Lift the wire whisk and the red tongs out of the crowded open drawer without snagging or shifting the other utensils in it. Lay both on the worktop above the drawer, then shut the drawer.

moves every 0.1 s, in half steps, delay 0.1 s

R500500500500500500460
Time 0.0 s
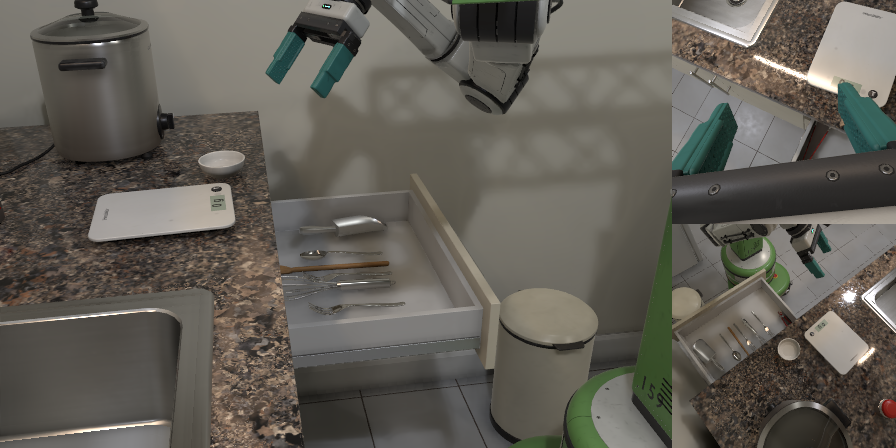C527 R484570495447571453433499574094e568585550

R498518506501504496460
R494544517503508492460
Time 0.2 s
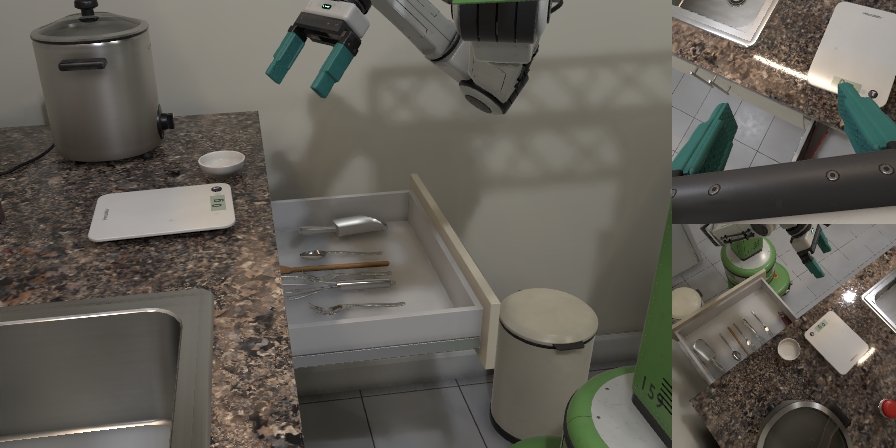C527 R484571495448571454433499574094e568585550

R492572529505512487500
R493592538508516484462
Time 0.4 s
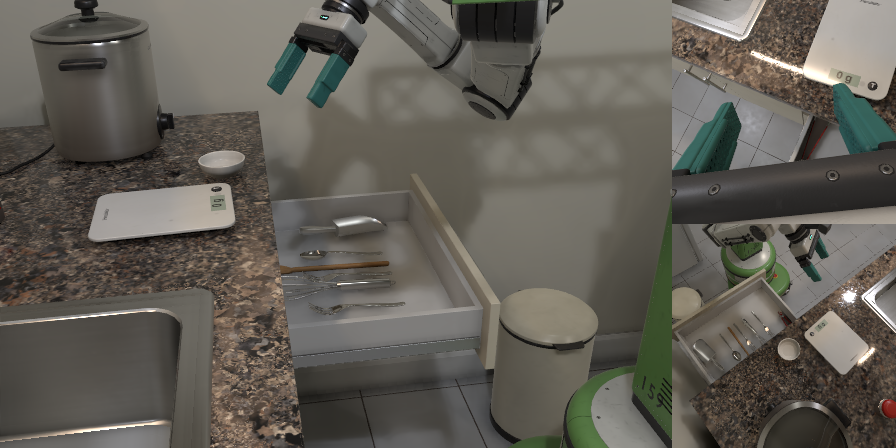C527 R483577497448574456436500576082e569588548

R497602545508518484500
R501604551506518483500
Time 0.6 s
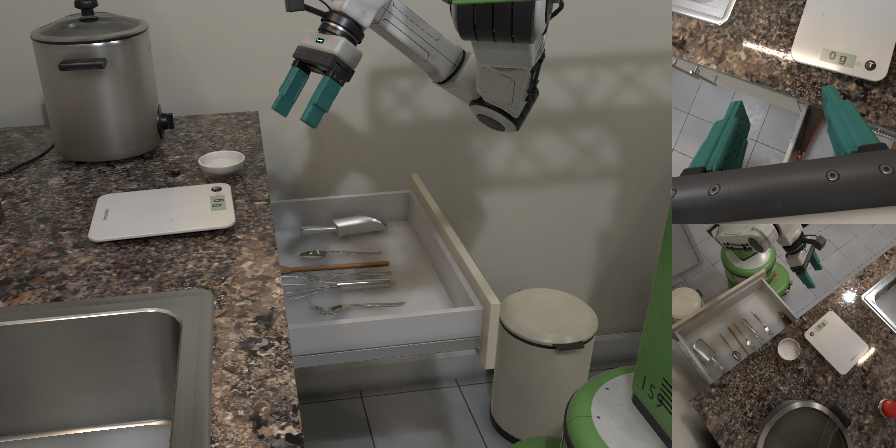C527 R482587501451578461441502580064e572592544

R506604555505518485500
R510602556505518485500
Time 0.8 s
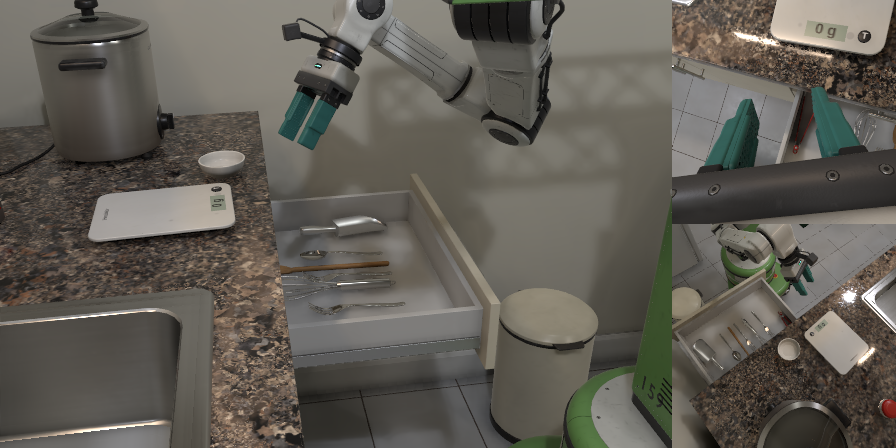C527 R482598507453581466446504584048e576597539

R515598558505516487500
R518596562504516489500
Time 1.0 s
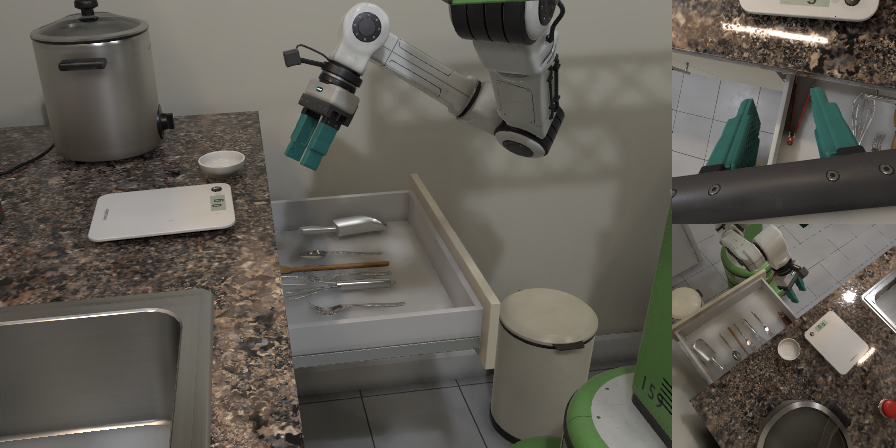C527 R484609513455584470452506587048e581600534

R522594565503516492500
R524592564502514494500e536516458
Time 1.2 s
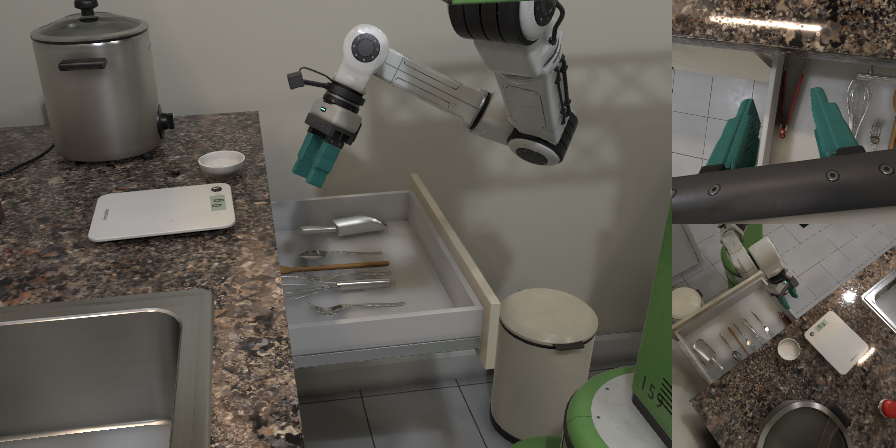C527 R486620519456586473457506590048e586602529

R528590565502512494500e529514459
R531586568502512494500e525510464
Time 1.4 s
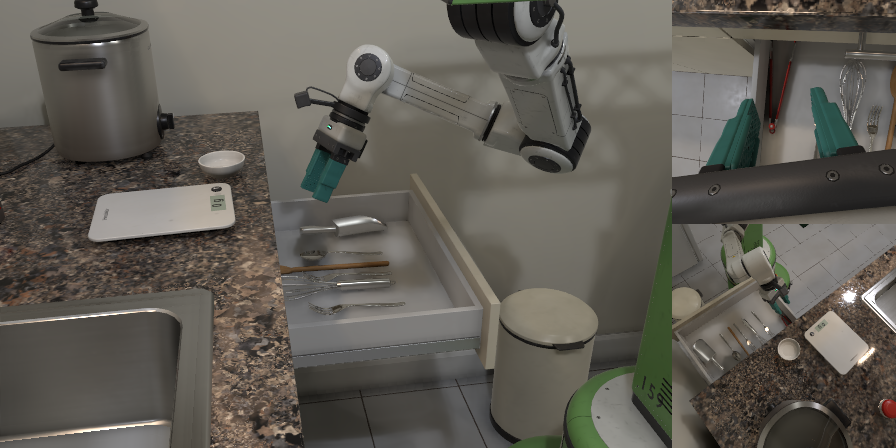C527 R488630526457587476462507592048e590604525

R535584570501512496500e524508468
R537584568501512498500e521508469
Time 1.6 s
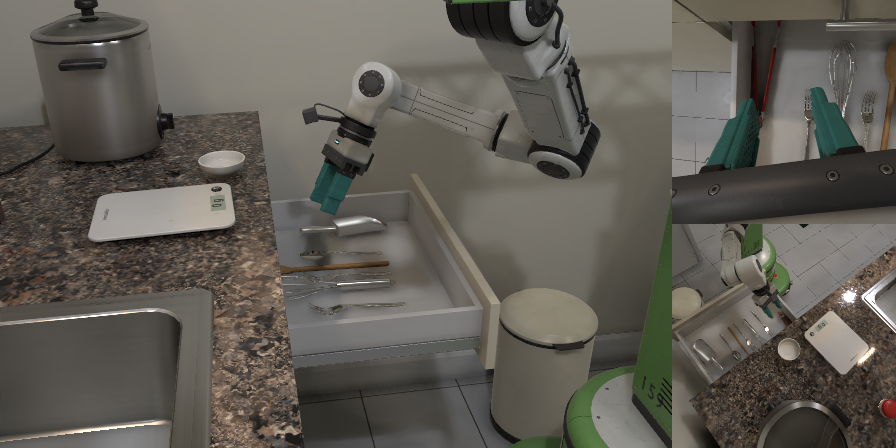C527 R492639534457588478466507594048e592605521

R539580569500512500500e518508473
R542576568499512502500e513508475
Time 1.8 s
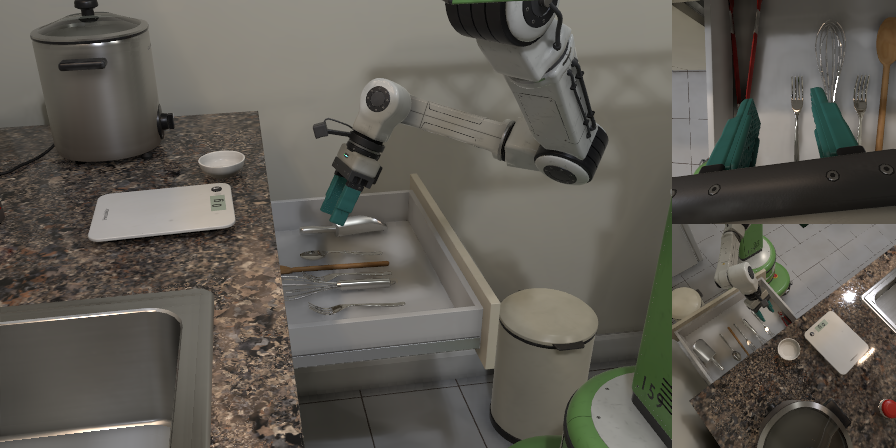C527 R496648541457588479470507595048e595606517

R539570563501512503500e509508480
R536562553501510503500e504508482
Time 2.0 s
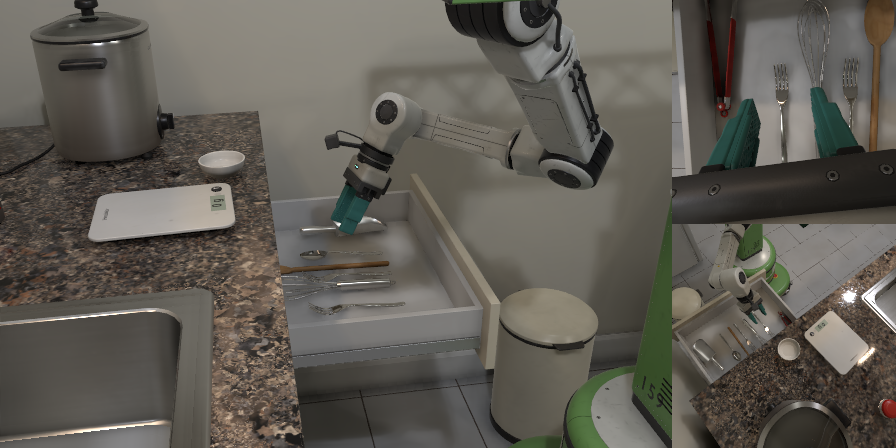C527 R499654546455587481473507596048e596607515

R531548543501508503500
R524536534501506503500
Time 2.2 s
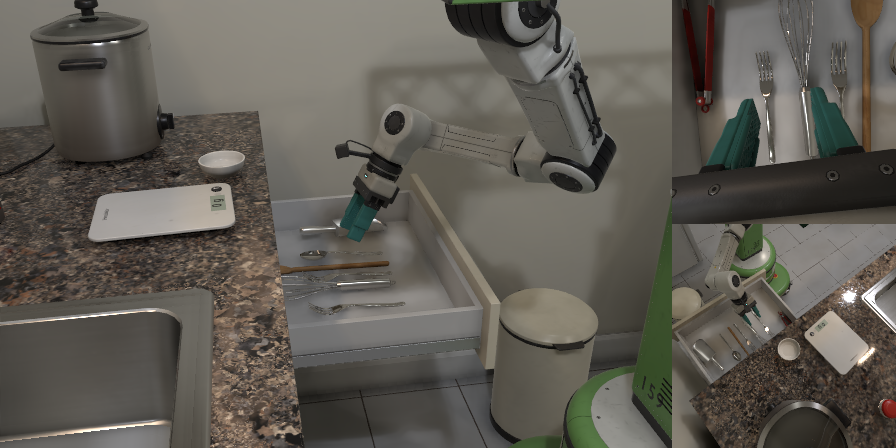C527 R504662553453587483477507597048e596608513

R514522520
R506510508500502500500
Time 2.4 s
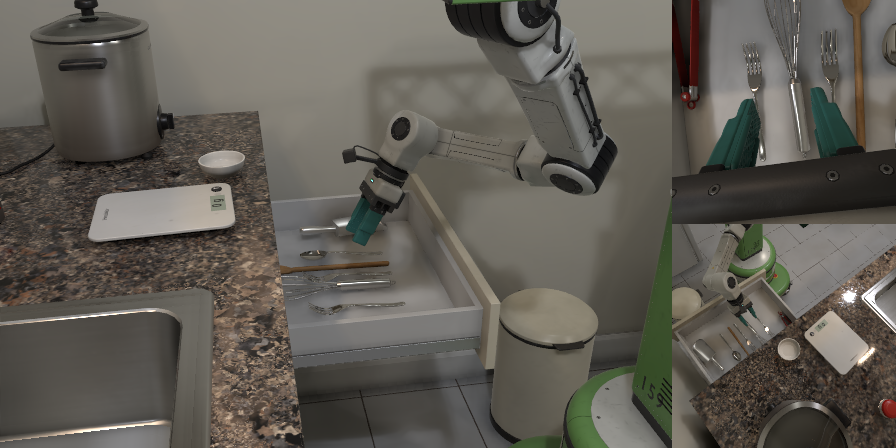C527 R506666556452586484479506597048e596608512

hold
hold
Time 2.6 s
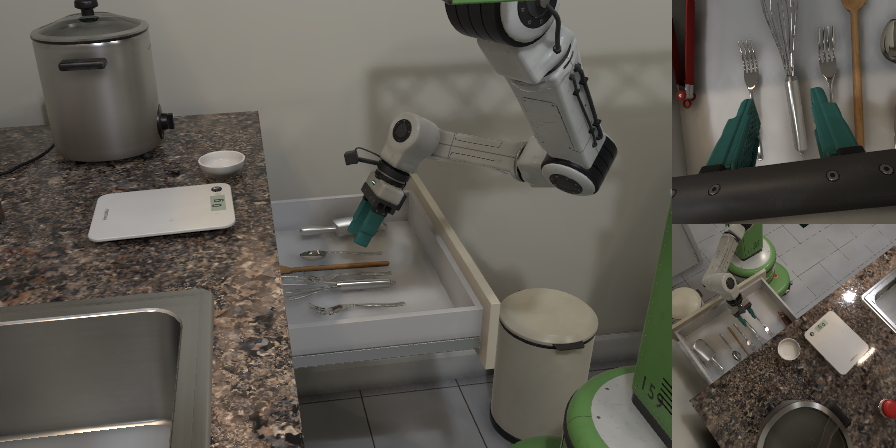C527 R507666557452586484479507598048e596608512

R498502499
R494522500
R490544499
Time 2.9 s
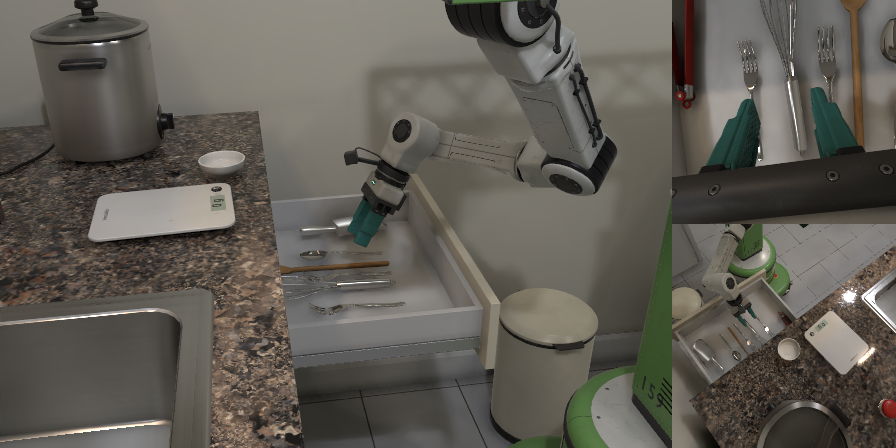C527 R506666557452586484479506598048e596608512

R485562499500502500500e474522489
R484570498e469526485
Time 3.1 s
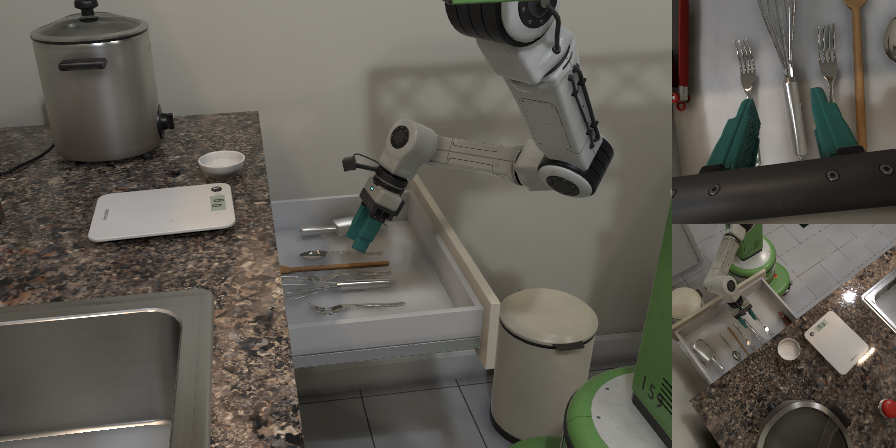C527 R505671557452586484479507598048e595609512

R484568497
R487560495502500501500
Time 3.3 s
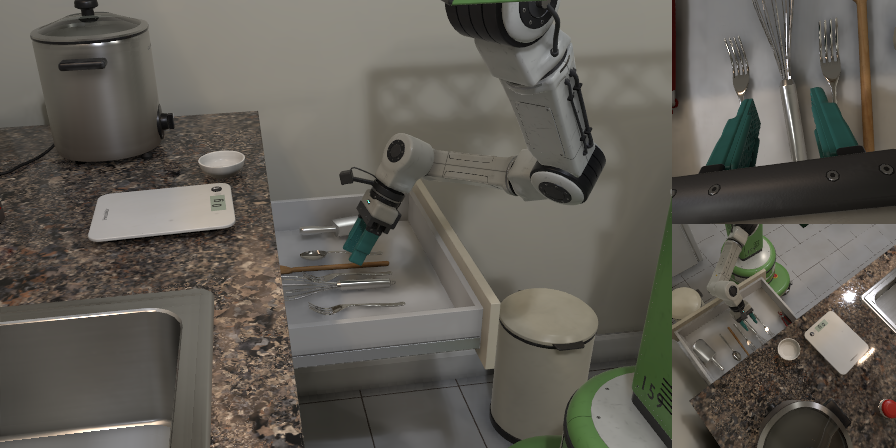C527 R504678557452586484480507598048e591612510

R489550496
R491544497
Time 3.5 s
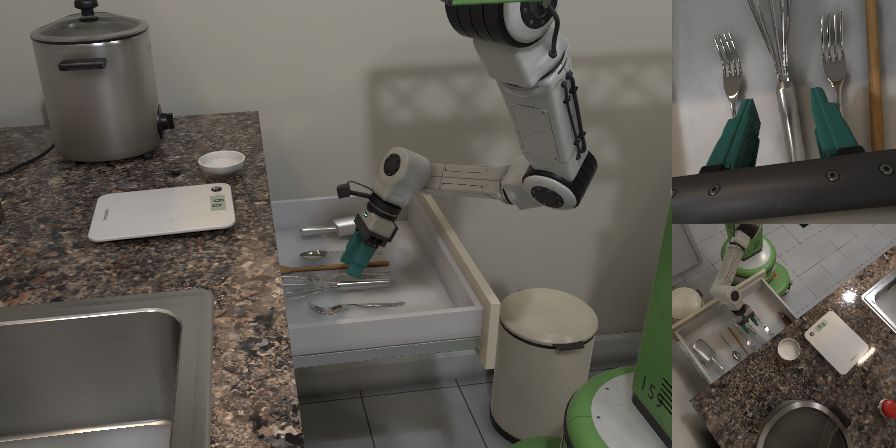C527 R502685556452586485480506598048e588614510

R494534498
R494526498
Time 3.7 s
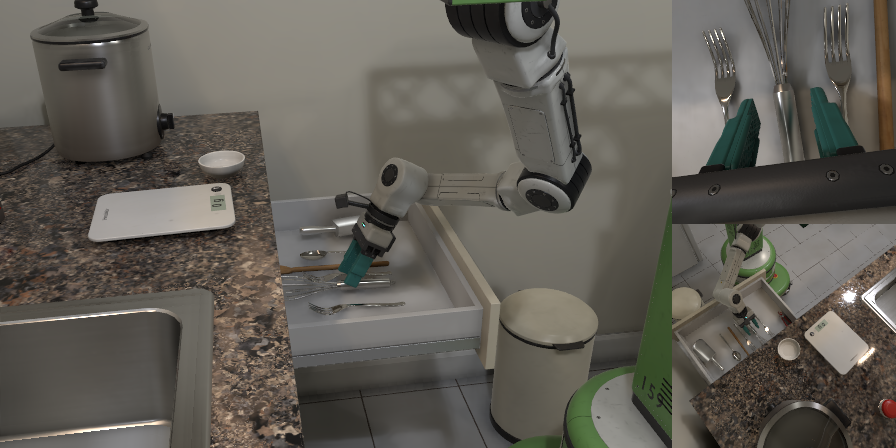C527 R501690556452586485480506598048e586615510

hold
R500504500
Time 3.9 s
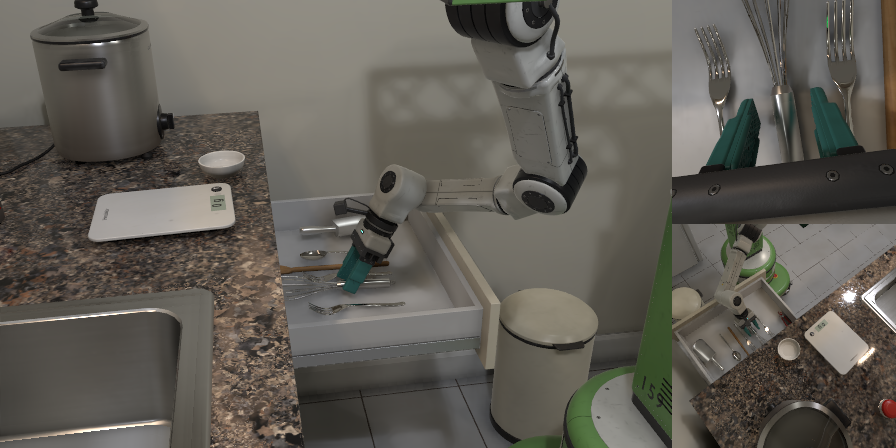C527 R500693556452586485480506598048e585616510

hold
hold
hold
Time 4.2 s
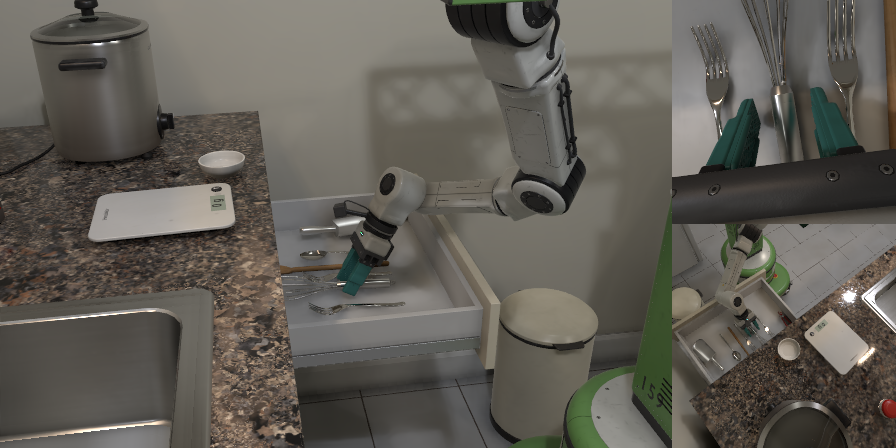C527 R500693556452586485480506598048e584616510

R500498500500500500460
R500498500500500500460
R500500500500500500460
hold
R500500500500500500460
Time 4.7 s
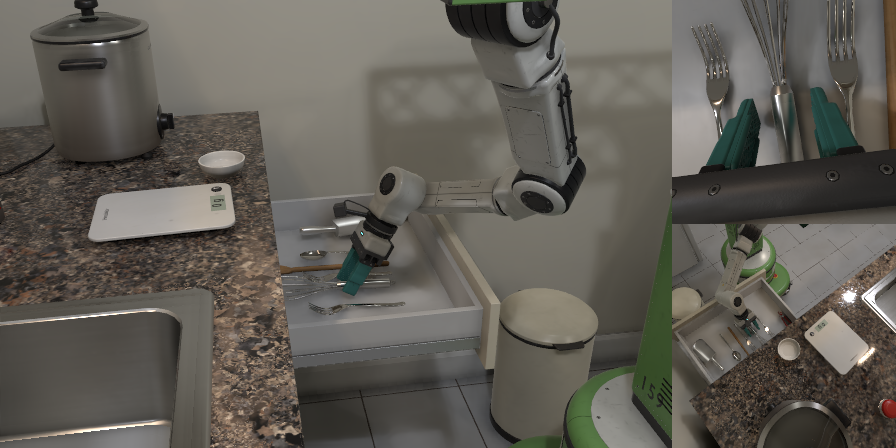C527 R500693556452586485480506598045e585616510

R500498500500500500464
hold
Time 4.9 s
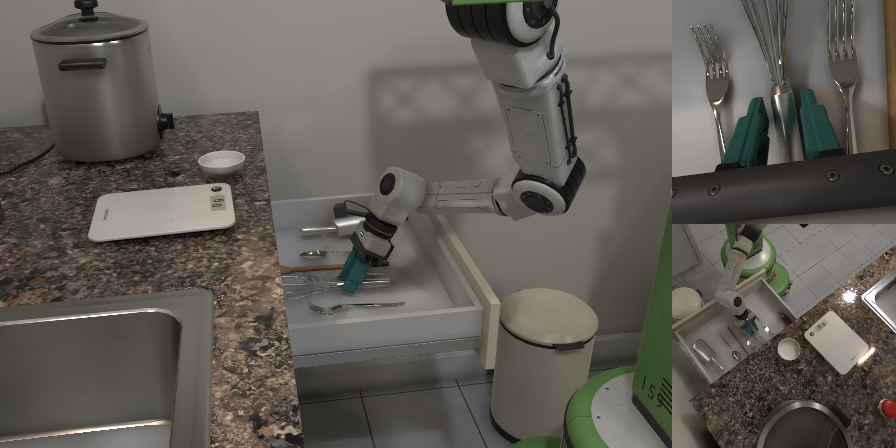C527 R500694556452586485480506598032e584616510

hold
R500500500
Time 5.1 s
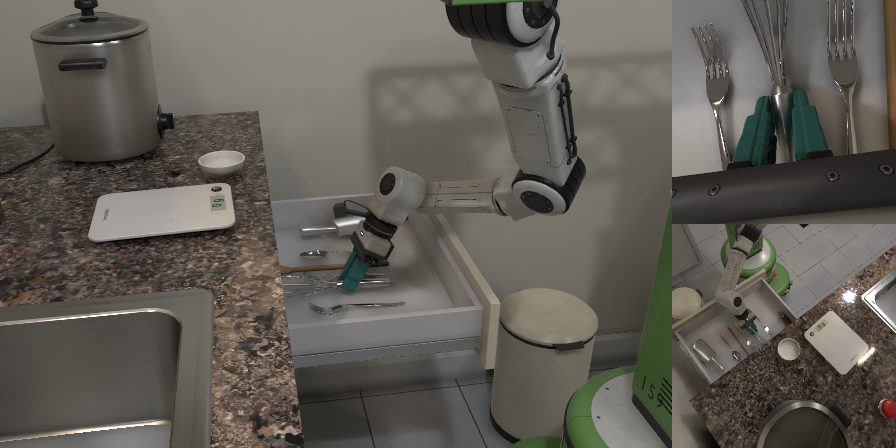C527 R500693556452586485480506598020e585616510

hold
R500488500e502500494
R504468501e510496495
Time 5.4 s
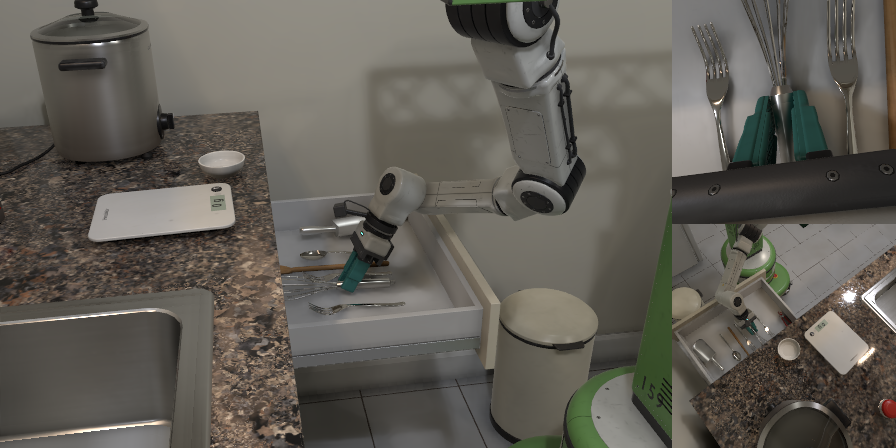C527 R500693556452586485480506598019e584616510

R514456503
R530456506
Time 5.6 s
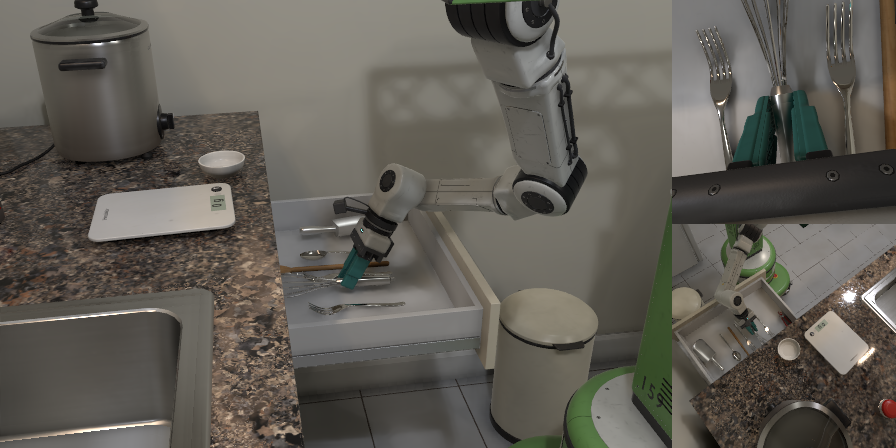C527 R501690556452586485480506598019e585615509

R538458507498500499500
R539458510
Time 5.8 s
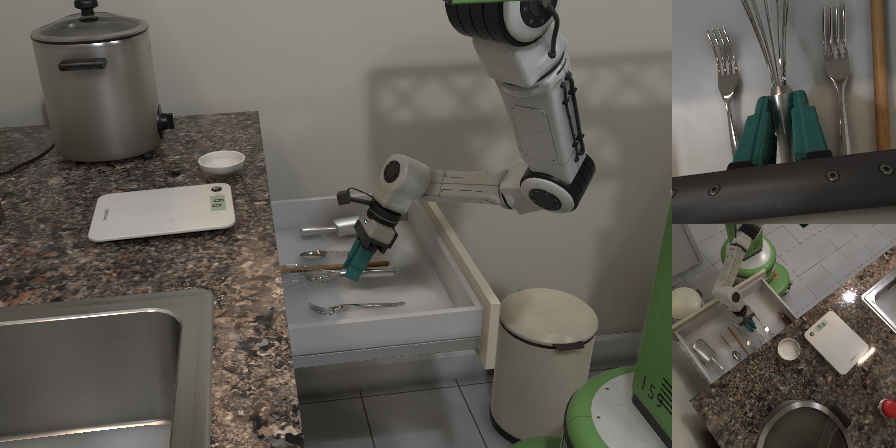C527 R502687556452586485480506598019e589614509

R539454510
R542446513e535480497
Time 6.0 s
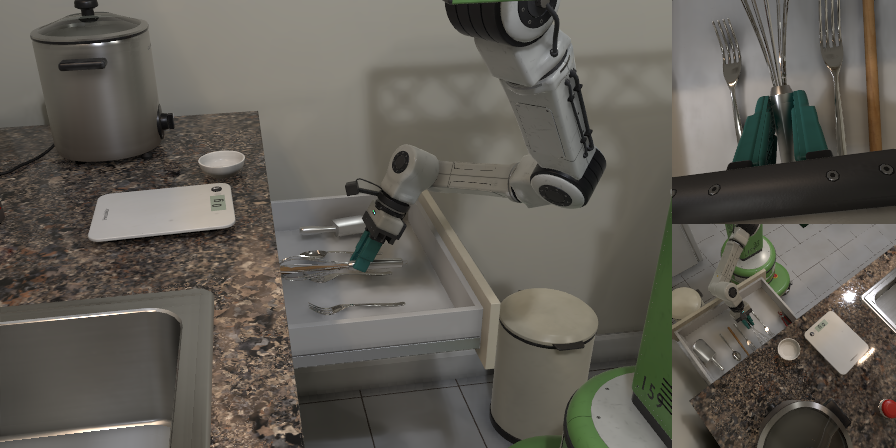C527 R508681557452586485480506598019e593612509

R544438513e537478498
R546434514e538476501
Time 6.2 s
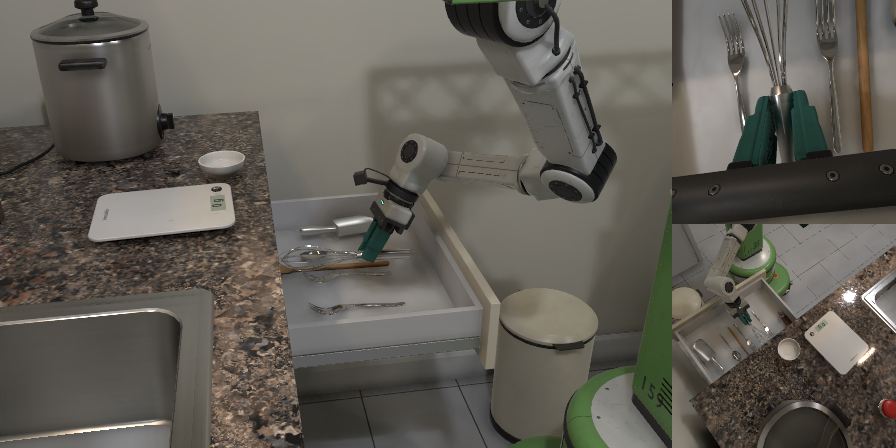C527 R512676559452587485480506598019e596610509

R536446511
R517472506
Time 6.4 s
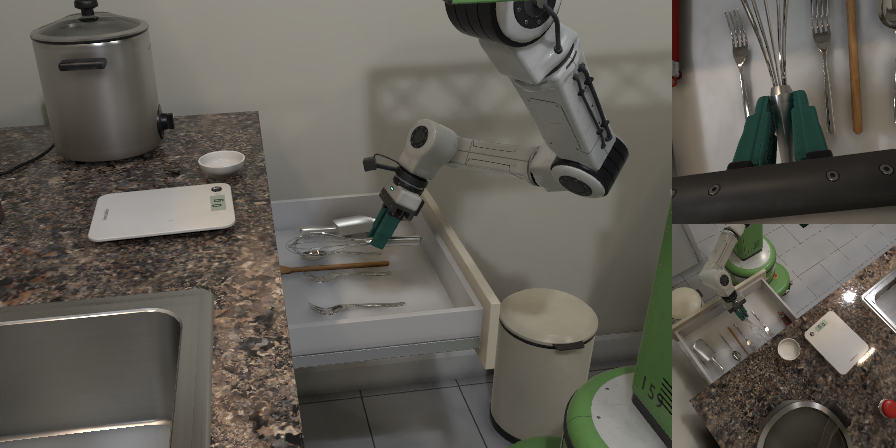C527 R517669560452587485480506598019e601607509

hold
hold
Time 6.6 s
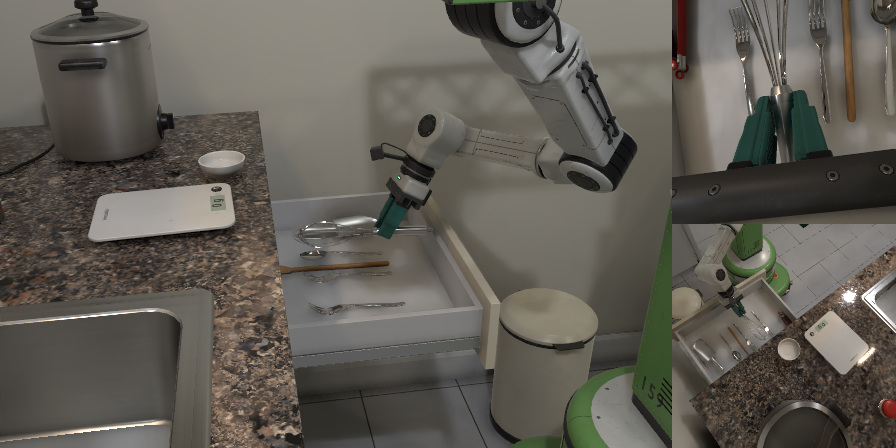C527 R519666561452587485480506598019e603606509

hold
R506464506
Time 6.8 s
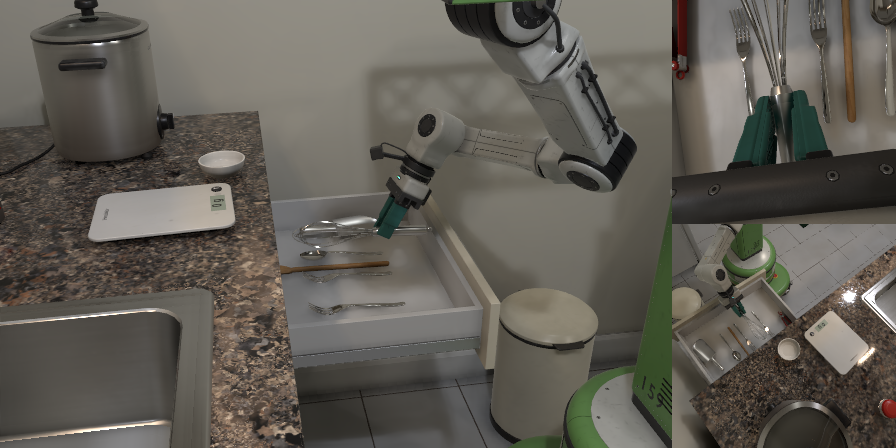C527 R519665561452586485480507598019e602606509

R512424513497500501500
R516400514497500503500e524468521
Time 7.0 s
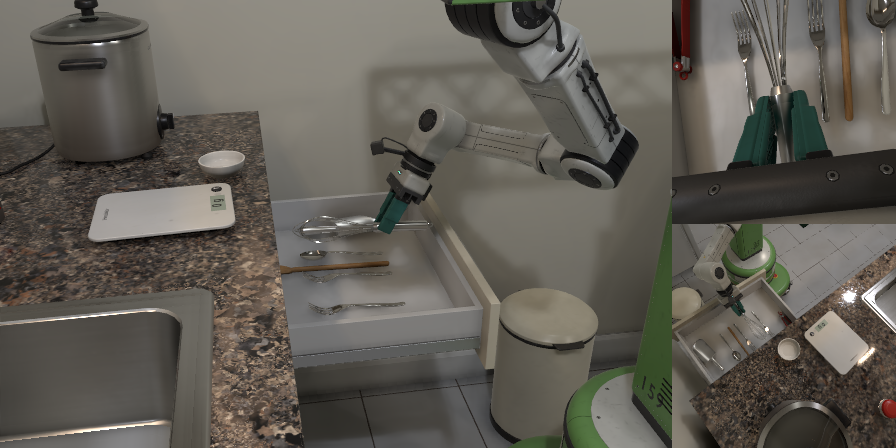C527 R520660562452586485481507598019e603605510

R509392512e520470522
R500388506497500503500
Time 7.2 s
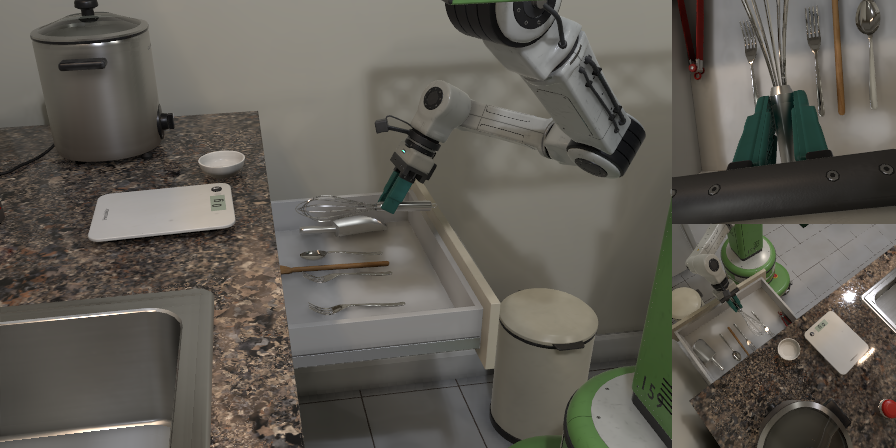C527 R521650563451586484480507598019e606601512

R489388500497500503500
R475394493497500503500
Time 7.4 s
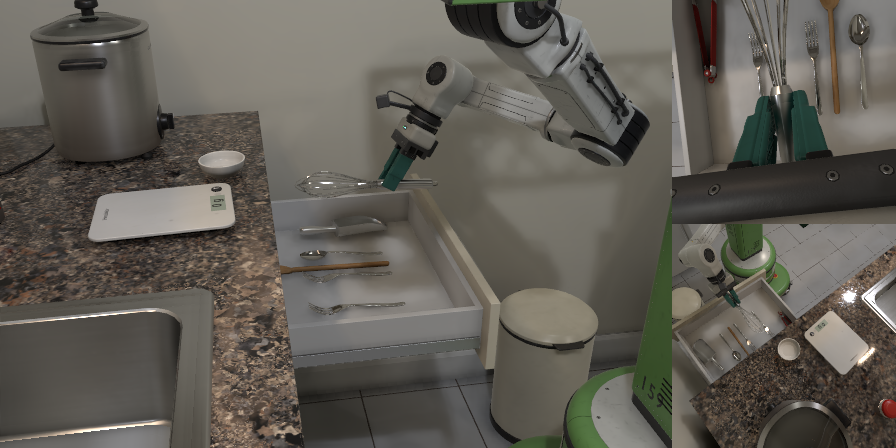C527 R521638564450585483481508598019e608597515

R460398486497500503500
R443410476495502502500e480478546
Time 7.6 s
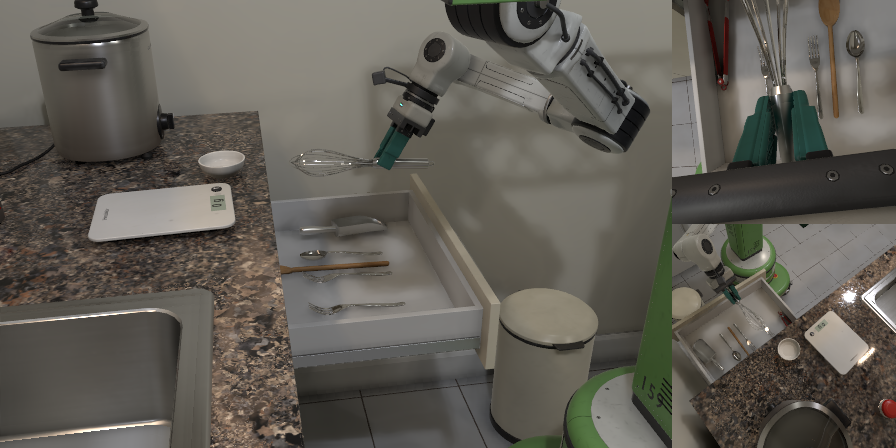C527 R518627563450585482481509598019e609593519

R428422468
R418438461498504499500
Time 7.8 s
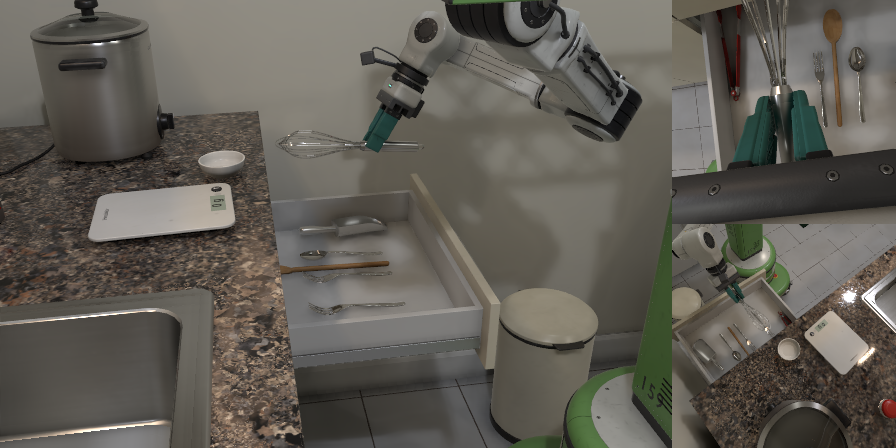C527 R513619561449584481481510598019e608590524

R413448459
R404458460498504499500
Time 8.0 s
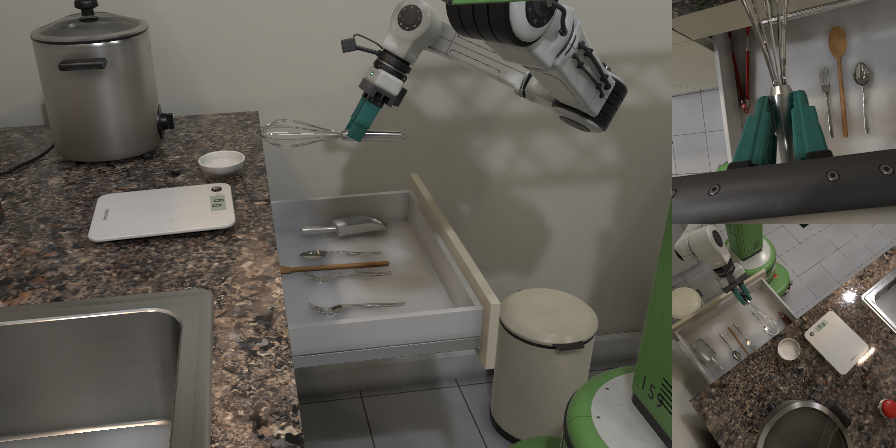C527 R505612557449584481482511598019e604588530

R401464463500506500500
R398472464500508500500e422490553
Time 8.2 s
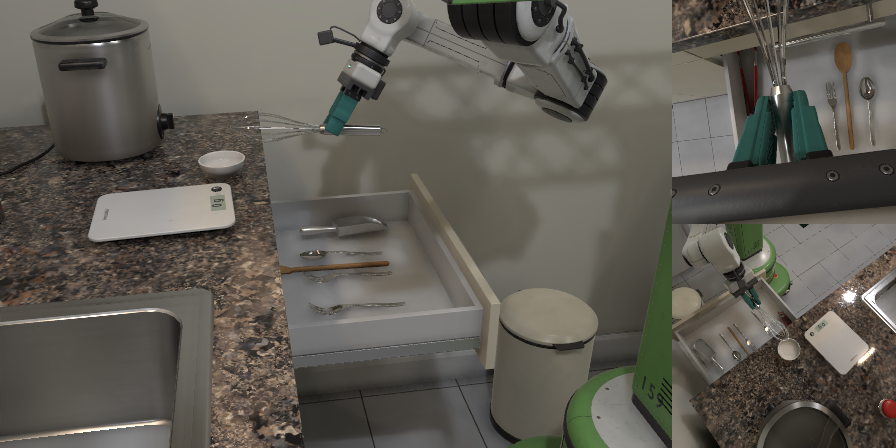C527 R492607551450585482484512598019e597586537

R398476466500508500500
R395482467502508501500
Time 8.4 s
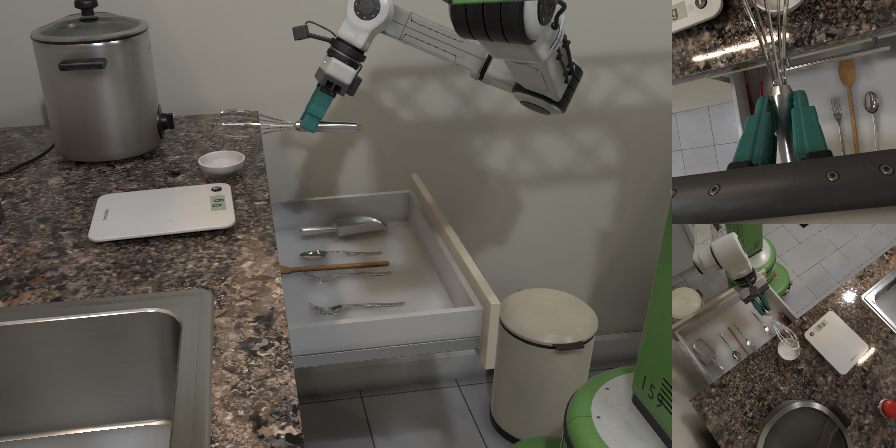C527 R481604548450585483487512598019e589584543

R394488471502510501500
R393494473502510501500
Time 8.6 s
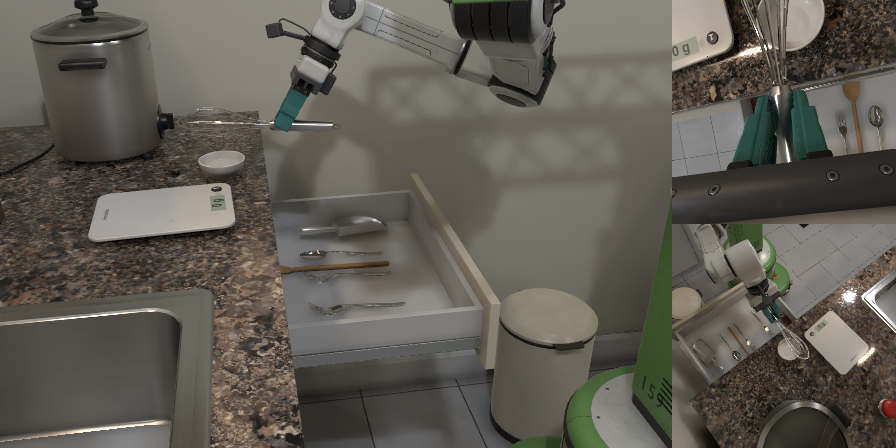C527 R470602544449585485490511599019e579583548

R392496475502510501500
R392500476504512499500
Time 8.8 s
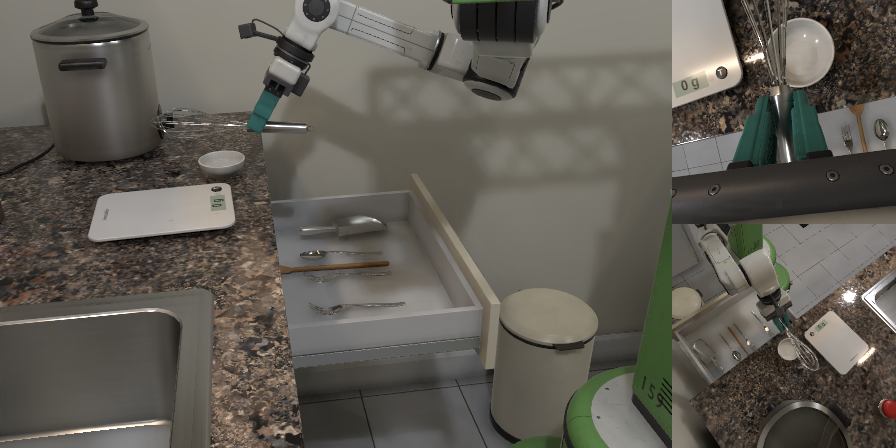C527 R461602542449585487493511599019e569581552

R391504478504512499500
R390508480504512501500e392488504
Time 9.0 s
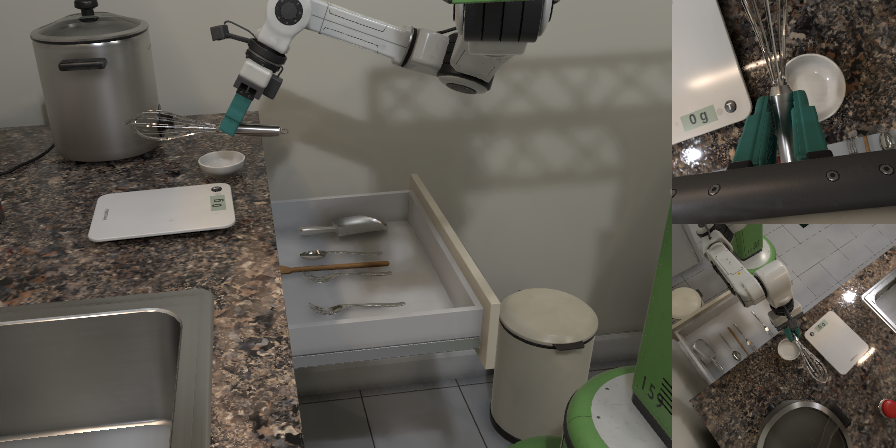C527 R447602539449586491498510600019e557578555

R394512482502512501500e396492495
R400516482503510499500e401490491
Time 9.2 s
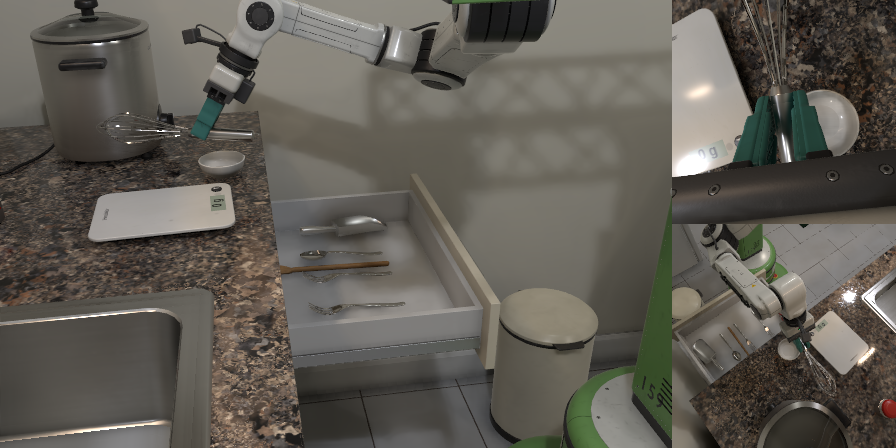C527 R435603537449586494502509600019e546577556

R406518484504510499500
R418526486504510499500
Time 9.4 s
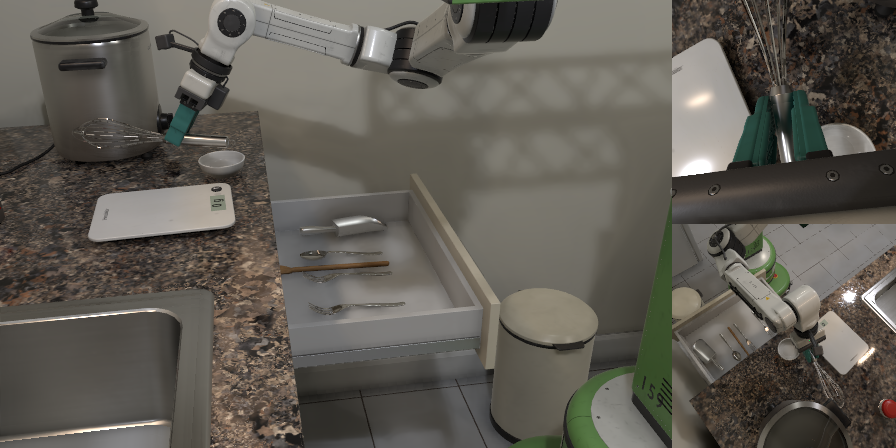C527 R425605534450586496506508599019e535575555

R434534489502508501500
R457544495502504501500
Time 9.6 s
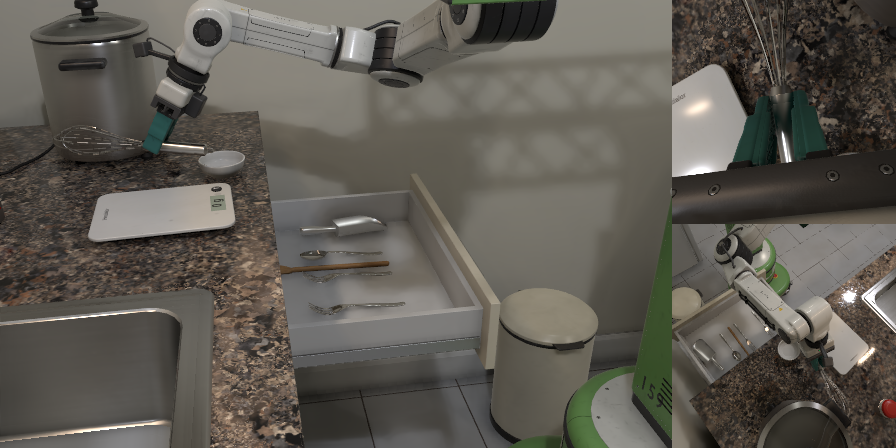C527 R416608533450586499509507599019e526574553

R479552499502502501500
R493550502
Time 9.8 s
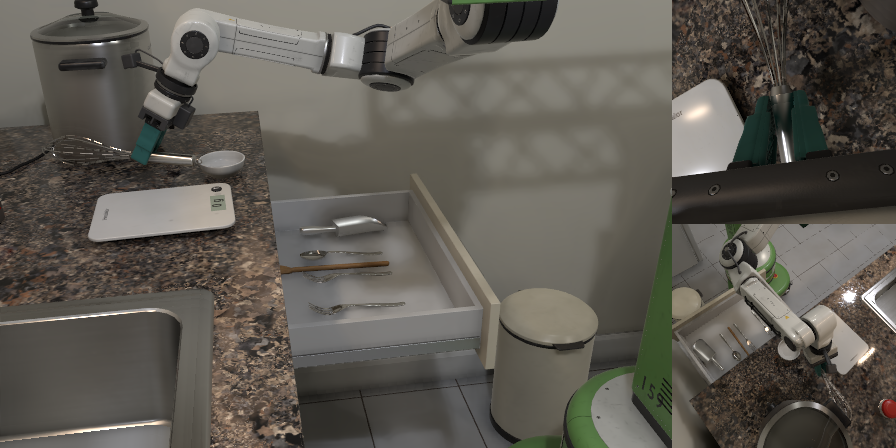C527 R412613532450586500510507599019e522575551

R499540502
R502530501
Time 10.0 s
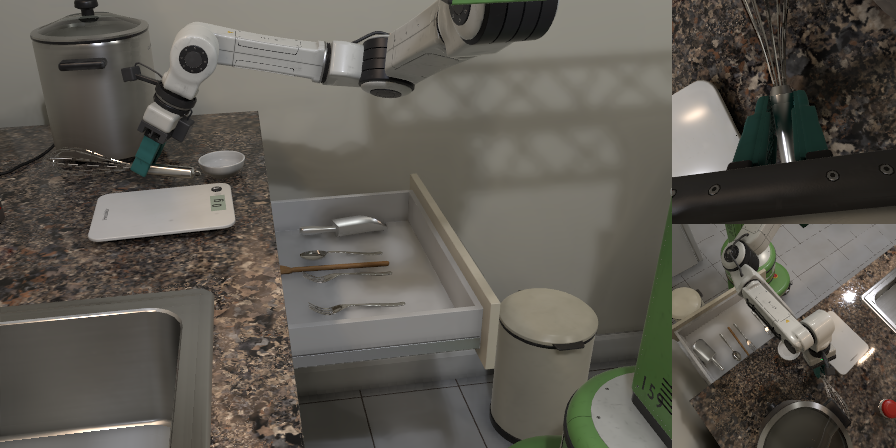C527 R412617532449586500511506599019e521578550

R502522501
hold
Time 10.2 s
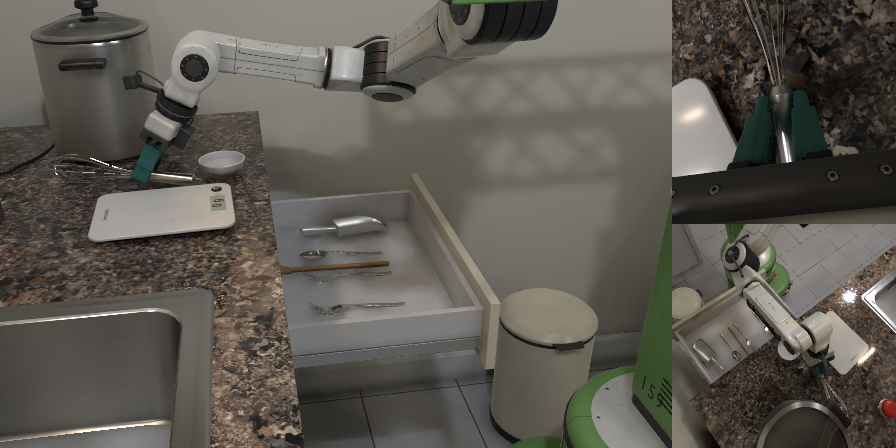C527 R412621532449586500511506599019e522580549

hold
R502502501500500500535
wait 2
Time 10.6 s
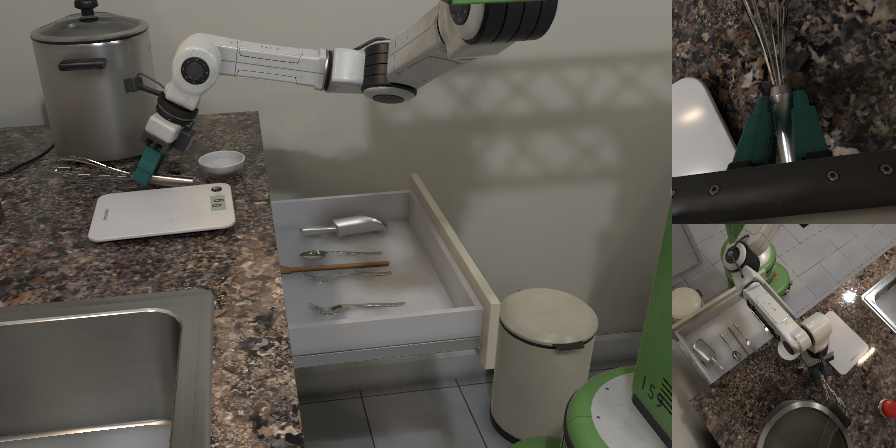C527 R412621532449586500511506599019e522580549

hold
hold
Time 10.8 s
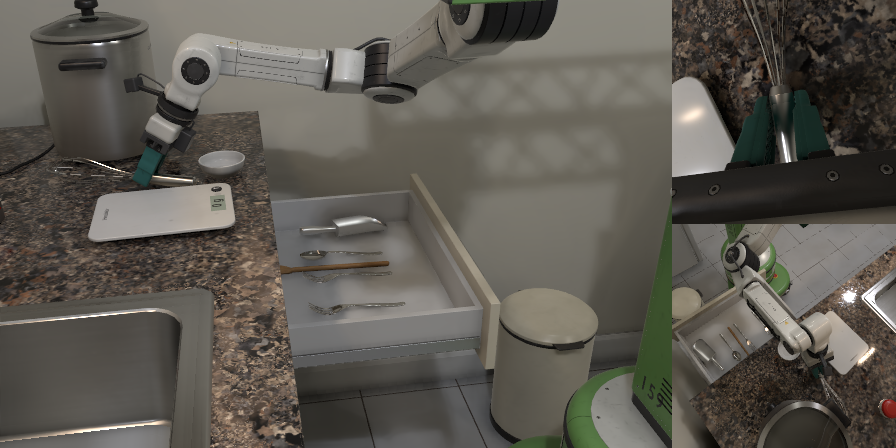C527 R412622532449586500511506599026e522580549

hold
hold
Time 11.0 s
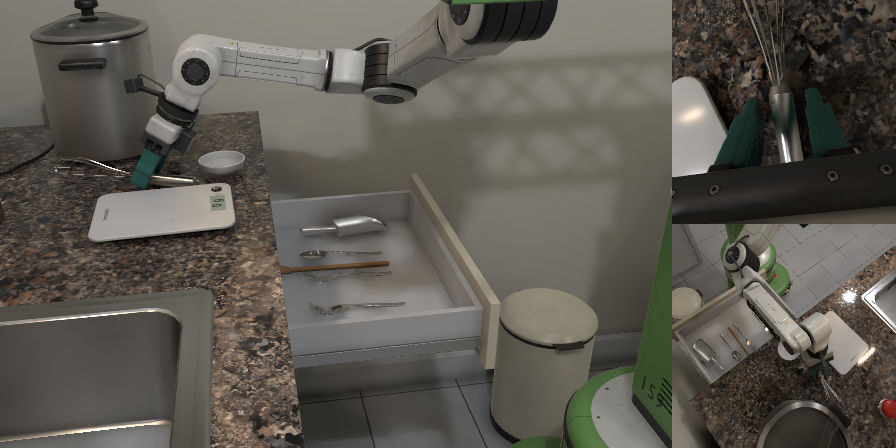C527 R412622532449586500511506599039e522580549

hold
R500500500
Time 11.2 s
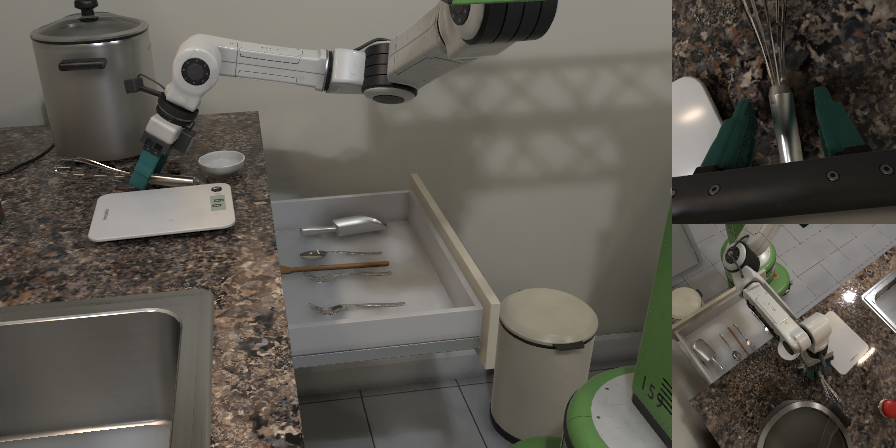C527 R412622532449586500511506599054e522580549

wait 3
R508472501
R521444501
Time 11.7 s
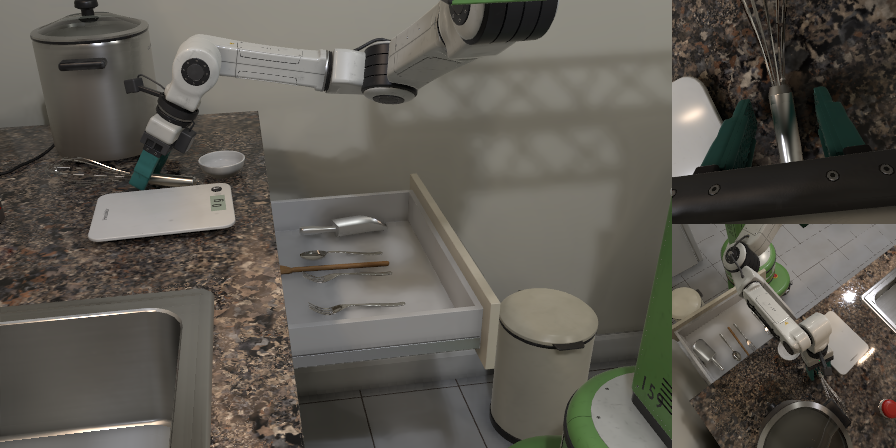C527 R412622532449586500511506599054e522580549

R541426498
R560430492503500499500
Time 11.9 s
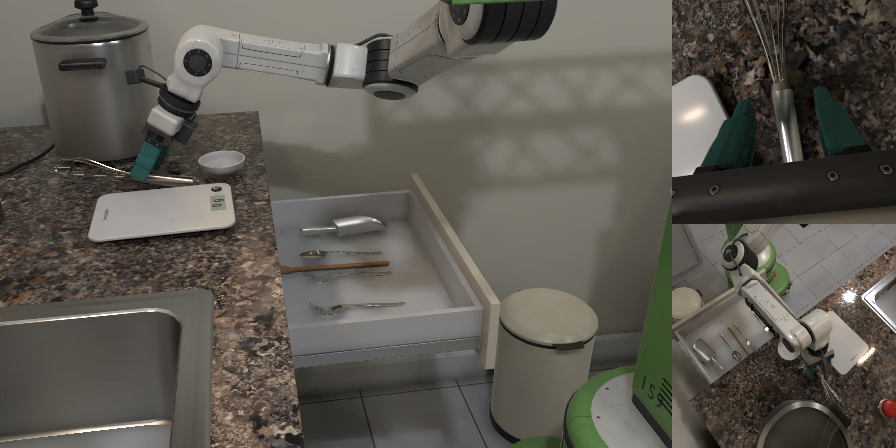C527 R413618532449586500511506599054e524578551

R583450487504500499500
R598474482504498499500
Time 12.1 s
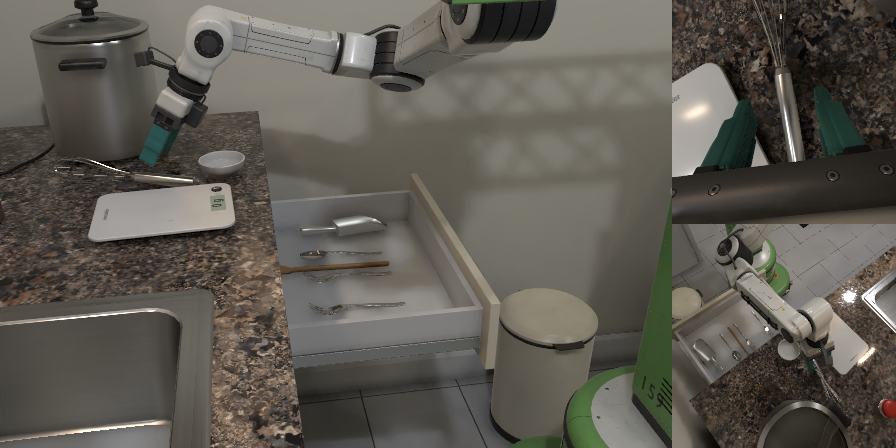C527 R418610532449586500511506599054e528575553

R607494480504498499500e587522505
R607502479504498499500
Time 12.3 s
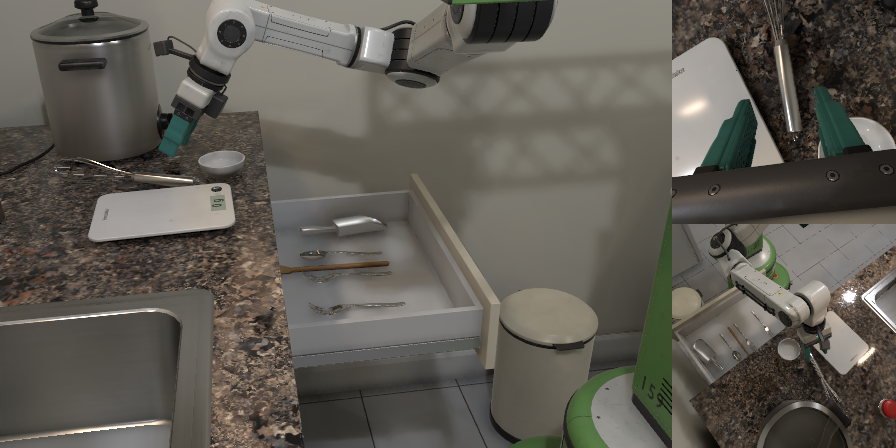C527 R430605530449586502511504599054e536576555

R607510479504498499500
R607516479504498499500
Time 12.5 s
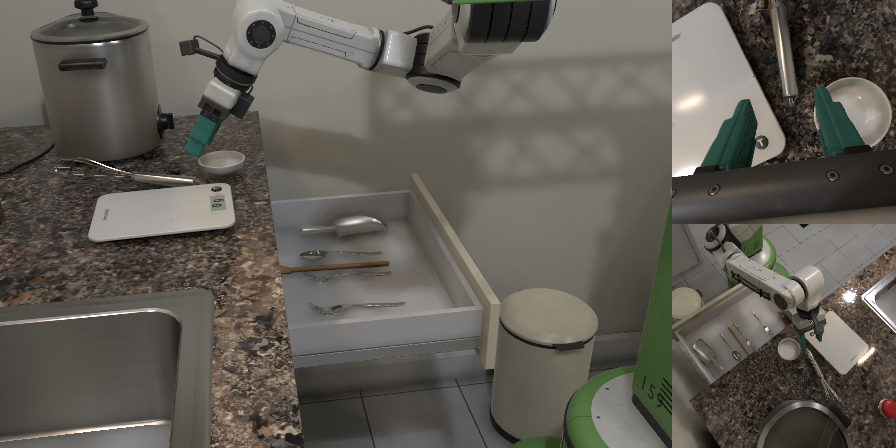C527 R441606528449586504510502599054e545578555

R607524479504496499500
R603532479503496499500
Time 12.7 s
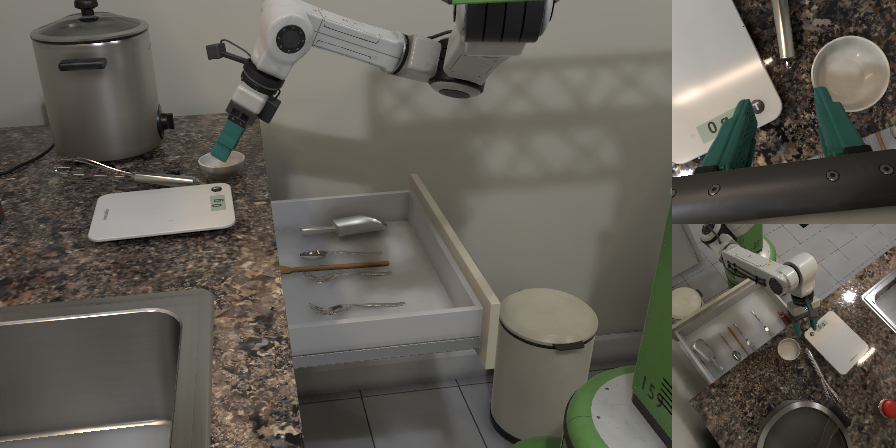C527 R450607526448585505510500600054e556581554

R600542480501496498500
R596552481499494496500
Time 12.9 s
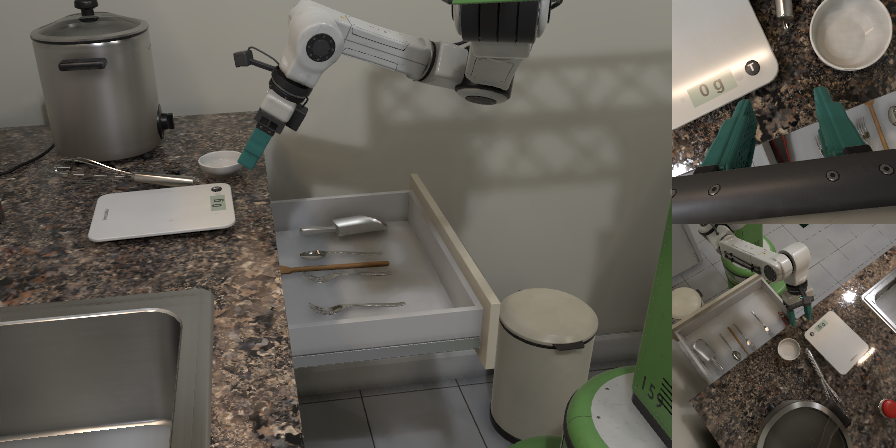C527 R463610523448585505508498600054e567583551

R589562483499492496500
R582572484498492495500
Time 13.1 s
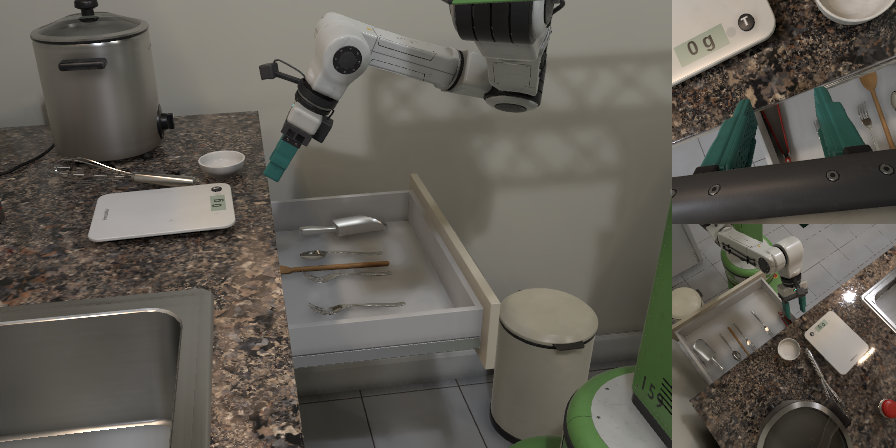C527 R474616521449586505506498600054e579585547

R574580488495492496500
R567586490494492494500
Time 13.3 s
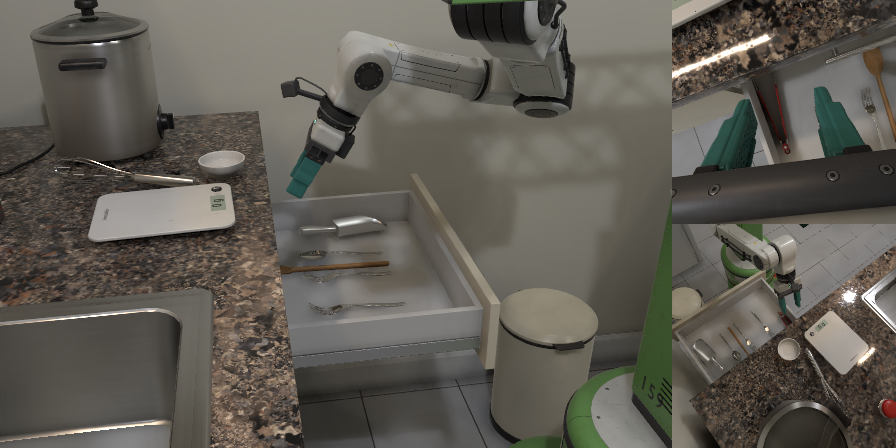C527 R482623520450586503503499600054e591586541

R562592492492490493500e566492458
R559594495492490493500e553490466
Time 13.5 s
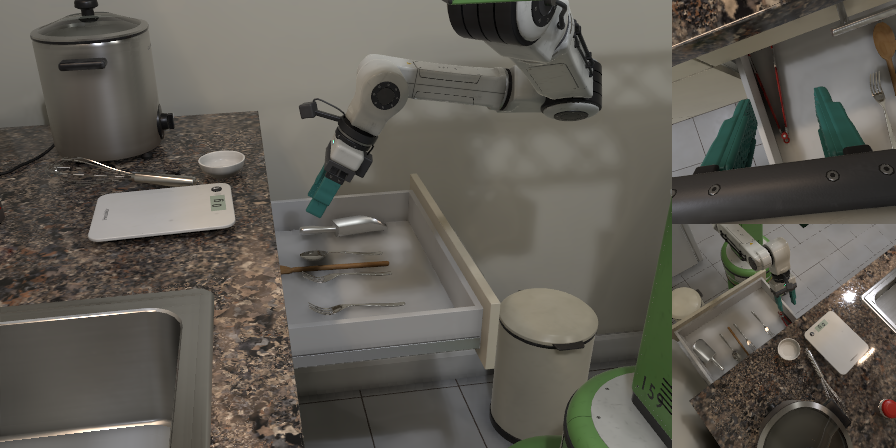C527 R488630519450587500501500600054e599585536

R551594499489490494500e536488477
R546592501490490492500e521490488
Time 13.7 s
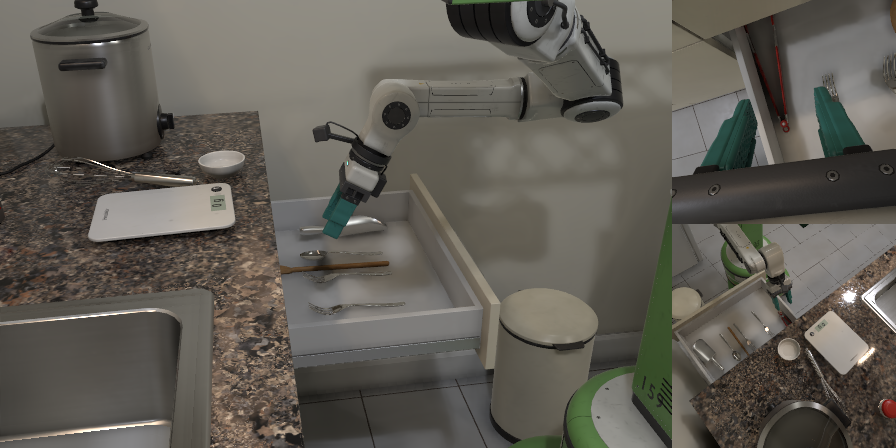C527 R496642518453588495497504600054e605585531

R538584501490490492500e508496496
R530572500491492495500
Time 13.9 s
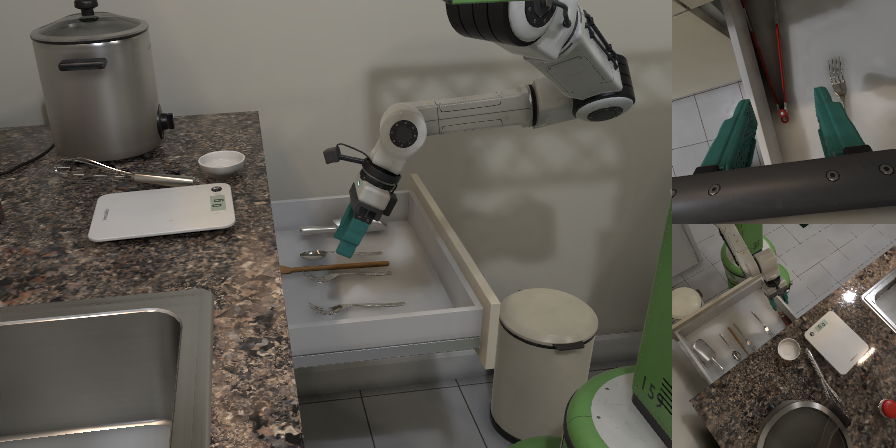C527 R501652518456589490493507599054e608583530

R522558504493494495500
R516542503495496496500
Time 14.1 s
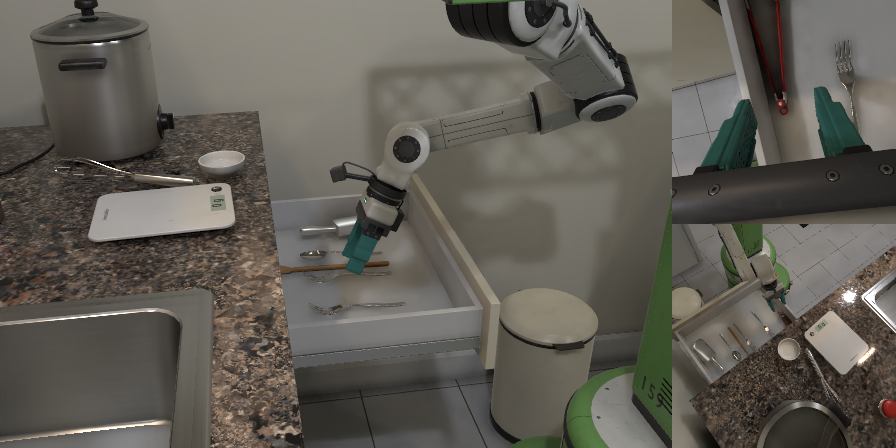C527 R504660518458590486490511599054e608584530

R508522501
hold
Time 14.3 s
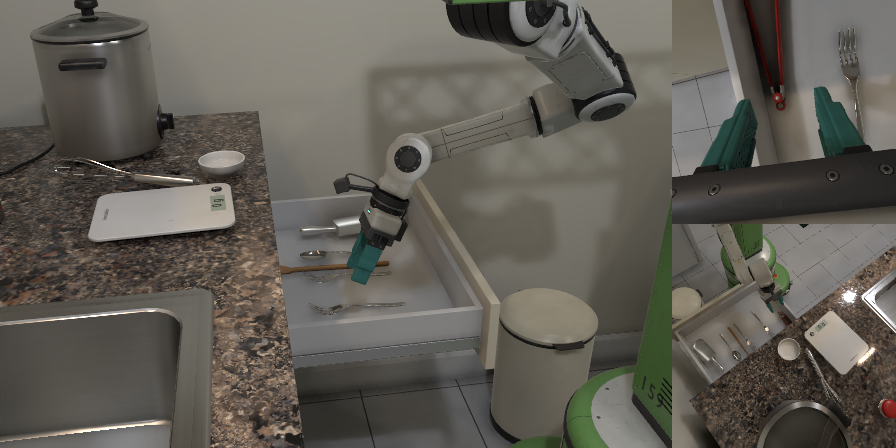C527 R506665519460590483489513598054e607584531

R500500500
hold
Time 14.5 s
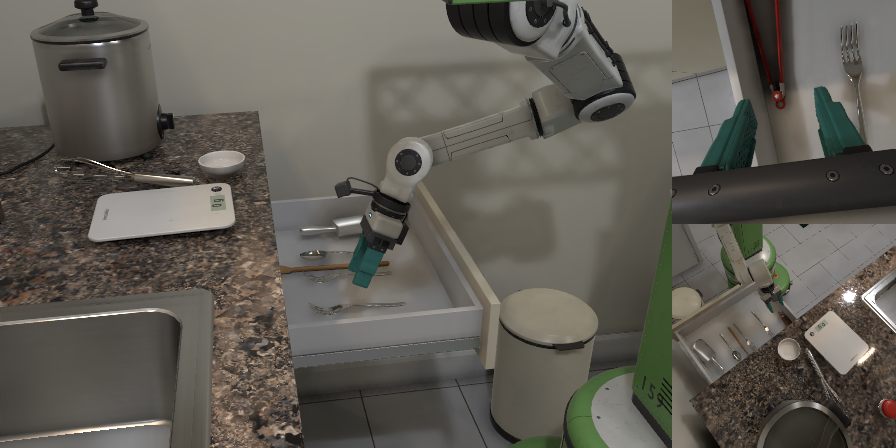C527 R506666518460590483488513598054e607584530

hold
R495524496500498500500
R491548490e482530491
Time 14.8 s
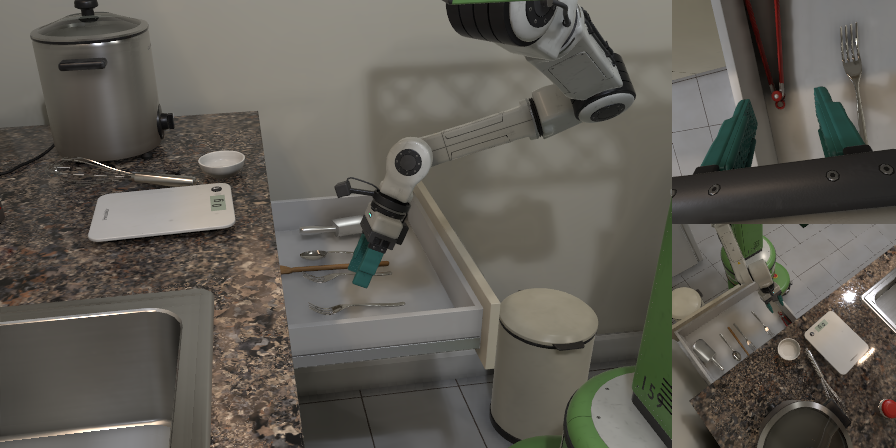C527 R506667519460590483488513598054e607584530

R488562487e479538486
R489562488e477536488
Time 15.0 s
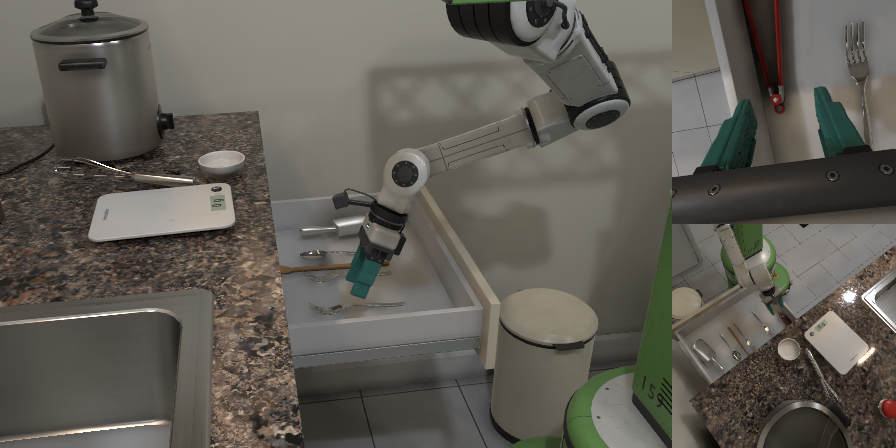C527 R505673517460590483488513598054e605587530

R489562488498500499500e476534489
R488560487e476534489
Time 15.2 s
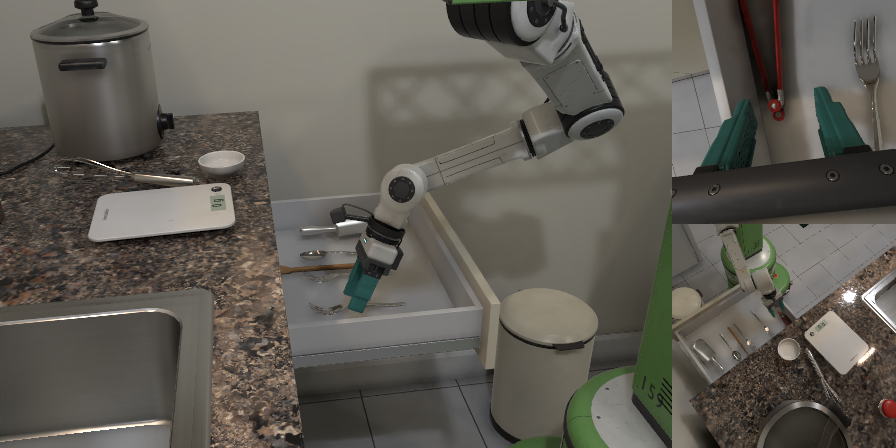C527 R504680516460590482488514598054e603591529

R485554488e474532489
R480548491e472530490
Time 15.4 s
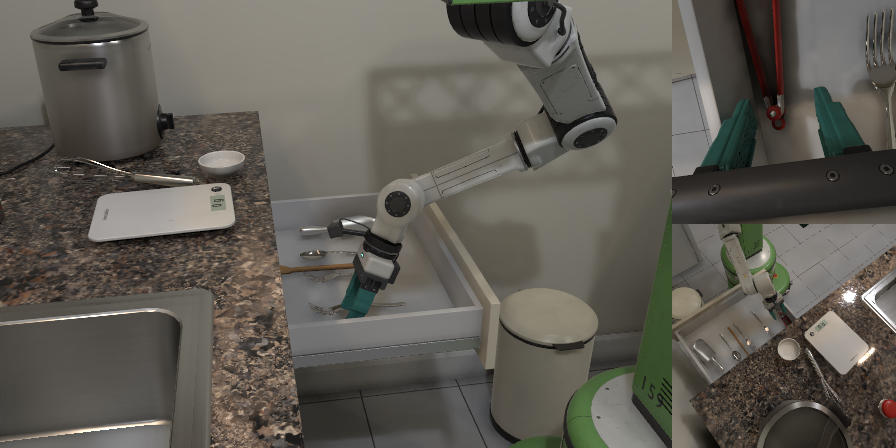C527 R502686515460590482488515598054e600594527

R471536492502500501500e468530493
R462524493e466528494
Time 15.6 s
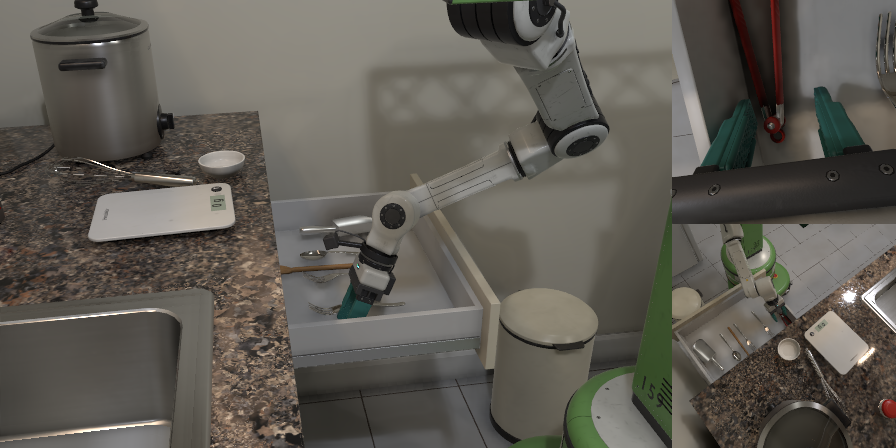C527 R500691514460590482487514598054e597597526

R457512495503500503500e467524497
R456506499e469522498
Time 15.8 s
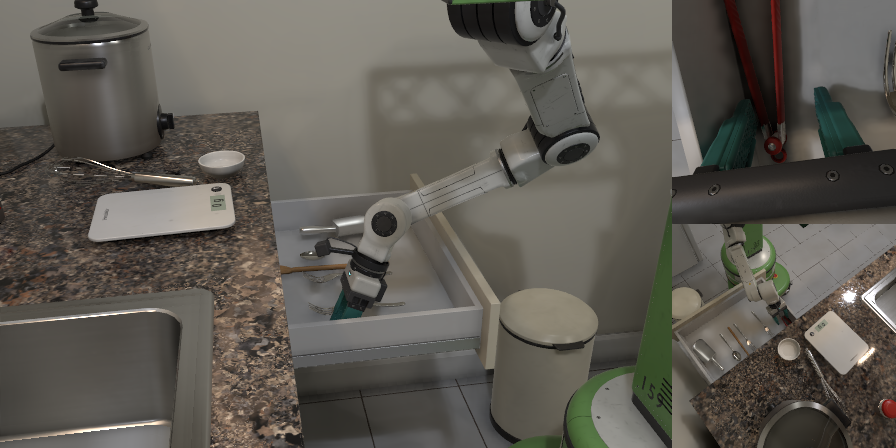C527 R495693513460590482487514598054e593601526

R458502500e469520498
R462502499502500501500e471518498
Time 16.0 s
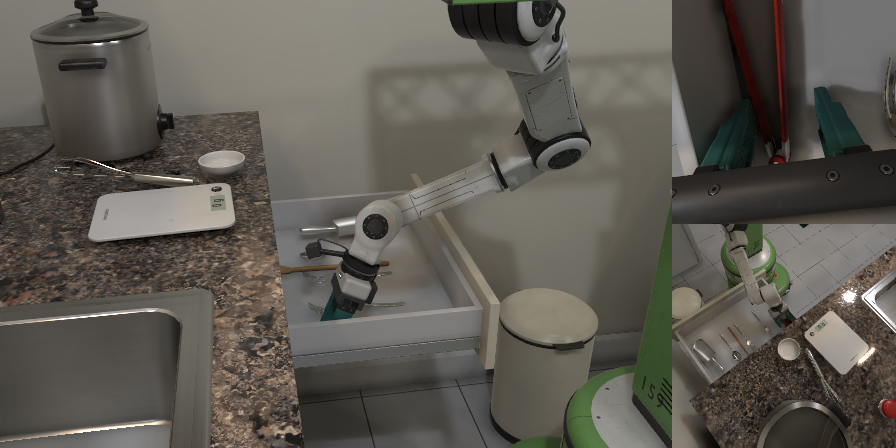C527 R491694513459589483487513598054e590603526

R465500498e473514497
R468500499502500501500
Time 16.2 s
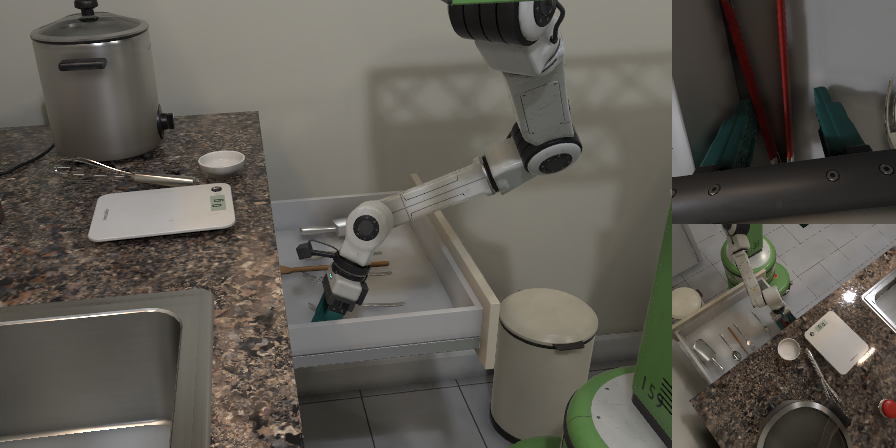C527 R488694513459589483487513598054e587605526

R471500498502500501500
R475500500502500501500
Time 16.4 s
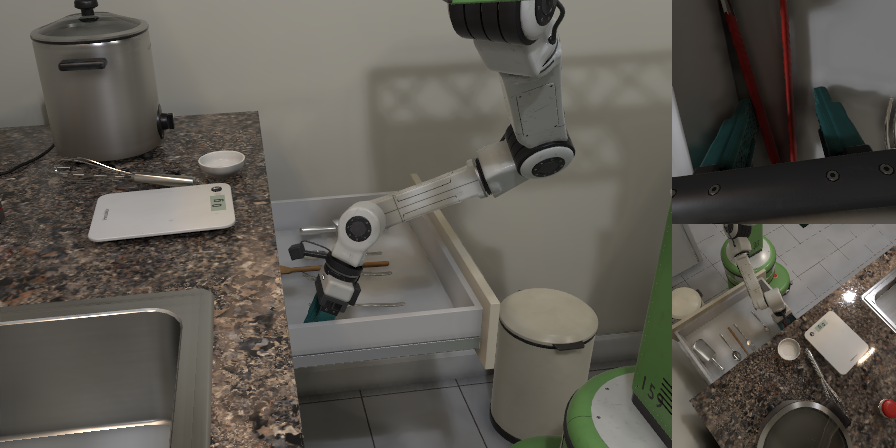C527 R484694513458589484487512598054e584606525

R484500498
R494500500502500501500
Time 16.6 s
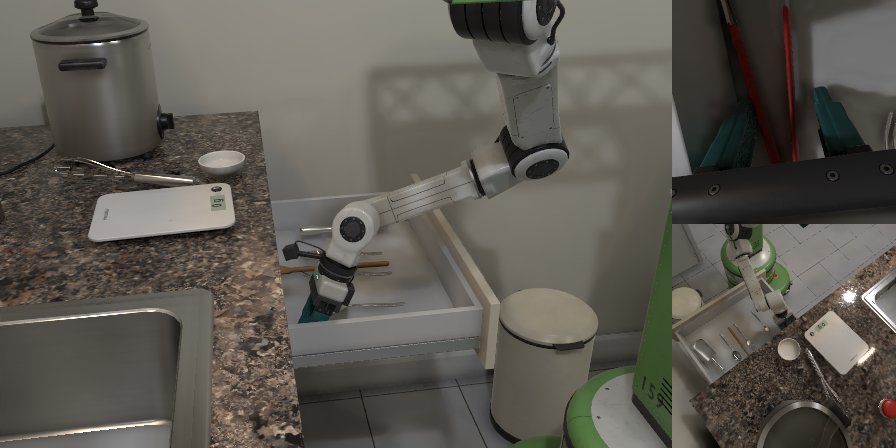C527 R481694512458589484487511598054e582607525

hold
hold
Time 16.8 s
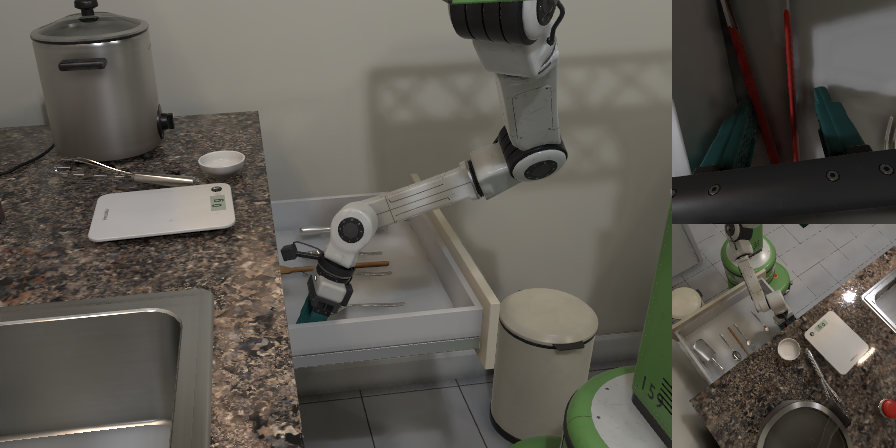C527 R481694512458590484487511598054e581607525

R502500501500500500460
R502500501500500500460
R500500500500500500460
hold
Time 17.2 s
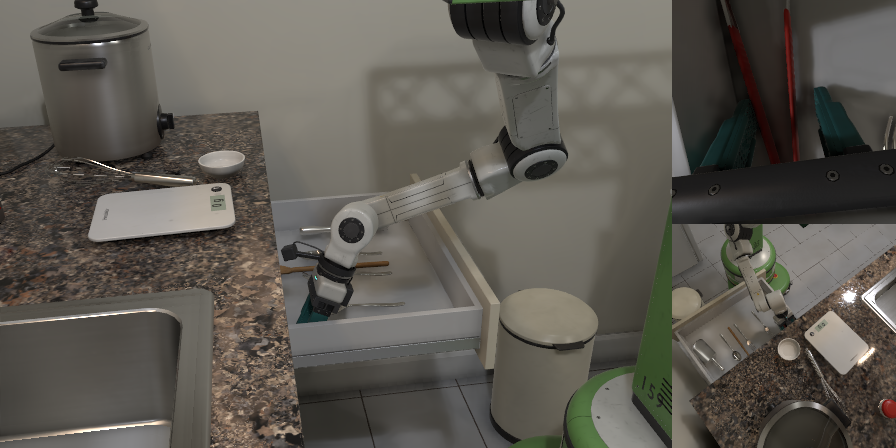C527 R481694512458589485486511598054e581607525

hold
R500500500500500500460
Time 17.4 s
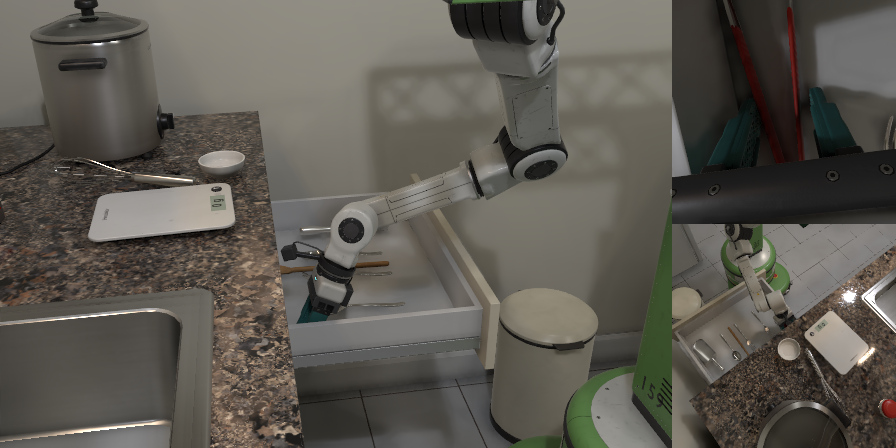C527 R481694512458589485486511598042e581607525

R500498500500500500462
hold
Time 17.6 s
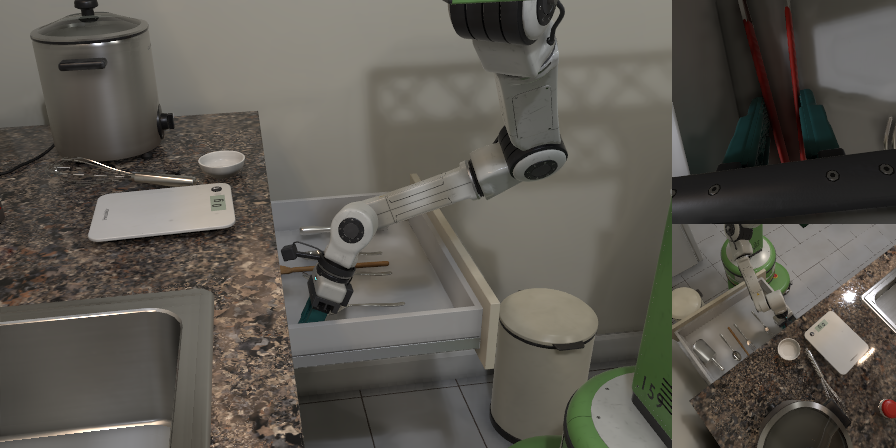C527 R481694513458590485486511599026e581607525

R500500500
hold
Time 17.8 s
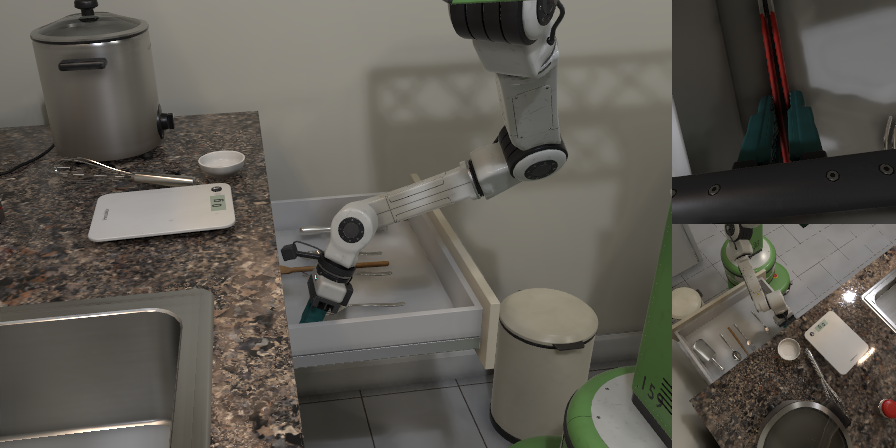C527 R481694512458590485486511599013e581607525

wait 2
R504490501
R510474501499500502500
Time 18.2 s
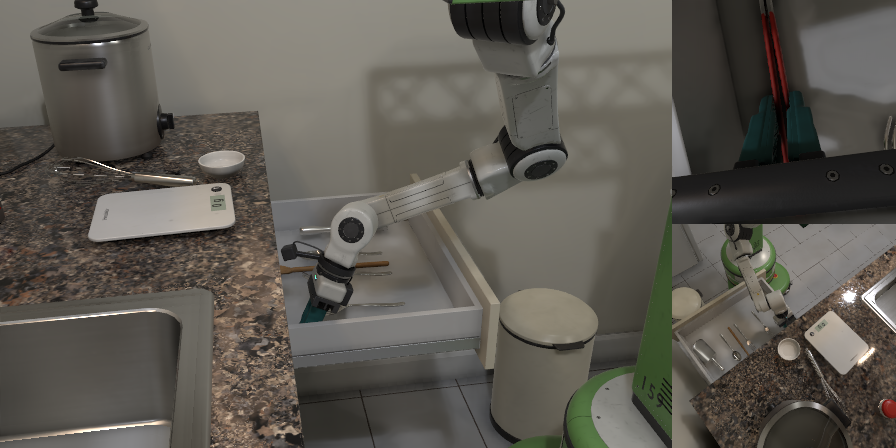C527 R481694512458590485486511599013e581607525

R520462503e533484503
R533464503
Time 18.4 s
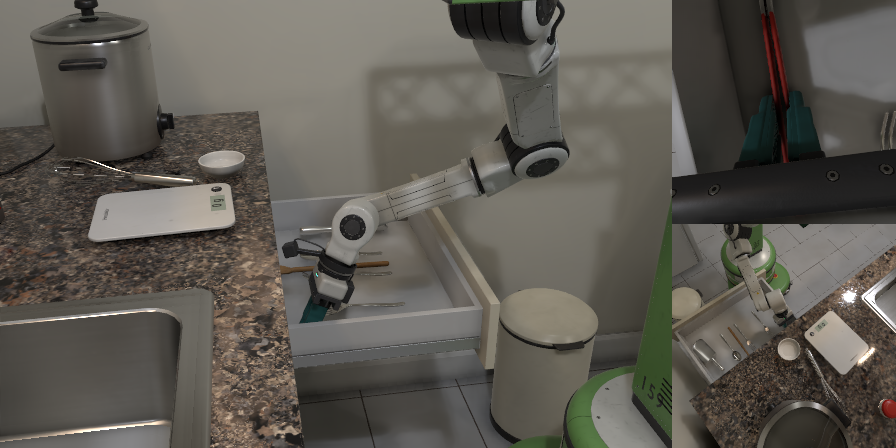C527 R481692513458590485486511599013e582606526

R543472505
R549482507499500502500
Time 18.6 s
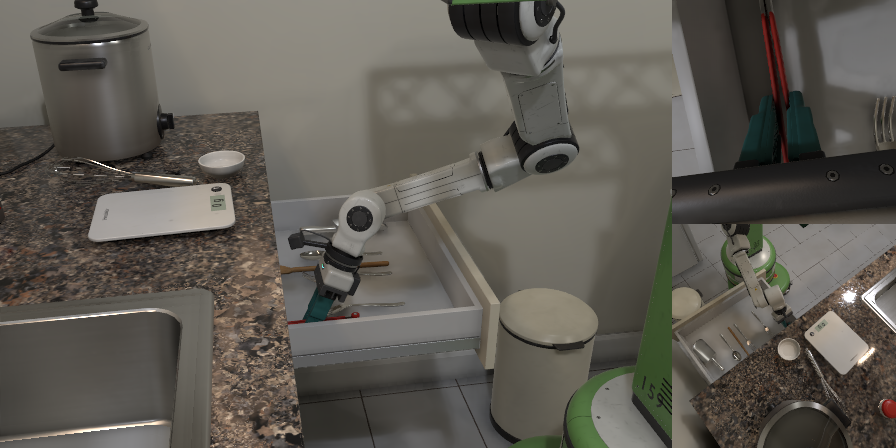C527 R485688513458589485487511599013e587604526

R554488509
R559490508e551470495
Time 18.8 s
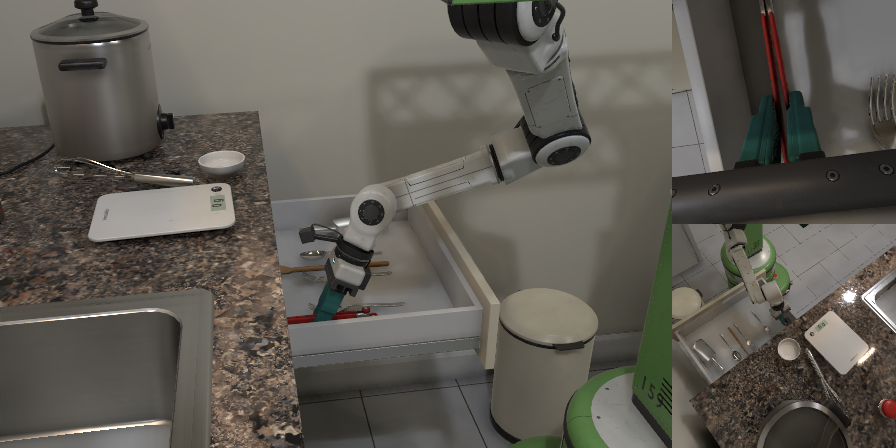C527 R489686514457589485487511599013e591601527

R564484510500500500500
R574472511
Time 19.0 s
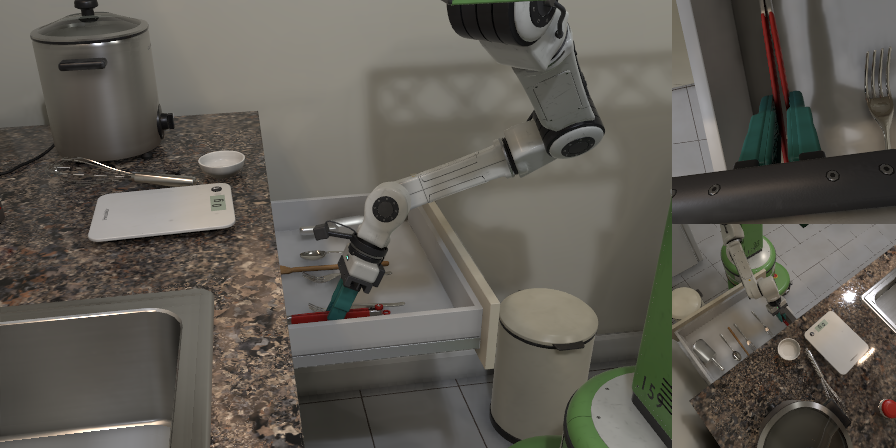C527 R496684515457589485486510599013e597597527

R579456515
R578442515501500498500e566428498
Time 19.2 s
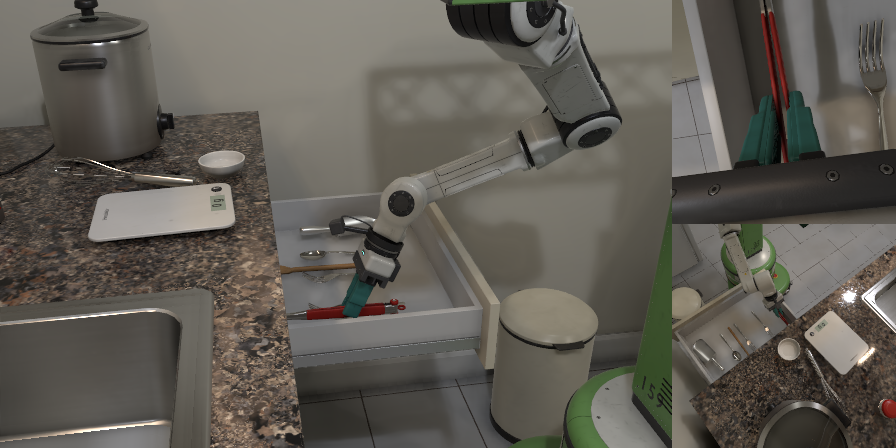C527 R504682516457589485487510599013e603592527

R565436514e560432494
R554436510e548434496
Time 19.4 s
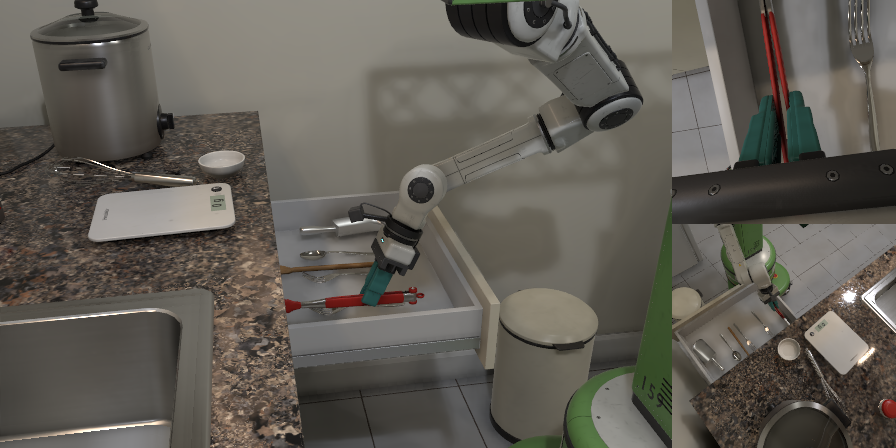C527 R511678517457589485487510599013e610584527

R537452509e532448501
R518476504498500499500e515476499
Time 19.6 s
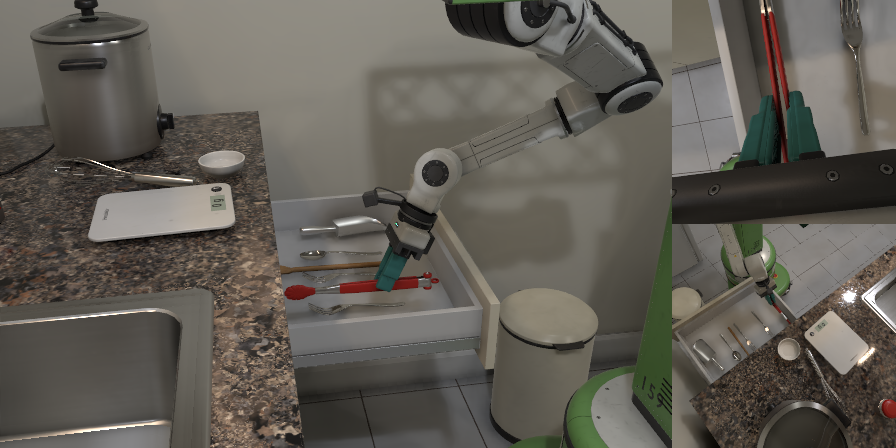C527 R518669519458590485487510599013e616577526

Re502496501
R498498499500500500500
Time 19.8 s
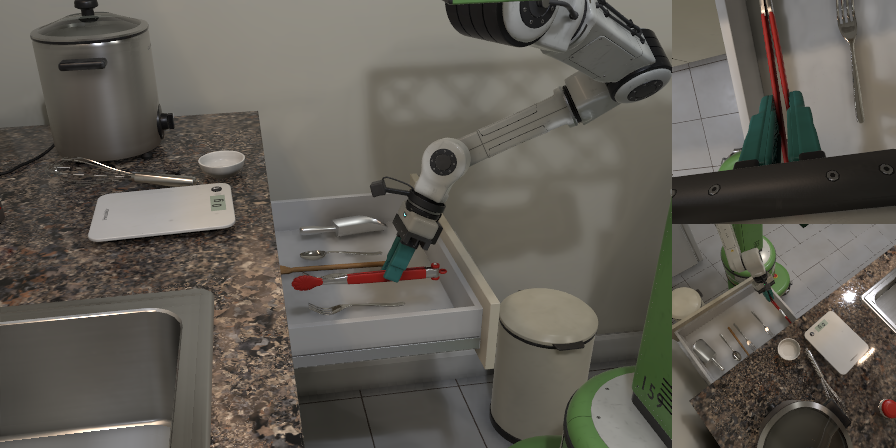C527 R521666519458590485487510599013e618574526

hold
hold
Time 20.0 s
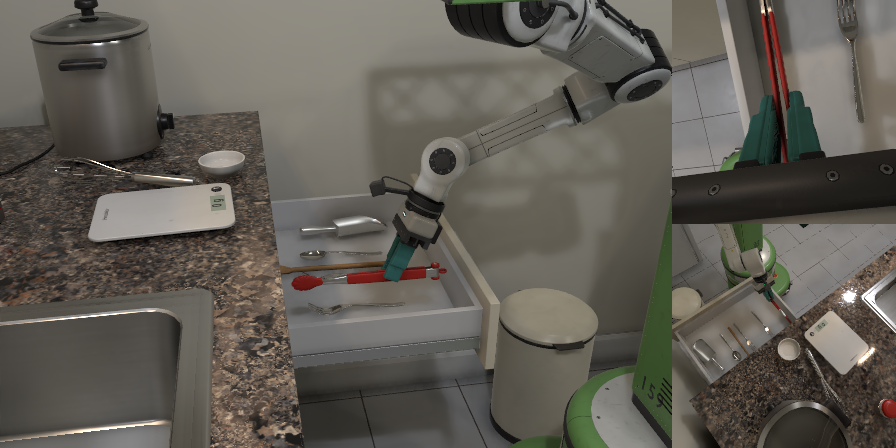C527 R521666519458590485487511599013e618574526

R499476532500508500500
R498450561500518500500
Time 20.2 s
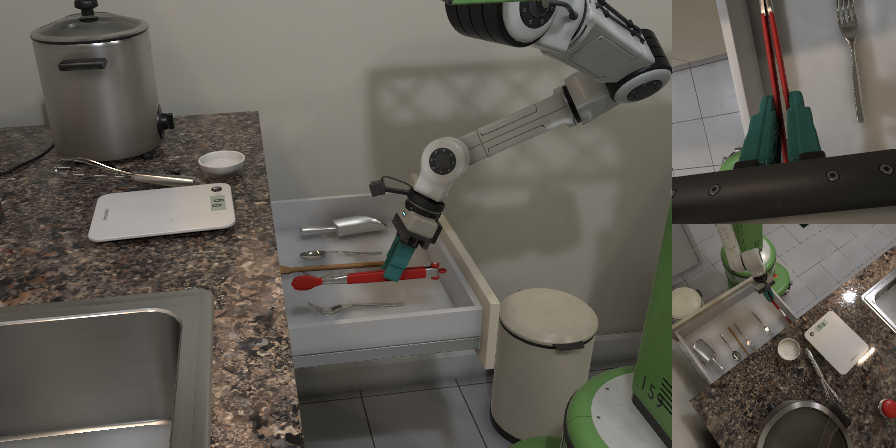C527 R521666519458590485487510599013e618574526

R493432578502524501500e510464508
R488426581502526501500e508470507
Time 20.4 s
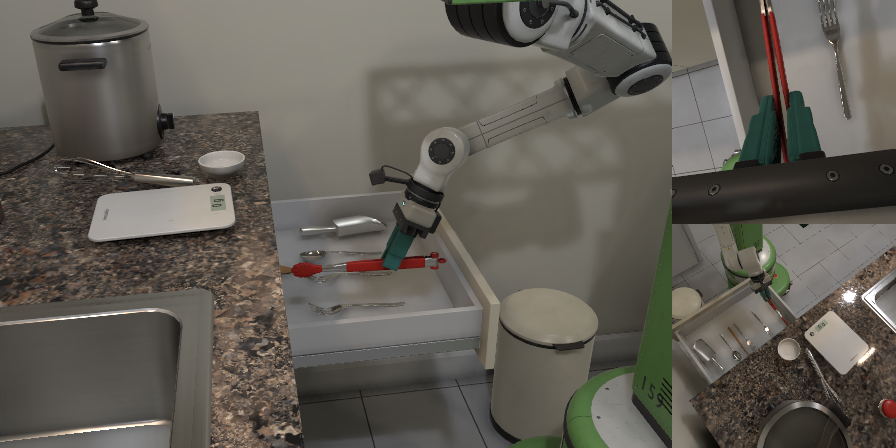C527 R520661526458590488493510599013e619571527

R485422584502528501500e505472510
R479420584503530503500
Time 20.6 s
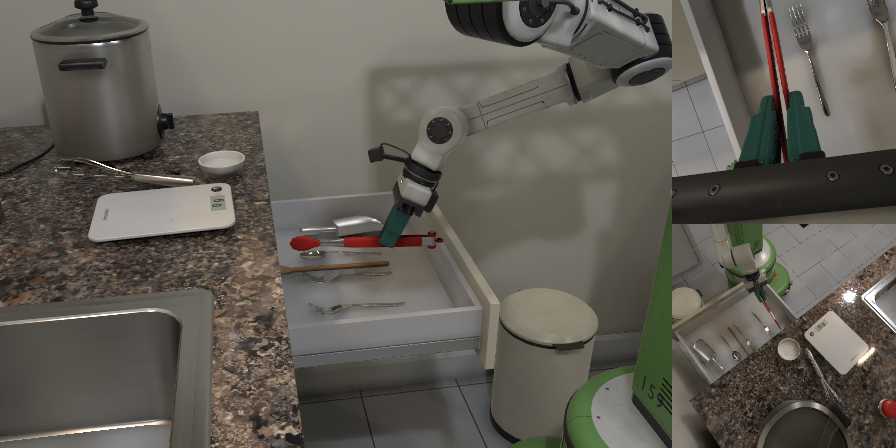C527 R520655532457590491500510600013e620567528

R471420581504534506500
R466420577506534508500
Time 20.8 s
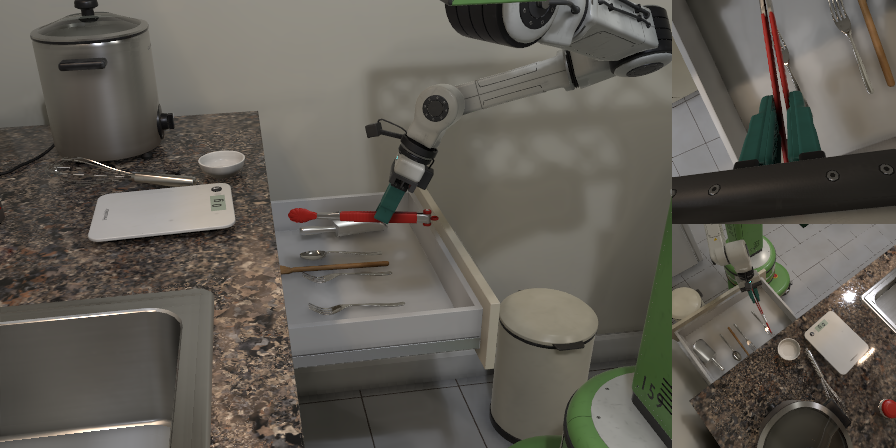C527 R517645543456590498514509599013e620564530

R459420573507536509500
R453422566507536509500
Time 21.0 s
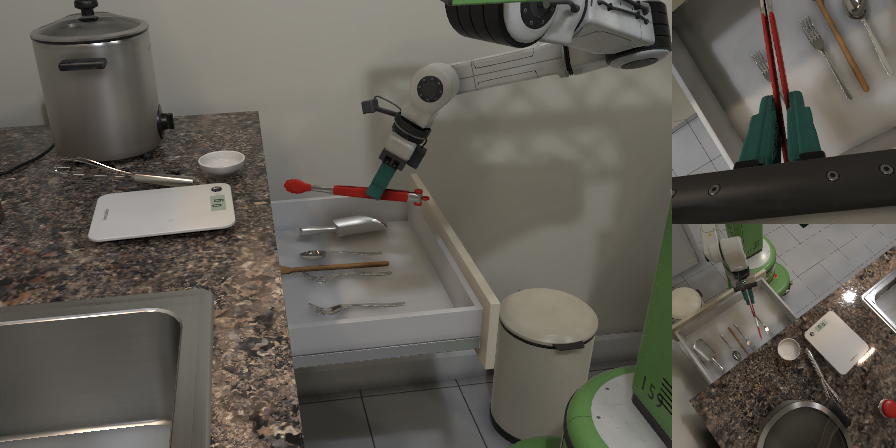C527 R514637551454589505526508596013e619562532

R440428562508536507500
R430434560509534505500e442506550
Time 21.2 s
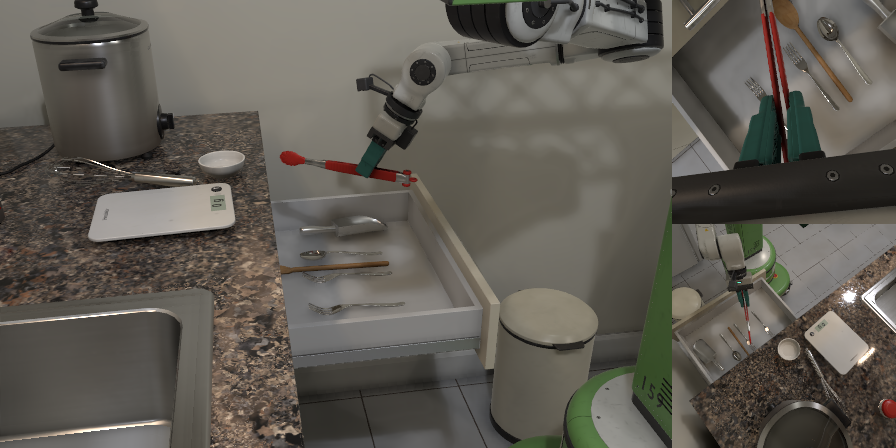C527 R509628559453587514538506592013e616561535

R421442555508532503500
R414448550506530502500
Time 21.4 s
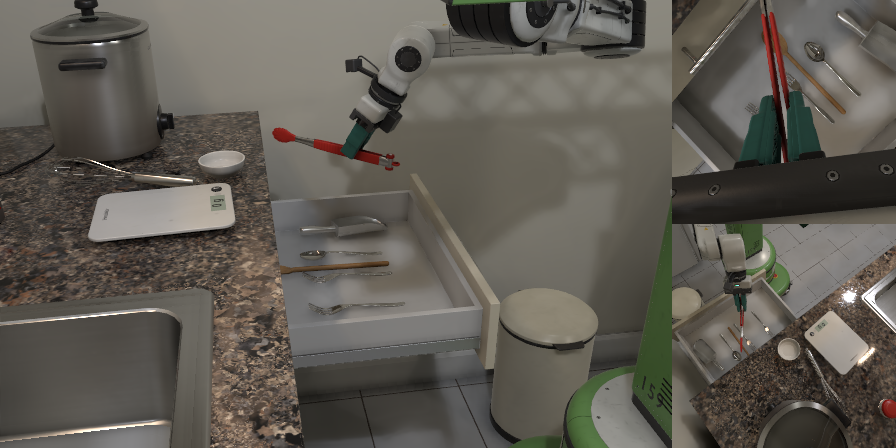C527 R502621565453586522550505587013e610561540

R406458543503526499500
R401466539501524496500
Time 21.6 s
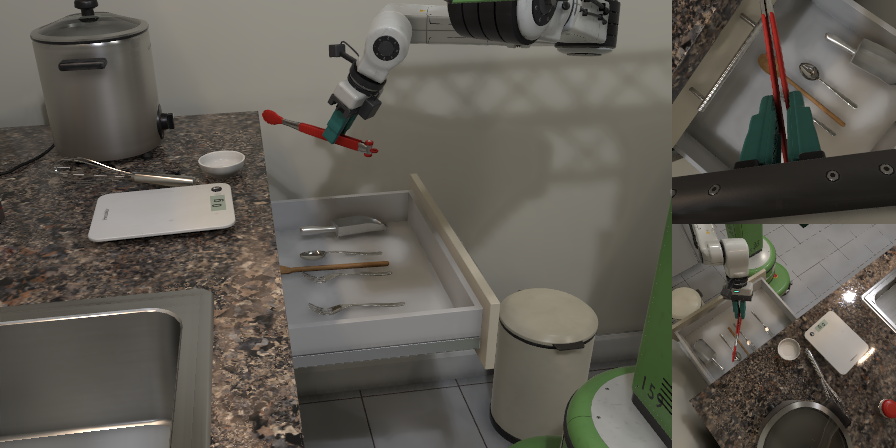C527 R493616570456585529559503581012e601561547

R397472534501522496500
R396476529499520496500
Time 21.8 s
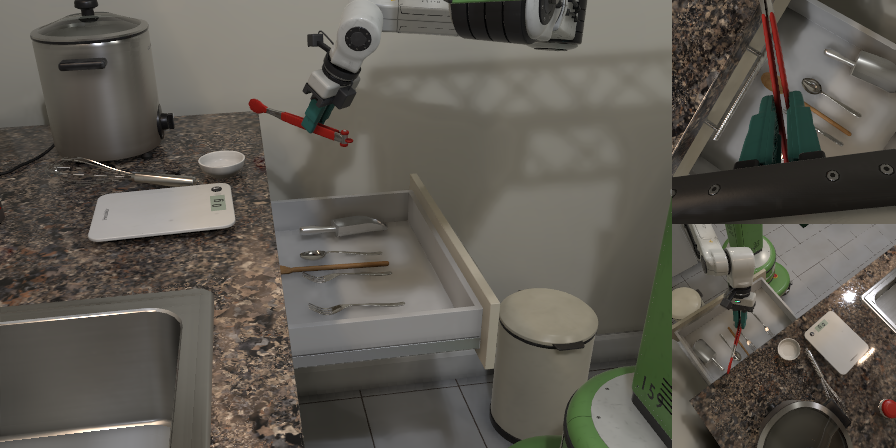C527 R485613574459585532564503576012e589560554

R395482527498518495500
R396486525498518495500
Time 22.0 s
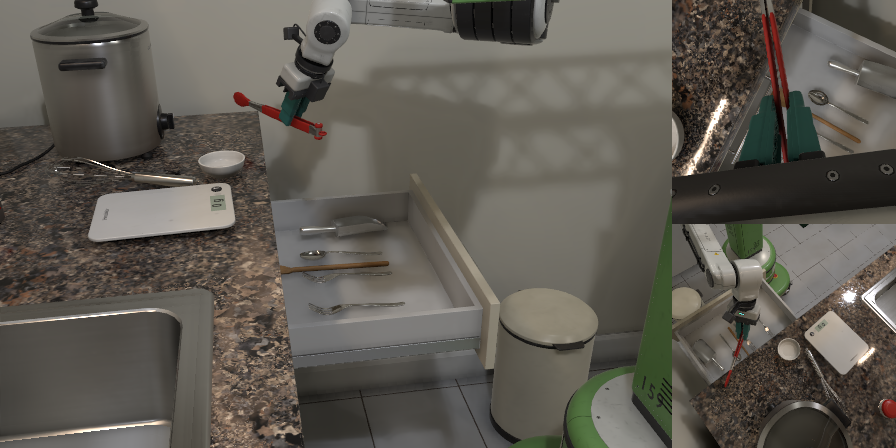C527 R471610578464587535572502570012e575559559

R400490524499516496500
R405496522499516497500
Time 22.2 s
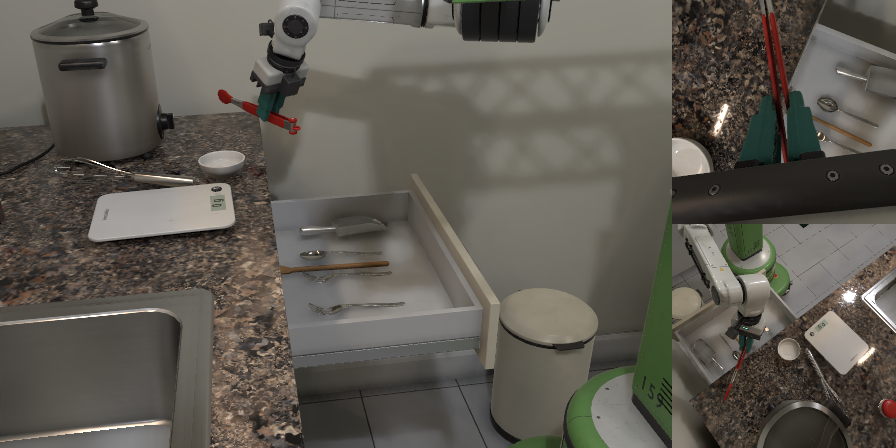C527 R460608581468588536576501564012e562557562

R417508519497514497500
R430520518499512497500
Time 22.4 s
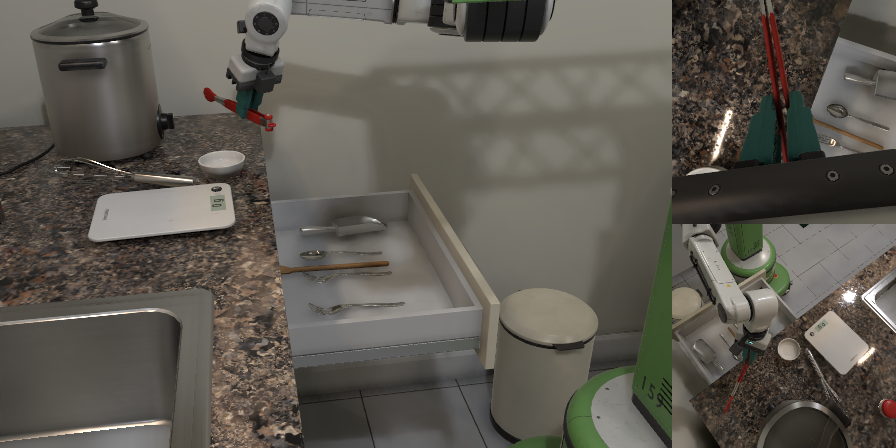C527 R450608583472589537580501560013e549556563

R455534514501506498500
R476546507500502500500
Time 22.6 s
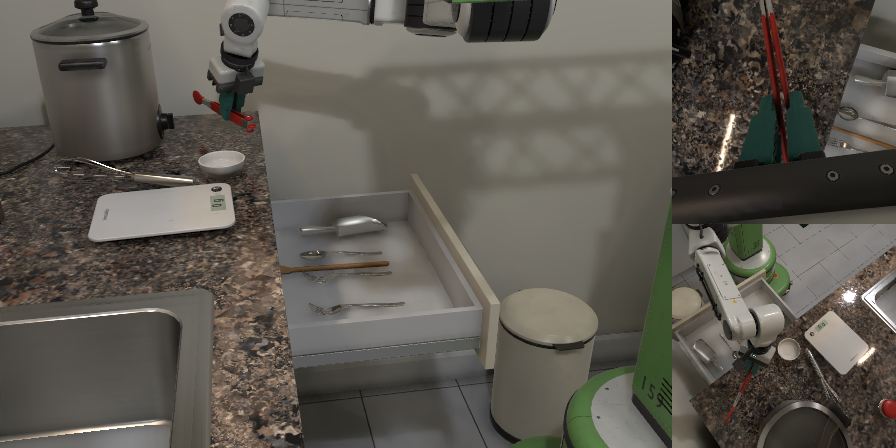C527 R444609584474589537582500557013e540556562

R493548502
R499540502
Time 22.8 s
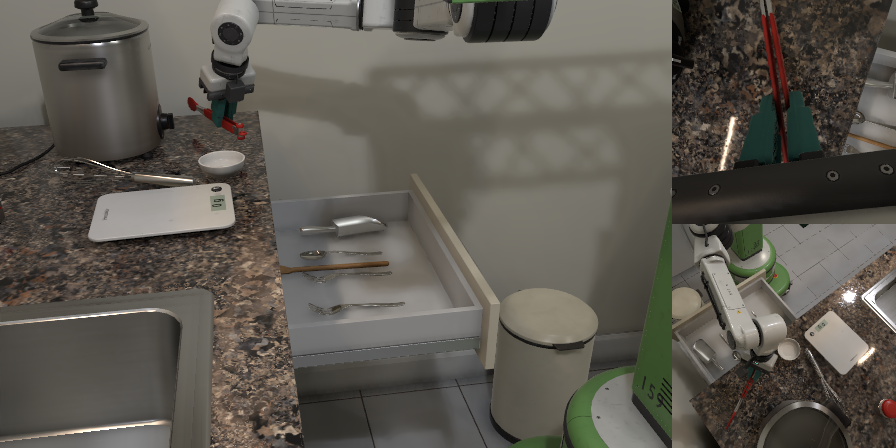C527 R440613586476590537583500555013e536558561

R502530501
R502522501
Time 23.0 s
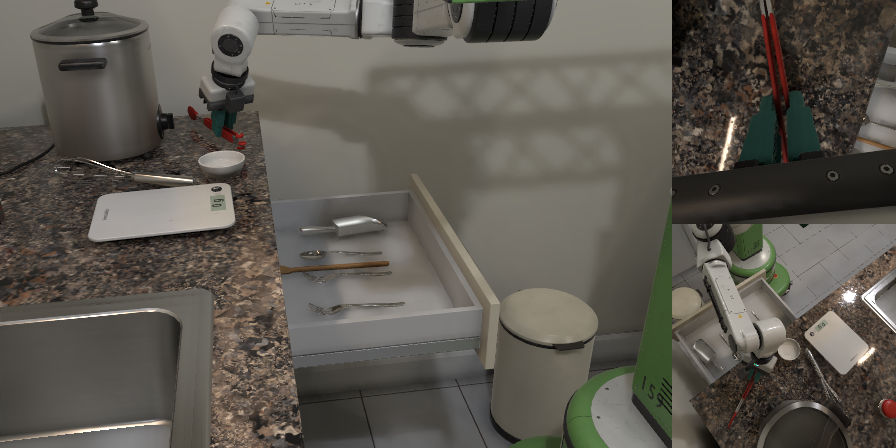C527 R439618586476590537584500555013e536560561

R500510500
hold
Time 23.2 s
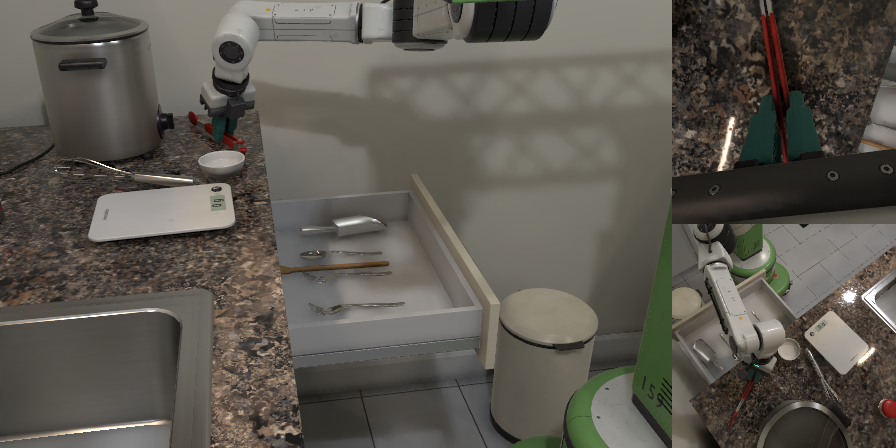C527 R439621586475589537583500555013e536561560

hold
R502502501501502498540
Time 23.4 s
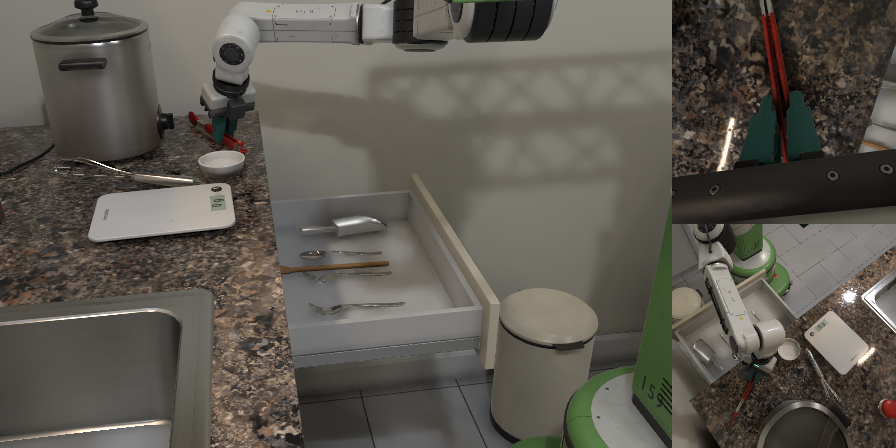C527 R439622586475589537583500555013e536561560

R502502501501502498540
R502502501500500500540
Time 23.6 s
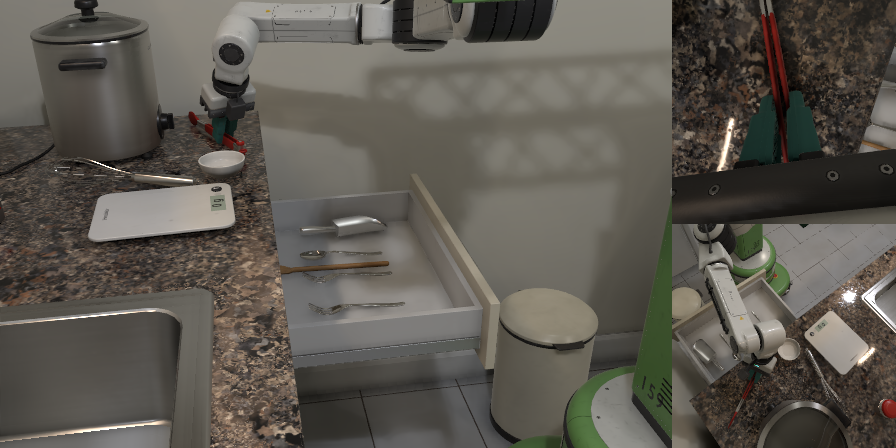C527 R439622586475589538583500555013e536561560

R500502500500500500540
R500502500500500500540
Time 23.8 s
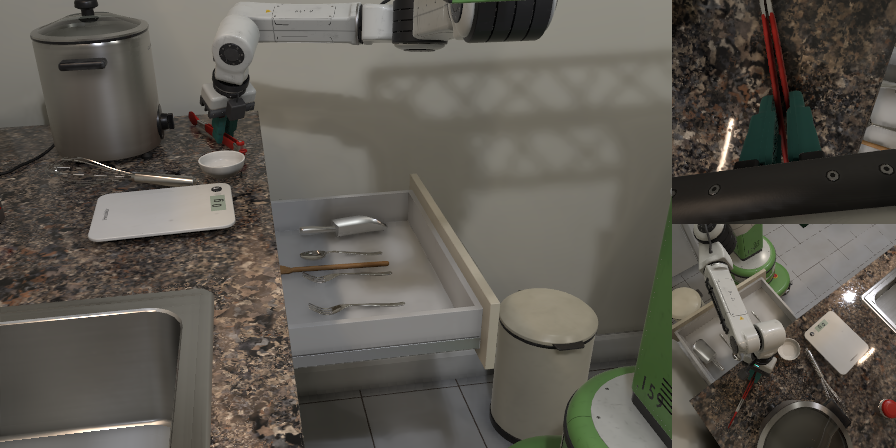C527 R439622586475589538583500555018e536561560

R501502498500500500533
hold
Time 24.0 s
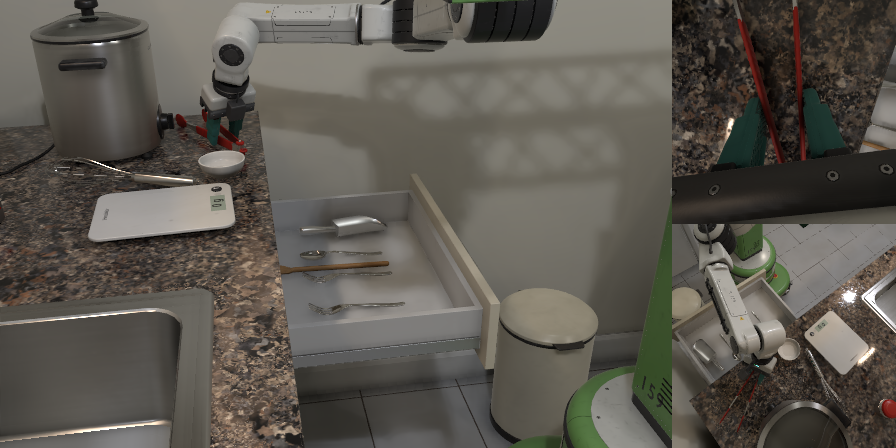C527 R439622586475589538583500555040e536561560

hold
R500498500
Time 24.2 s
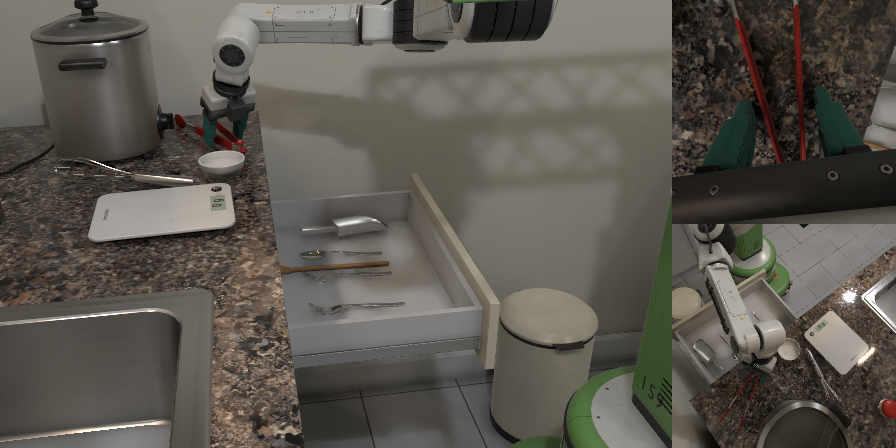C527 R439622586475589538583500555054e536562560

hold
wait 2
R505470493
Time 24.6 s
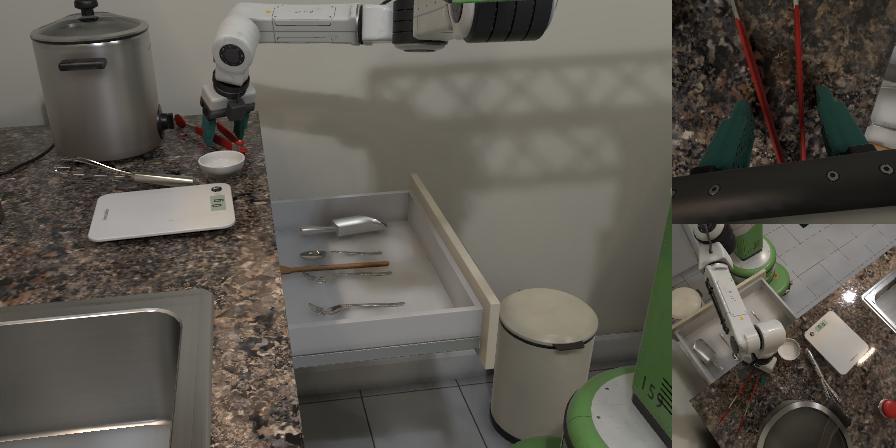C527 R439622586475589538584500555058e536561560

R513442488
R539434492499496502500
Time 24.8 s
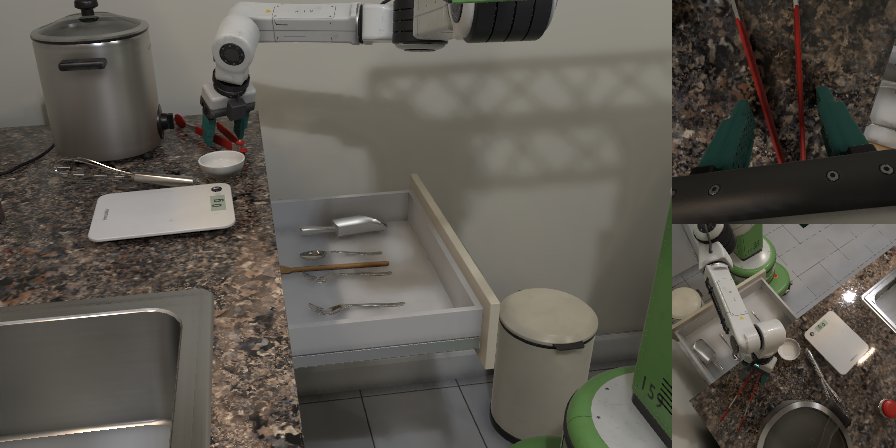C527 R439622585476589538584500555058e536561561

R564448499499490502500
R587476512501486504500
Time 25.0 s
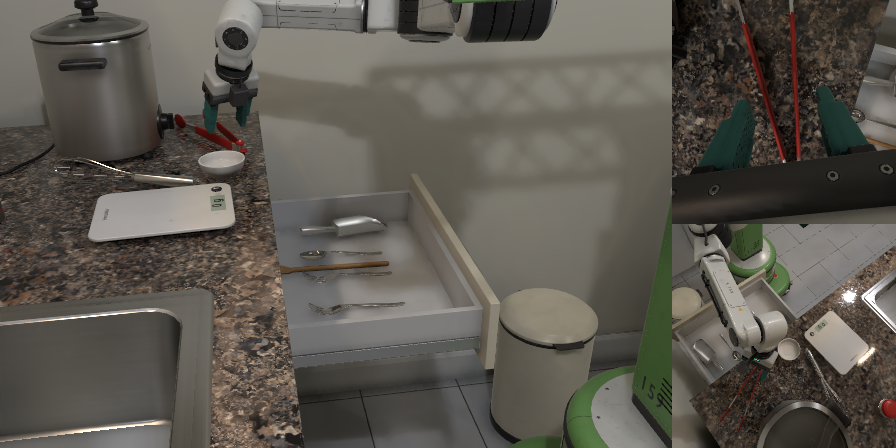C527 R443613584475589537583500556058e541557562

R599508520502482507500
R603528526502480507500
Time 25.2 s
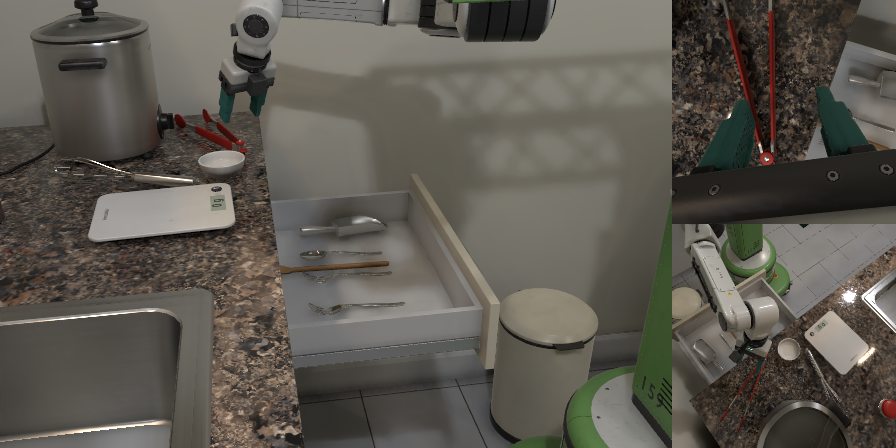C527 R452610585471589536580501560058e551556563

R601534527500480506500
R601538527500482506500
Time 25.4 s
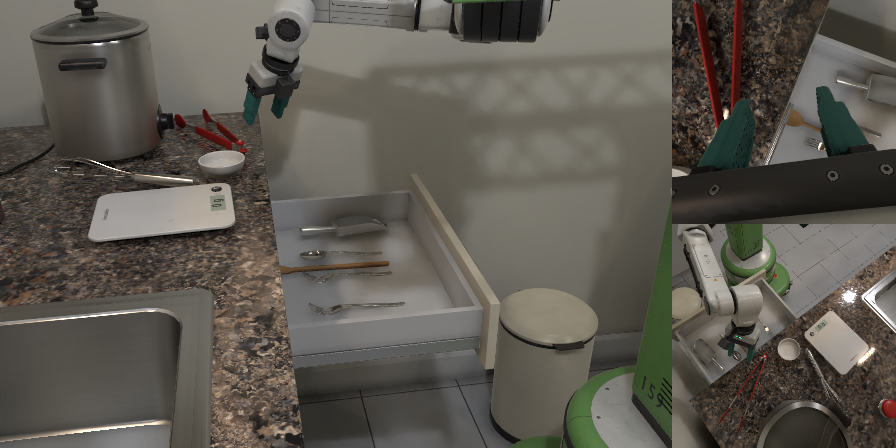C527 R460612587468588535577502564058e565559561

R601540527500482506500
R601540527500482506500
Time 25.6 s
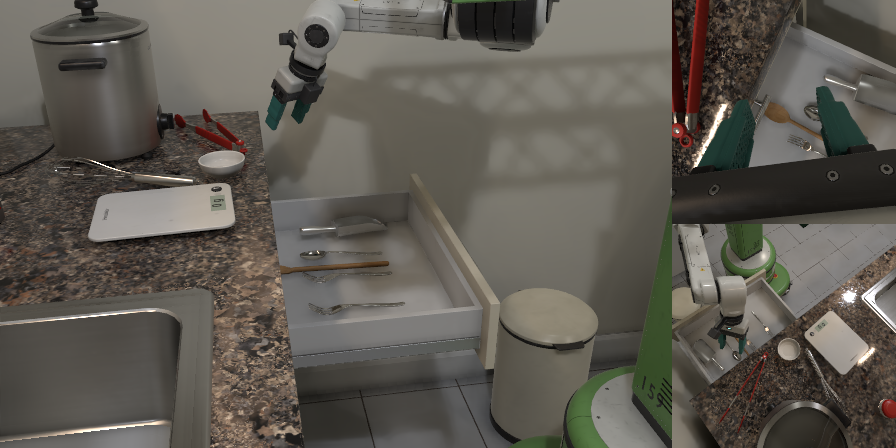C527 R473616590462587533571504571058e577562558

R599540526500482506500
R599540525500482506500
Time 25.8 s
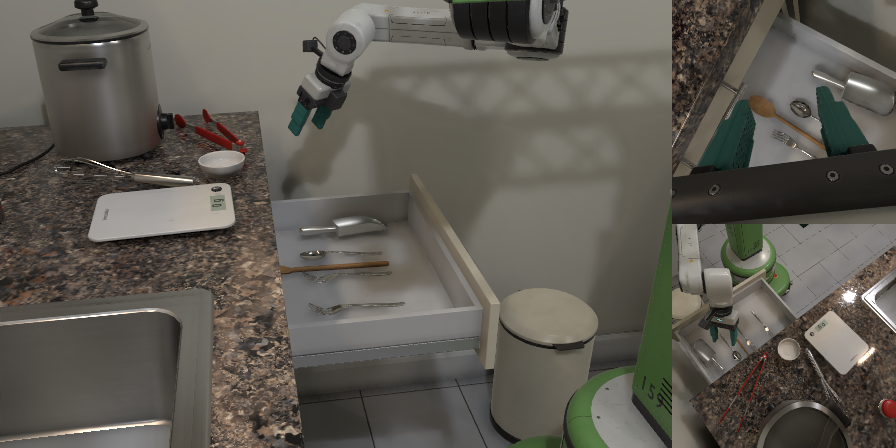C527 R484621593458586530566506575058e588565553

R600542523501482504500
R603544522499482502500e562532444
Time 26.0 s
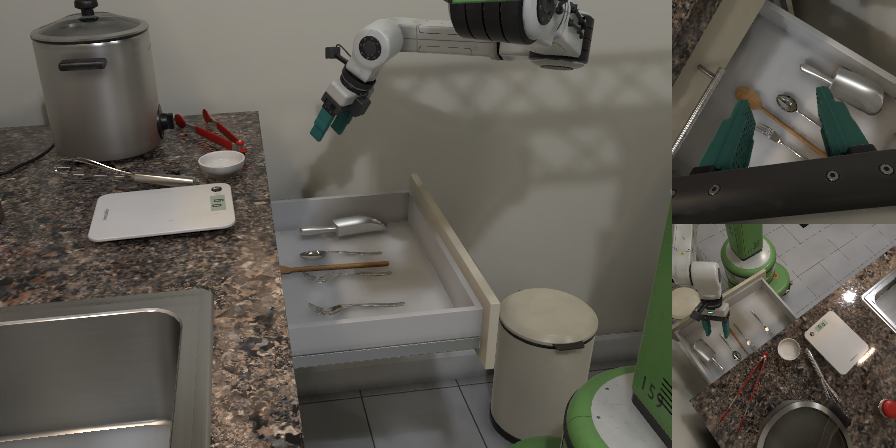C527 R494625596454585527560507579058e597568547

R601544519499482502500
R601544519499482502500
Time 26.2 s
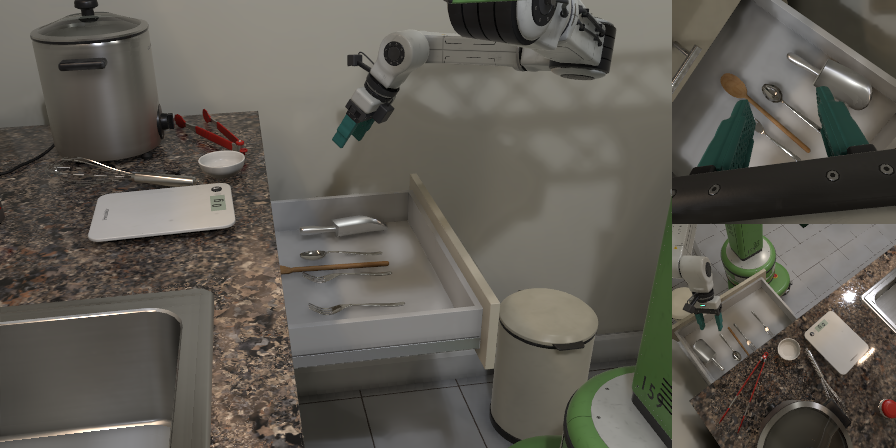C527 R505630598452584524555508583058e604571541

R602546517500482500500
R602546517500482500500
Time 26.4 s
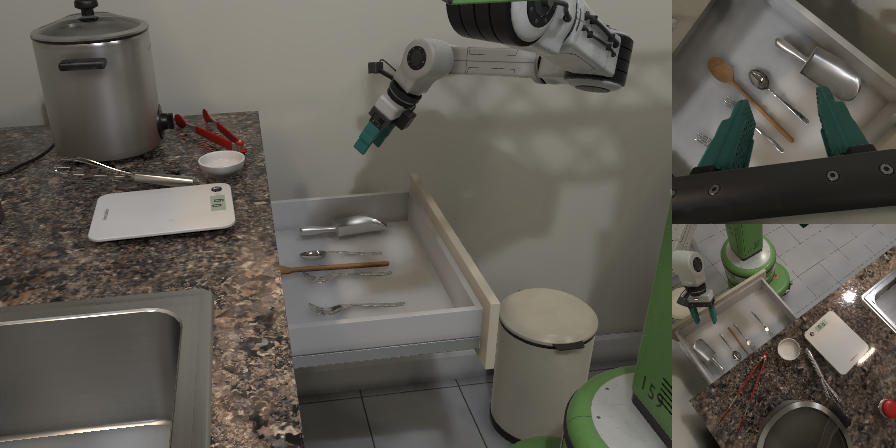C527 R516634600450584521549508587058e608575535

R601546515502482501500
R600550512503482499500
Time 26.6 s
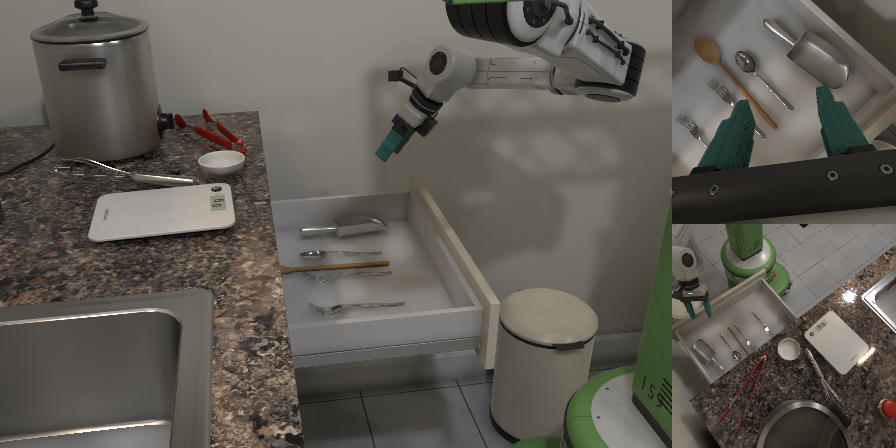C527 R524638601449584518545508589058e612577531

R599556508503482497500
R596562504501482496500
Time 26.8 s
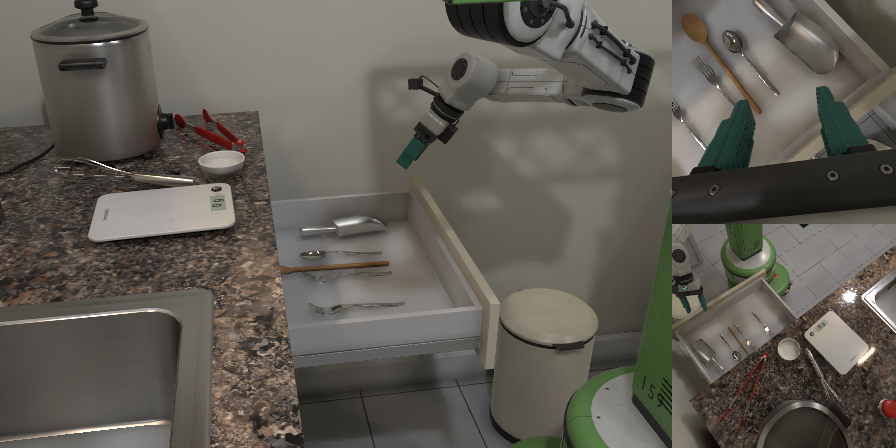C527 R538644603447584515538508592058e613580527

R592568499503482497500
R581574493505482498500
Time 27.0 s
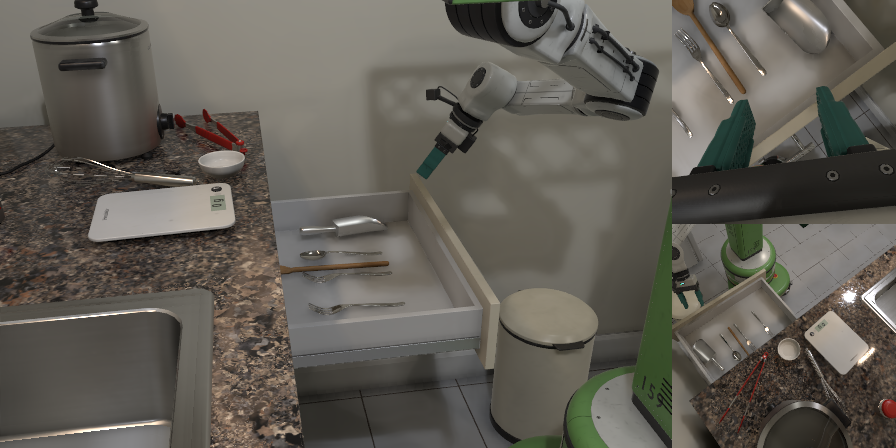C527 R548651604447584512532507595058e614583524

R571582485505482498500
R556582480505482498500
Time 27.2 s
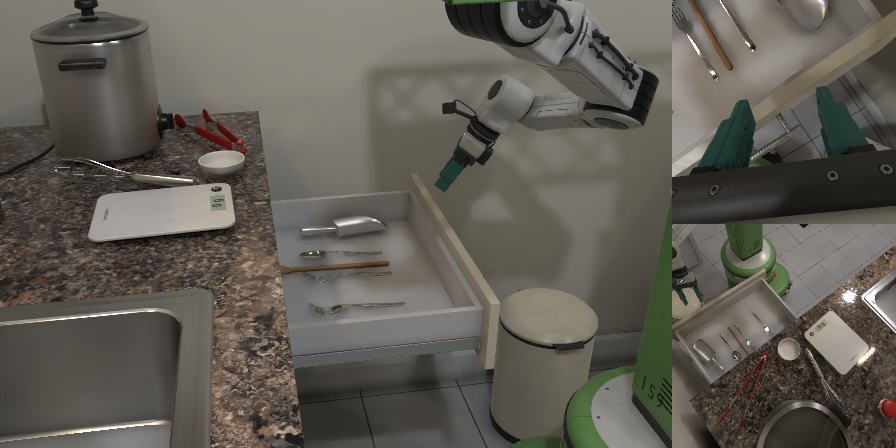C527 R557659603447584510525505597058e613586522

R540578476506484496500
R525566477504488495500
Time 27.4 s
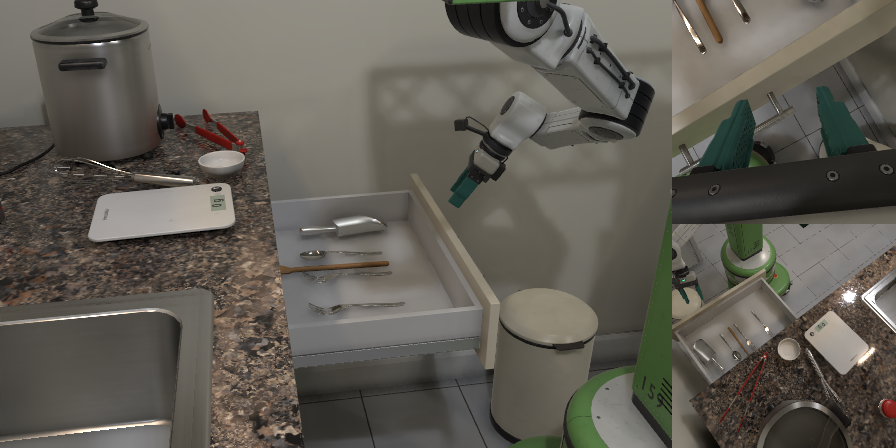C527 R563668601447584508519503598058e611590521

R514550479503492497500
R507526487503496499500
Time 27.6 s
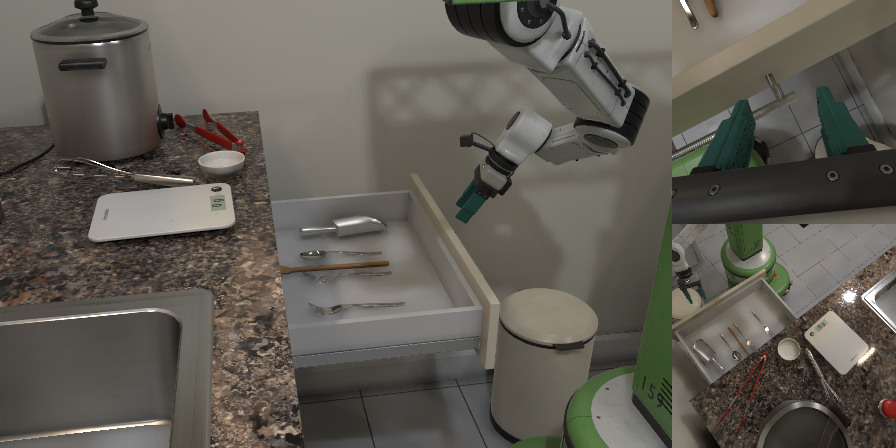C527 R566674599448585507515502599058e609592520

hold
hold
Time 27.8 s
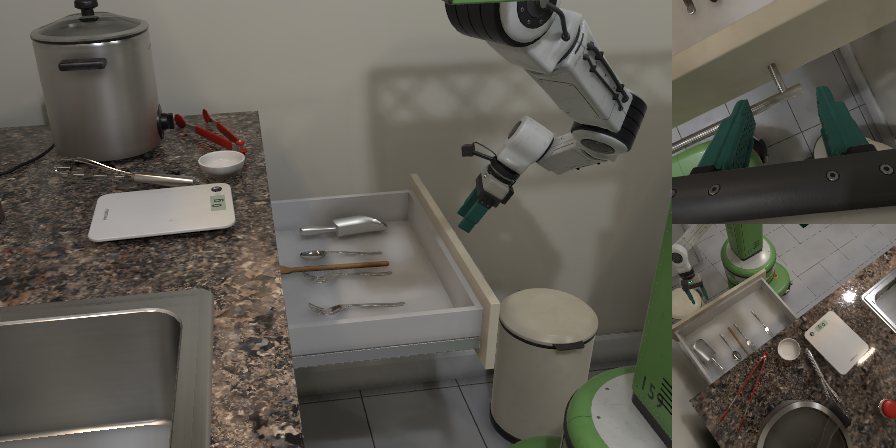C527 R567678597448585506512500599058e609594519

hold
hold
R488500498500498500500
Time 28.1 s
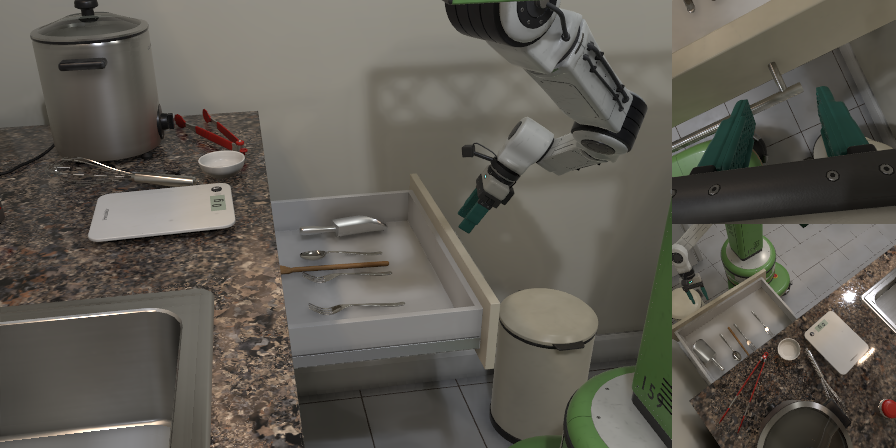C527 R567678597448585506512500599058e609594519

R474500495499498502500
R468500493
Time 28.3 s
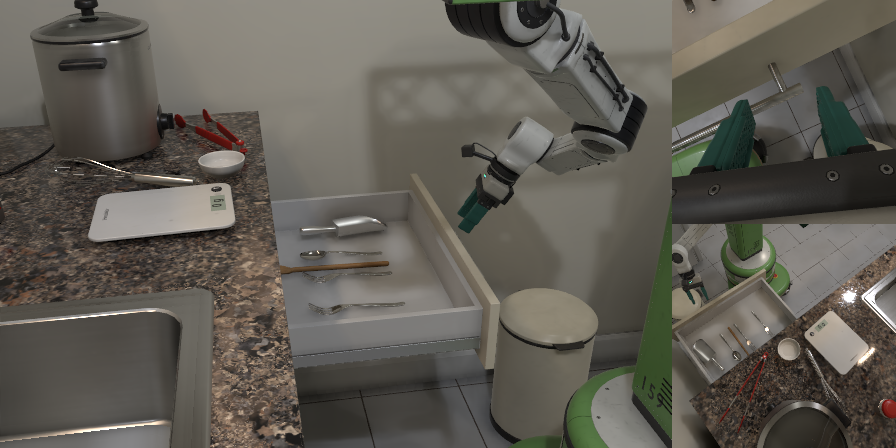C527 R566678596448585506512500599058e609594519

R469500491501500503500
R467500491501498504500
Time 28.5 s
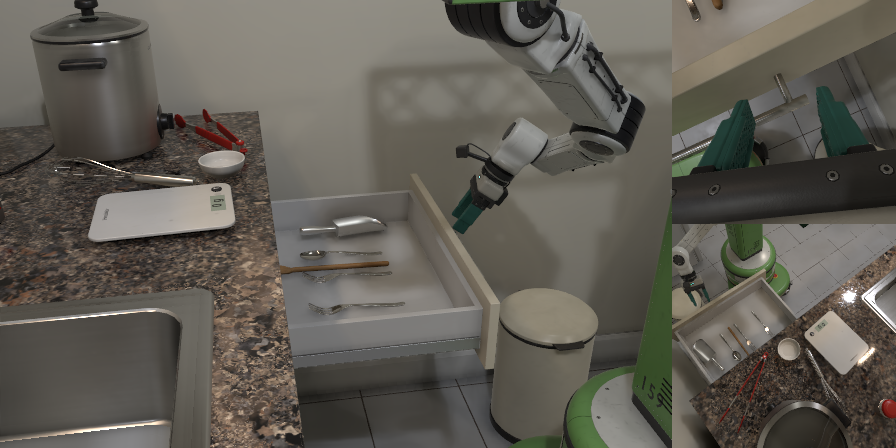C527 R563679596447585506512501599058e608594519

R465500490
R453500488501498504500
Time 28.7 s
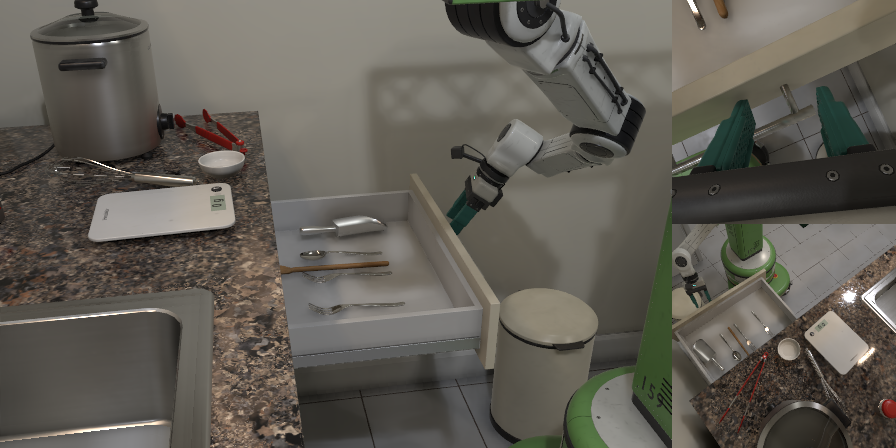C527 R559679595446584506511500599058e608595518

R434500483500496506500
R416500479499496508500
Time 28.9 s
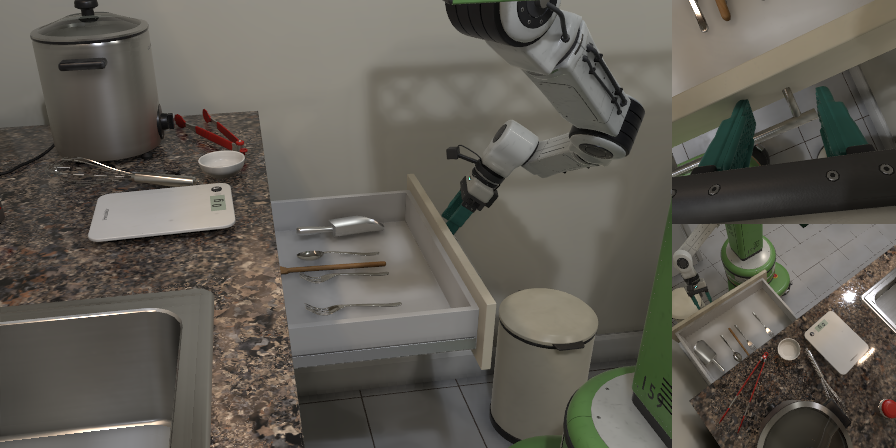C527 R557679594446584506511500599057e607596518

R408502474499496508500e476524496
R398502470499494508500e474526495
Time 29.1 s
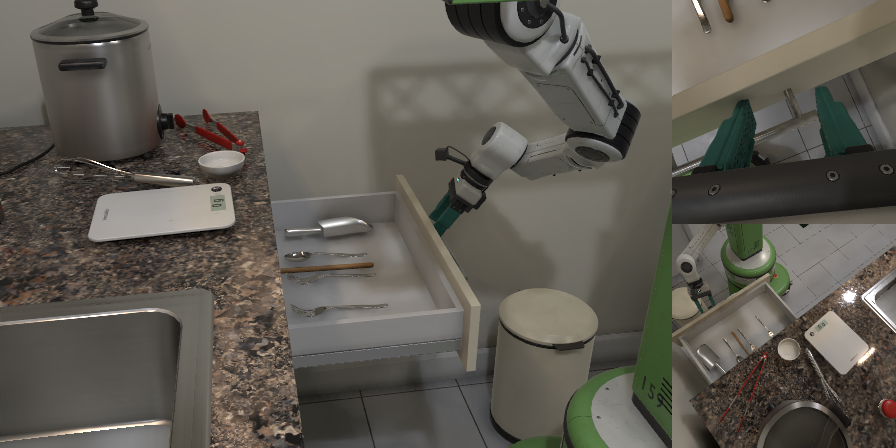C527 R548679593444582505509500600056e606597518

R395502467499494508500e470524500
R395502467499494510500
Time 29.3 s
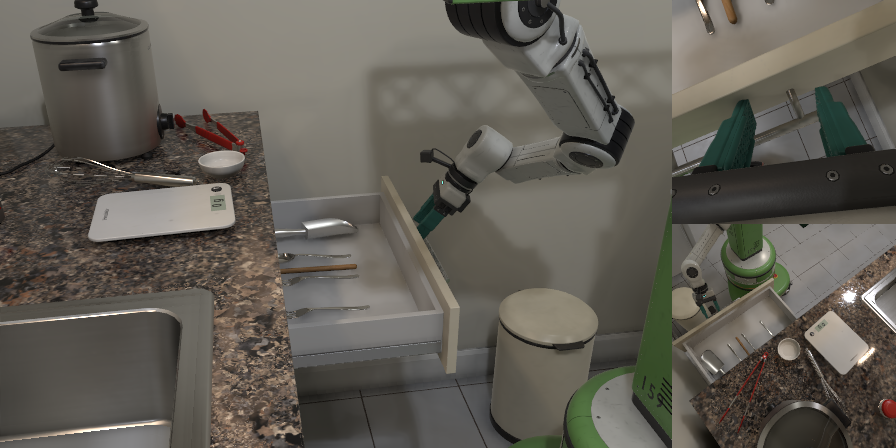C527 R541679591442581505509500600056e603600517

R397502468499494510500
R396502470499494508500
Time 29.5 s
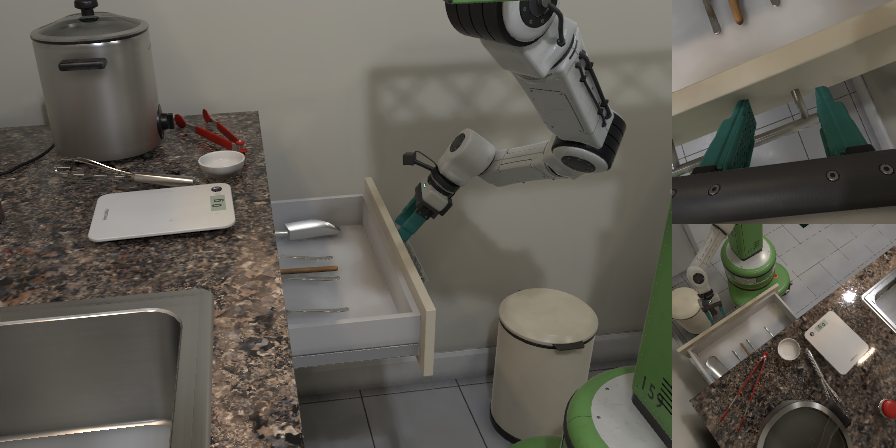C527 R528679588439579504506500600057e600602518

R397502468499494508500
R395502467499494508500
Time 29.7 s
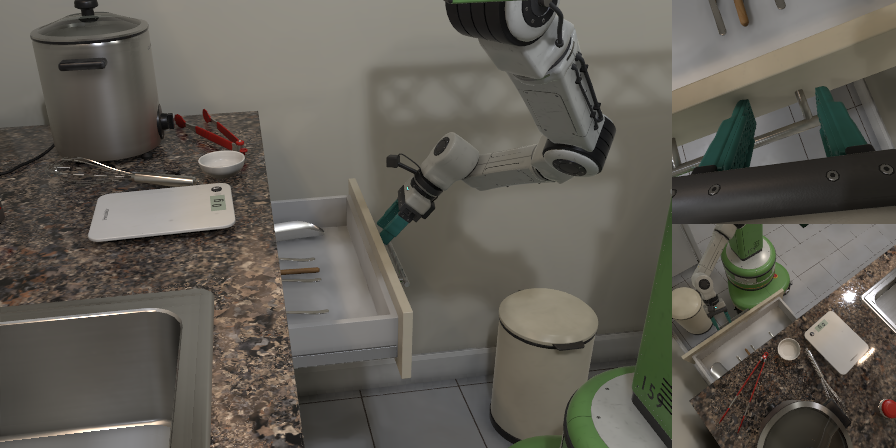C527 R518679585437578503504500600056e597603519

R395502467499494508500
R397502468499494510500
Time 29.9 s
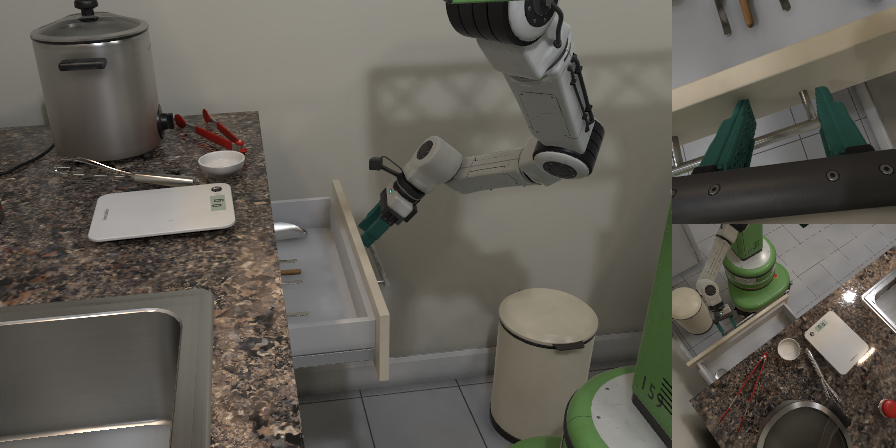C527 R511679583435576502503500600056e593605520

R397502468499494510500
R397502468499494508500
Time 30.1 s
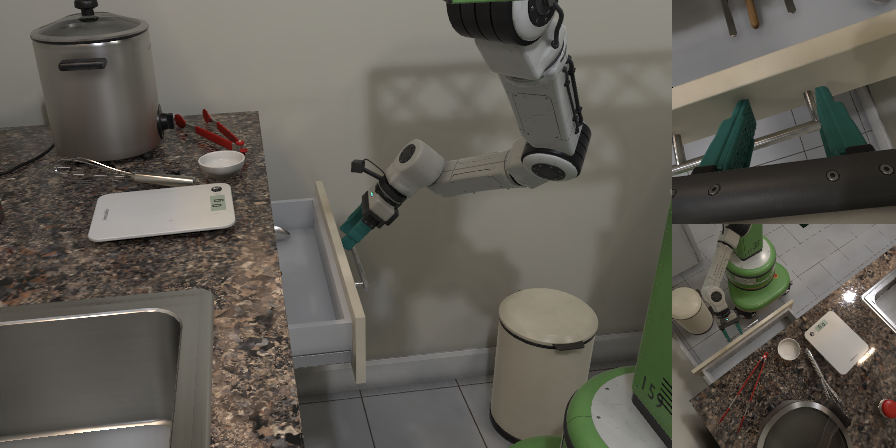C527 R500679581433574501501500600057e588607522

R397502468499494508500
R403502468497494508500
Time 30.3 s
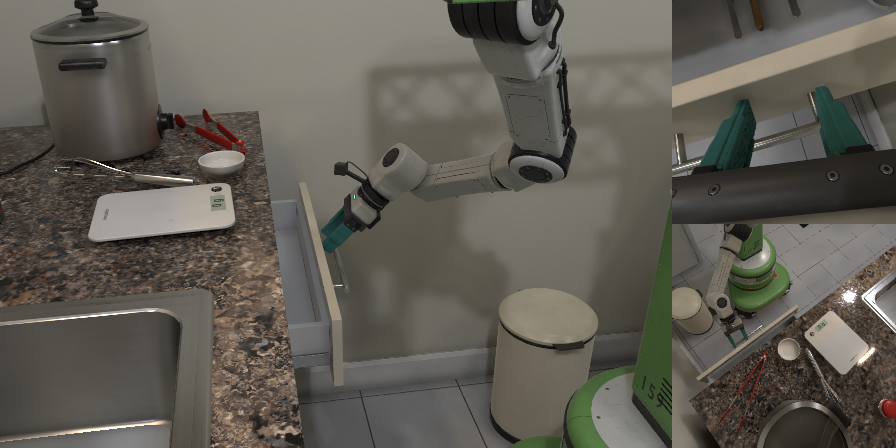C527 R490679578431572500500500600057e583608523

R411502471497496508500
R422502475499496508500
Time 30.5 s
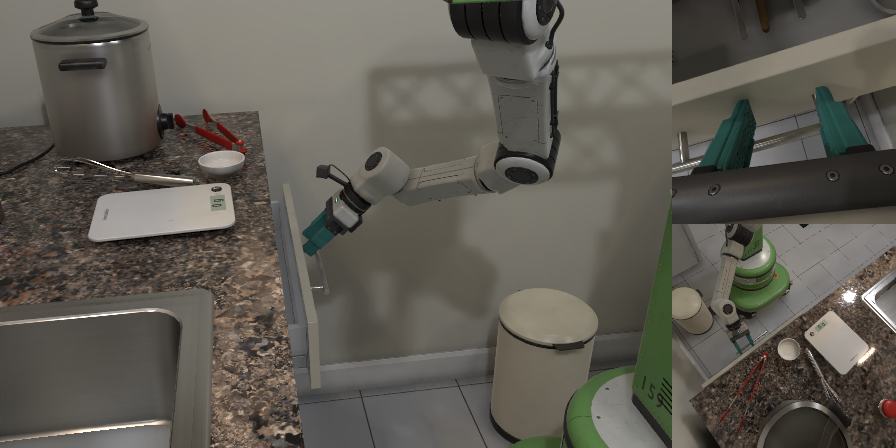C527 R478679575429570498497500600057e577609525

R430502475500496506500
R440502479501496504500
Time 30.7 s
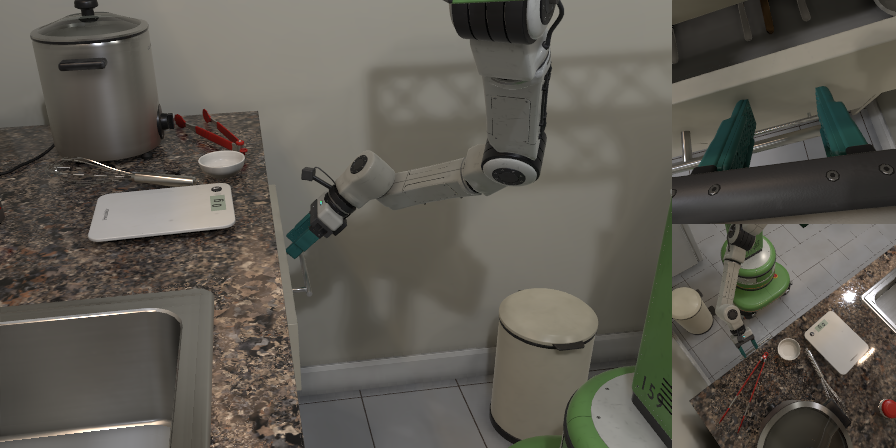C527 R470679573427568497496500600057e572610526

R447500483499498504500
R457500485499498504500
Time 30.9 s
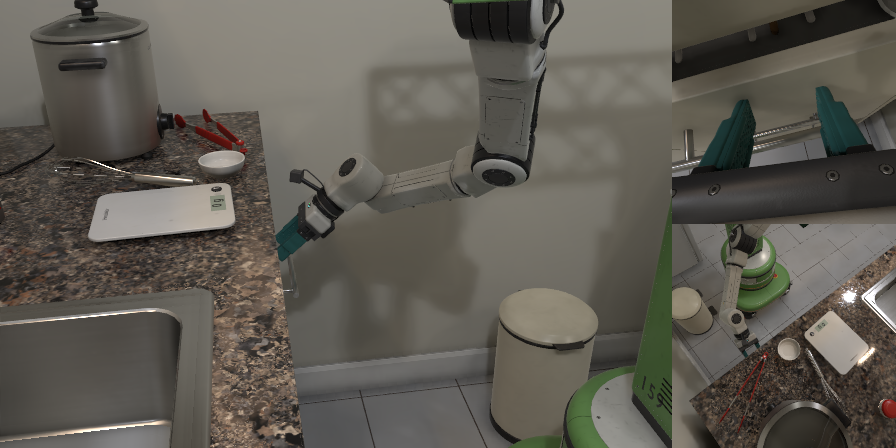C527 R463679571426567496494500600057e568610526

R466500488
hold
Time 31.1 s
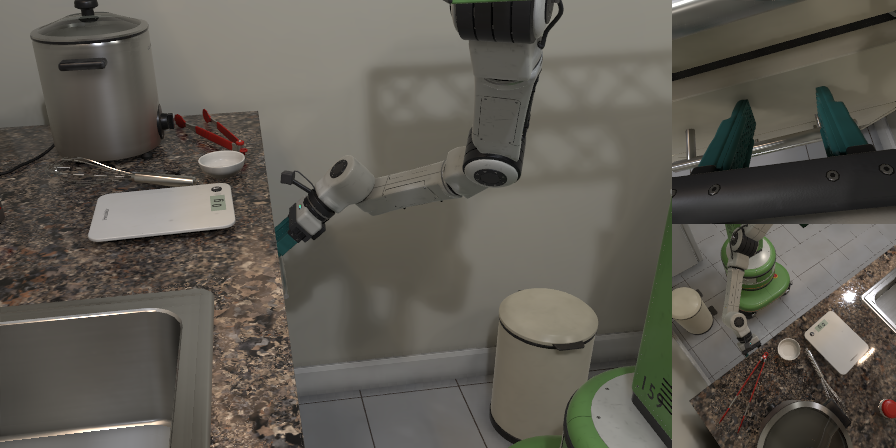C527 R459679570425566495494501600057e565611527

R494500498
hold
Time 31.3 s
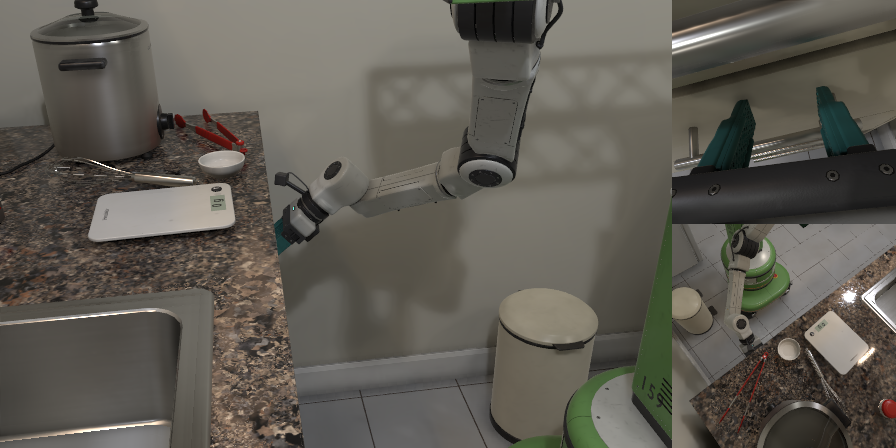C527 R456679569425566494493501600058e563611527

R500500500
hold
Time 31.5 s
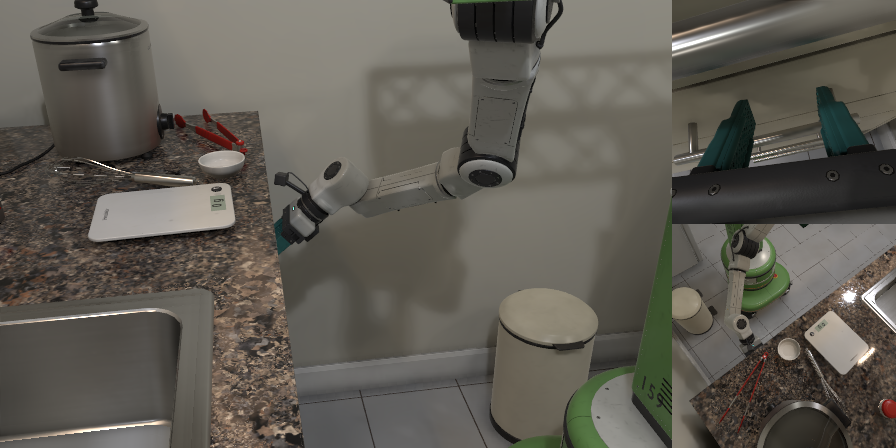C527 R457679569425566495493501600058e563611527

hold
R525498507500502500536
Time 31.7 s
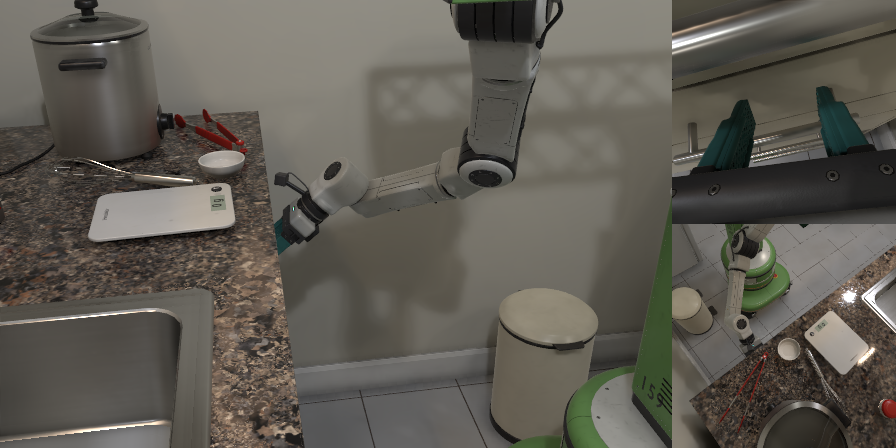C527 R457679569425566495494501600058e563611527

R550498514501502498500e536504489
R574494520500502494500e551498488
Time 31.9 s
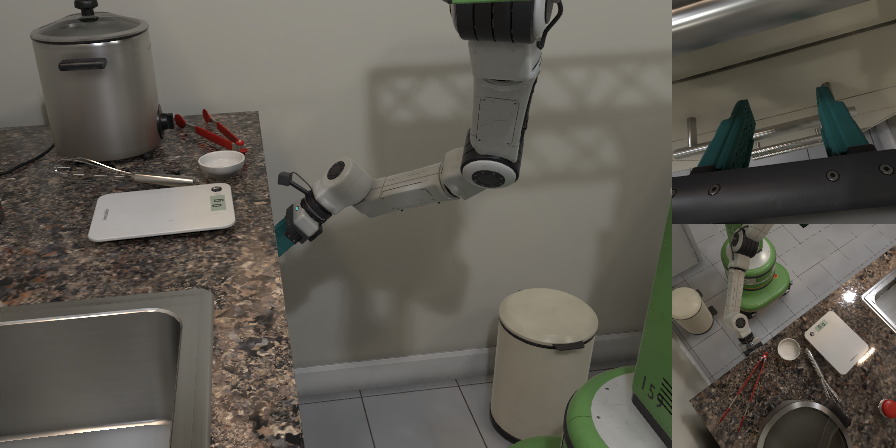C527 R460679570425566496495500600058e565611527

R582492520501504492500e558492491
R589488525500504494500
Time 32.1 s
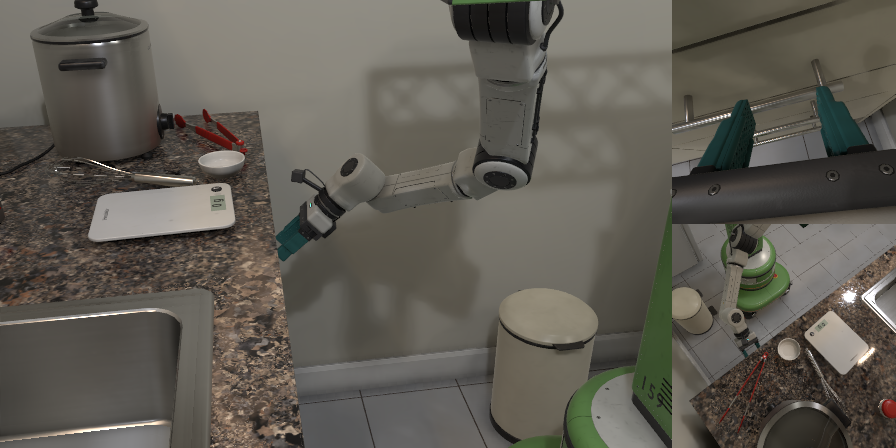C527 R466679571426567496495500600058e570611525

R586488522500504494500
R572486519500502494500
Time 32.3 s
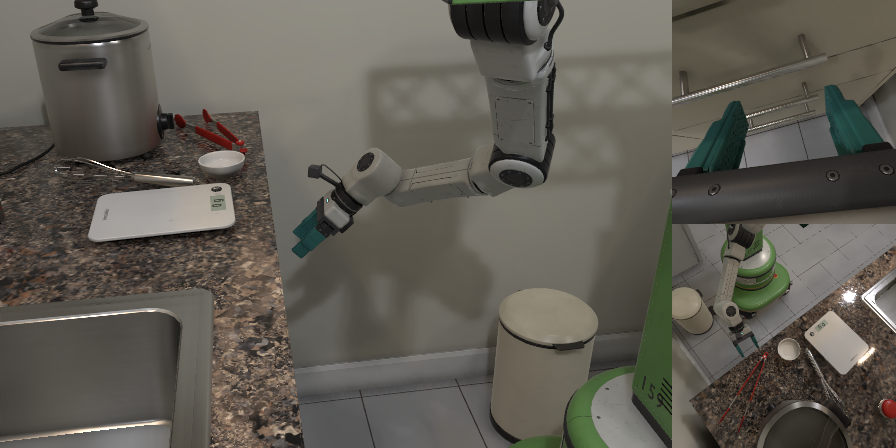C527 R477678574428569498497500600076e576610524

R553488512499502496500
R530492506
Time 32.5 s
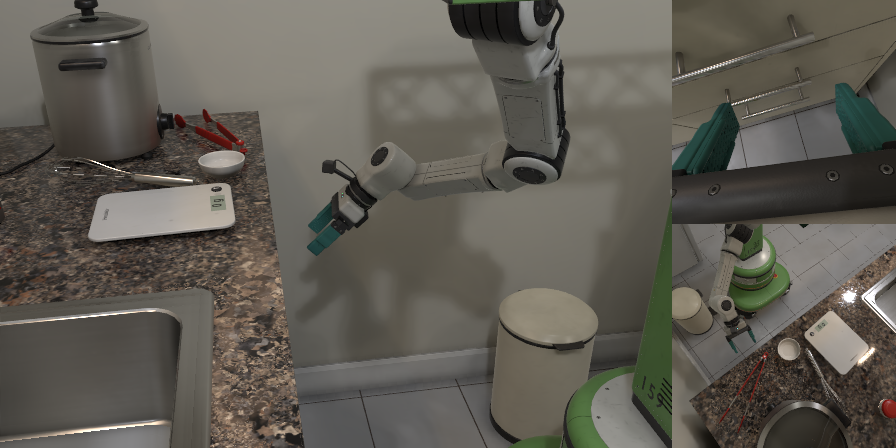C527 R484676576430571499498500600094e582608523

hold
hold
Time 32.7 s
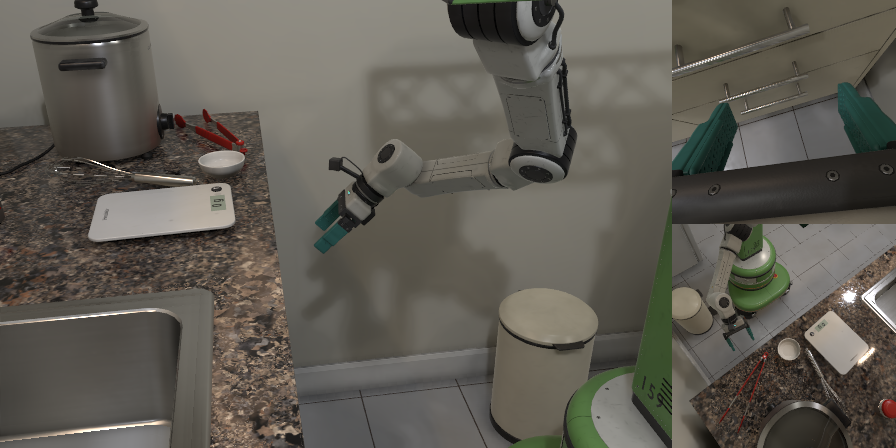C527 R487675577430571499499500600094e585608523

hold
hold
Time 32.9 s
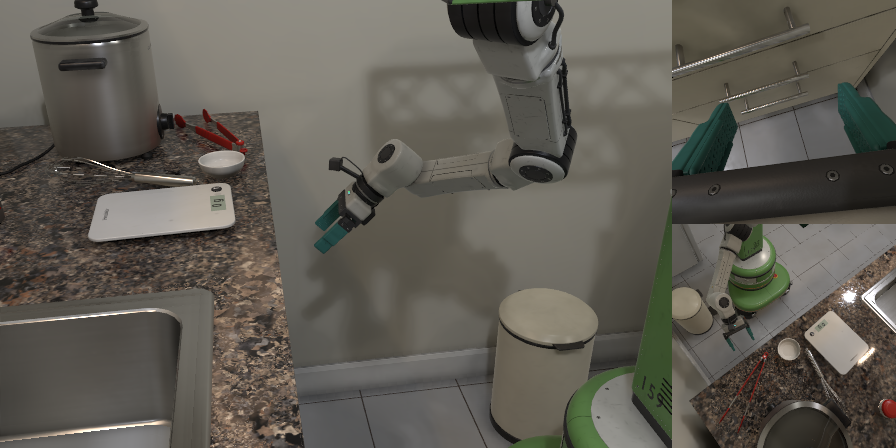C527 R487676577430571499499500600094e585608523

hold
hold
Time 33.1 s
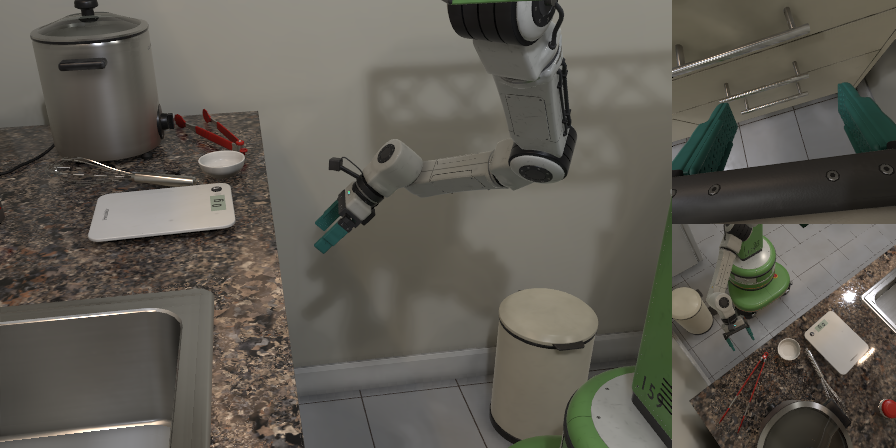C527 R487676577430571499499500600094e585608523

hold
hold
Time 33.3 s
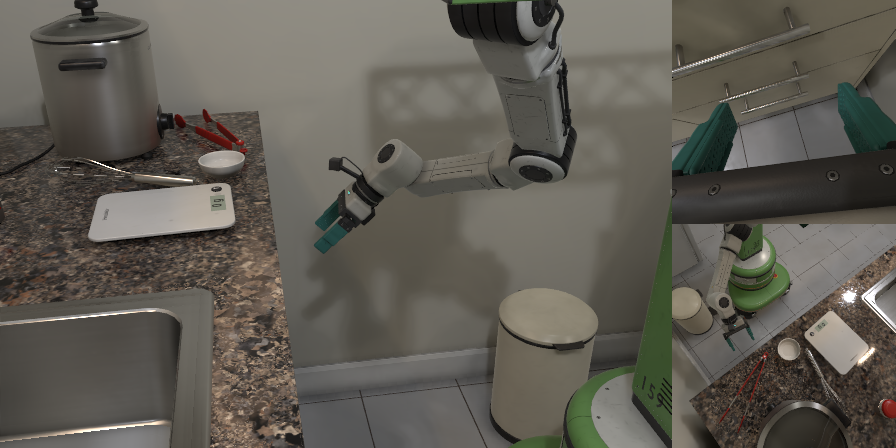C527 R487676577430571499499500600094e585608523

hold
hold
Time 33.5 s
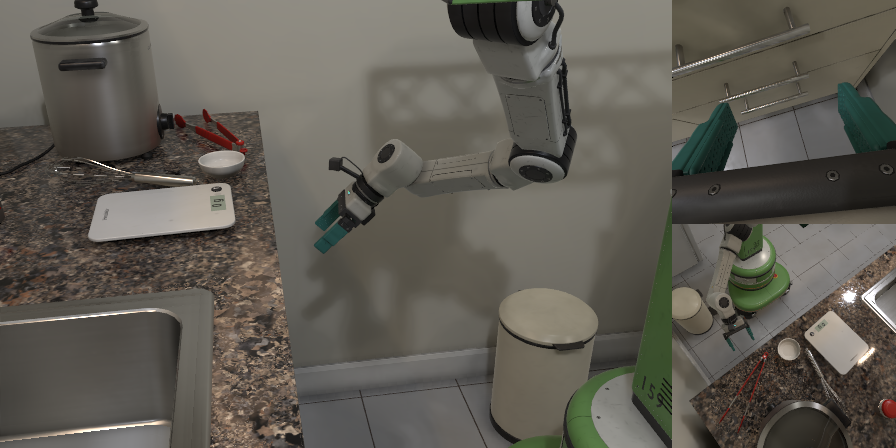C527 R487676577430571499499500600094e585608523

done
